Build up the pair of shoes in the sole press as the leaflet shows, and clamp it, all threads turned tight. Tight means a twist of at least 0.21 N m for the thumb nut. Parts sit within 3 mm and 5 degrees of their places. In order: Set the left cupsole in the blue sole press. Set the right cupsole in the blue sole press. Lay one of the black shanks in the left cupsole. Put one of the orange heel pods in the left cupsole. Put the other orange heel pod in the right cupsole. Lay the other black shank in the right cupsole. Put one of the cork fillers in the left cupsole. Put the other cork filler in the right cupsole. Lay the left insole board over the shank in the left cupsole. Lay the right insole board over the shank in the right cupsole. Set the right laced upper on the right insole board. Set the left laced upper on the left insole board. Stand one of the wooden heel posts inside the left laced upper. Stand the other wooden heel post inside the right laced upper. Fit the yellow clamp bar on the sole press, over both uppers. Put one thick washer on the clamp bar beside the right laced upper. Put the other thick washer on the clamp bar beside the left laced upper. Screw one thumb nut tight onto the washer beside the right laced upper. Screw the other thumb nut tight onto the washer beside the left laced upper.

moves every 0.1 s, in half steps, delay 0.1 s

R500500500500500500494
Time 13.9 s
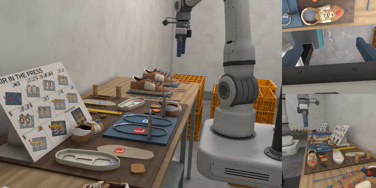C515 R551542590500600500529500596110e581460505

R485500503500514500500
R460500510500534500500
R436500517500554500500
R421500521500568500500
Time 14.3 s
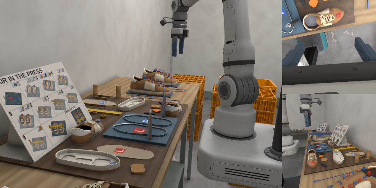C515 R546542592500600500546500589104e580460507

R414500521500576500500
R411500523498578501500
R412500522500578503500
R415502523501578502500
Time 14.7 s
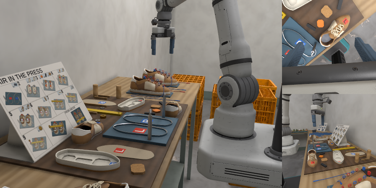C515 R527542597500600499586500551104e572463516

R423508520500578500500
R429518518500578500500
R439526515501578502500
R448532513501578502500
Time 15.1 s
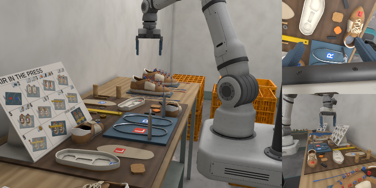C515 R510545601501600500600499494104e562469524

R452544513501568502500
R452558513500550500500
R458570511500530500500
R463582510500514503500
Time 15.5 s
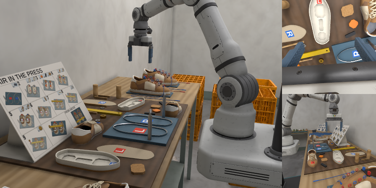C515 R500556604501600500587499451104e555474530

R469590508
R476594505
R484594505
R488594504
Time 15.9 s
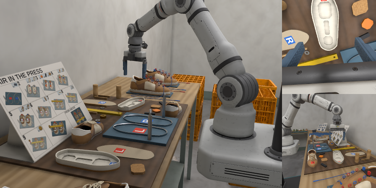C515 R493576606499600500585500448104e548481537

R491598502
R496598501
R498570501
R500530500
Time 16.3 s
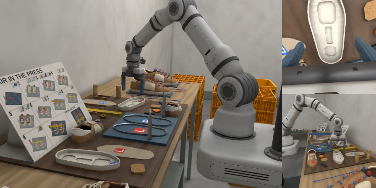C515 R492597606499600500586500448104e542489543

hold
hold
R500502500
R500522500
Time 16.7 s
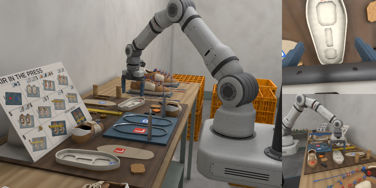C515 R492599606499600500586501448104e541490544

R499544498502500499500
R497552500
R498546501
R500532500
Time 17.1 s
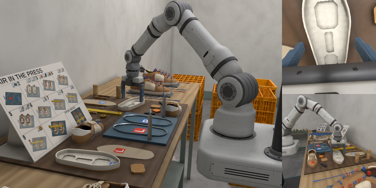C515 R491608606500600501586500448104e539494546

R502516499
R502506499
R500502500500500500478
R500500500
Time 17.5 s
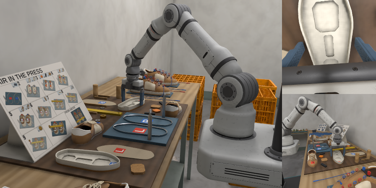C515 R492611606500600501586501448104e538496547

hold
hold
hold
hold
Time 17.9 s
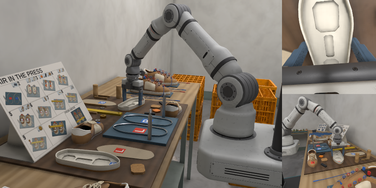C515 R491611606500600501586501448088e538496547

R502494499
R501462492500500500493
R503428480500500500504
R505416456
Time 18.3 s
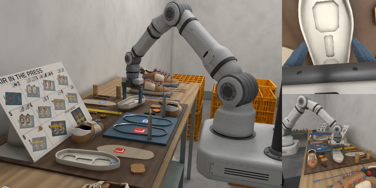C515 R492606605500600501586501448088e539494546

R509424434499496498500
R510442423499482498500
R510458418500464500500
R511472420500444500500
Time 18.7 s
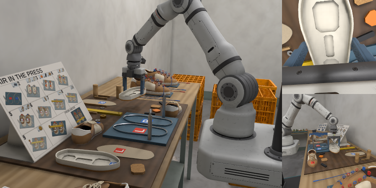C515 R493591591500600501590500457088e544481534

R511480420499428498500
R511486413499422498500
R512490402498422501500
R514492388498422501500
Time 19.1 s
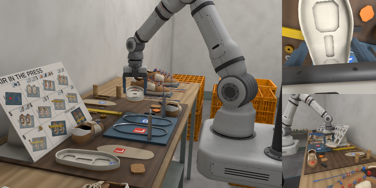C515 R495587572500600501600500509088e549473522

R516496377499424498500
R517498371499424498500
R517500368500424500500
R517498368500426500500
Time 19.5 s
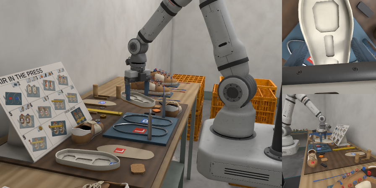C515 R498587545500600501578500563088e555466508

R517498371499428498500
R514500388497436500500
R512500412497448500500
R506498451498472501500
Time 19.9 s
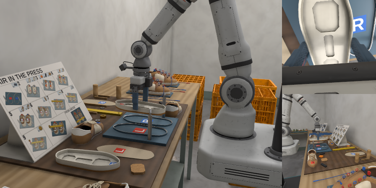C515 R502587519500600501537500593088e562461496

R500500483500492500500
R497500500
hold
hold
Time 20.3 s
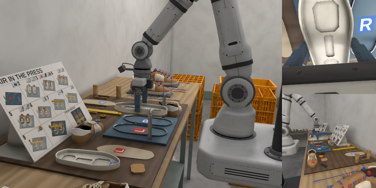C515 R502587515500600501529500596088e564461494

hold
R498516501
R498534501497500500500
R500542500
R500542500
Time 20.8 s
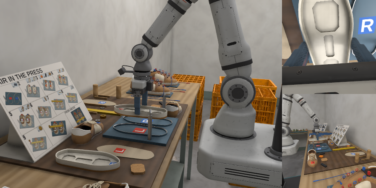C515 R502591515500600500530500596088e560462495

R502542499
R500544500
R498542501
R500536500
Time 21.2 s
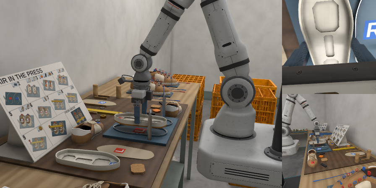C515 R502600515500600499530501596088e552465498

R502524499
R502514499
R500510500
R500510500
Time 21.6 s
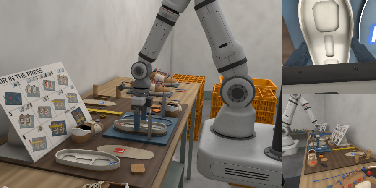C515 R502606515500600499530501596088e547467499

hold
hold
hold
R500500500500500500510
R500500500500500500509
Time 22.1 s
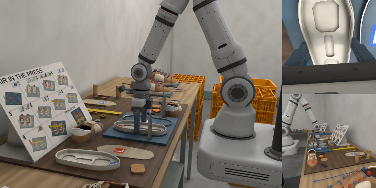C515 R502608515500600499530501596088e546468500

hold
hold
R500484500
R500456500
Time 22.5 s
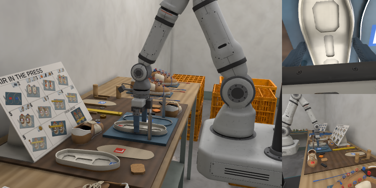C515 R502608515500600499530501596097e546468500

R487450479500500500507
R460468442
R436488413500498500500
R429496400500496500500
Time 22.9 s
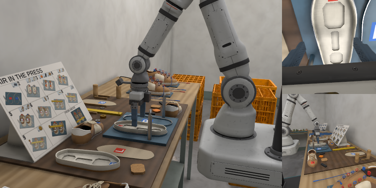C515 R498600509500600499530501595103e551465495

R429496396500496500500
R428498394500496500500
R426500396498496501500
R426500396498496501500
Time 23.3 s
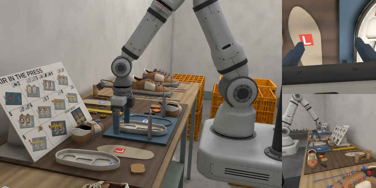C515 R482599487500600500527499596104e542469486

R426500396
R427502394500496500500
R433502405
R445500421498498501500
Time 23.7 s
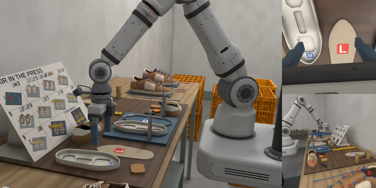C515 R466599464500600501524499597104e532475476

R464500447498498501500
R485500476
hold
hold
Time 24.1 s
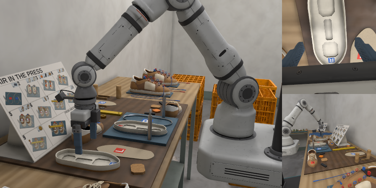C515 R457599452500600501523499597104e527480470

hold
hold
R500520500
R500542500
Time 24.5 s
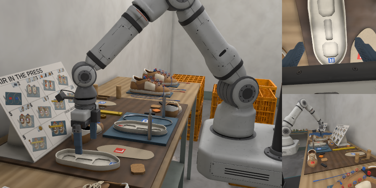C515 R457599453500600500523500597104e527480470

R500550500
R501546502
R501530502
R500516500
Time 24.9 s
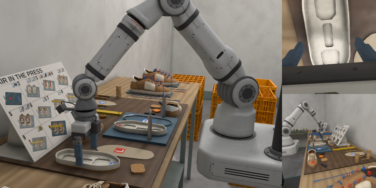C515 R458610453500600500523500597104e522484469

hold
R500502500500500500478
hold
R500500500
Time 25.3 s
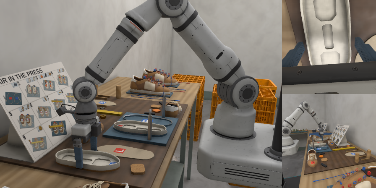C515 R457611453500600500523500597104e521485468

hold
hold
hold
R500492500
R501460502500500500493
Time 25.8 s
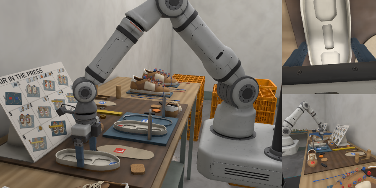C515 R457611453500600500523500597088e521485468

R504424505
R508402511
R513402521500504500500
R517428530500526500500
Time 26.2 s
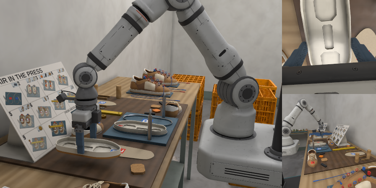C515 R458597454500600500523500597088e528479471

R522458536500552500500
R529482550500568500500
R540496568500576500500
R544500577500578500500
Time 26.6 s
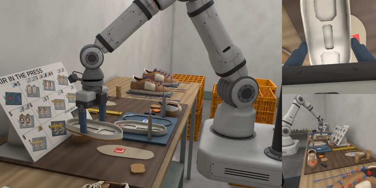C515 R463586462500600500554500584088e537472476

R544498577500578500500
R544498577500580500500
R546500576502580499500
R546500576502578499500
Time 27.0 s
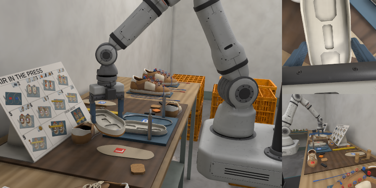C515 R473586479499600500592501539088e545467483

R544498577500578500500
R544498577500578500500
R544500577500578500500
R544500577502580499500
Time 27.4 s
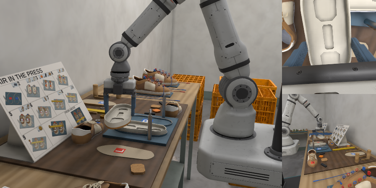C515 R483586496500600500598500480088e552464489

R544498577502580499500
R544498577500578500500
R546500576500578500500
R544498577502578499500
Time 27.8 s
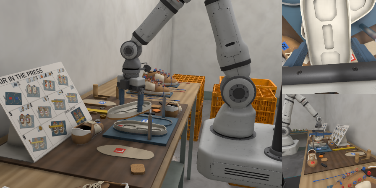C515 R493586513500600500569500428088e557463494

R543498575502578499500
R543500575502578499500
R543500575502578499500
R540498572500574500500
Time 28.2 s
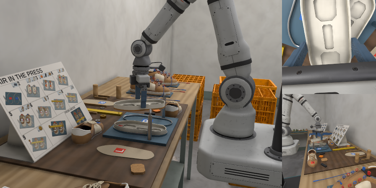C515 R502587529500600500516500401088e562462499

R536498563500564500500
R521498539502538499500
hold
hold
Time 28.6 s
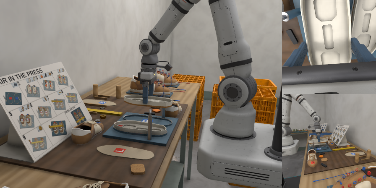C515 R510586542500600500471500404088e564462503

R499500498500500500500
R500502500
R500516500
R502534499
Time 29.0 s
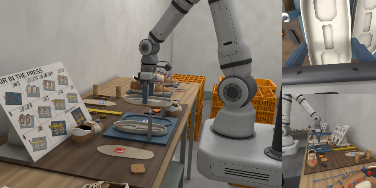C515 R510587542500600500470500405088e564462503

R500542500
R500544500
R500544500
R500544500
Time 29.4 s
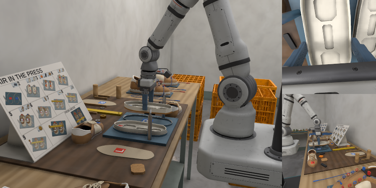C515 R510595542500600500470500405088e558464507

R502542499
R502538499
R500526500
R500514500
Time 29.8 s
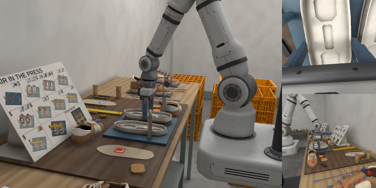C515 R510605542500600500470500404088e552468512

R500508500
R500508500
hold
hold
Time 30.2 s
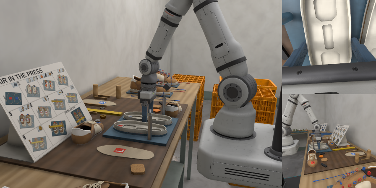C515 R510608542500600500470500404088e549469513

hold
R500500500501500502510
R500500500501500502508
hold
hold
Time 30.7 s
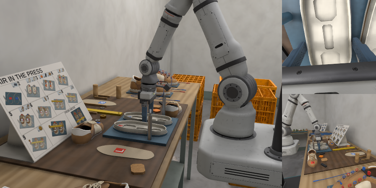C515 R510608542499600501470500404098e549469513

R500484500
R500454500
R493444515500488500472
R484460542499464498500
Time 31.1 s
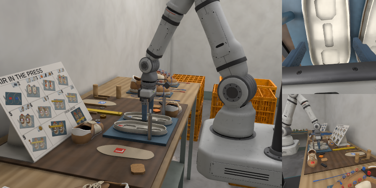C515 R510606542499600501470500404096e553467511

R474482566499440498500
R470494577500428500500
R474496576500422500500
R480498571500420500500
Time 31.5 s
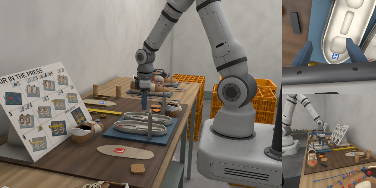C515 R505598555500600500509500400068e552469515

R492500563500420500500
R505500551501420502500
R517500537501420502500
R529500526502420499500
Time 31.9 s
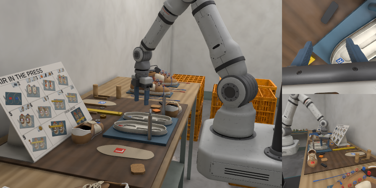C515 R503598568500600499564500423068e550472522

R535502517502420499500
R532506509500420500500
R528518507500436500500
R525534507500464500500
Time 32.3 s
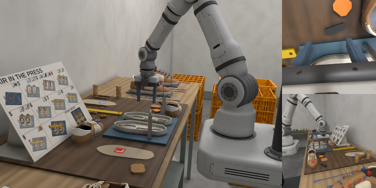C515 R510598572500600500596500473068e553472524

R521536505500484500500
hold
R503502500
hold
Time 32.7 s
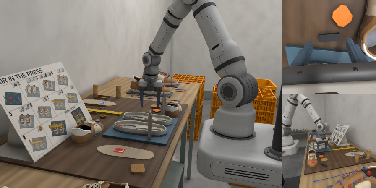C515 R514604574500600500600500491068e552474528

R500500500
R500508500
R500524497
R502534499
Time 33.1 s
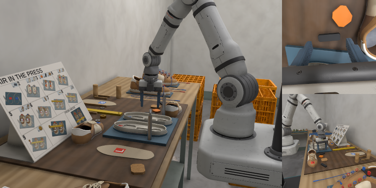C515 R514605574500600500600500491068e552474528

R500536500
R500528500
R500518500
R500508500
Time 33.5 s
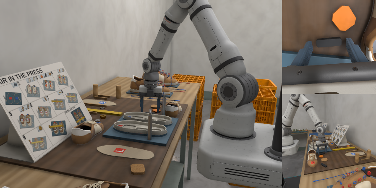C515 R514612573500600500600500491068e549477532

hold
R500502500500500500480
hold
hold
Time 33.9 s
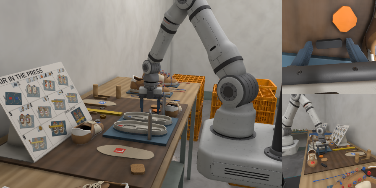C515 R514613573500600500600500491068e548478532

R500498500
hold
hold
R499480496500500500494
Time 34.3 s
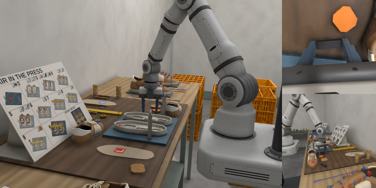C515 R514613573500600500600500491053e548478532

R500444490
R496424468500502500500
R491426437500506500500
R484446407500510500500
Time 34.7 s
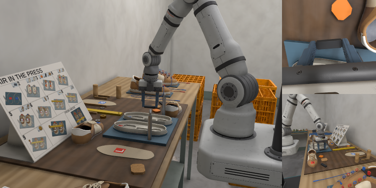C515 R513601568500600500599500489053e553472525

R482474381500512500500
R480492368500514500500
R478500365498514501500
R480504368497514500500
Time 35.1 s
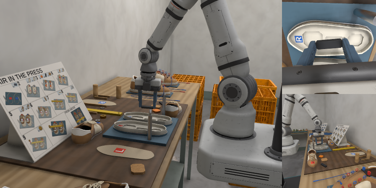C515 R509596542500600501598500480053e557465509

R481506373497516500500
R484518393498512501500
R487534425498506501500
R494534458
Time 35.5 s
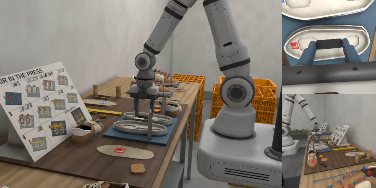C515 R505599517500600501596500471053e556464498

R497518482
R499504496
hold
hold
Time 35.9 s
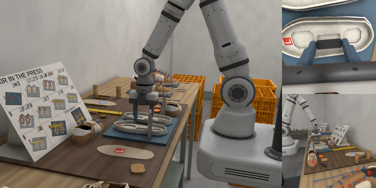C515 R504602514500600500596500471053e552465498

hold
R500518500
R500534500
R500530500
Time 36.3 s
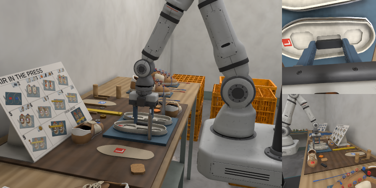C515 R504605514500600500596500471053e551466498

R502516499
R503508500
R500506500
R498504501
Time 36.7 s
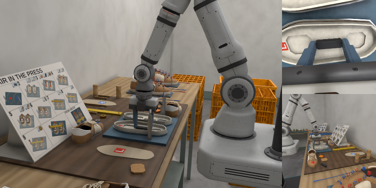C515 R504609514500600500596500471053e546468499

R500502500
hold
hold
R500500500502500499510
R500500500500500500508
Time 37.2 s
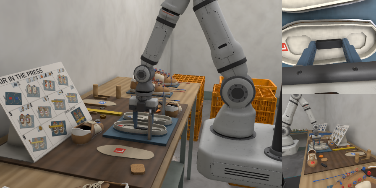C515 R504609514500600500596500471053e546468500

hold
hold
R500494500
R500468500
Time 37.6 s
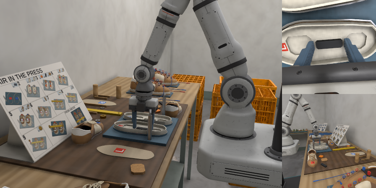C515 R504609514500600500596500471061e546468500

R500436500
R502410499
R502398499
R500394500
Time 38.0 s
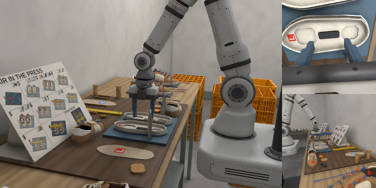C515 R504594514500600500596500471061e557463496

R500396500
R500408500
R500426500
R500458500
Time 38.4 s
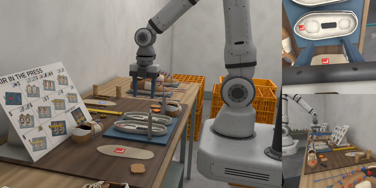C515 R504573514499600500596500471061e575459490

hold
R498500501
hold
hold
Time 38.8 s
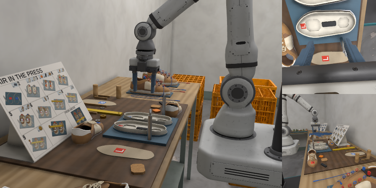C515 R504569514500600500596500471061e578458489

B499500504
B496500511
B494500521
B491500532
R500500497 B489500542
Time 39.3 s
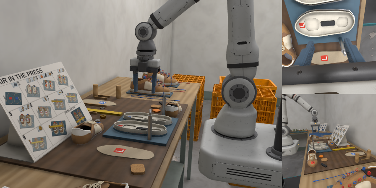C515 R505569512500600500596500472061e579458489

B486500552
B484500562
R500500500 B482500572
B480500582
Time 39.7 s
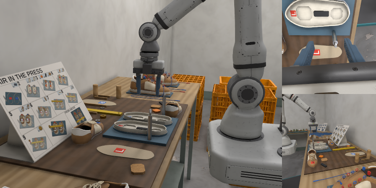C515 R509569501500600500598500481061e585458485

B478499590
R502500499 B477499600
B477500608
B475498615
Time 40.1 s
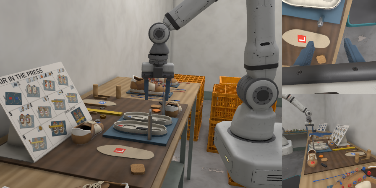C515 R517569484500600500600500498061e594458481

R500500500 B473497622
B473498624
R499500496 B473498629
B470495631
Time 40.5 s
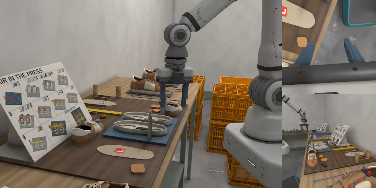C515 R529569462500600500598500520061e605458477

B471497626
B473500622
B471496622
B471495617
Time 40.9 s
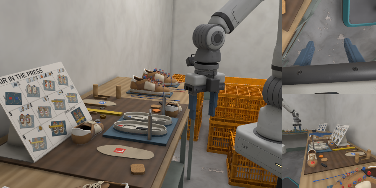C515 R549569439500600500589500545061e619458475

B475501608
B474497605
R499498508 B473494598
B478500587
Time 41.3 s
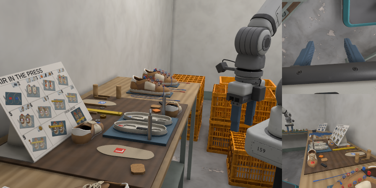C515 R573570425500600501575499567061e631458477

R501506485 B480498584
B480495574
B484498565
R501502491 B486498559
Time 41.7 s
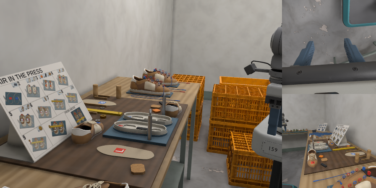C515 R592569421500600499561500579061e641458481

B488497550
B492498541
R500502497 B495498532
B496497521
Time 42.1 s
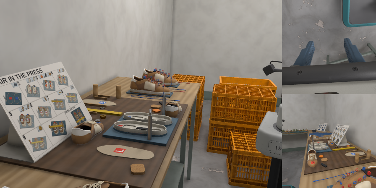C515 R605569418500600499552500586061e647458483

B499497511
R497500500 B499498500
B498497490
R500498503 B496497477
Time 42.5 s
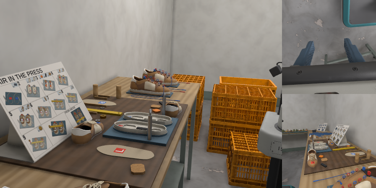C515 R608569416500600500550500587061e647458483

R500498503 B495498461
B494497446
B494498434
R500500500500502500500 B492498423
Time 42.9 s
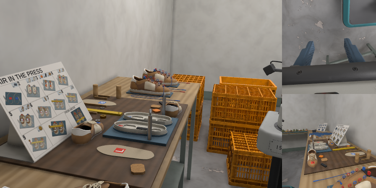C515 R604569421500600500554500584061e647458486

B491497413
R497500501 B491497403
B491497394
R499500502 B490497386
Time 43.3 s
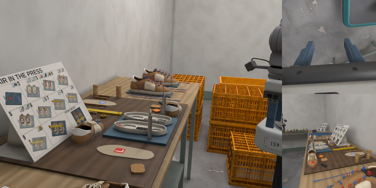C515 R594569434500600500567500574061e647458490

B489498380
B490497375
B490496370
B489498367
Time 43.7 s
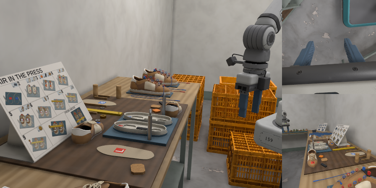C515 R583569453500600500581500558061e646458497

B489498367
B492494374
B490497381
B488499386
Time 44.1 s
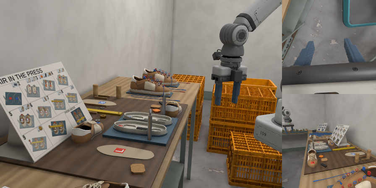C515 R573569480500600500594500534061e647458505

B490494396
B490494399
B488497403
B492492414
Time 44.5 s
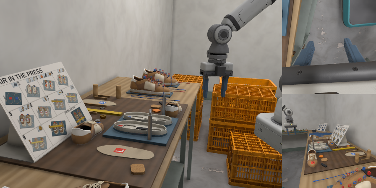C515 R571570504501600500599499511061e650458510

B491492424
B490494432
R507496489 B492491441
B493491451
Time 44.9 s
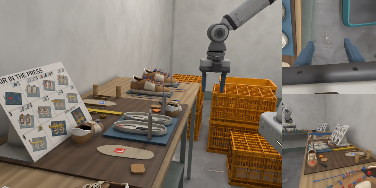C515 R575569519500600500600500494061e652458514

B493492459
B496491469
R500500500 B499490479
B504490486
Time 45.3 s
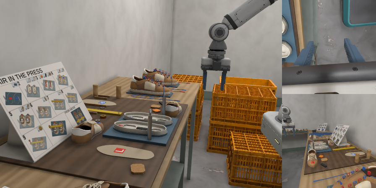C515 R576569528500600500599500487061e653458516

R500500496 B512490489
R497502499500498500500 B522490493
B530492500
R499500498 B536493502
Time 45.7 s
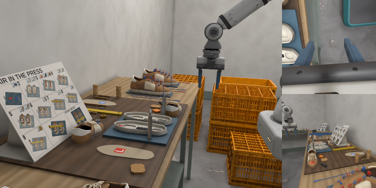C515 R571569535500600500598500481061e647458519

B541494501
B545494499
B548495496
B549495495
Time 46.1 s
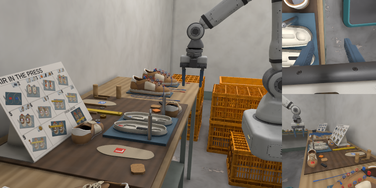C515 R554569542500600500598500478061e630458524

B548495493
B546495493
B543495494
B538495496
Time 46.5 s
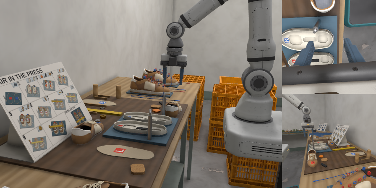C515 R535569551500600500597500474061e609458529

B531495498
B524495502
B517494505
B508494506
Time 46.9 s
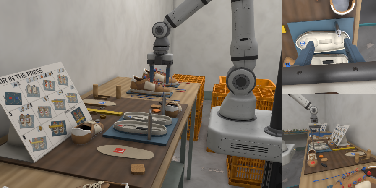C515 R522569558500600500596500471061e596458533

hold
hold
hold
hold
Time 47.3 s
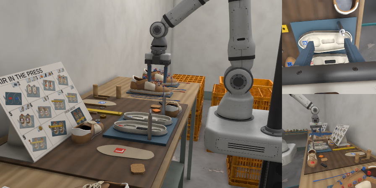C515 R520569558500600500596500471061e594458534

B498500500
B490500499
B478500498
B468501494
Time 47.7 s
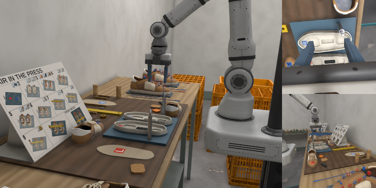C515 R521569557500600500596500472061e595458534

B462502490
B463502488
B470502487
B481502489
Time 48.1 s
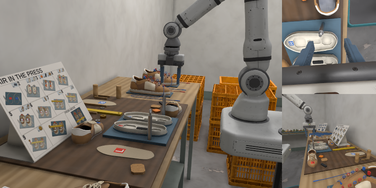C515 R536569553500600500596500472061e610458530

B493503488
B502503478
B507503462
R501500502 B510503443
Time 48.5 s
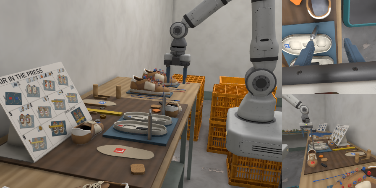C515 R541569554500600500595500470061e614458529

R501500502 B512502427
B513502414
R500500503 B513502409
B512501410
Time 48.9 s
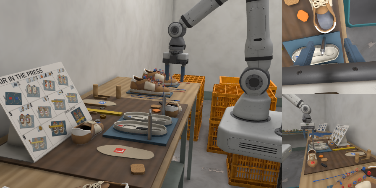C515 R541569568500600500591500458061e611458534

B510500419
B506500436
R501498496
B504497486
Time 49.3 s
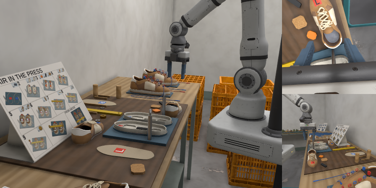C515 R546569584500600500583500444061e609458538

R500500497 B509497511
B515498536
R496502499 B519498561
B522499579
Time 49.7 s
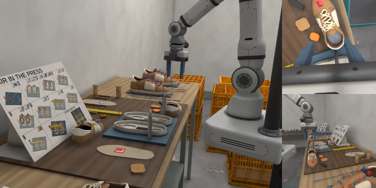C515 R544569585500600500582500443061e606458540

R498500499 B522500589
B521500591
B518501583
B513503568
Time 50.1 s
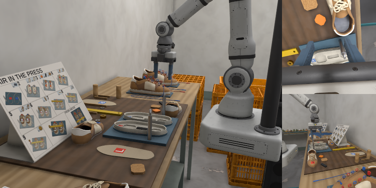C515 R526569576500600500591500458061e596458542

B507503545
hold
hold
R501500502
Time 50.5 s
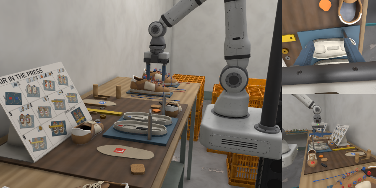C515 R519569568500600500595500468061e592458541

hold
hold
hold
hold
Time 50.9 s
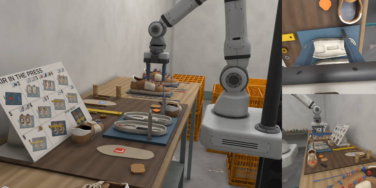C515 R519569567500600500595500469061e592458541

R474500502500472500489 B500500500
R446500506503444500500
R429500506504428499500
R426500506503422500500
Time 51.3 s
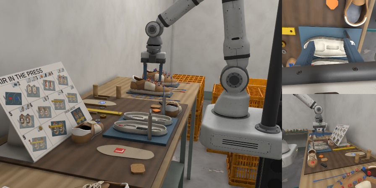C515 R513569568500600501599500489054e587459543

R426498506503422500500
R424500506504422502500
R422500504502420503500
R424500506502420503500
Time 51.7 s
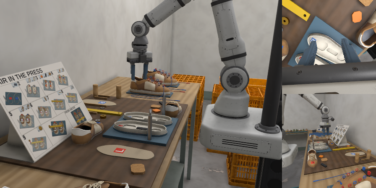C515 R497569569499600503589500546050e574462545

R425500507502420503500
R424500506502422503500
R424498506501422504500
R425498504501420504500
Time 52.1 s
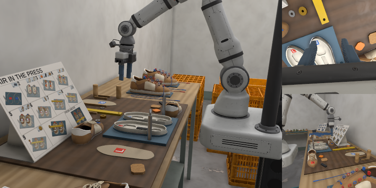C515 R480569570495600503547500588050e562466548

R425500504501420504500
R424500503500420503500
R424500506500420503500
R425500504499422506500
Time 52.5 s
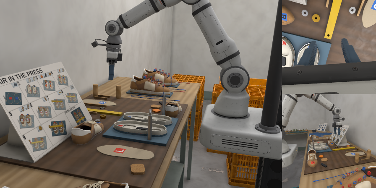C515 R464569571493600499489500599050e551473551

R427500503499422506500
R428500502498420504500
R434502503497420502500
R444506503497420502500
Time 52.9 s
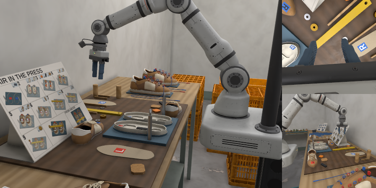C515 R447569572492599493435500576050e538482554

R454508502498420504500
R460514500497424502500
R458522502497432502500
R455536504498444501500
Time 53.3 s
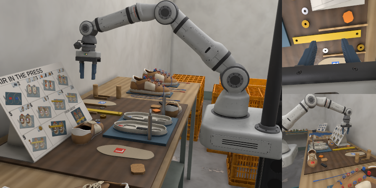C515 R437571573497599487403501526050e527494557

R454558502498468501500
R454578502
R467592503
R481596502501500502500
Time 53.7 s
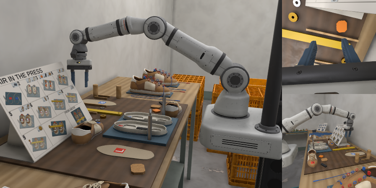C515 R427583574501599486400500499050e516511559

R488588497
R481574492
R467544483
R459514479
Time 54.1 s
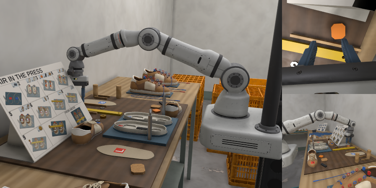C515 R422603573500599486400500499050e510522559

R472500483
hold
hold
hold
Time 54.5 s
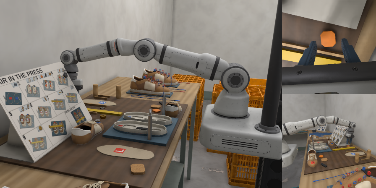C515 R417605570500599486400500499050e507532558

R502514499
R504530499500502500500
R503534500
R500528500
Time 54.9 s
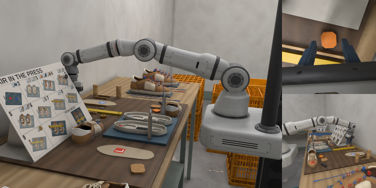C515 R417608570500599486400500500050e507532558

R500520500
R500512500
R500506500
R500504500500500500480
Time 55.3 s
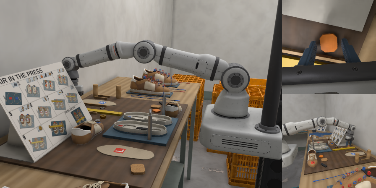C515 R417613570500599486400500500050e506534558

hold
hold
hold
hold
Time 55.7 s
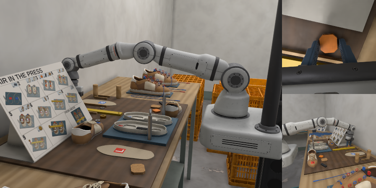C515 R417613570500599486400500500037e506535558

hold
R503494500
R508476504500500500494
R516456508
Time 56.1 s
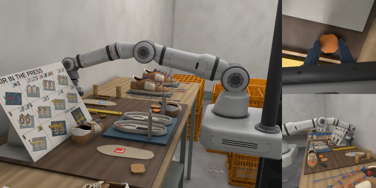C515 R417612570500599486400500500035e506534558

R529450515
R543454517
R554462499
R565468476502504499500
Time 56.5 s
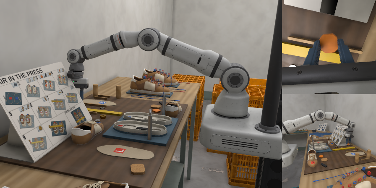C515 R425603573500599486400500500035e511521559

R574480456502528499500
R584492446500554500500
R597498439499570498500
R604498435499576498500
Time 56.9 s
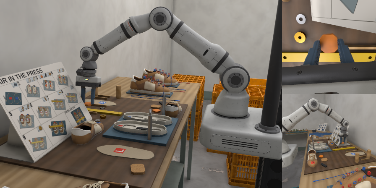C515 R441599563495599487404499528035e522499554

R607500433499576498500
R612500432499574498500
R613500431499570498500
R612500429499568498500
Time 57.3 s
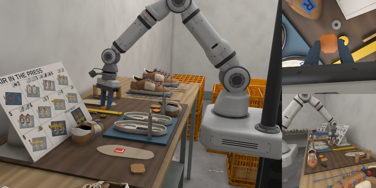C515 R464599548489599491434499575035e538480546

R612502429499568498500
R613502431499566498500
R612500432499566498500
R610500433499568498500
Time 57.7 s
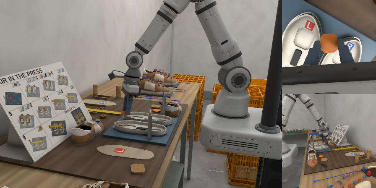C515 R488599532485599497479499598035e554469537

R601502438499568498500
R587502446499562498500
R569504452499542498500
R552508456499520498500
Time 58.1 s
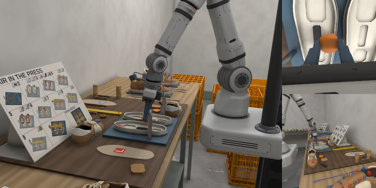C515 R509599519485599504525500597035e568464530

R537512456
R528516458
R515510473
hold
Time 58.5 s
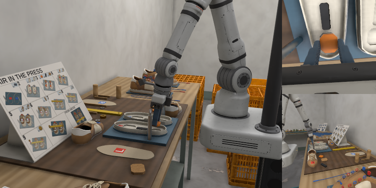C515 R516602511486599504530500596035e570464525

R500500500
hold
R500504500
R500518500
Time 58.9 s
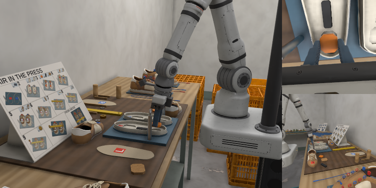C515 R517602509486599504529500596035e570464525

R500532500
R500528500
R500516500
R501508502
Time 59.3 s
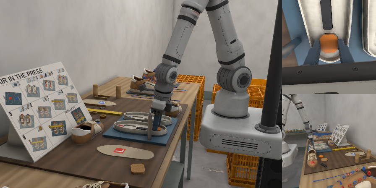C515 R517607509486599504529500596035e565466523

R500508500
hold
hold
hold
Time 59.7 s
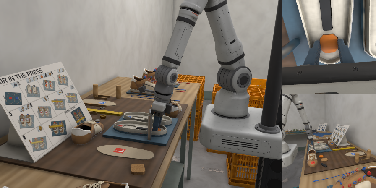C515 R517609509486599504529500596035e563467522

R500500500500500500510
R500500500500500500508
hold
hold
hold
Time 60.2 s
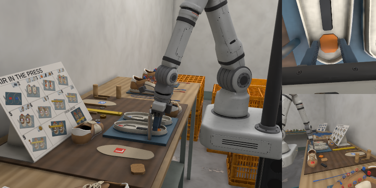C515 R517609509486599504529500596043e563467522

hold
R501486502
R500460503
R491448524499494498511
R477454558500486497500
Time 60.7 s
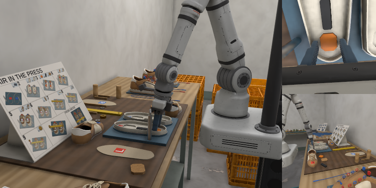C515 R517605510486599504529500596043e567465524

R466470587499476496500
R459484602499466496500
R464494611501462494500
R471500617502462493500
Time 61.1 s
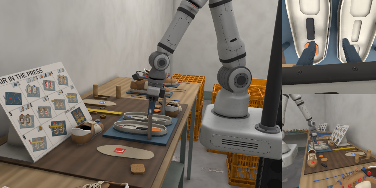C515 R510598527489599501513501599054e570463533

R487502618502462493500
R506500619502462493500
R524500617502462493500
R540502615504462495500
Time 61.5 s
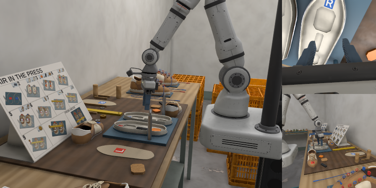C515 R508597552494600498484501599054e567464543

R550506608505462494500
R554510600505460494500
R546522580504468495500
R534534557
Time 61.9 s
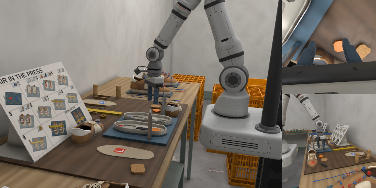C515 R518598576498600499457500590054e569464553

R517532532503496498500
R507518512
hold
hold
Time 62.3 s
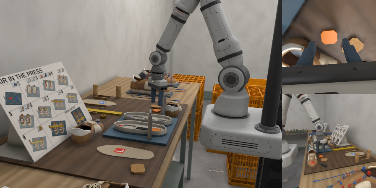C515 R522604584500600500451500587054e566467558

hold
R500516500
R500530500
R498536501
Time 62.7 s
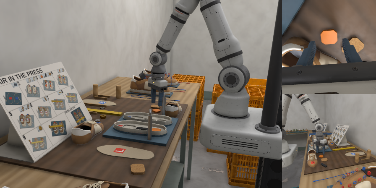C515 R523605584500600500451500587054e565467559

R500532500
R502522499
R500512500
R500506500
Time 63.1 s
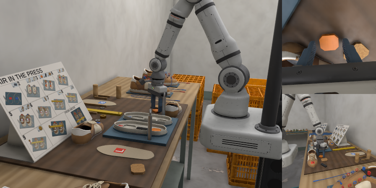C515 R522612584500600500451500587054e559470562

R500502500500500500480
hold
hold
hold
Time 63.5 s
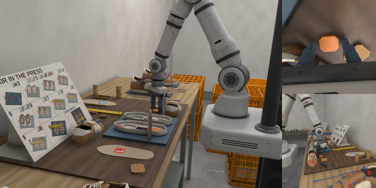C515 R522613584500600500451500587049e558471562

hold
hold
R500496500500500500494
R500470500
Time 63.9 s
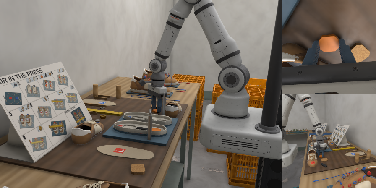C515 R522613584500600500451500587039e558471562

R496442495500498500500
R485424477500488500500
R466426456500476500500
R450452425500458500500
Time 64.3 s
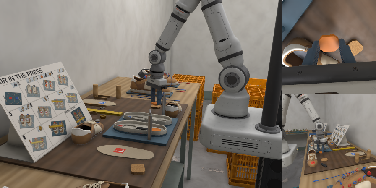C515 R520600581500600501445500584039e566466557

R451482399500444500500
R483498382498442501500
R522502377497444500500
R551504386497446500500
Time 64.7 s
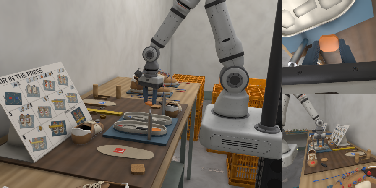C515 R513596558500600501417500556039e569464546

R559512399498450501500
R550528424498468501500
R534536452499488498500
R516528478
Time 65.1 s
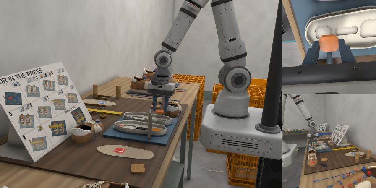C515 R524600539499600501404499530039e574462538

R505510494
hold
hold
R500518500
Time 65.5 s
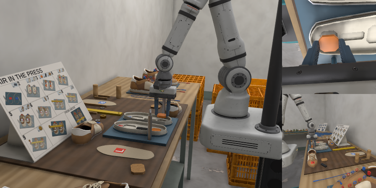C515 R525602537500600500404500530039e571462537

R502534499
R502530499
R500516500
R501508502
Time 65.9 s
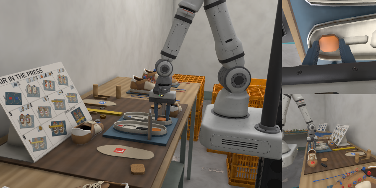C515 R525608537500600500404500530039e566464537

R500508500
hold
hold
hold
R500500500498500501510
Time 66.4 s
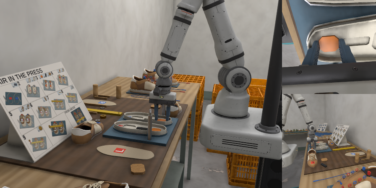C515 R525609537500600500404500530039e564465537

R500500500498500501508
hold
hold
R500484500
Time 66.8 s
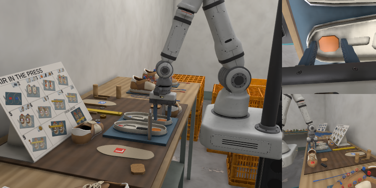C515 R525609537500600500404500530047e564465537

R501454502
R501426504
R501408512
R501402522
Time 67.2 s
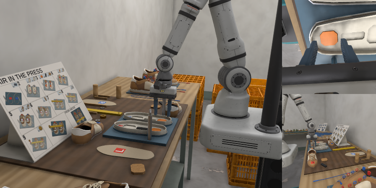C515 R525600537500600500404500530047e574461538

R503402533
R504410552502496499485
R505420572502490499500
R506434594500480500500
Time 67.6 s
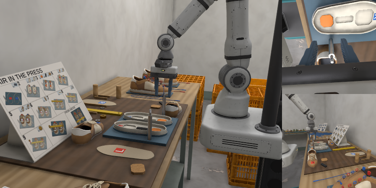C515 R526579545499600500404499529047e596458539

R509450611500468500500
R509468624502464499500
R510484631502464499500
R509500634502466499500
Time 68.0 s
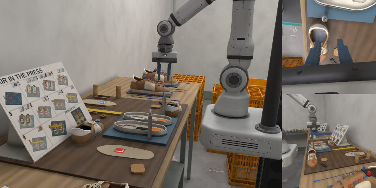C515 R528567568499600499400499509032e601458538

R511516633503464500500
R509532624503462500500
R507546615502466499500
R507562598502476499500
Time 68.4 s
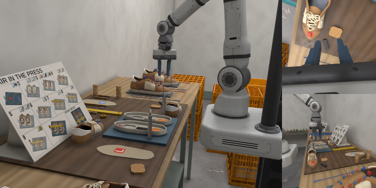C515 R531570595499600499402499482032e591459547

R506574576503488500500
R504582558
R503592543
R502596529
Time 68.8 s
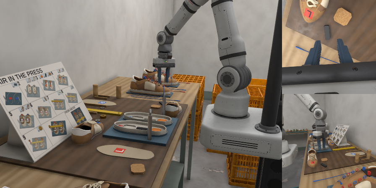C515 R532584613500600500404499471032e579463562

R502594516
R502570506
R501532502
R500506500
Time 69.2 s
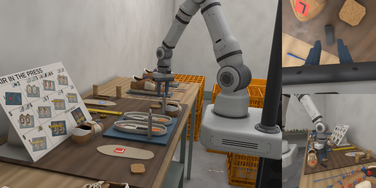C515 R533603617500600500404500471032e570470574

hold
hold
R500516500
R500530497
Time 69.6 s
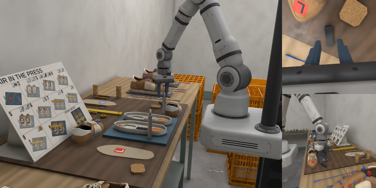C515 R532604617500600500404500471032e569470575

R499536498
R500532500
R500524500
R500514500
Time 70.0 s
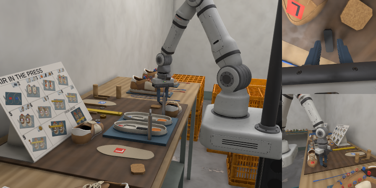C515 R532611617500600500404500471032e565474578

hold
R502502499500500500480
hold
R500500500
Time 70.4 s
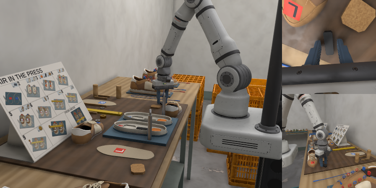C515 R532613617500600500404500471032e564475580

hold
hold
hold
R500494500
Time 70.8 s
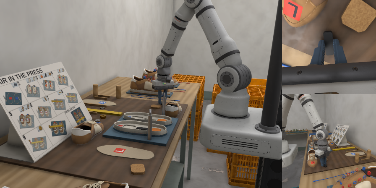C515 R532613617500600500404500471017e564475580

R500472497500500500494
R497446490
R491436462
R485442434500496500500
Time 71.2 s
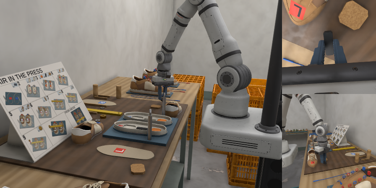C515 R532605615499600500404500471017e567471576

R476458410500476500500
R473472395499454498500
R471482386499442498500
R469490380498440501500
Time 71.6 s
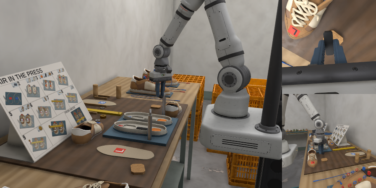C515 R527597598500600501411500455017e572465561

R469496377498444501500
R469500377497446500500
R469504380497440500500
R469508387498436501500
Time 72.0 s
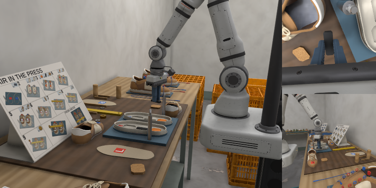C515 R519596568500600501442501419017e572463549

R472510398498450501500
R475514408497470500500
R479524426
R485530444498496501500
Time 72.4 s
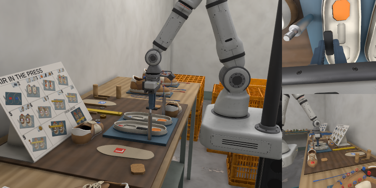C515 R514599547500600500470501405017e568463542

R491522469
hold
hold
hold
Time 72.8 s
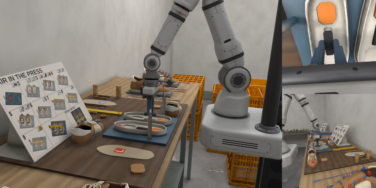C515 R512602541500600500471500404017e563465539

R500518500
R501534502
R500530500
R500516500
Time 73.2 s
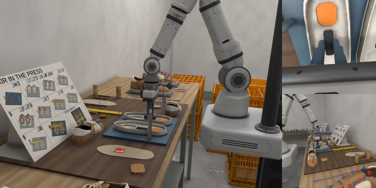C515 R512607541500600500471500404017e560467539

R502508499
R500508500
hold
hold
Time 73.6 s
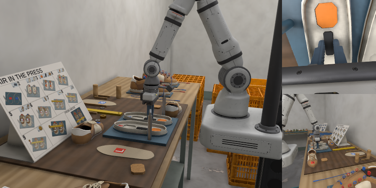C515 R512609541500600500471500404017e557468539

hold
R500500500500500500510
R500500500500500500508
hold
hold
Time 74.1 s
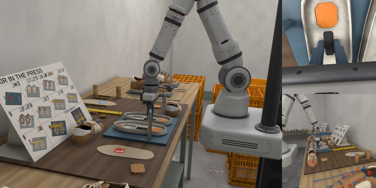C515 R512609541500600500471500404024e557468539

R500482500
R500452500
R495442476500506500533
R477456434500516500500
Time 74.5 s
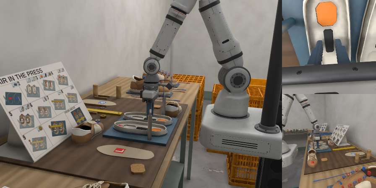C515 R512604541500600500471500404025e561466539

R461478399502528499500
R453490382500536500500
R454496377497540500500
R454500374499540498500
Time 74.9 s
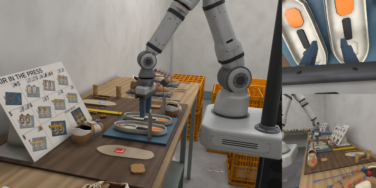C515 R505598522499600501453500412051e562466531

R457502372500540500500
R465502368498542501500
R475500368498544501500
R484500367497546500500
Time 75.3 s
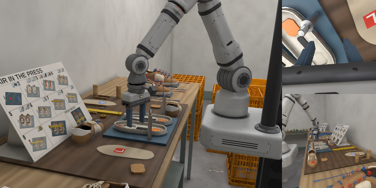C515 R496598494500600501429500430058e555471518

R495502365497548500500
R509502367498552501500
R520504374500556500500
R523508385500558500500
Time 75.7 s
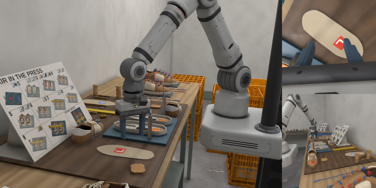C515 R494598465500600500408500460058e553477504

R520520404497548500500
R515534431497524500500
R508532458
R504518482
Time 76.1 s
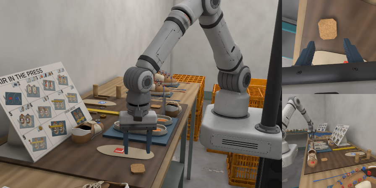C515 R498602444500600500400500491058e552484492

hold
hold
hold
R500514503
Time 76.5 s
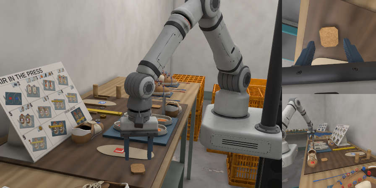C515 R499604442500600500400500491058e552485490

R500530503
R500536500
R500532500
R500522500
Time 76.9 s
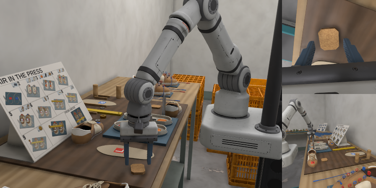C515 R499610442500600500400500491058e550488489

R500514500
hold
R500502500500500500480
R500500500
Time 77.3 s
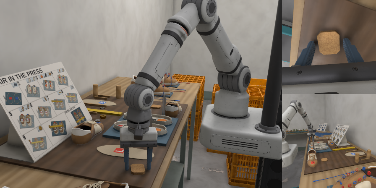C515 R499613442500600500400500491058e549489487

hold
hold
hold
hold
R500494500500500500494
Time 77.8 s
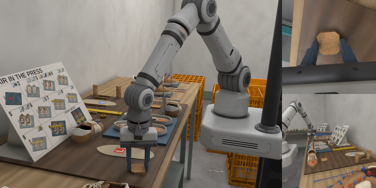C515 R499613442500600500400500491043e548490487

R501466504
R500436510500502500500
R498434527500518500500
R494450545500536500500
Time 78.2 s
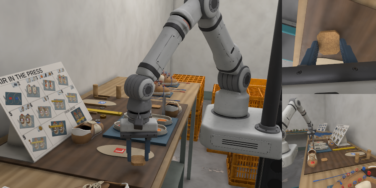C515 R499604444500600500400500493043e551486490

R489474571500556500500
R486490594500570500500
R486500604502576499500
R487500605502576499500
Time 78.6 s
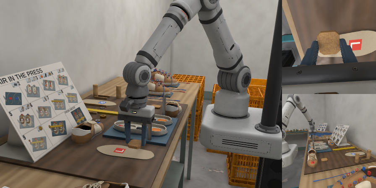C515 R496599461500600499407500538043e553479500

R486500604502576499500
R486500604500578500500
R486500604501578502500
R486498604503576500500
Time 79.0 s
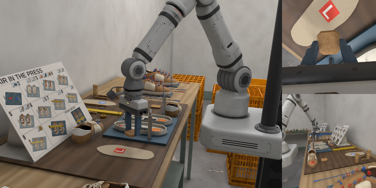C515 R494600483500600499444501583043e553475511

R486500604502576499500
R485500602500578500500
R488500593500576500500
R491502580500570500500
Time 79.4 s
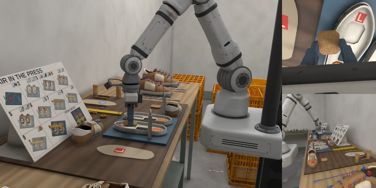C515 R491599506500600499499501600043e552472522

R492512562503548500500
R493518543503524500500
R497514522
R500506507500502500500
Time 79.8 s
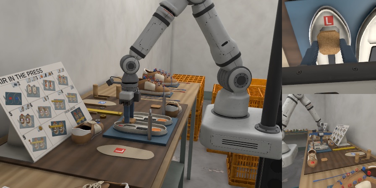C515 R489602518500600500530500596043e550473528

hold
hold
R500518497500498500500
R502534499
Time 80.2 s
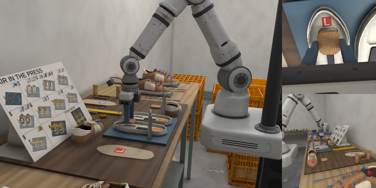C515 R489603518500600500530500595043e550473528

R502530499
R500516500
R500508500
R500508500
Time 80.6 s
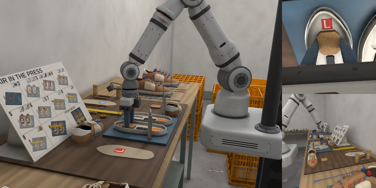C515 R489608518500600500529500596043e546475528

hold
hold
hold
R500500500500500500510
R500500500500500500508
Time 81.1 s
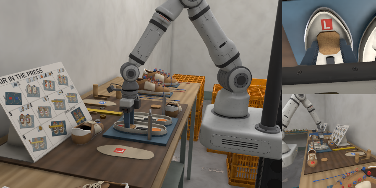C515 R489609518500600500529500596043e545476527

hold
hold
R500482500
R500452500
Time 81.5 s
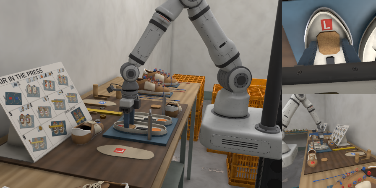C515 R489609518500600500529500596051e545476527

R511442524500500500507
R527458565
R539478601
R546488619
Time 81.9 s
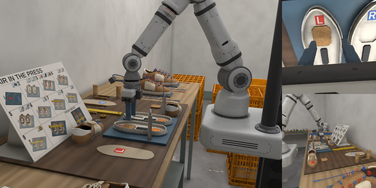C515 R492600525500600500529500596051e553470532

R549494624500498500500
R550498625
R549500626
R549500626
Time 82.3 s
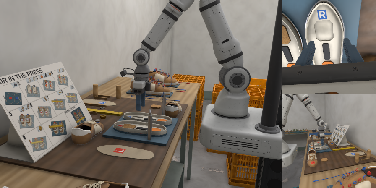C515 R502598551500600499528501596058e561466543

R550502628
R550506628
R547508620
R541512610
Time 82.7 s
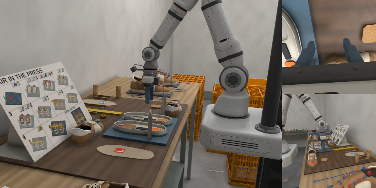C515 R514598578500600499528501596058e566466554

R535518592
R527528572
R518526549
R509514521
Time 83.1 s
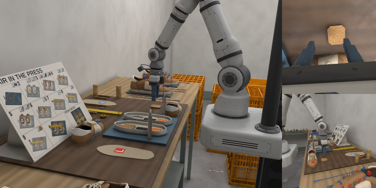C515 R522602598500600499528501596058e566468565

hold
hold
hold
R500516500
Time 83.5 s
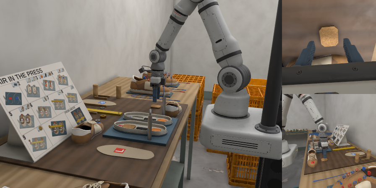C515 R523604601500600500528500596058e565469567

R500532500
R500536500500498500500
R500532500
R500522500
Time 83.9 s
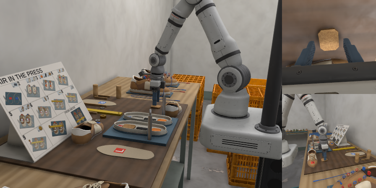C515 R523610601500600500528500596058e561472570

R500512500
R500506500
R500502500500500500480
hold
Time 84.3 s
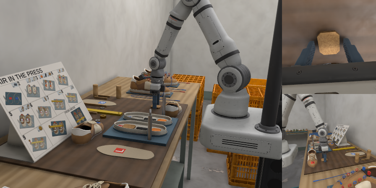C515 R523613601500600500527500596058e559473571

hold
hold
hold
hold
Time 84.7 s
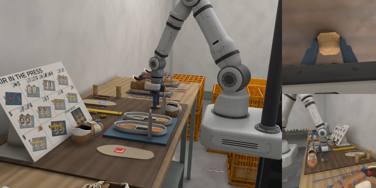C515 R523613601500600500527500596043e559474571

R499494498
R496470488500500500494
R488446471
R476442443
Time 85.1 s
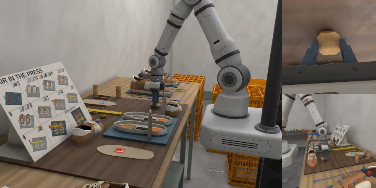C515 R522609599500600500527500596043e561472570

R465452418500502500500
R456470400
R451484389
R450494385
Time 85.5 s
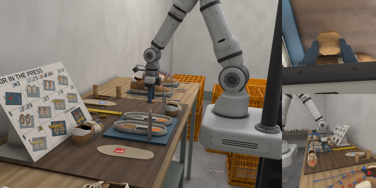C515 R513600581500600501528499596043e564467557

R450500385497502500500
R451504389
R454508397
R464514417
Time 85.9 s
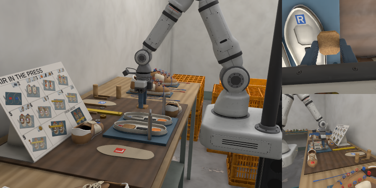C515 R502600556500600500529499596043e560467547

R474516439
R484512469
hold
R500500500
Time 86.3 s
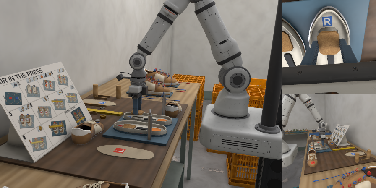C515 R497602546500600500529500596043e554470541

hold
R500502500
R500518500
R500532500
R500528500
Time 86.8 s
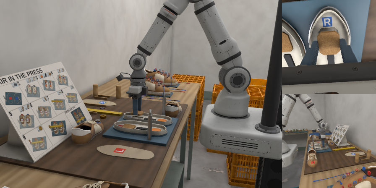C515 R498604546500600500529500596043e553470541

R500518500
R500510500501500502500
R500508500
hold
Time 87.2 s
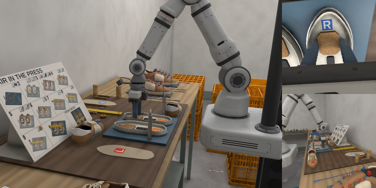C515 R497609546500600500529500596043e550472541

hold
hold
R500500500500500500510
R500500500500500500508
hold
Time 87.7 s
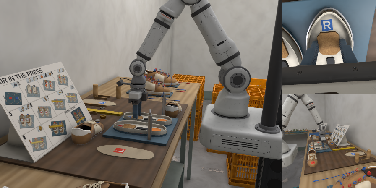C515 R497609546500600500529500596044e549473541

hold
R502482499
R502452499
R499438478500500500540
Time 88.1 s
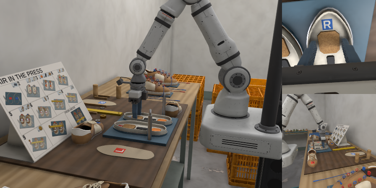C515 R497607546500600500529500596051e550472541

R491448436500500500540
R485468398500500500540
R484484377500500500532
R485494368
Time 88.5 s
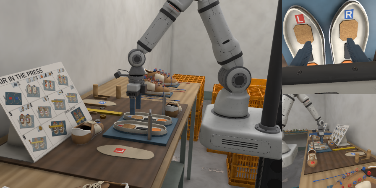C515 R495597530499600501529500596076e557468535

R482498365
R481500363
R482504365
R482508371
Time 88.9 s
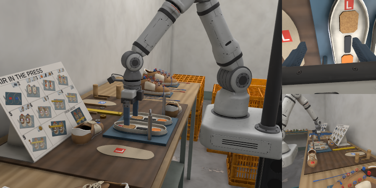C515 R491596500499600501529499596094e555471523

R483512379
R487520397
R490530422
R494528452
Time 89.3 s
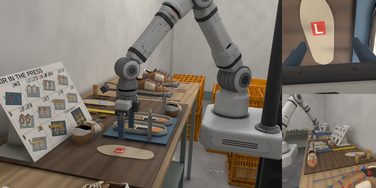C515 R488600476500600501529499596094e550477510

R497514480
hold
hold
hold
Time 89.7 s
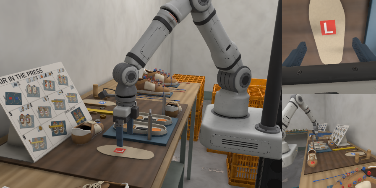C515 R487602472499600500529500596094e547480505

R500522500
R501544502
R500554500
R500548500
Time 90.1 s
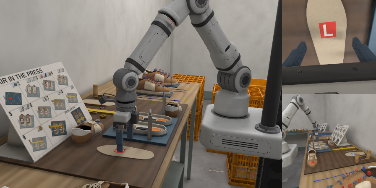C515 R487609472500600500529500596094e545482504

R500530500
R500514500
R500506500
R500504500499500498479
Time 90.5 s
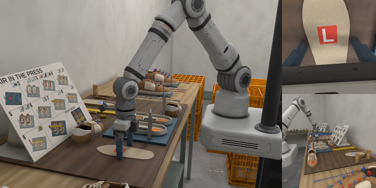C515 R487615472499600500529500596094e542486502

R500502500
hold
hold
hold
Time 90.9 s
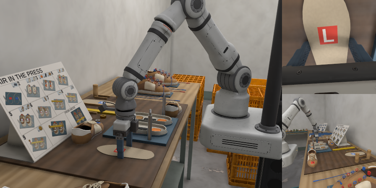C515 R487615472500600500529500596079e541486502

hold
R500496500500500500493
R500462500500500500504
R501422502
R504400505
R503398508
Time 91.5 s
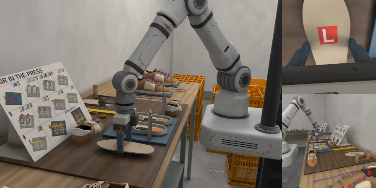C515 R487606472500600500529500596079e545482505

R503400510
R505400516
R510404533
R514412552
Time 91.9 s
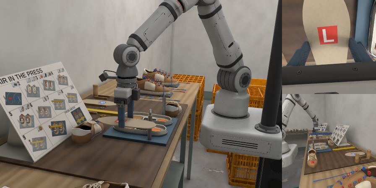C515 R488584474500600500529500596079e556473512

R525444582
R533480608
R537500620
R534510617
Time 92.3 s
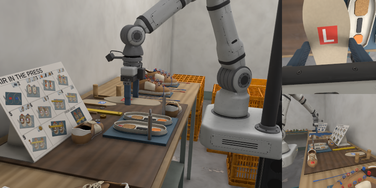C515 R493572491500600500529500596079e567465523

R528538592
R519568564
R509586538
R507590522
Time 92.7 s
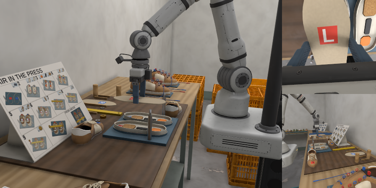C515 R500580511500600500529500596079e571463530

R504588512
R501578504
R501548502
hold
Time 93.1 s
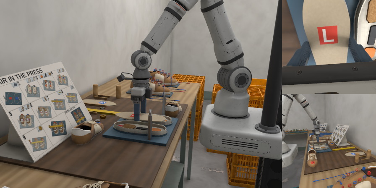C515 R501599515500600500529500596079e559468528

hold
R500498500
R500502500
R500514500
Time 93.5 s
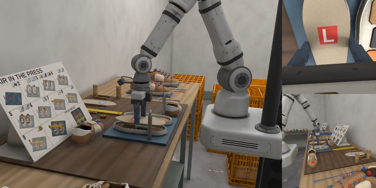C515 R501601515500600500529500596079e557469527

R500526500
R500524500
R500514500
R500504500501500502500
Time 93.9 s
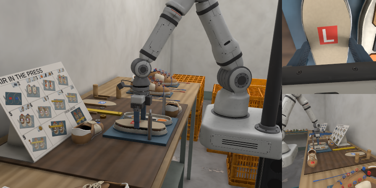C515 R501605515500600500529500596079e554470527

R500502500
hold
hold
hold
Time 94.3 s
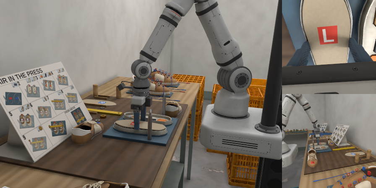C515 R501606515500600501529500596079e554471526

R500498500500500500510
R500498500500500500508
R500500500
hold
hold
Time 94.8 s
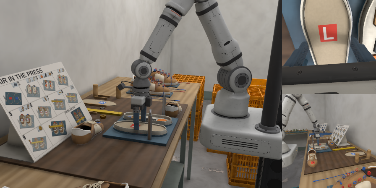C515 R501606515500600501529500596087e554471526

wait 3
R496474505
R491450517
R473456551
R455478582
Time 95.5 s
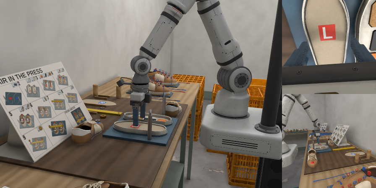C515 R500600516499600501529500596087e557469528

R441492603
R435494613500502500500
R435494615
R435498615
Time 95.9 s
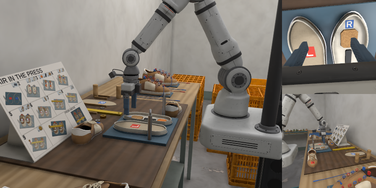C515 R488597537500600500530500595087e553470537

R435500615
R433500617500502500500
R433500617
R433500617503502500500
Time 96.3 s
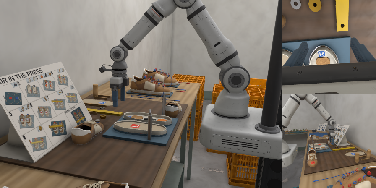C515 R474596563500600499530501595087e544477549

R435502615
R435504615501502502500
R435506613
R439506607
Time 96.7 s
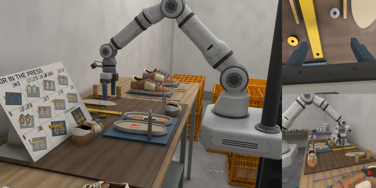C515 R460597589500600500532500595087e534488561

R443510597
R448514587
R457522573
R468526557
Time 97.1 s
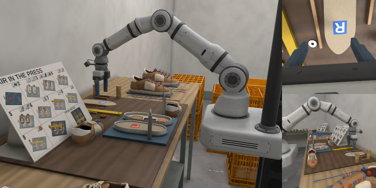C515 R448599610500600500532500595087e525503573

R482518529
R494506509
R500498500
hold
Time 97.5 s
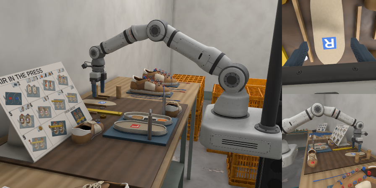C515 R444603618500600500532500595087e522512578

R500504500
R500522497500502500500
R502540496
R502550499
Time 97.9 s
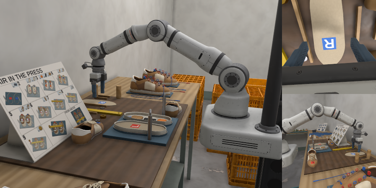C515 R444605618500600500533500595087e521513578

R502546499
R500532500
R500516500
hold
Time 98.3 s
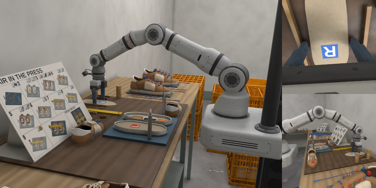C515 R444614618500600500533500594087e520517579

R501502502500500500486
hold
hold
hold
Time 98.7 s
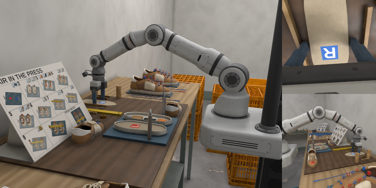C515 R444615618500600500533500594082e519517579

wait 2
R500498497500500500493
R504472495500500500504
R510444487
R533440464
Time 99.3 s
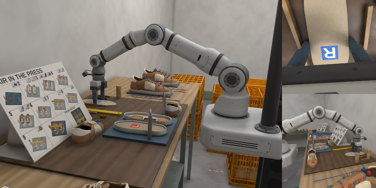C515 R444613618500600500533500594079e520516578

R553454441500496500500
R552470440500472500500
R544482449499446498500
R537494459499430498500
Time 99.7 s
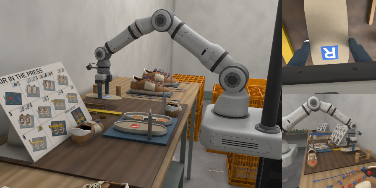C515 R453602607499600501524500597079e528499572

R534494462500424500500
R536494458500422500500
R539494455500420500500
R540496454500420500500
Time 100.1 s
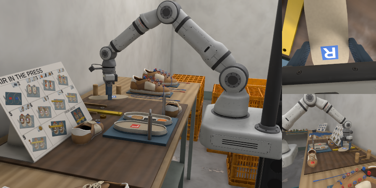C515 R460601599499600500477500597079e533491567

R544496452500422500500
R547498446500422497500
R550498444500420497500
R552498440500420500500
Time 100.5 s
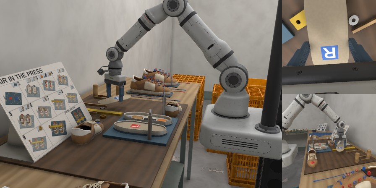C515 R470601587500600500421500561079e538483561

R555498437500422500500
R557498436500422500500
R557500436499420498500
R559500435499420498500
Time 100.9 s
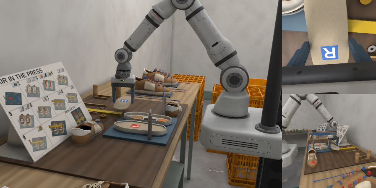C515 R482600574500600501400500506079e546476554

R556500435500422500500
R556498435500422500500
R559498435499420498500
R559500435499420498500
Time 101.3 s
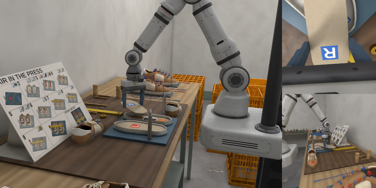C515 R494600559500600501415500448079e554470547

R555500437500422500500
R550500444500430500500
R540500454497444500500
R523500475497468500500
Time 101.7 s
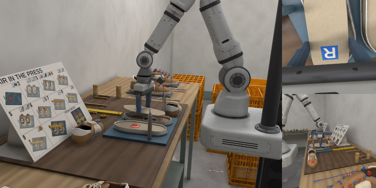C515 R506600546499600501457501410079e561466541

R507498492
R502500499500498500500
R500500500
hold
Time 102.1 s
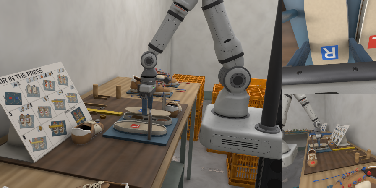C515 R509600542499600500471500404079e563465539

R500502500
R500514500
R502526499497502500500
R502524499
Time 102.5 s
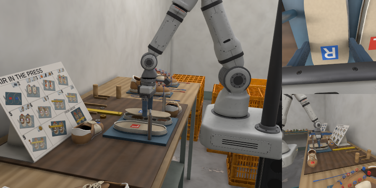C515 R509603542500600500471500404079e562466539

R500512500
R500504500
hold
hold
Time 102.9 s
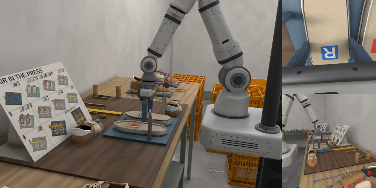C515 R509605542500600499470499405079e559467540

hold
R500500500500500500510
R500500500500500500508
hold
hold
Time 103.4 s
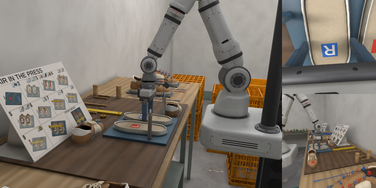C515 R509605542500600499470499405088e559467540

hold
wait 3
R495468496
R484440492500502500505
R465440481500514500500
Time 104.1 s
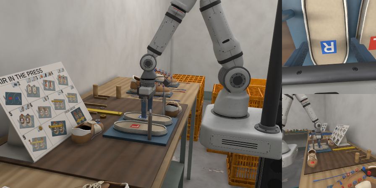C515 R508601541499600499470499405087e561466540

R444458470500532500500
R428476462502554499500
R423488458502570499500
R410496451500578500500
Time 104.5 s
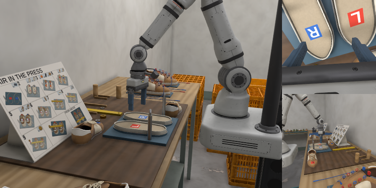C515 R495593535500600500443500418092e562466537

R396500443500582500500
R391500440500582500500
R389500441500580500500
R389500441498580501500
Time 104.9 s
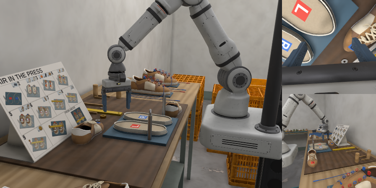C515 R473592523500600500406500466092e547474531

R392500441498580501500
R407500448500570500500
R426500459500556500500
R457500477500532503500
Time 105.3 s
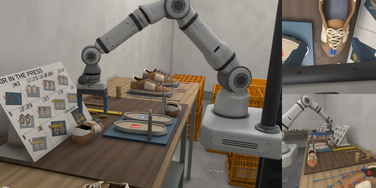C515 R451593511501600500402501520092e532486525

hold
hold
R501498502500500500500
hold
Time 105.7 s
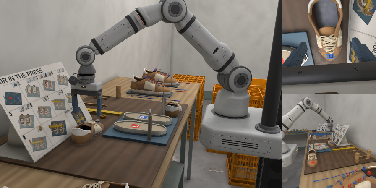C515 R448593509500600500404500529092e529490524

hold
R503520500500496500500
R503544500500494500500
R502562499
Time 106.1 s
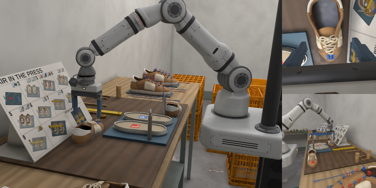C515 R448594509500600500404500528092e529491524

R500566500498498501500
R502562499
R500550500500500500500
R500530500
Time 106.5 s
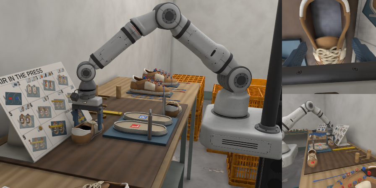C515 R448609509500600500403500526092e524496523

R500514500
R503506500
hold
R500500500
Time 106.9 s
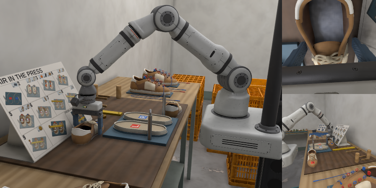C515 R448613509500600500403500526092e522498522

R500498500500500500460
R500500500500500500460
R500500500500500500460
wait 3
R500498500500500500460
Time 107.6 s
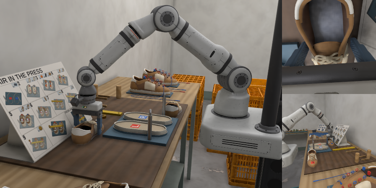C515 R448613509500600500403500526081e522499522

hold
hold
hold
hold
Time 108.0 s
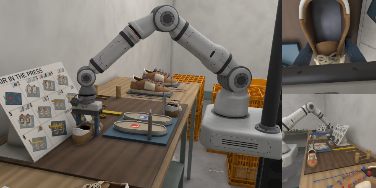C515 R448613509500600500403500526062e522499522

hold
hold
R500500500
hold
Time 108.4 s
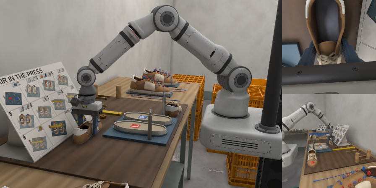C515 R448613509500600500403500526049e522498522

R501494502
R509466506500500500496
R520436510500498500500
R540434520500484500500
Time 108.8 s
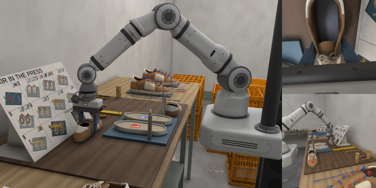C515 R449608510500600500403500526048e524497523

R557452529500466500500
R571472537500446500500
R580486542502430499500
R593496550502422499500
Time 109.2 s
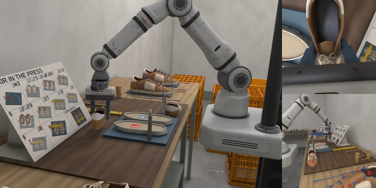C515 R462599517499600500400499495047e535484527

R604498554500420500500
R611498559500420500500
R612498558502420499500
R612500558502420499500
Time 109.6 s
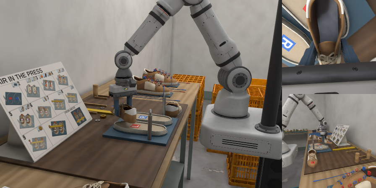C515 R485599528499600500421499439047e548473533

R608500556500422500500
R596500550500432500500
R576500540502446499500
R541500521502468499500
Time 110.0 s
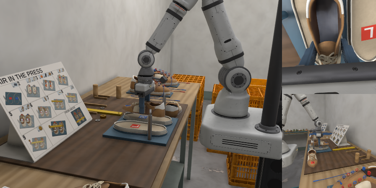C515 R507599540499600500463499407047e563466538

R513498507
hold
hold
R499516498502500499500
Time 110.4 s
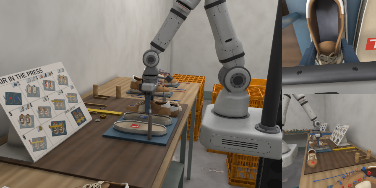C515 R511599541499600500472500404047e566464539

R499532498
R497528500
R500514500
R501508502
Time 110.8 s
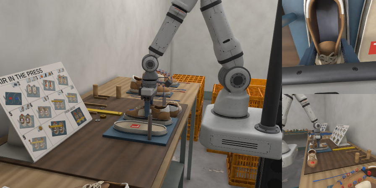C515 R510604541500600501472501404047e561466539

R501510502
R500506500
hold
hold
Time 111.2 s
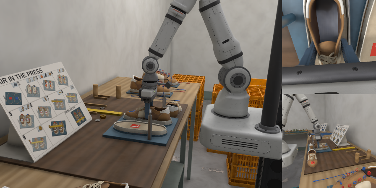C515 R511605541500600501472501404047e560467539

hold
R500500500500500500538
hold
hold
hold
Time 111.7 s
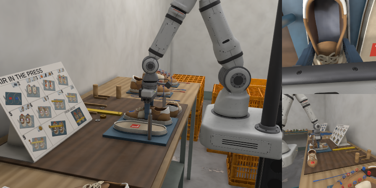C515 R511605541500600501472501404060e560467539

hold
hold
hold
hold
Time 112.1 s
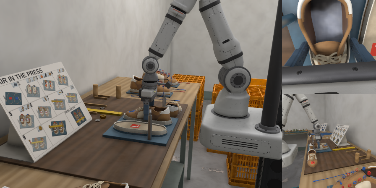C515 R511605541500600501472501404085e560467539

R500468500
R500436500
R503414500
R499410506500504500507
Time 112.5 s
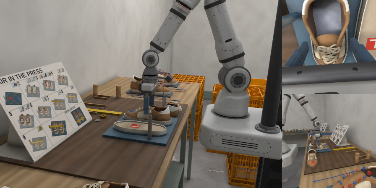C515 R511596541500600501472501404085e566464539

R499434531499526498500
R499468561499552498500
R500490578500568500500
R504496580500572500500
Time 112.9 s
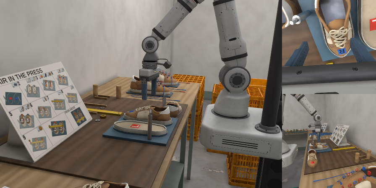C515 R511584550500600500448500415085e577461541

R516498581500574500500
R531500577502576499500
R551500570502576499500
R569500563502574499500
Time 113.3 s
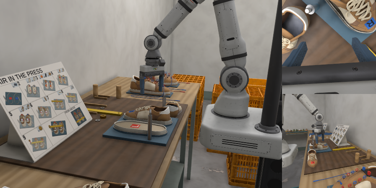C515 R516584567500600499410500456092e579461545

R583502555503574500500
R588506549503572500500
R579510538500566500500
R564518531500556500500
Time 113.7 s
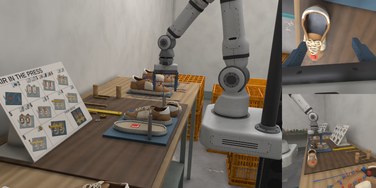C515 R533585579499600500400499510092e588459546

R551534524502532499500
R538544516502510499500
R519530508
R505510504
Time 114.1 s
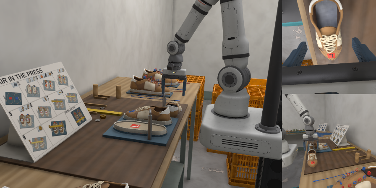C515 R543592584499600500405500530092e589459548

hold
hold
R500520500
R502542499
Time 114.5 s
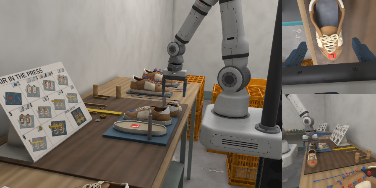C515 R543593584499600500405499530092e588459549

R500560500
R498566501
R499562498
R500550500
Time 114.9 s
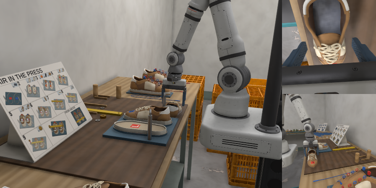C515 R543606584500600500405500530092e577463557

R500530500
R500514500
R500506500
R500502500
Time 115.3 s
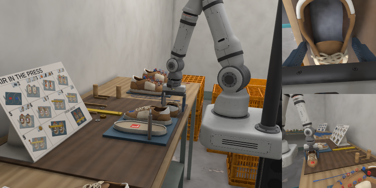C515 R543612584500600500405500530092e570466562

hold
R500500500500500500460
R500500500500500500460
R500500500500500500460
hold
R500498500500500500463
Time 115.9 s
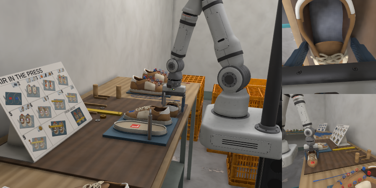C515 R543612584500600500405500530083e569466563

hold
hold
hold
hold
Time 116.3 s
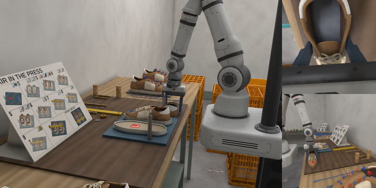C515 R543612584500600500405500530062e570466563

hold
hold
R500458497
R500416497
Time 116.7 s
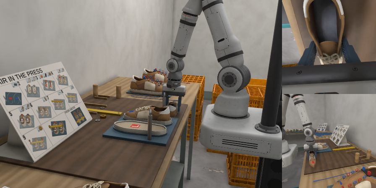C515 R543612584500600500405500530049e570466563

R503394490
R499394486499500498497
R497396477
R497398467500496500500
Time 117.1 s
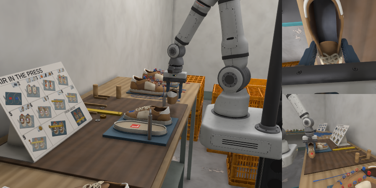C515 R543592582500600500404500530048e589459547

R498412448500470500500
R495430431500440500500
R487458407500426500500
R479482387497422500500
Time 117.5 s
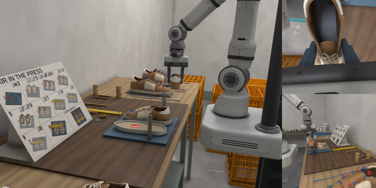C515 R542572571500600501400500508048e609458534

R463498380497420500500
R444502381498422501500
R425502386498426501500
R413502393497428500500
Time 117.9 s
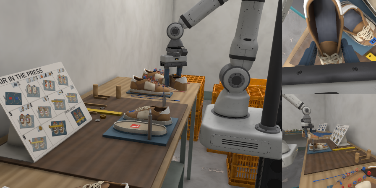C515 R535570546500600501413500451048e611458537

R406510403497428500500
R404520415498430501500
R417538428498440501500
R433558443498454501500
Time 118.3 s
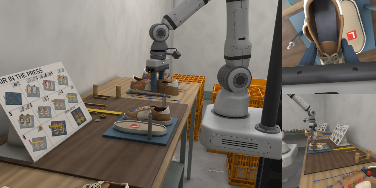C515 R515571525500600500449500414048e591458536

R450578458498474501500
R464590470
R478594481
R490588493
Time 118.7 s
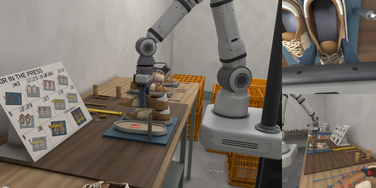C515 R504586515500600500469500405048e570463530

R496554498
R500518500
hold
hold
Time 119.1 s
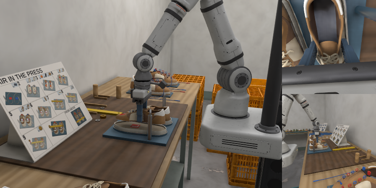C515 R502599514500600500469500405048e560467528

R497516500
R500530500
R500528500
R500516500500502500500
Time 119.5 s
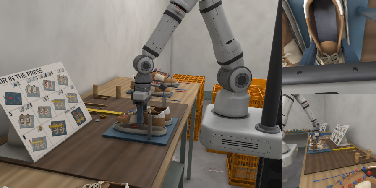C515 R502602514500600500469500405048e558469527

R501510502
R501508502
R500506500
hold
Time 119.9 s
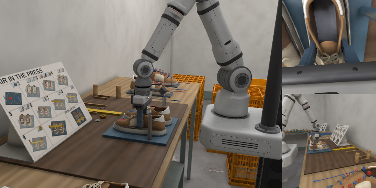C515 R502605514500600500468500405048e555470527

hold
R502500499500500500538
hold
R500500500
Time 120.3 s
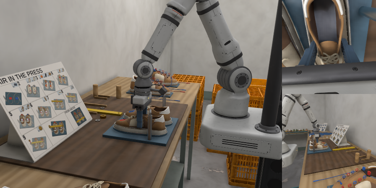C515 R502605514500600500468500405048e555470526

hold
hold
hold
hold
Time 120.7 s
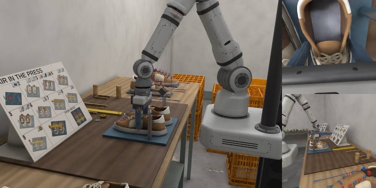C515 R502605514500600500468500405084e555470526

hold
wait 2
R500466500
R500432500
R501408502
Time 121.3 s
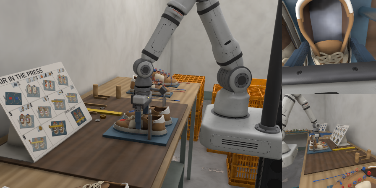C515 R502603514500600500468500405086e557469527

R496406508499502498460
R484430532499520498460
R469462561499542498460
R454486585499560496461
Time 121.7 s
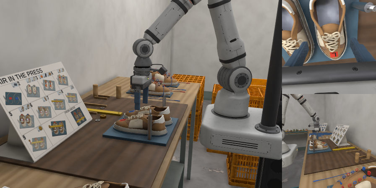C515 R501584517500600499463499407082e570463531

R445498603499574496500
R441500611499578498500
R441500613499578498500
R441500613499580498500
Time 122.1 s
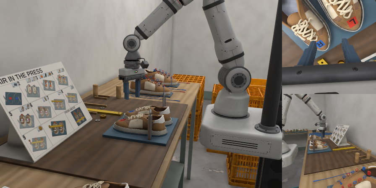C515 R490582539501600497422499438046e563465538

R439502615499580498500
R439500615497578500500
R439500615497578500500
R441500613498580501500
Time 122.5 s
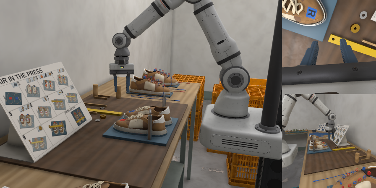C515 R477582564500600494400500493043e553471549

R439500612498580501500
R438500613498578501500
R437502616497578502500
R439500615498578504500
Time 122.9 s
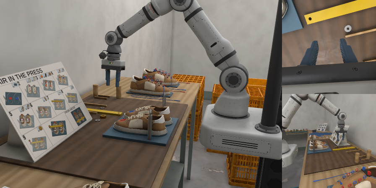C515 R464582589496600493414500551043e543480561

R439500615500578503500
R437500616500580503500
R437500616500580503500
R439498615501578504500
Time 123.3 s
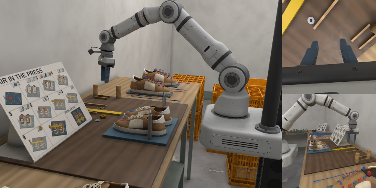C515 R451582614491599495458500591043e534493574

R441500611501576504500
R452504589501572504500
R464510565501562504500
R475522547502536503500
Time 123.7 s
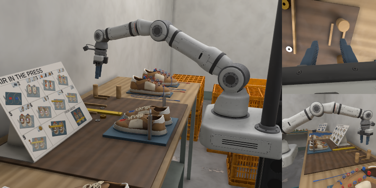C515 R440583638488599501514500599043e525515586

R479538539
R487530523
R495510506
hold
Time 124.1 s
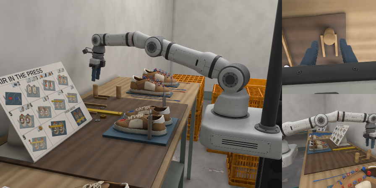C515 R435589646487599504530500596043e520532591

hold
R500522500
R500540500500502500500
R500544500
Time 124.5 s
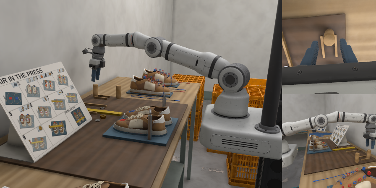C515 R435590646487599504529500596043e520532591

R500542500
R502528499
R500514500
R500504500
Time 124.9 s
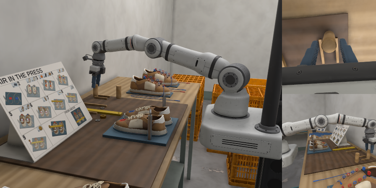C515 R436599646487599504530500595043e520533591

R500502500500500500480
hold
hold
hold
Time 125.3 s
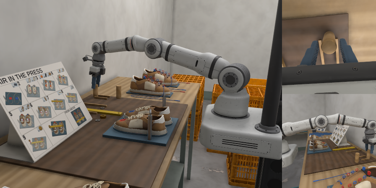C515 R435600646487599504530500595043e520534591

hold
hold
R502494499
R502470499500500500494
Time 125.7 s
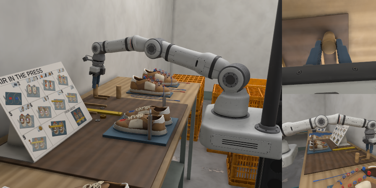C515 R435600646487599504530500595028e520534591

R505442494
R517426472
R531426449
R542436430
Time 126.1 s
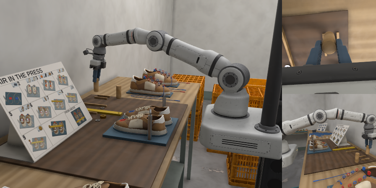C515 R438588642487599504530500595028e522525589

R551454418500498500500
R558466408499494498500
R562472397499488498500
R566480392499484498500
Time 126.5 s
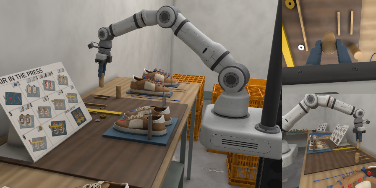C515 R448578623486599504527499596028e533497577

R568486388499480498500
R569490387499480498500
R569492387499482498500
R569496387499484498500
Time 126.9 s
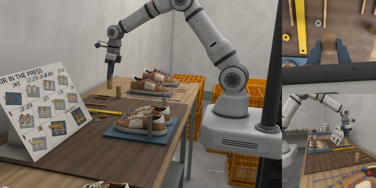C515 R463575599486599503513499599028e546478564

R568498388499486498500
R568498388499486498500
R568500388499486498500
R568500388499486498500
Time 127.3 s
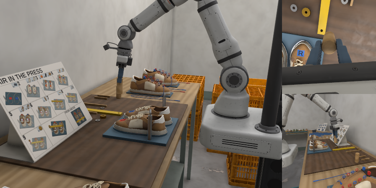C515 R477574574486599501503499600028e560468551

R568500388499488498500
R568500388497488500500
R568500388497488500500
R568500388499486498500
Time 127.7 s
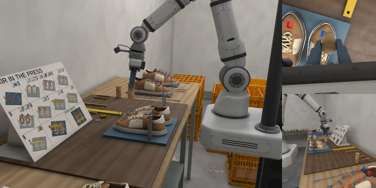C515 R492574549486599499493500600028e574462542

R567500386499486498500
R567500386499488498500
R565500390499488498500
R559500399499488498500
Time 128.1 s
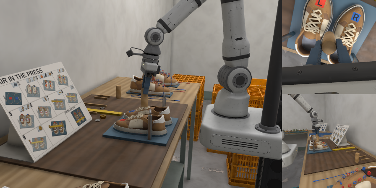C515 R507574525486599498484499599028e587459536

R550500417499490498500
R526500452
R507500482
hold
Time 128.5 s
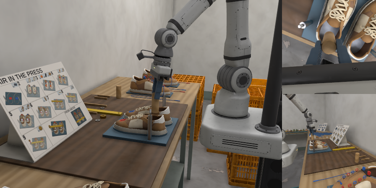C515 R515574510486599497478500598028e593458535

hold
hold
hold
R498520501
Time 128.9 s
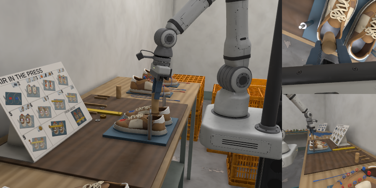C515 R515574510487599497478500598028e592458535

R498540501
R497550500
R499550498
R502548499
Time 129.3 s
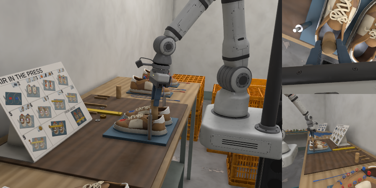C515 R514583510487599497478500598028e587459533

R500544500
R500530500
R500514500
hold
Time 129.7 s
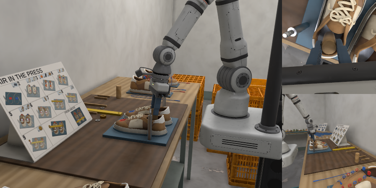C515 R514591510487599497478500598028e579461530

R500500500
R500500500
hold
hold
R500500500500500500510
R500500500500500500508
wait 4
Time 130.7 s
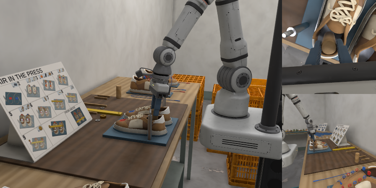C515 R515591510487599497478500598035e579461530

R500484500
R500454500
R493440518
R484448548
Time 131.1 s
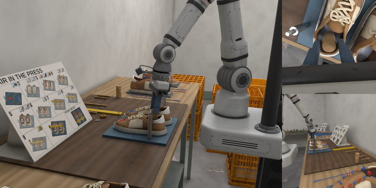C515 R514589510487599497478500598036e582460531

R471468580502502499507
R461484608500506497500
R458492620502508496500
R456496627502508496500
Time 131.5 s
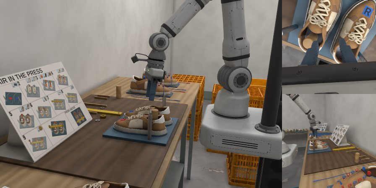C515 R509579526488599497480500598043e586459536

R456500627502508496500
R456500627502508496500
R453500626502508496500
R454500628502508496500
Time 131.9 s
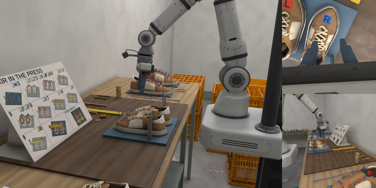C515 R500578554491600498486501599043e577461542

R456502627502508496500
R456502627502508496500
R453502626504510495500
R453504626504510495500
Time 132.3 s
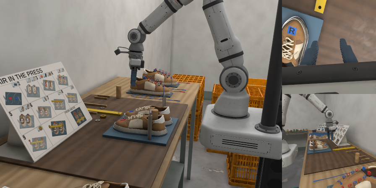C515 R491578581494600498492501600043e565466553

R456506627502510496500
R456508627501512494500
R457510621501512494500
R459512612502508496500
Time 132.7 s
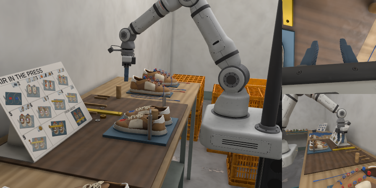C515 R481579609498600499500501600043e553475567

R463514604503504498500
R466520597
R469530584
R475538567
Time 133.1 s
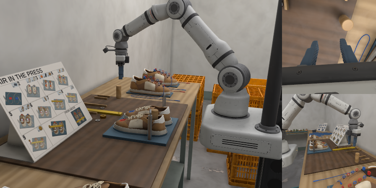C515 R473582632500600500504500600043e543489580

R484532542
R493516518
hold
hold
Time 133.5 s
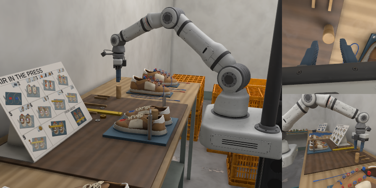C515 R470588643500600500504500600043e538498587

hold
R502520499
R503540498
R502548499
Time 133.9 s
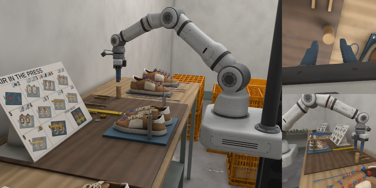C515 R470590642500600500504500600043e538498587

R500542500
R500528500
R500514500
R500506500
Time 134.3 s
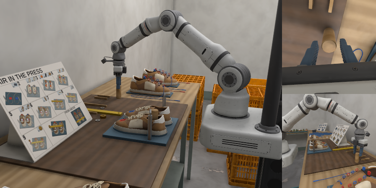C515 R470599642500600500504500600043e536501589

R502502499500502500480
hold
R500498500
hold
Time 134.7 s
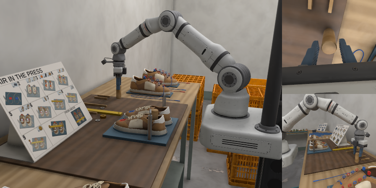C515 R470600642500600500505500600036e536501589

hold
hold
R500494497500500500494
R506464491
R510432480
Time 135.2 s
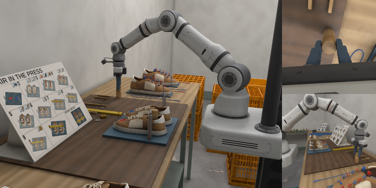C515 R470599642500600500505500600028e536501589

R522420460
R532426440
R542440423
R548452408
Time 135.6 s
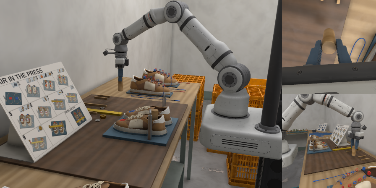C515 R474584634500600501505499600028e543489581

R554464396
R559474389
R559482387
R561488385
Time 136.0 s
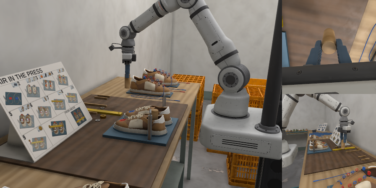C515 R485576612500600501505499600028e555474567

R561494385
R560498384
R560500384
R560500384
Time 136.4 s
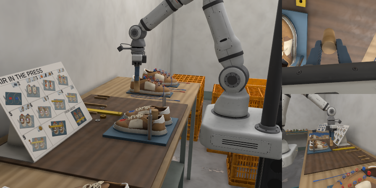C515 R498574587500600501505499600028e569464553

R561500385497498500500
R561500385
R560500384
R558500385
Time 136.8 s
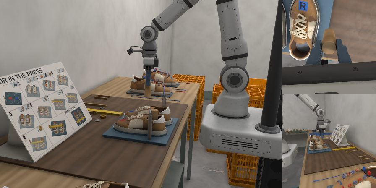C515 R511574561500600500504500600028e584459542

R552500400
R542500420
R523498455
R505498484
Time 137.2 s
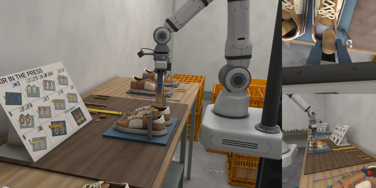C515 R523574540500600500504500600028e596458538

hold
hold
hold
hold
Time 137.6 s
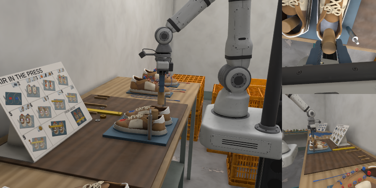C515 R523574538500600500504500600028e597458538

R498520501
R500542500
R500550500
R500550500
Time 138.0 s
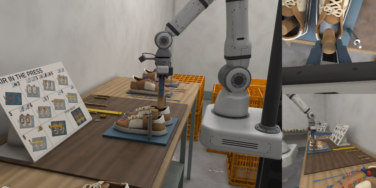C515 R523580538500600500504500600028e593458538

R501548502
R500544500
R500530500
R500514500
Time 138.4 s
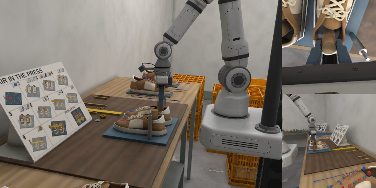C515 R523590538500600500504500600028e584459538

R500504500
hold
hold
R500500500500500500510
R500500500500500500508
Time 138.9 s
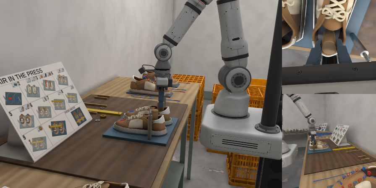C515 R523591538500600500504500600028e582460538

hold
hold
R498484501
R497456502
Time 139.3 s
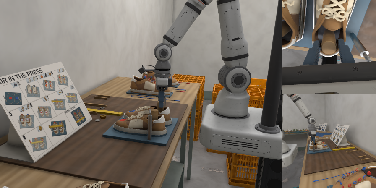C515 R523591538500600500504500600036e582460538

R475442514500502500507
R438452535500504500500
R403470551500508500500
R388482561502514499500
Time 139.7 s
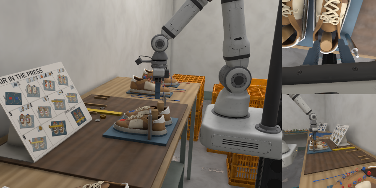C515 R517581541500600500505500600038e585459539

R383490564502516499500
R381496566500516500500
R380500567501516502500
R381500566501516502500
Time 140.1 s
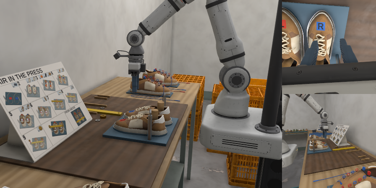C515 R492579555501600500516500599043e566464543

R385502563501516502500
R391506558501516502500
R408510550501510502500
R426514539
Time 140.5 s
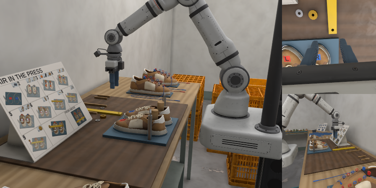C515 R467579570501600500528500596043e546475550

R451512525
R479508511
R497502502
hold
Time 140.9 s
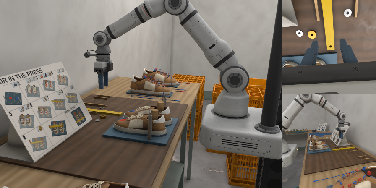C515 R456582576501600500529500596043e537483554

hold
R500524500
R502550499
R500570500
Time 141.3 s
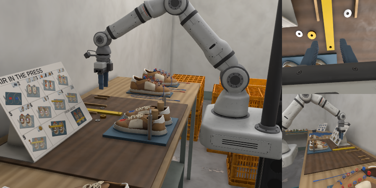C515 R456584576500600500529500596043e537483554

R500580500
R500582500498502501500
R502582499
R502572499500500500500
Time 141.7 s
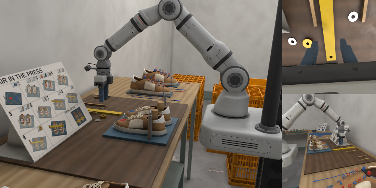C515 R456600576500600500530500596043e531489556

R500558500
R500536500
R500516500
R500504500
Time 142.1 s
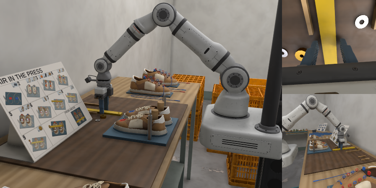C515 R456613576500600500530500596043e526495557

R500502500
R500502500500500500477
hold
hold
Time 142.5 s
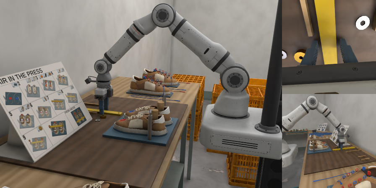C515 R456614576500600500530500596043e526495557

hold
hold
hold
hold
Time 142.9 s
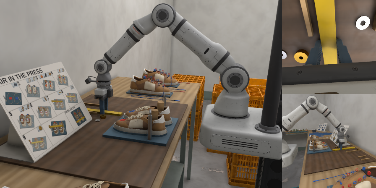C515 R456614576500600500530500596029e525495557

hold
R504460499
R508420497
R514398495
R521398491
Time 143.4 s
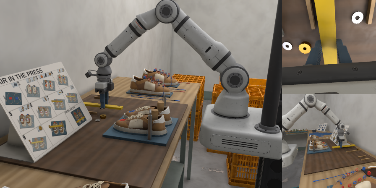C515 R457603575500600500530500596029e529491556

R533402484
R550408477500494500500
R573426470500468500500
R591444461500442500500
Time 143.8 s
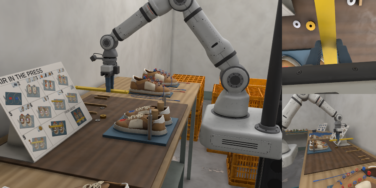C515 R466583571500600500525500597029e542478552

R606466454500434500500
R614484448500438500500
R615496443500436500500
R612500439500432500500
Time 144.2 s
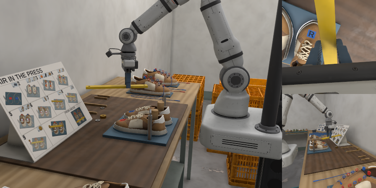C515 R489577561500600500477500597029e562466546

R604500438500428500500
R594500438499424498500
R582500440499424498500
R572500440500426500500
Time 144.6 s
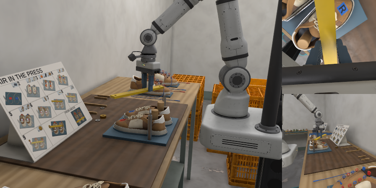C515 R511577547500600500429500571029e581460540

R560500447500432500500
R546500455500442500500
R523500475497466500500
R507498492497488500500
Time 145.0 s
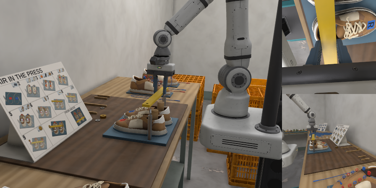C515 R522577536500600501405500531029e593458538

hold
hold
R500508497
R500516497
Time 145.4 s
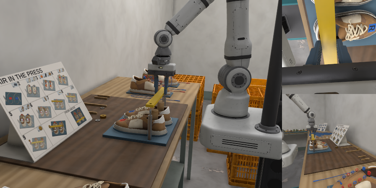C515 R523577536500600500404500529029e594458538

R500516500
R500510500
R500510500
R500514500
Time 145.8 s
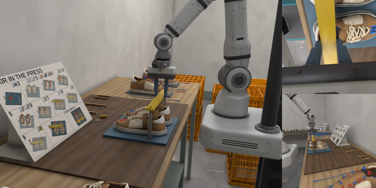C515 R523581536500600500404500529029e591458538

R500516500
R500516500
R500516500
R500514500
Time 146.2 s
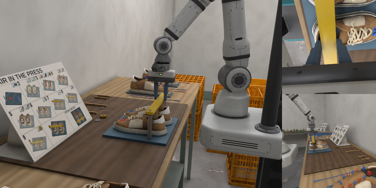C515 R523584536500600500404500529029e588459537

R500508500
hold
hold
R500500500500500500510
R500500500500500500507
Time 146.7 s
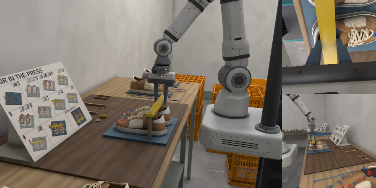C515 R523586536500600500404500529029e586459537

hold
hold
R500486500
R500458500
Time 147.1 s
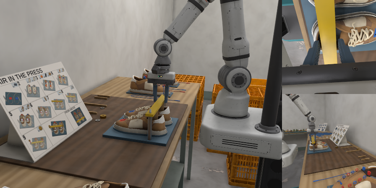C515 R523586536500600500404500529036e586459537

R483448513
R454462538
R422480560
R407490573
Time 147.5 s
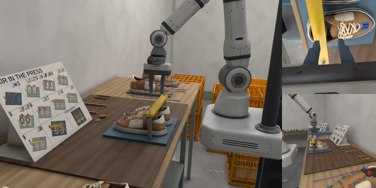C515 R516577541500600500404500529036e589458538

R406496577
R403498577
R401500578
R403500577
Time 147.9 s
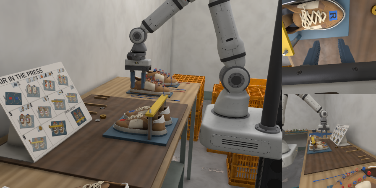C515 R495576558501600500404501529036e572462543

R403504577
R403510577
R404518576
R409528572
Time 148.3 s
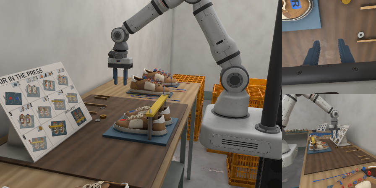C515 R474577575501600500404501529036e554471551

R419540565
R431550555
R444560543
R456572534
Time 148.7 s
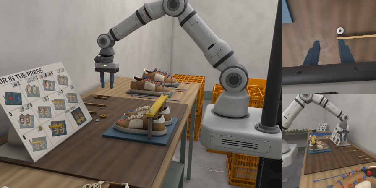C515 R458587589501600500404501529036e538484560

R468580524
R483582513
R491560504
R498528501
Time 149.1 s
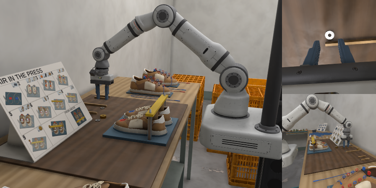C515 R452604594501600500404501529036e527496565

R500504500
hold
hold
R502516499
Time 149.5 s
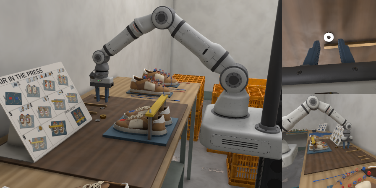C515 R452605594500600500404500529036e526498565

R502532499
R500538500500502500500
R500534500
R502524499
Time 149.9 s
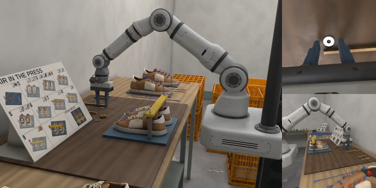C515 R452612594500600500405500530036e524500566

R500512500
R500504500
R500502500500500500481
hold
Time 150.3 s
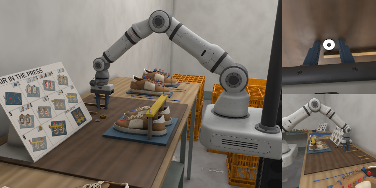C515 R452615594500600500405500530036e523502566

hold
hold
hold
hold
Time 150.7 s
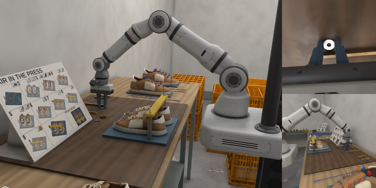C515 R452615594500600500405500530021e523502566

R502494499
R504460499
R508422497
R517402492
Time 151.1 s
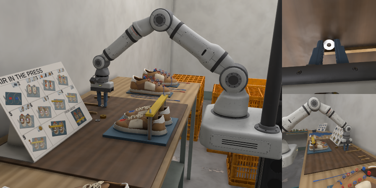C515 R452609593500600500405500530021e525500566

R525402486
R537408479
R551416474500502500500
R564430469500520500500
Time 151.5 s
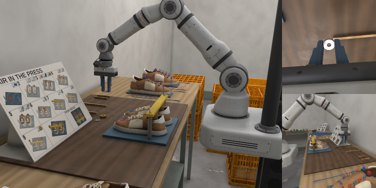C515 R459588590500600500405500530021e535487562

R573442464499542498500
R586456457499560498500
R594468451499570498500
R604480445500570500500
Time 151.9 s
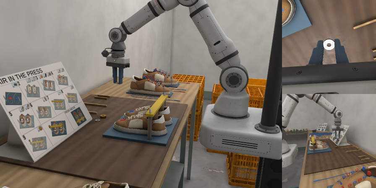C515 R476577581500600500421500561021e551473555

R612490442500566500500
R616498441499562498500
R616500441499560498500
R613500441499560498500
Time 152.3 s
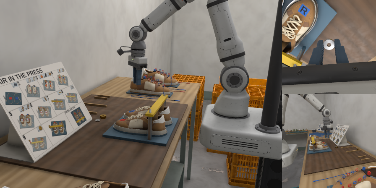C515 R500575568499600500459499591021e571463547

R612500442499558498500
R598500450499550498500
R576500462499538498500
R541502478499520498500
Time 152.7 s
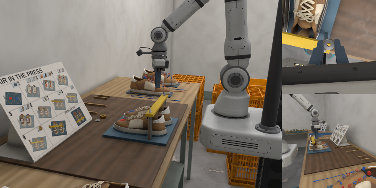C515 R522575557500600500498500600021e592458540

hold
R497500500500502500500
hold
R500498500500500500500
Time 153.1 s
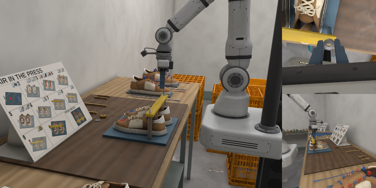C515 R525575555500600500504500600021e597458539

R500500500
R501502502
R508510501
R514518499
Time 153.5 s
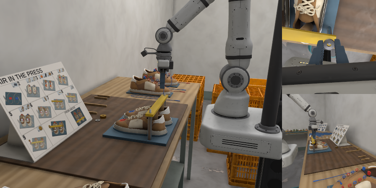C515 R526575555500600500504500600021e597458539

R514520499
R510520500
R504516499
R500512500
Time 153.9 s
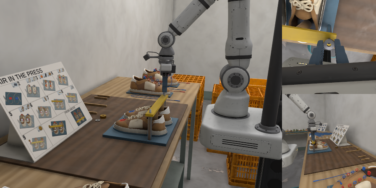C515 R528580555500600500504500600021e596458539

R500512500
R502514499
R500514500
R500512500
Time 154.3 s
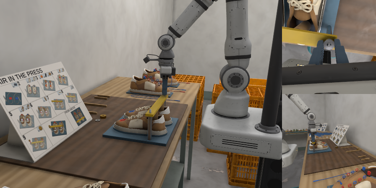C515 R528583555500600500504500600021e593458540

R500508500
R500502500
hold
hold
R500500500500500500510
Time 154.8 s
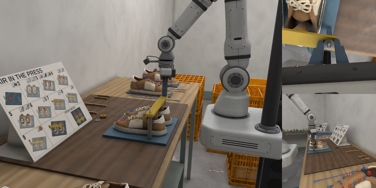C515 R528584555500600500504500600021e592458540

hold
hold
hold
R498496501
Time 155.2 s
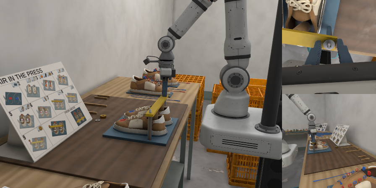C515 R528584555500600500504500600031e592458540

R490476500
R476458498500500500506
R448462494500498500500
R416474492500496500500
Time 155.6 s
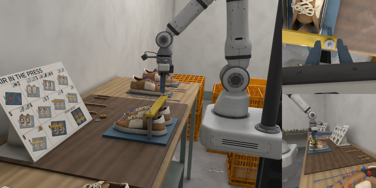C515 R525578554500600500504500600036e594458540

R391484490500490500500
R383490489500484500500
R380494488500484500500
R379498490498486501500
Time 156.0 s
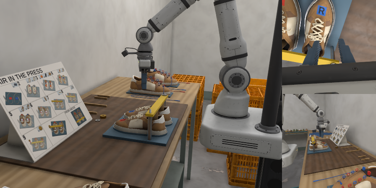C515 R501575552500600500495500600037e578460541

R379504490498486501500
R380512488501484502500
R386526489501484502500
R394538490498484501500
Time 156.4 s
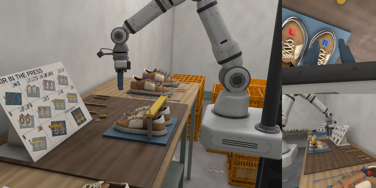C515 R475577550501600500484500599037e557468542

R411550492498490501500
R428560495
R446570496
R462578496
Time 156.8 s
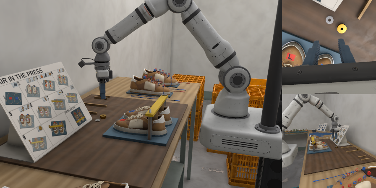C515 R457588549501600500478500598037e538480542

R476582498
R487574500
R496544501
R500514500
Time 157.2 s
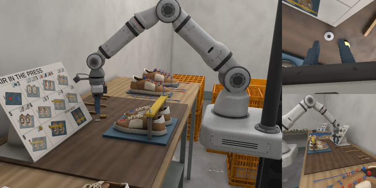C515 R452605548501600500478500598037e528490542

hold
hold
R500516500
R503532500
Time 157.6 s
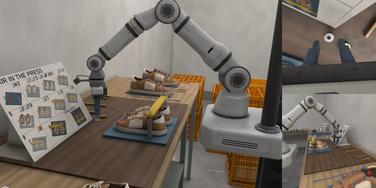C515 R452606548500600500478500598037e527491542

R503538500
R502532499
R500522500
R500512500
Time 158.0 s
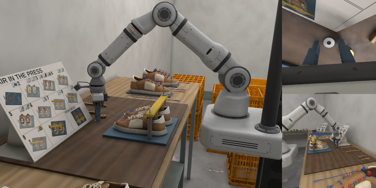C515 R452613548500600500478500598037e524494543

R500506500
R500504500500500500480
hold
hold
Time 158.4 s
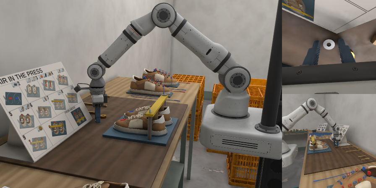C515 R452615548500600500478500598036e523495543

hold
hold
R502500499
R502494499
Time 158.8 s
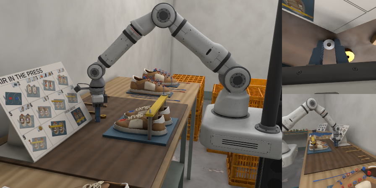C515 R452615548500600500478500598021e523495543

R503458498
R506418495
R515398486
R523398477
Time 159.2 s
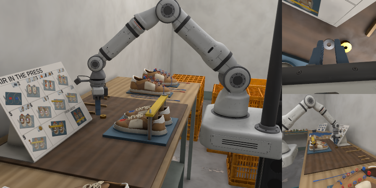C515 R453603547500600500478500598021e527491542

R533404467
R546412455
R564426436500492500500
R579438422500484500500
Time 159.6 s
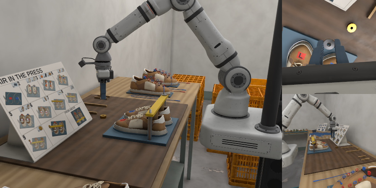C515 R461583539499600500477500597021e540478539

R589458412499482498500
R592478407500484497500
R596492404500486497500
R597498403499486498500
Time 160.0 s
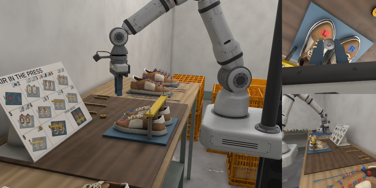C515 R480575519500600501465499594021e558468532

R597500403497486500500
R592502407500486500500
R581502418500488500500
R563500434499492498500
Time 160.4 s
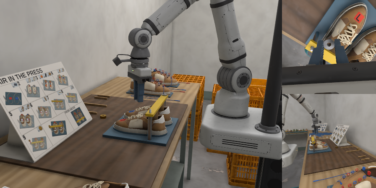C515 R501575499499600501456499590021e571463527

R535500463
R510502487499498498500
hold
R498500501
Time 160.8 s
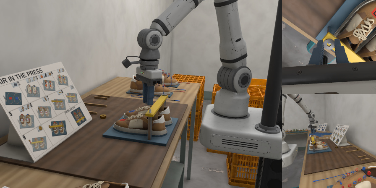C515 R507575492500600500453500588021e576462525

R501502502
R506510505
R512518506
R513520507
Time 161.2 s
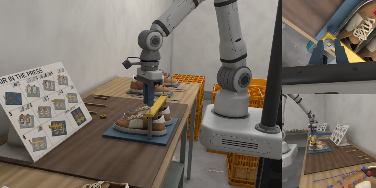C515 R508576492500600500453500588021e576462525

R509520506
R505516504
R500514500
R500512500
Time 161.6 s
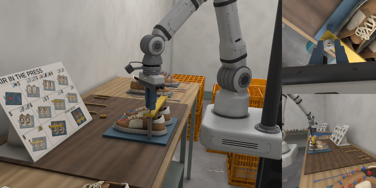C515 R510580493500600500453500588021e575462525

R500512500
R500514500
R500514500
hold
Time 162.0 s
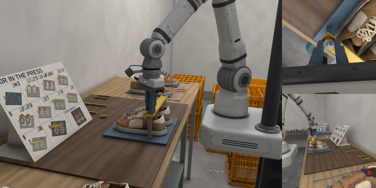C515 R510583493500600500453500588021e573463524

hold
hold
R500500500500500500510
hold
hold
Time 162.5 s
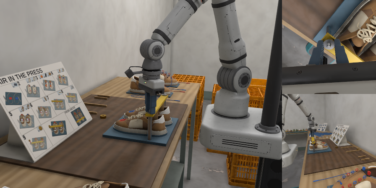C515 R510584493500600500453500588021e573463524

hold
R500484500
R497458502
R483450523500496500511
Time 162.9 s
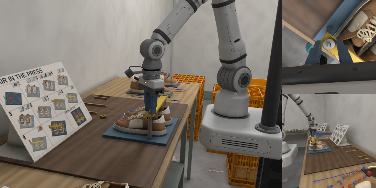C515 R510583493500600500453500588031e573463524

R455466557500488500500
R430486583500476500500
R419494595500466500500
R420496599500460500500
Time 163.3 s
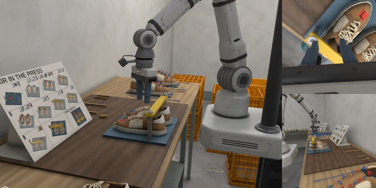C515 R501575504500600500445500584042e573462528

R418498600501460502500
R417502602501462502500
R415506600501460502500
R417514599501454502500
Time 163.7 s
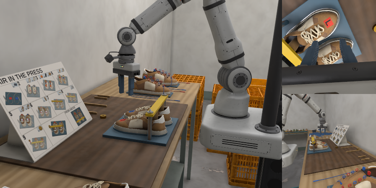C515 R483575526500600499423501564042e562466534

R419524598503448500500
R427538589503456500500
R439550575501474502500
R451562560
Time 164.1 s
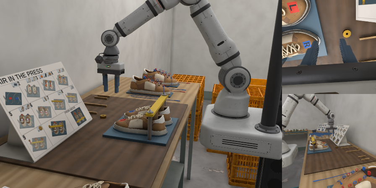C515 R467580547501600500406501535042e547474541

R461574545
R471584532
R485586519
R493564508
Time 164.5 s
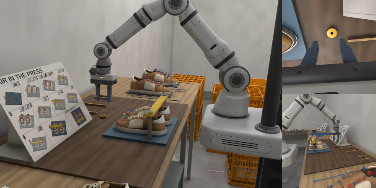C515 R458596558500600500405500531042e534484547

R498530501
hold
hold
hold
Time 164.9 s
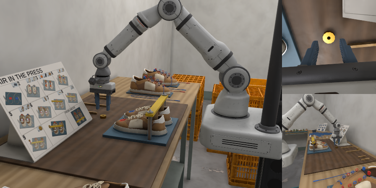C515 R457604559500600500405500531042e530488548

R500516500
R502532499
R500540500
R500534500
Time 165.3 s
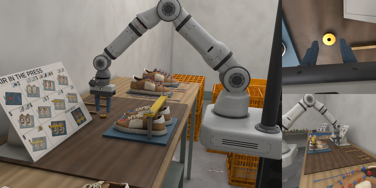C515 R457608559500600500405500531042e529490548

R500524500
R500512500
R502504499
R503502500500500500478
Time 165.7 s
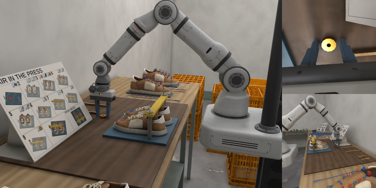C515 R457613559500600500405500531042e526492548

hold
R500500500
hold
hold
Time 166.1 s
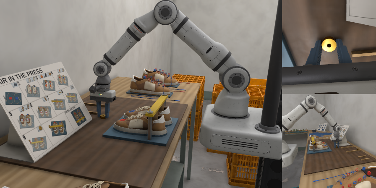C515 R457614559500600500405500531028e526492548

hold
R500494500
R503462500500500500490
R507424500
R517404499
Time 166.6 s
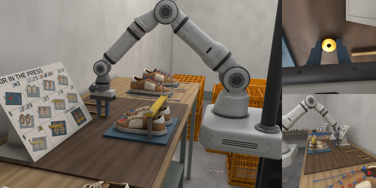C515 R457611559500600500405500531028e528491548

R526404498
R536408498
R550414497499496498500
R562430495500480500500
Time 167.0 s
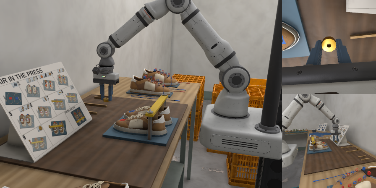C515 R462590558500600500405499531028e540479546

R569444495500460500500
R575458496502442499500
R582468495500432497500
R596480494499428498500
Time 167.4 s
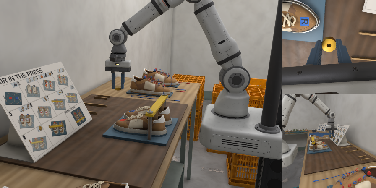C515 R477577557499600500400499504028e556469545

R609488495500426500500
R618494493500428500500
R624498491500430500500
R624500491502430499500
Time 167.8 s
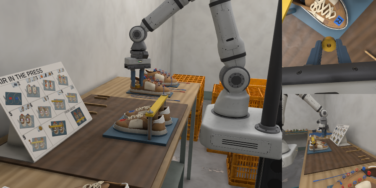C515 R500574556499600500413499451028e576461542

R621500493502432499500
R604500494499442498500
R579500495499456498500
R543500497500476497500
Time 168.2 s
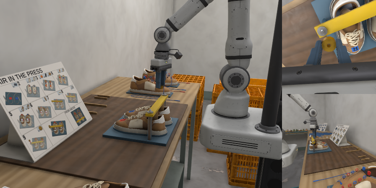C515 R526574554499600500446499416028e598458539

hold
R498500501500498500500
hold
R500498500500500500500
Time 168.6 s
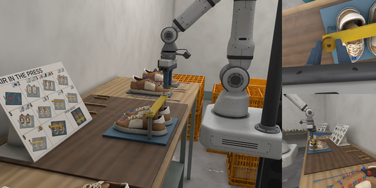C515 R531574553500600500456500410028e603458538

hold
R497502500
R491518504
R483532508
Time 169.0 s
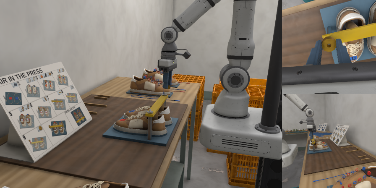C515 R531574553500600500456500410028e603458538

R485528507
R494516502
R503510500
R503510500
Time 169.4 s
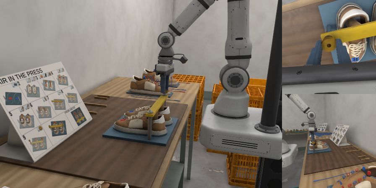C515 R528580555500600500456500410028e595458539

R500506500
hold
hold
R499504498500550500500
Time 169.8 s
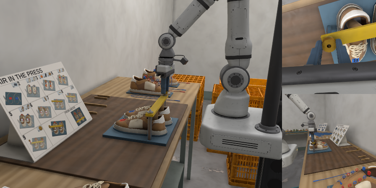C515 R529581555500600500456500410027e595458539

R500504497500600500500
R500504497500618500500
R499504498499618498500
R499504498499618498500
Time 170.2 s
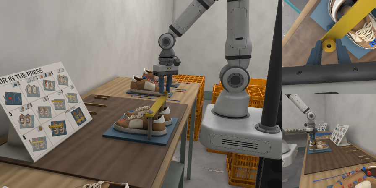C515 R529581554500600500409500459027e595458539

R499504498500620500500
R499504498500620500500
R499504498500618500500
R497504500500618500500
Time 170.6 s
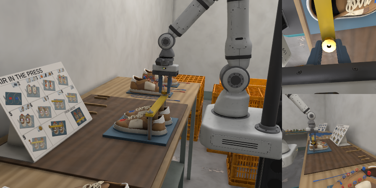C515 R528581554500600500410500544027e595458540

R498504501500620500500
R498504501500620500500
R498504501500618500500
R498504501500618500500
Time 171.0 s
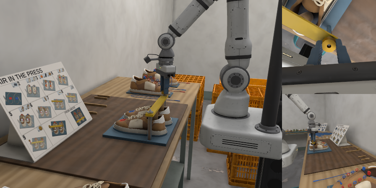C515 R528581555500600500478500597027e594458540

R500504503500620500500
R501504502500620500500
R501504502500620500500
R501502502500618500500
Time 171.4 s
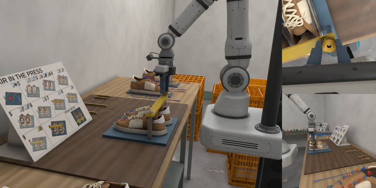C515 R528581555500600500561500579027e594458540

R501502502500618500500
R501502502500620500500
R503502500500620500500
R503502500500618500500
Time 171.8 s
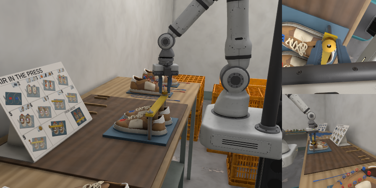C515 R529581555500600500600500502027e594458540

R503502500500618500500
R503502500500618500500
R502502499500620500500
R503502498500620500500
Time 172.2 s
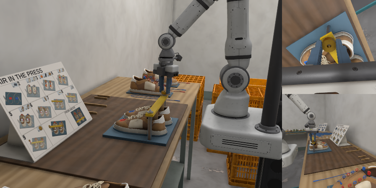C515 R529581555500600500565500424027e595458540

R503502498500610500500
R502502499500570500500
hold
hold
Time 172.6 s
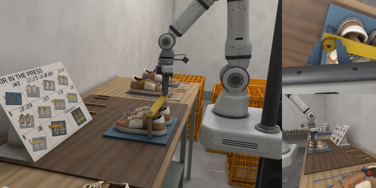C515 R529581555500600500507500400027e595458540

hold
R502502499500500500510
hold
hold
R500500500
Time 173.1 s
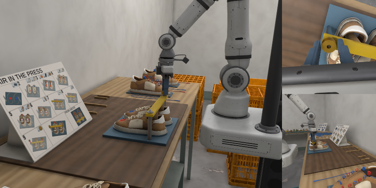C515 R529581555500600500507500400037e595458540

R500500500500476500500
R500498503500430500500
R500498503500398500500
R498500501500390500500
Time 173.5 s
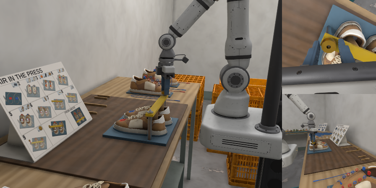C515 R529581555500600500530500405037e595458540

R498500501500388500500
R498500501500388500500
R498500501500388500500
R499500498500388500500
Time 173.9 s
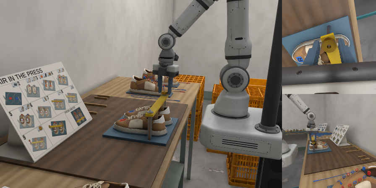C515 R529581555500600500586500449037e595458540

R499500498500388500500
R500500500500388500500
R500500500500388500500
R499500498500388500500
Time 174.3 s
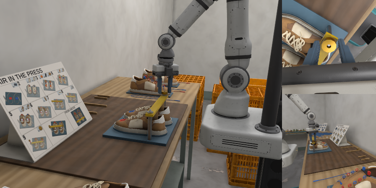C515 R529581555500600500591500541037e594458540

R499498498500388500500
R500498500500388500500
R500500500500388500500
R500500500500388500500
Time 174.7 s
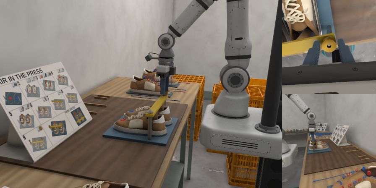C515 R528581555500600500530500595037e594458540

R500500500500388500500
R502500499500388500500
R502500499500388500500
R500500500501386502500
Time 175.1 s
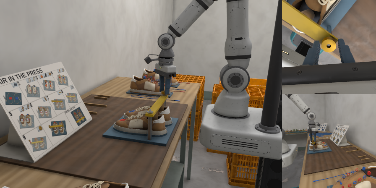C515 R528581555500600500458500591037e594458540

R500500500501388502500
R500500500500388500500
R500500500500388500500
R500500500500388500500
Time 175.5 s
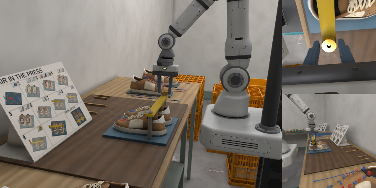C515 R529581555500600500402500518037e594458540

R501498502500388500500
R500498500500388500500
R500500500500412500482
R500500500500458500500
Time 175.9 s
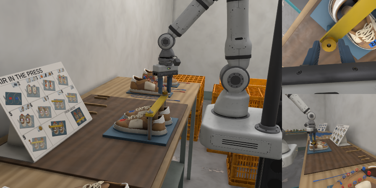C515 R529581555500600500421500439037e594458540

R500500500500490500500
hold
R500500500
hold
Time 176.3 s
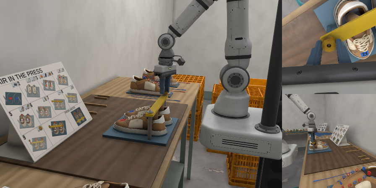C515 R529581555500600500434500425027e594458540

hold
hold
R500500500500548500500
R500500500500594500490
R500500500500612500500
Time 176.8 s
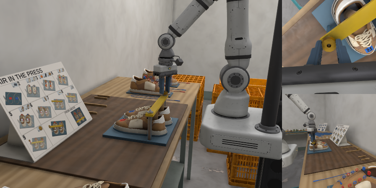C515 R529581555500600500418500443027e594458540

R500500500500614500500
R500500500500614500500
R500500500500612500500
R500500500500612500500
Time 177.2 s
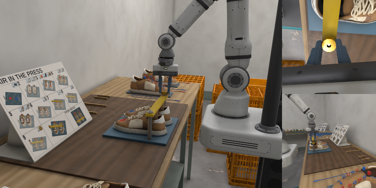C515 R529581555500600500403500524027e594458540

R500500500500614500500
R500500500500614500500
R500500500500612500500
R500500500500612500500
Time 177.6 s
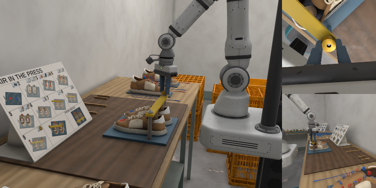C515 R529581555500600500454500589027e595458540

R500500500500614500500
R500500500500614500500
R500500500500614500500
R500500500500614500500
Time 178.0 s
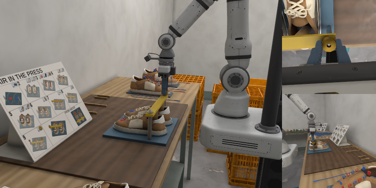C515 R529581555500600500537500593027e595458540

R500500500500614500500
R500500500500612500500
R500500500500612500500
R500500500500614500500
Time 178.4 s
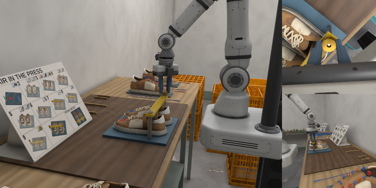C515 R529581555500600500594500534027e594458540

R500500500500614500500
R500500500500614500500
R500500500500614500500
R500500500500614500500
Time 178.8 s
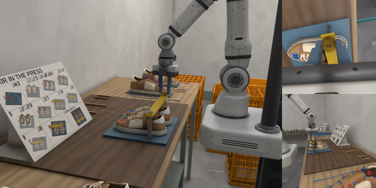C515 R529581555500600500587500451027e594458540

R500500500500612500500
R500500500500612500500
R500500500500606500500
R500500500500566500500
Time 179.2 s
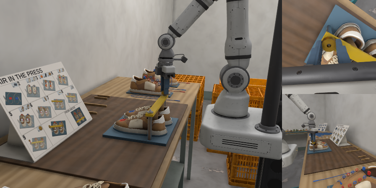C515 R529581555500600500521500402027e594458540

R500500500500524500500
hold
hold
R500500500500500500510
hold
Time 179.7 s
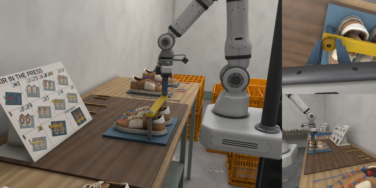C515 R529581555500600500501500400027e594458540

hold
hold
R500500500500492500500
R500500500500452500500
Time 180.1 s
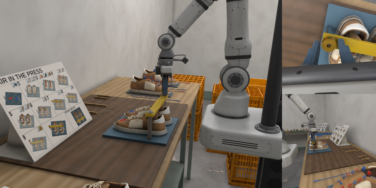C515 R529581555500600500501500400037e594458540

R500500500500410500500
R500500500500390500500
R500500500500386500500
R500500500500386500500
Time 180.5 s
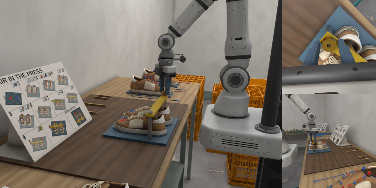C515 R528582555500600500554500416037e594458540

R500498500500386500500
R500498500500386500500
R500500500500386500500
R500500500500388500500
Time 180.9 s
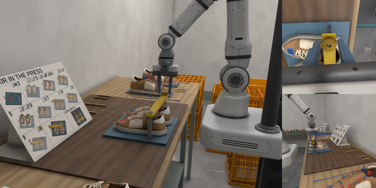C515 R528581555500600501599500487037e594458540

R500500500499388498500
R500500500500386500500
R500500500500386500500
R503500500500386500500
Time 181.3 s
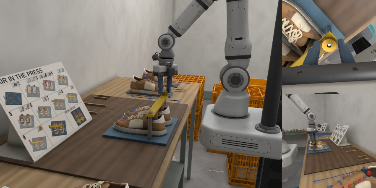C515 R528582555500600500575500566037e594458540

R500500500500386500500
R500500500500386500500
R500500500500386500500
R500500500500386500500
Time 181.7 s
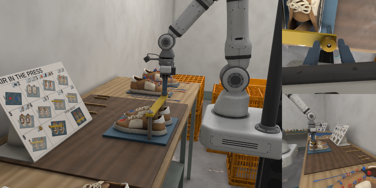C515 R529582555500600500499500600037e594458540

R500498500500386500500
R500498500500388500500
R500500500501388502500
R500500500501386502500
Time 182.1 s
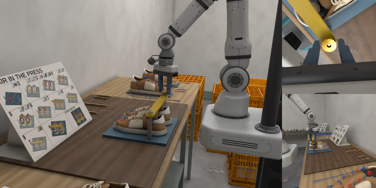C515 R529581555500600500424500565037e594458540

R500500500500394500483
R500500500500434500500
R500500500500476500500
hold
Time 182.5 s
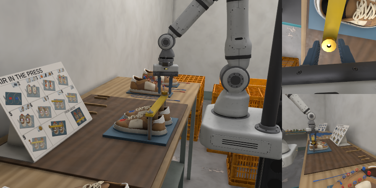C515 R529582555500600500400500500033e594458540

hold
hold
R500500500500508500500
R500500500500548500490
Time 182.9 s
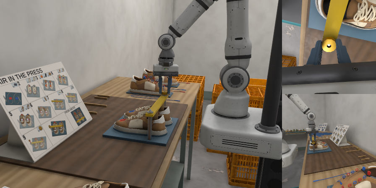C515 R529582555500600500400500499027e594458540

R500500500500590500500
R500500500500610500500
R500500500500614500500
R500500500500614500500
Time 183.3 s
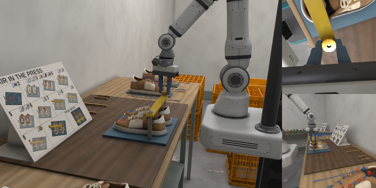C515 R529582555500600500421500561027e594458540

R500500500500614500500
R500500500500614500500
R500500500500614500500
R500500500500614500500
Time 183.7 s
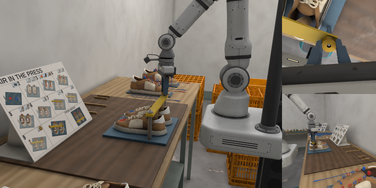C515 R529582555500600500494500600027e594458540

R500500500500614500500
R500500500500614500500
R500500500500614500500
R500500500500614500500
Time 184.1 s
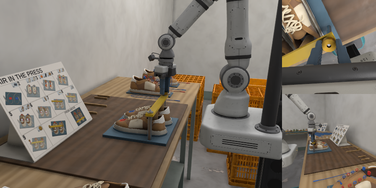C515 R529582555500600500572500570027e594458540

R500500500498614501500
R500500500498612501500
R500500500500612500500
R500500500500614500500
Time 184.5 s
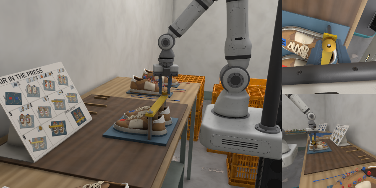C515 R529582555500600500600500492027e594458540

R500500500500614500500
R500500500500614500500
R500500500500614500500
R500500500500614500500
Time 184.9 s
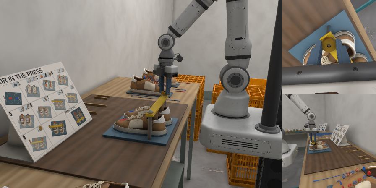C515 R529582555500600500559500419027e594458540

R500500500500606500500
R500500500500566500500
R500500500500524500500
hold
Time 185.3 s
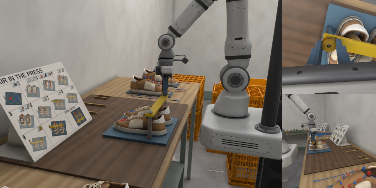C515 R529582555500600500502500400027e594458540

hold
R500500500500500500510
hold
hold
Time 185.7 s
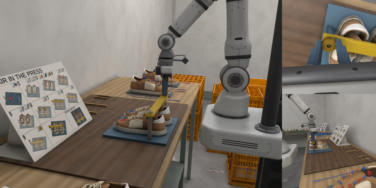C515 R529582555500600500501500400031e594458540

hold
R500498500500492500500
R500498500500452500500
R500500500500410500500
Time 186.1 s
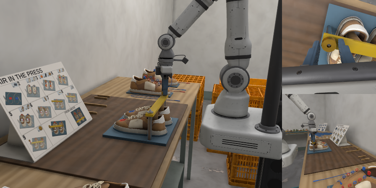C515 R529582555500600500508500400037e594458540

R500500500500390500500
R500500500500386500500
R500500500500386500500
R500500500500386500500
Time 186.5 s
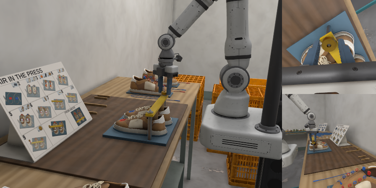C515 R529582555500600500578500438037e594458540

R500500500500388500500
R500500500500388500500
R500500500500386500500
R500500500500386500500
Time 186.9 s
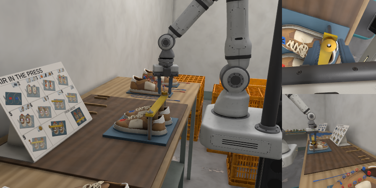C515 R529582555500600501598500518037e594458540

R500498500500386500500
R501498502500386500500
R500500500500386500500
R500500500500386500500
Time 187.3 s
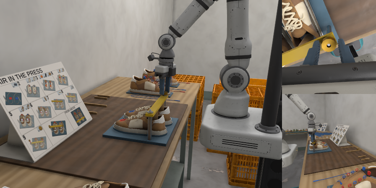C515 R529582555499600500551500586037e594458540

R500500500500386500500
R500500500502388499500
R500500500502388499500
R500500500500386500500
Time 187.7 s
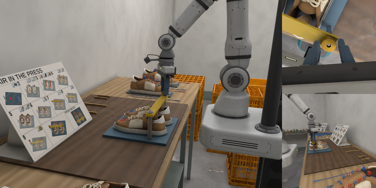C515 R529582555500600500468500595037e594458540

R500500500500386500500
R500500500500386500500
R500500500500386500500
R500500500500394500483
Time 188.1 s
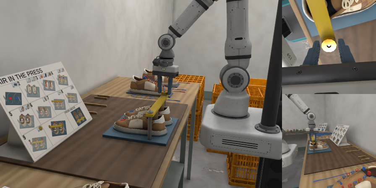C515 R529582555500600500407500538037e594458540

R502498499500434500500
R500498500500476500500
R500500500
hold
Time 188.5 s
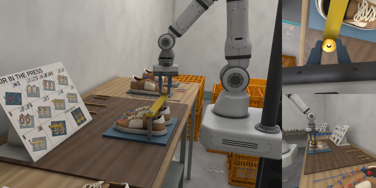C515 R529582555500600500400500498027e594458540

hold
R501500502500508500500
R501500502500548500490
R501500502500592500500
R501500502500610500500
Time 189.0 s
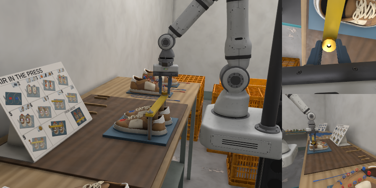C515 R529582555500600500401500513027e594458540

R501500502500614500500
R501500502500616500500
R501500502500616500500
R501500502500616500500
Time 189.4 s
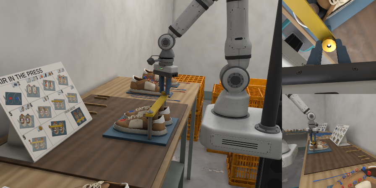C515 R528582555500600500443500582027e594458540

R503500500500616500500
R503500500500614500500
R502500499500614500500
R502500499500616500500
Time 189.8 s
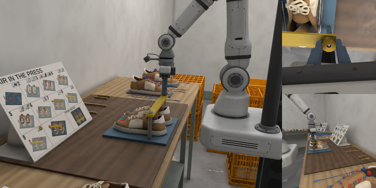C515 R528582555500600500525500597027e594458540

R502500499500616500500
R502500499500616500500
R502500499500616500500
R502500499500616500500
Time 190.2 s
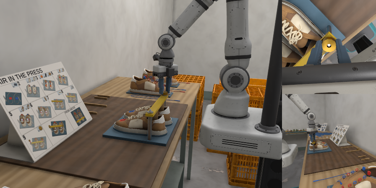C515 R529582555500600500590500544027e594458540

R502500499500614500500
R502500499500614500500
R500500500500616500500
R500500500500616500500
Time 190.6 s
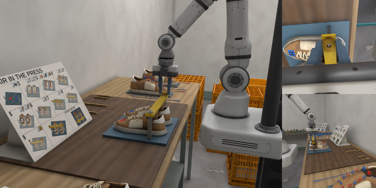C515 R529582555500600500592500462027e594458540

R500500500500614500500
R500500500500614500500
R500500500500606500500
R500500500500566500500
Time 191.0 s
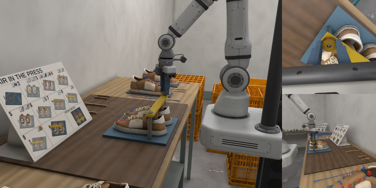C515 R529582555500600500531500405027e594458540

R500500500500524500500
hold
hold
R500500500500500500510
hold
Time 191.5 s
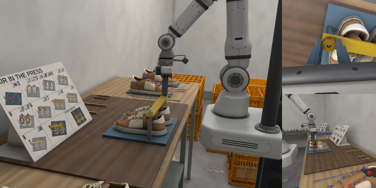C515 R529582555500600500501500400027e594458540

hold
hold
R500500500500492500500
R500500500500452500500
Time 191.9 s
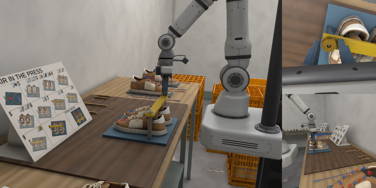C515 R529582555500600500502500400037e594458540

R500500500500410500500
R500500500500392500500
R500500500500388500500
R500500500500388500500
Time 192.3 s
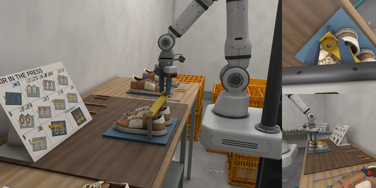C515 R529582555500600500562500422037e594458540

R500500500500388500500
R500500500500388500500
R500500500500388500500
R500498500500388500500
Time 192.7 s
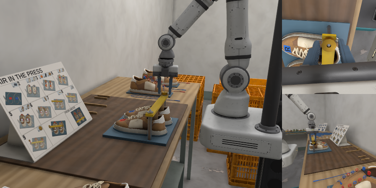C515 R529582555500600500600500495037e594458540

R500498500500388500500
R500500500500388500500
R500500500500388500500
R500500500500388500500
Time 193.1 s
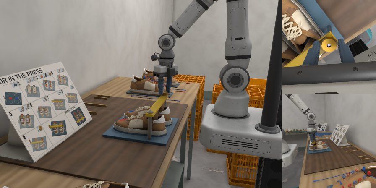C515 R529582555500600500570500571037e594458540

R501500502500388500500
R501500502500388500500
R500500500502388499500
R500500500502388499500
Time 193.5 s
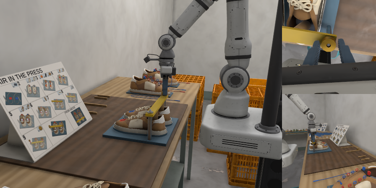C515 R529582555500600500493500600037e594458540

R500500500500388500500
R500500500500388500500
R502500499500388500500
R500500500500388500500
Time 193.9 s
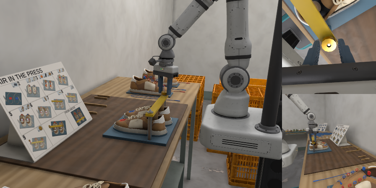C515 R529582555500600500421500561037e594458540

R500498500500388500500
R500498500500388500500
R500500500500388500500
R500500500500388500500
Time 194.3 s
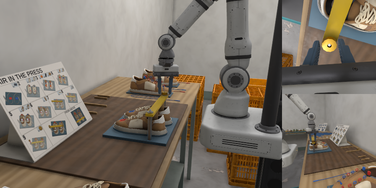C515 R529582555500600500402500481037e594458540

R500500500500394500483
R500500500500434500500
hold
R500500500500496500500
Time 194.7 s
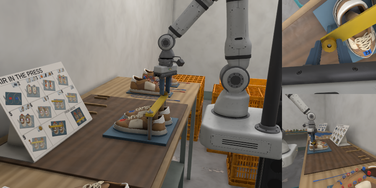C515 R529582555500600500430500428027e594458540

hold
hold
R500500500500508500500
R500500500500548500490
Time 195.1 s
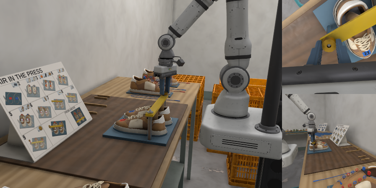C515 R529582555500600500430500428027e594458540

R500500500500588500500
R500500500500606500500
R501500502500610500500
R501500502500610500500
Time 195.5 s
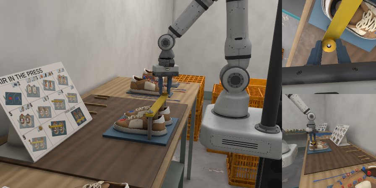C515 R529582555500600500401500485027e594458540

R501500502500610500500
R501500502500610500500
R501500502500610500500
R501500502500610500500
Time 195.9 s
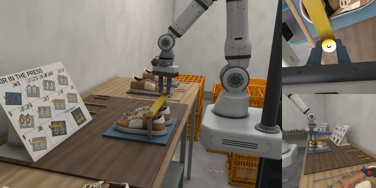C515 R529582555500600500422500563027e594458540

R503500500500610500500
R503500500500610500500
R503500500500610500500
R503500500500610500500
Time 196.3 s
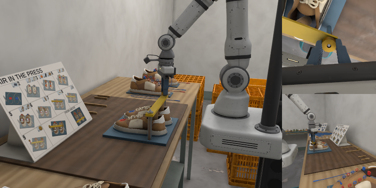C515 R528582555500600500493500600027e594458540

R503500500500610500500
R503500500500610500500
R502500499500610500500
R502500499500610500500
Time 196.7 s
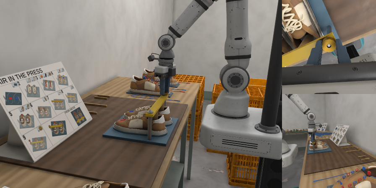C515 R528582555500600500569500572027e594458540

R502500499500602500500
R502500499500564500500
hold
hold
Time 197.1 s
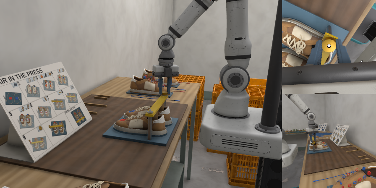C515 R529582555500600500598500521027e594458540

hold
R502500499500526500500
R500500500500552500500
R500500500500562500500
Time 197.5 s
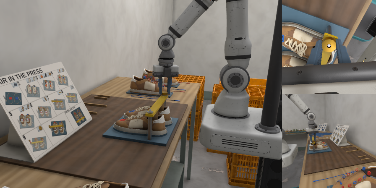C515 R529582555500600500600500508027e594458540

R500500500500564500500
R500500500500564500500
R500500500500564500500
R500500500500564500500
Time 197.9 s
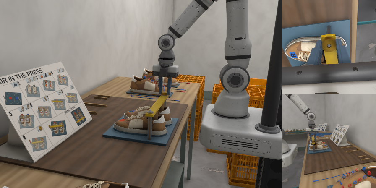C515 R529582555500600500592500461027e594458540

R500500500500560500500
R500500500500538500500
R500500500500516500500
hold
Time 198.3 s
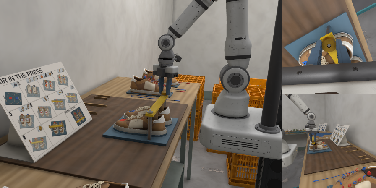C515 R529582555500600500575500434027e594458540

hold
R500500500500504500510
R500500500500504500509
hold
hold
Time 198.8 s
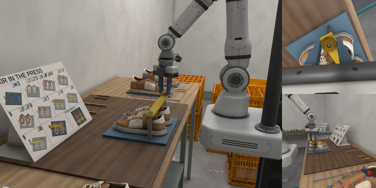C515 R529582555500600500574500433035e594458540

R500484500
R500456500
R479446509
R439462526500498500500
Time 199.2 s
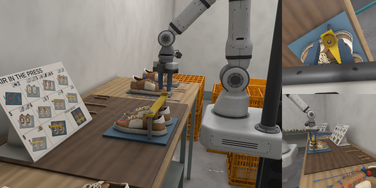C515 R528576555500600500574500432036e597458539

R405482540504486495500
R388492548513470490500
R386496552519460488500
R382496553520458490500
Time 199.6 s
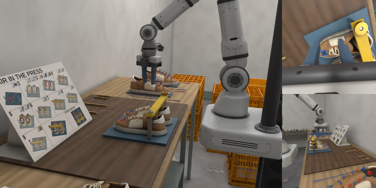C515 R508572564504600506583500444036e583459542

R380498554520460493500
R382498553518462494500
R382498553519464495500
R377498554518466497500
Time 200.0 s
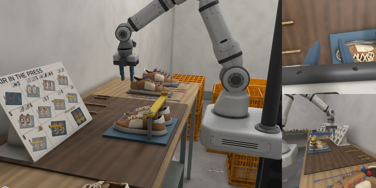C515 R485572574507598520594500467036e560467546

R376500552519464498500
R377504554520460500500
R376510552524454502500
R376516552528448504500
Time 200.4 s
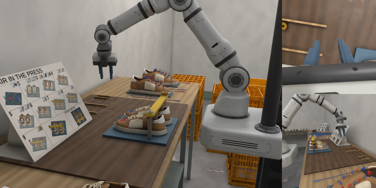C515 R456572588501593536600500498036e541479549

R381522548526452505500
R393528544520460507500
R405538540514474505500
R417548533505488504500
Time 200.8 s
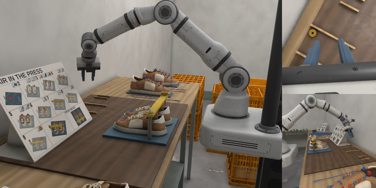C515 R431578598485586549595500530036e527492551

R429560526502496503500
R443570524
R458578517
R474584509
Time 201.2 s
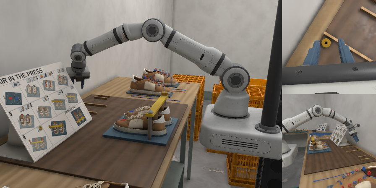C515 R417592604483585550595500532036e515511555

R488566504
R496530501
hold
hold
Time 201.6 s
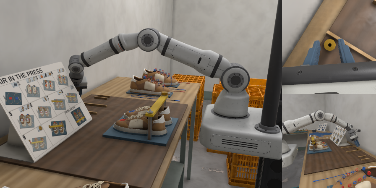C515 R414603605483585550595500532036e510521556

hold
hold
R502516499
R502532499
R502540499
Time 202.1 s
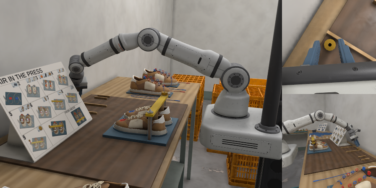C515 R415604605482585550595500532036e510521556

R500534500
R502524499
R500512500
R500506500
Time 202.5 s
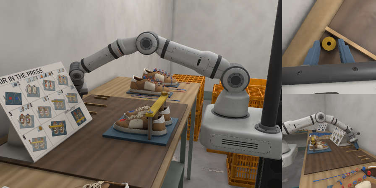C515 R415612605483585550595500532036e509525557

R500502500500500500484
hold
hold
hold
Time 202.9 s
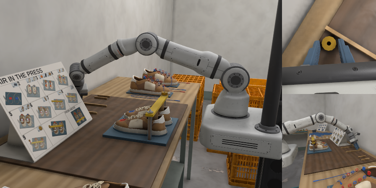C515 R415612605483585550595500532036e509525557

hold
hold
R500494500500500500492
R502466499
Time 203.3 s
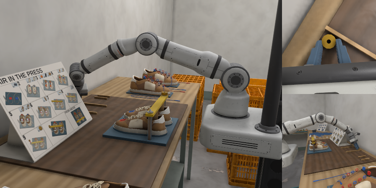C515 R415612605483585550595500532027e509525557

R505432496
R513408490
R521402484
R531404474
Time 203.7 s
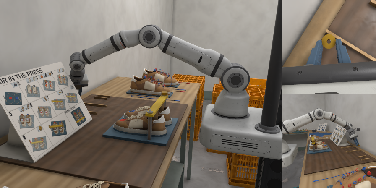C515 R416597603482585550595500533027e512517556

R540412464500498500500
R546428458500480500500
R546446455499458498500
R543462454499440498500
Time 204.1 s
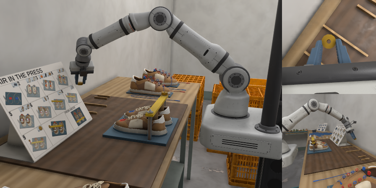C515 R425580595477585548590500543027e522499551

R539474455500430500500
R540482454500426500500
R544484452499428498500
R544488452500436500500
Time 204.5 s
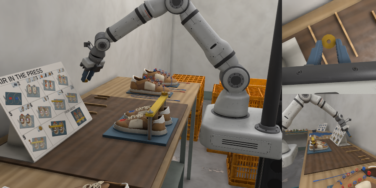C515 R433575585456585530557500582027e538482550

R542492453500444500500
R543496454500446500500
R546498452499446498500
R548498448499446498500
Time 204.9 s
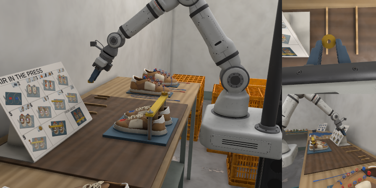C515 R442573576448585512522500597027e549473550

R550500447500446500500
R553500441500440500500
R561500431500430500500
R563498424500424500500
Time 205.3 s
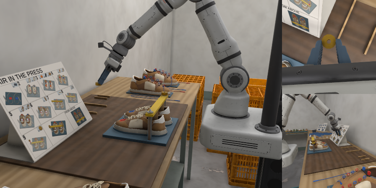C515 R454573562449585486475500597027e557469550

R564498423500422500500
R564500423499420498500
R563500424499418498500
R563500427500420500500
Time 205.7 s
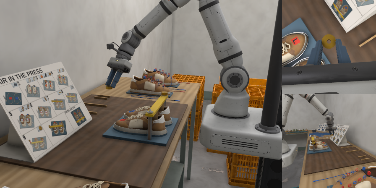C515 R468573545465585460426500567027e561467549

R561500428500420500500
R559500429499420498500
R559500432500420497500
R557500433502420499500
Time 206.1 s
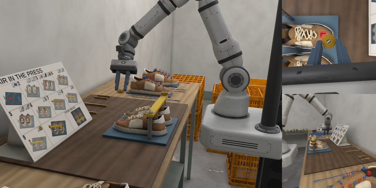C515 R481573530493585447401500514027e559467546

R556500435500420500500
R554500439499420498500
R552500440499422498500
R549500440500422500500
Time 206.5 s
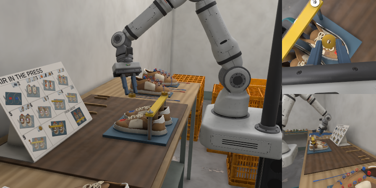C515 R493573516524585453411500455027e556469541

R548498441500422500500
R546498445500422500500
R543498444500424500500
R541500446500424500500
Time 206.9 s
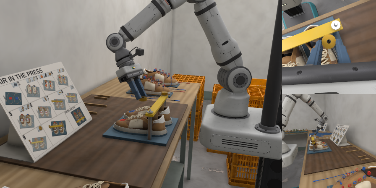C515 R502573504544585471446500416027e553471531

R537500446500424500500
R526500462499446498500
R511498484499478498500
hold
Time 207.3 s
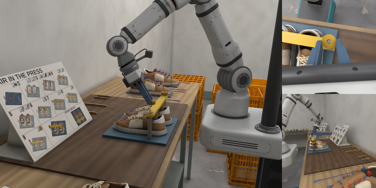C515 R510573493553585498496500400027e553472520

hold
R497520500500500503500
R496536501498500504500
R497530500
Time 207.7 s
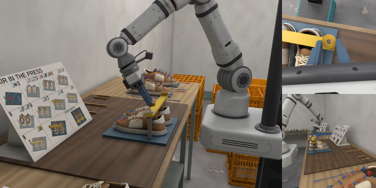C515 R509576493552585498496500400027e552473520

R500514500
R500510500
R500512500
R500514500
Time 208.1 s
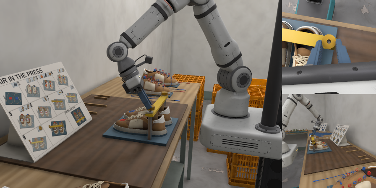C515 R509579493552585497496499400027e550474520

hold
hold
hold
R500492500
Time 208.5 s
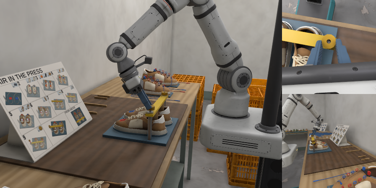C515 R509579493552585497496499400027e550474519

R500476500
R503476500
hold
hold
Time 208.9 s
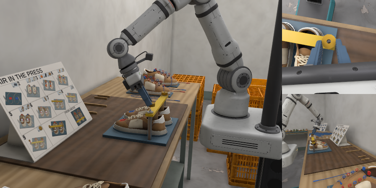C515 R509575493551586497496499400027e552473520

hold
R500508500
R497518500
R497518500
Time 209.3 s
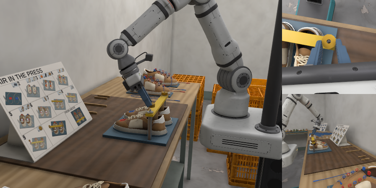C515 R509577493552586497496499400027e552473520

R500512500
R500510500
R500512500
hold
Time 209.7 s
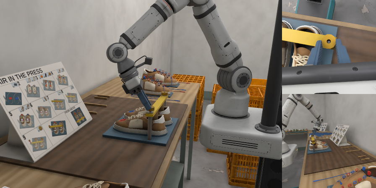C515 R509580493552586497496499400027e550474519

hold
R503502500500542500500
R501502502500584500500
R501502502500602500500
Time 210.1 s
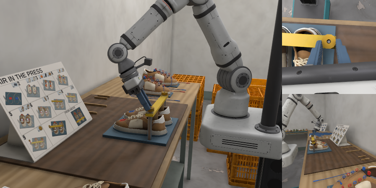C515 R509580493551586491485499401027e550474521

R501502502500602500500
R503502500500600500500
R502502499502600499500
R502502499502600499500
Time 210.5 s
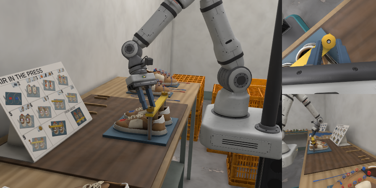C515 R509580494526585455415498447027e560467530

R502502499502600499500
R502502499502598499500
R502500499502598499500
R499500498500598497500
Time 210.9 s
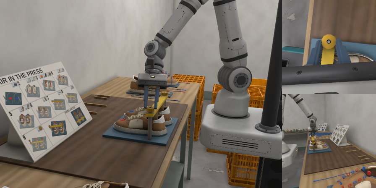C515 R510580494488585449402498520027e576461534

R500500500500590497500
R498500501499556498500
hold
R497500502500502500500
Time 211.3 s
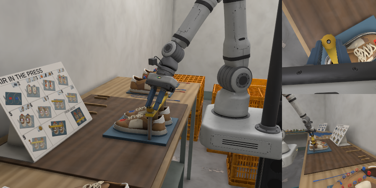C515 R510580494464585462426499567027e589459534

hold
hold
R497500502500500500510
hold
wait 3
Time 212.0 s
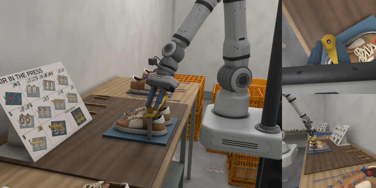C515 R510580494464585462426499568027e589459534

hold
hold
hold
R499500498502496499500
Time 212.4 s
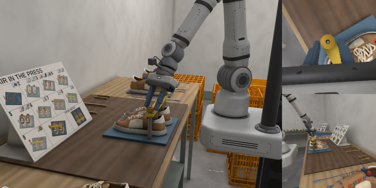C515 R510580494464585462426499568037e589459534

R499500496509474496500
R499500496514450492500
R498500501519438488500
R498500501524424489500
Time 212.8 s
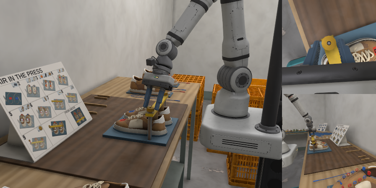C515 R510580494477590462412498547037e585459533

R499502498531408491500
R500504497536400498500
R500504497536398505500
R502502499534398512500
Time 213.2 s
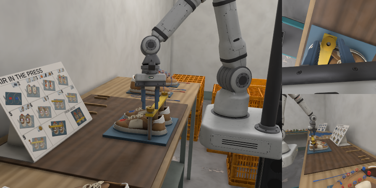C515 R510581493503598479402499479037e575462529

R500502500531398517483
R500500500521428514500
R500500500509470508500
hold
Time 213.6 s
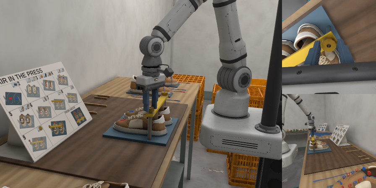C515 R510581493500600500432500426030e574462524

hold
hold
R500500500500504500500
R500500500500536500490
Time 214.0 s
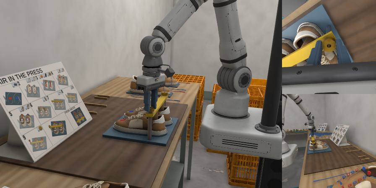C515 R510581493500600500433500426027e574462524

R500500500500582500500
R500500500500610500500
R500500500500616500500
R500500500500618500500
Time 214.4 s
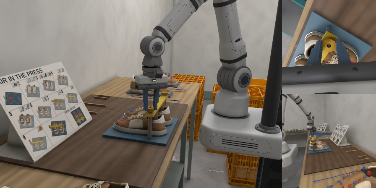C515 R510581493500600500402500479027e574462524

R500500500498618501500
R500500500498616501500
R500500500500616500500
R500500500500618500500
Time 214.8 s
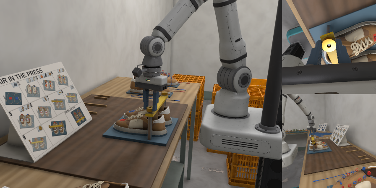C515 R510581493500600500422500562027e574462524

R500500500500618500500
R500500500500618500500
R500500500500616500500
R500500500500616500500
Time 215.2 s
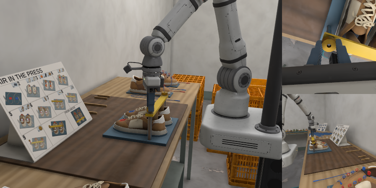C515 R510581493500600500499500600027e574462524

R500500500500618500500
R500500500500618500500
R500500500500618500500
R500500500500618500500
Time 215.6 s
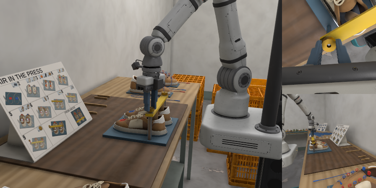C515 R510581493500600500576500565027e574462524

R500500500500616500500
R500500500500616500500
R500500500500618500500
R500500500500618500500
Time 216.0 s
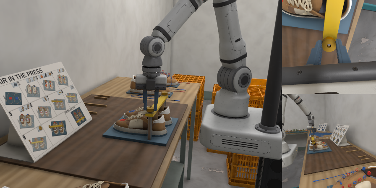C515 R510581493500600500600500493027e574462524

R500500500500616500500
R500500500500582500500
R500500500500534500500
hold
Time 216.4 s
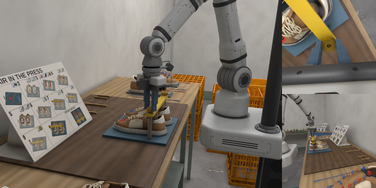C515 R510581493500600500564500423027e574462524

hold
R500500500500500500510
hold
hold
hold
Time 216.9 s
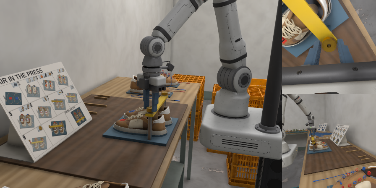C515 R510581493500600500564500423037e574462524

R500500500500486500500
R500500500500444500500
R500500500500404500500
R500500500500388500500
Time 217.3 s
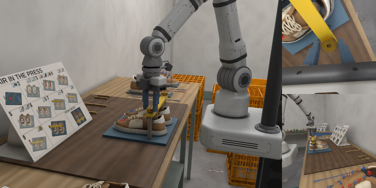C515 R510581493500600500577500436037e574462524

R500500500500386500500
R500500500500386500500
R500498500500386500500
R500498500500388500500
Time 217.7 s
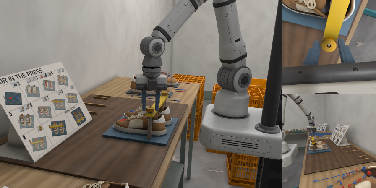C515 R510582493500600500599500515037e574463524

R500500500500388500500
R500500500500386500500
R500500500500386500500
R501500502500386500500
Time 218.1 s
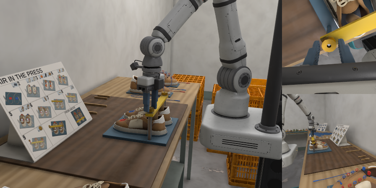C515 R510581493500600500553500585037e574462524

R501500502500386500500
R500500500500386500500
R500500500500386500500
R500500500500386500500
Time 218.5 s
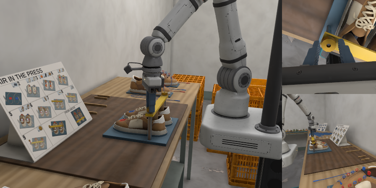C515 R510581493500600500471500596037e574462524

R500498500500388500500
R500498500500388500500
R500500500501386502500
R500500500501386502500
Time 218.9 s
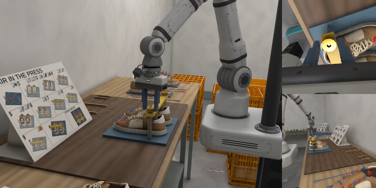C515 R510581493500600500409500541037e574462524

R502500499500386500500
R500500500500386500500
R500500500500400500483
R500500500500444500500
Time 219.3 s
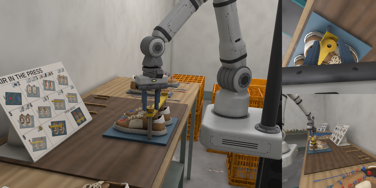C515 R510581493500600500409500458037e574462524

R500500500500482500500
hold
hold
hold
R500500500500514500500
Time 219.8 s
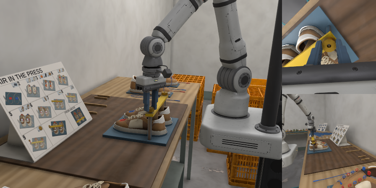C515 R510581493500600500423500436027e574462524

R500500500500558500490
R500500500500596500500
R501500502500610500500
R501500502500614500500
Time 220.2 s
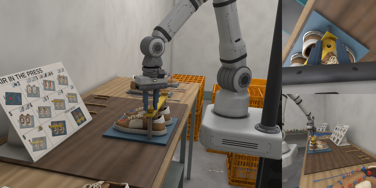C515 R510582493500600500404500470027e574462524

R501500502500614500500
R501500502500614500500
R501500502500614500500
R501500502500614500500
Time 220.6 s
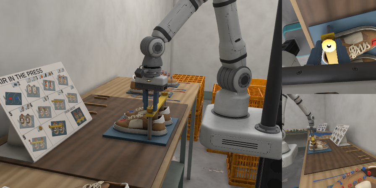C515 R510582493500600500415500553027e574462524

R501500502500614500500
R501500502500614500500
R501500502500614500500
R501500502500614500500
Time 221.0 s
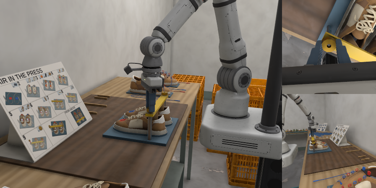C515 R510582493500600500484500599027e574462524

R501500502500614500500
R500500500500614500500
R500500500500614500500
R500500500500614500500
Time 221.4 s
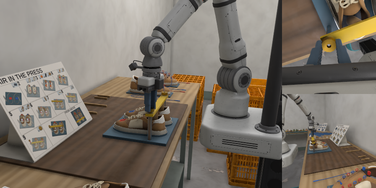C515 R510582493500600500564500576027e574463524

R500500500500614500500
R500500500500614500500
R500500500500614500500
R500500500500614500500
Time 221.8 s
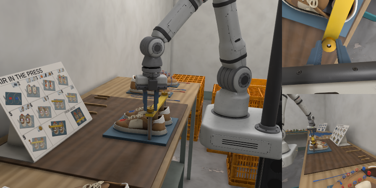C515 R510582493500600500600500501027e574463524

R500500500500612500500
R500500500500598500500
R500500500500558500500
hold
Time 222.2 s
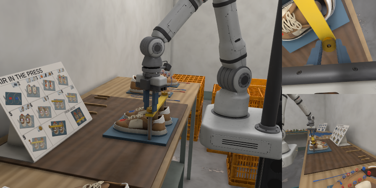C515 R510582493500600500570500429027e574463524

hold
R500500500500500500510
hold
hold
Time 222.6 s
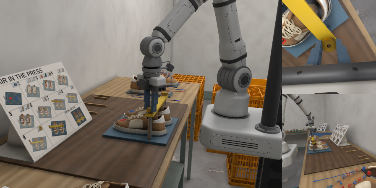C515 R510582493500600500564500423027e574463524

hold
R500498500500498500500
R500498500500466500500
R500500500500420500500
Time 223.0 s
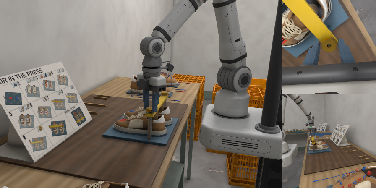C515 R510582493500600500566500425037e574463524

R500500500500394500500
R500500500500388500500
R501500502500386500500
R501500502500386500500
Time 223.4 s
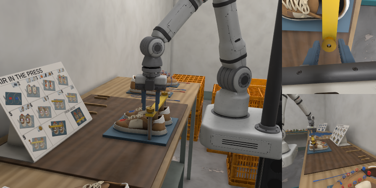C515 R510582493500600500600500494037e574463524

R500500500500386500500
R500500500500386500500
R500500500500386500500
R500498500500386500500
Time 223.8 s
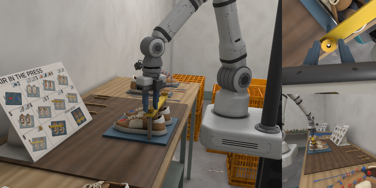C515 R510582493500600500570500571037e574463524

R500498500500386500500
R500500500500388500500
R500500500500388500500
R500500500500386500500
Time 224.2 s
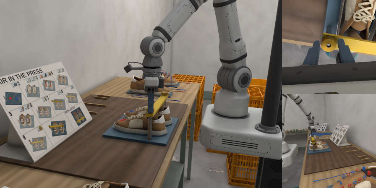C515 R510582493500600500492500600037e574462524

R500500500500386500500
R500500500500386500500
R500500500500386500500
R500500500500386500500
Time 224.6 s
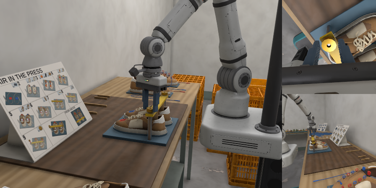C515 R510582493500600500419500559037e574462524

R500500500501386502500
R500500500501386502500
R502498499500386500500
R500498500500388500483
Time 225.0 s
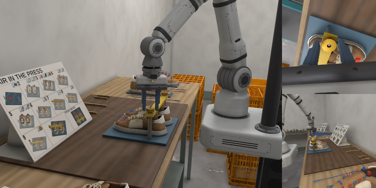C515 R510582493500600500403500477037e574462524

R500500500500422500500
R500500500500466500500
hold
R501500502500502500500
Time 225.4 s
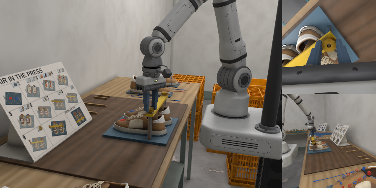C515 R510582493500600500423500436027e574462524

R501500502500536500500
R501500502500580500500
R501500502500606500490
R501500502500614500500
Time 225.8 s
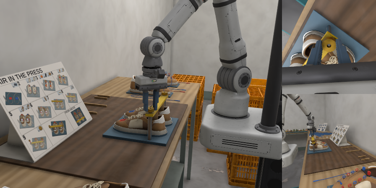C515 R510582493500600500405500470027e574462524

R501500502500614500500
R501500502500614500500
R501500502500614500500
R501500502500616500500
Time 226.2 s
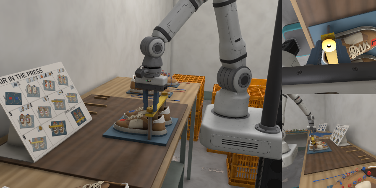C515 R510582493500600500415500552027e574462524

R501500502500616500500
R501500502500614500500
R501500502500614500500
R501500502500614500500
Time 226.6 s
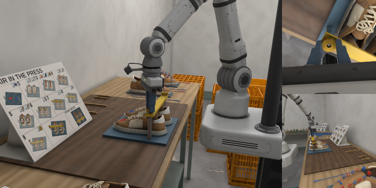C515 R510582493500600500484500599027e574462524

R501500502500614500500
R501500502500614500500
R501500502500616500500
R501500502500616500500
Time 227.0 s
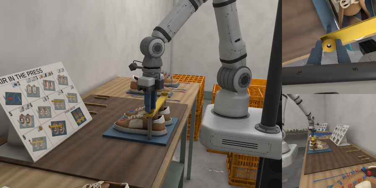C515 R510582493500600500564500577027e574463524

R501500502500614500500
R501500502500614500500
R501500502500614500500
R501500502500614500500
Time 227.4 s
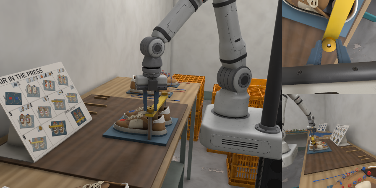C515 R510582493500600500600500502027e574463524

R501500502500616500500
R501500502500614500500
R501500502500580500500
R501500502500534500500
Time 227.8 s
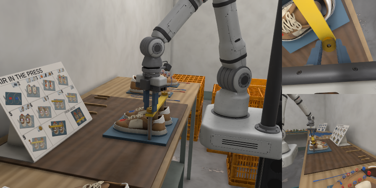C515 R510582493500600500570500428027e574463524

hold
R501500502500502500500
hold
R501500502500500500510
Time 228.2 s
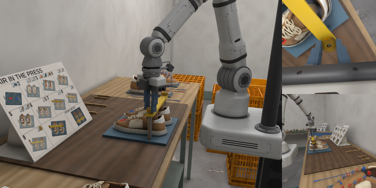C515 R510582493500600500564500423027e574463524

hold
hold
R500500500
R499500498500498500500
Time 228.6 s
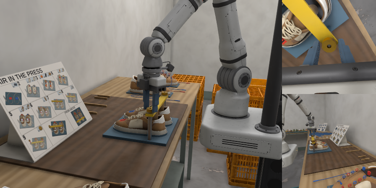C515 R510582493500600500564500423037e574463524

R500500500500466500500
R500498500500418500500
R500498500500392500500
R500500500500386500500
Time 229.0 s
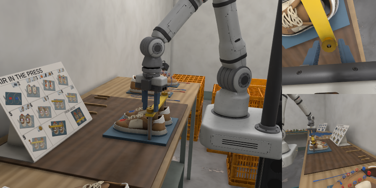C515 R510582493500600500589500454037e574463524

R500500500500384500500
R502500499500384500500
R502500499500384500500
R500500500500384500500
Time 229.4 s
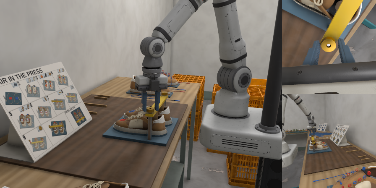C515 R510582493500600500596500527037e574463524

R500500500500384500500
R500500500500384500500
R500498500500384500500
R500498500500384500500
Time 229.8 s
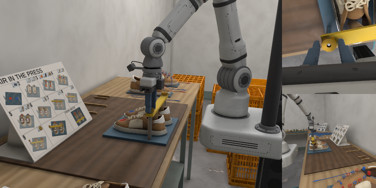C515 R510582493499600500530500595037e574463524

R500500500500384500500
R500500500500384500500
R500500500502384499500
R500500500502386499500
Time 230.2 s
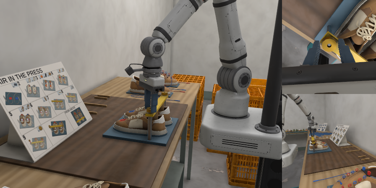C515 R510582493500600500446500584037e574462524

R500500500500386500500
R500500500500386500483
R500500500500418500500
R500500500500464500500
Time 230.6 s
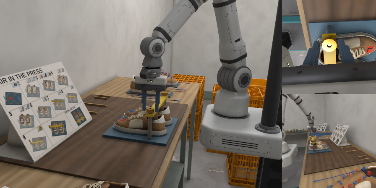C515 R510582493500600500401500517036e574463524

hold
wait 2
R501498502500502500500
R501498502500536500490
R501498502500582500500
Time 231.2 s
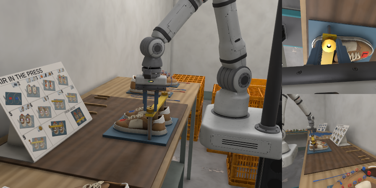C515 R510582493500600500400500509027e574463524

R501498502500608500500
R501498502500616500500
R501500502500618500500
R501500502500618500500
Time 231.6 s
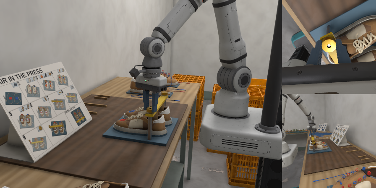C515 R510582493500600500431500572027e574463524

R503498500500618500500
R503498500500618500500
R503498500500618500500
R503498500500618500500
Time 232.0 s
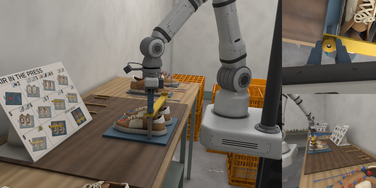C515 R510582493500600500511500599027e574463524

R503498500500616500500
R502498499500616500500
R502498499500618500500
R502498499500618500500
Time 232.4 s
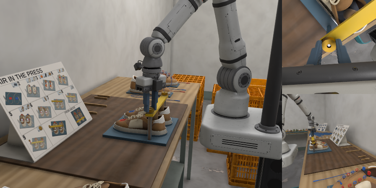C515 R510582493500600500583500555027e574463524

R502498499500616500500
R502498499500616500500
R502498499500618500500
R502498499500616500500
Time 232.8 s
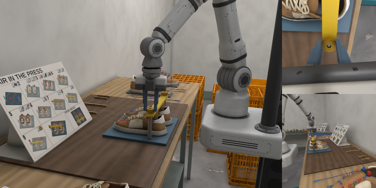C515 R510582493500600500596500472027e574463524

R500498500500582500500
R500498500500534500500
R500498500500508500500
hold
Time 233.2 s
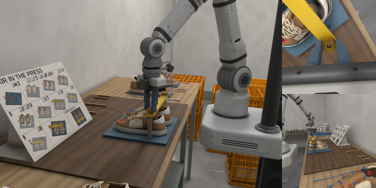C515 R510582493500600500564500423027e574463524

R500498500500500500510
hold
hold
hold
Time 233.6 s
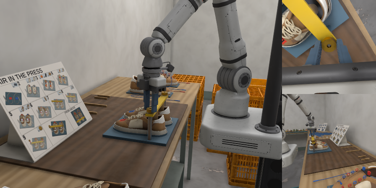C515 R510582493500600500564500423035e574463524

R500500500500498500500
R500500500500466500500
R500500500500422500500
R502500499500396500500
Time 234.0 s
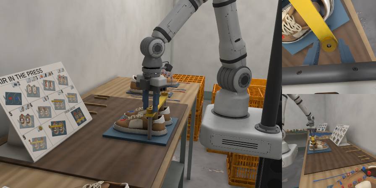C515 R510582493500600500577500436037e574463524

R500500500500388500500
R501500502500388500500
R501500502500388500500
R500500500500388500500
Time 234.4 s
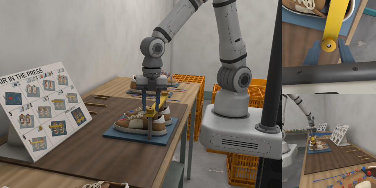C515 R510582493500600500599500514037e574463524

R500500500500388500500
R500500500500388500500
R500500500500388500500
R500500500500388500500
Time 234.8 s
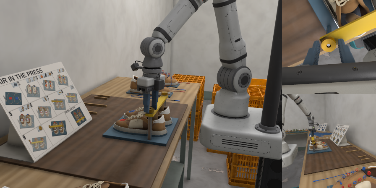C515 R510582493500600500556500583037e574463524

R500500500500388500500
R500498500500388500500
R500498500500388500500
R500500500500386500500
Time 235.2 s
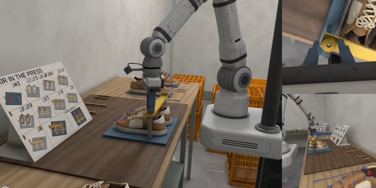C515 R510582493500600500475500597037e574463524

R500500500501386502500
R500500500501388502500
R500500500500388500500
R500500500500388500500
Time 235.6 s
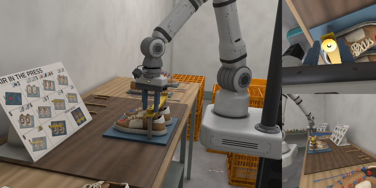C515 R510582493500600500411500545037e574463524

R500500500500388500500
R503498500500388500500
R500498500500388500500
R500500500501388502500
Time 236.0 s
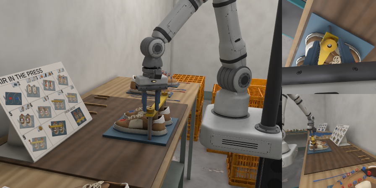C515 R510582493500600500407500463037e574463524

R500500500501388502500
R500500500500388500500
R500500500500390500483
R500500500500422500500
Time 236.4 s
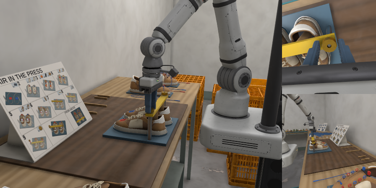C515 R510582493500600500466500406037e574463524

R500498500500466500500
hold
R500500500500502500500
R500500500500536500500
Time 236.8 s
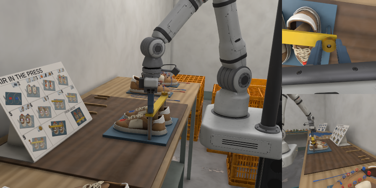C515 R510582493500600500491500400027e574463524

R500500500500584500490
R500500500500610500500
R500500500500616500500
R501500502500618500500
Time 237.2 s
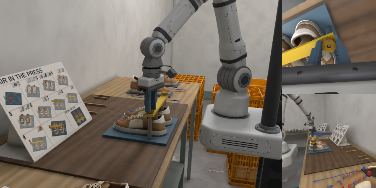C515 R510582493500600500434500425027e574463524

R501500502500618500500
R501500502500618500500
R501500502500620500500
R501500502500620500500
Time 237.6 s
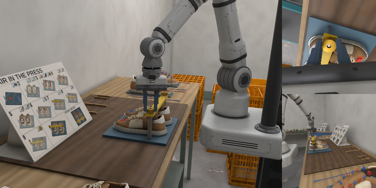C515 R510582493500600500400500504027e574463524

R501500502500618500500
R501500502500618500500
R501500502500618500500
R503500500500618500500
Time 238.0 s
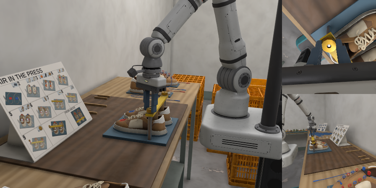C515 R510582493500600500440500580027e574463524

R503500500500618500500
R503500500500618500500
R503500500500618500500
R503500500500618500500
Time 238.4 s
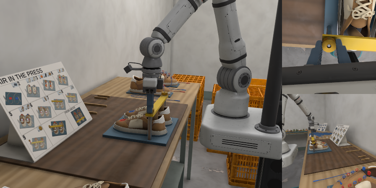C515 R510582493500600500524500597027e574463524

R503500500500618500500
R503500500500584500500
R502500499500536500500
hold
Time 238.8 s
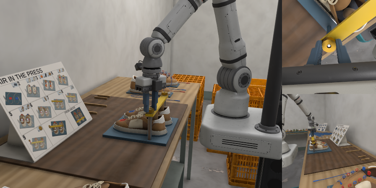C515 R510582493500600500581500558027e574463524

hold
R502500499500526500500
R500500500500552500500
R500500500500562500500
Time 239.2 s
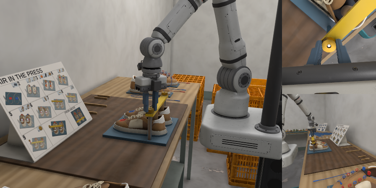C515 R510582493500600500589500545027e574463524

R500500500500564500500
R500500500500564500500
R500500500500564500500
R500500500500564500500
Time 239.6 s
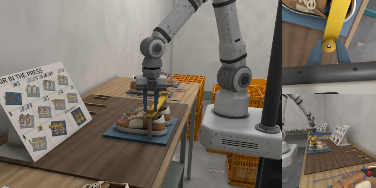C515 R510582493500600500600500499027e574463524

R500500500500562500500
R500500500500540500500
hold
hold
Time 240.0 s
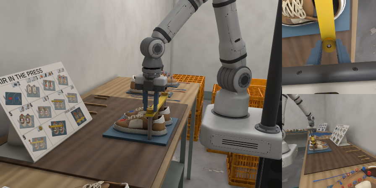C515 R510582493500600500594500467027e574463524

R500498500500506500510
R500498500500506500509
hold
hold
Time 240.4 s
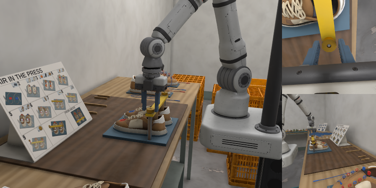C515 R510582493500600500594500465036e574463524

R500496500500500500540
R500472500500500500540
R500442500500500500540
R501418502500500500537
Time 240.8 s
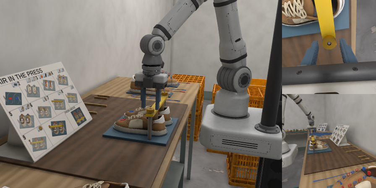C515 R510578493500600500594500465047e575462525

R500406500
R500402500
R500404500
R500412500
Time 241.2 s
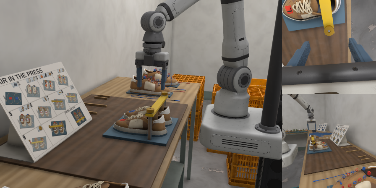C515 R510558493500600500594500465080e585459530

R500426500
R500458500
hold
R499500498
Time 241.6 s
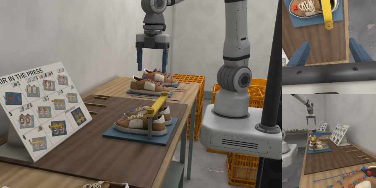C515 R510545493500600500594500465080e590458532

hold
hold
hold
hold
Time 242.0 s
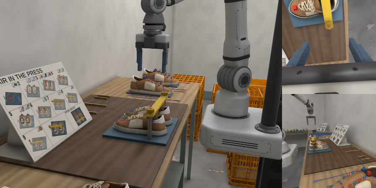C515 R510545493500600500594500465080e590458532

hold
hold
hold
hold
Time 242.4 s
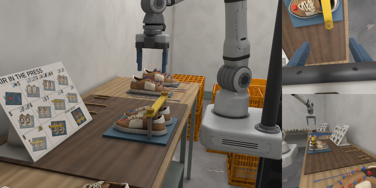C515 R510545493500600500594500465080e590458532

done
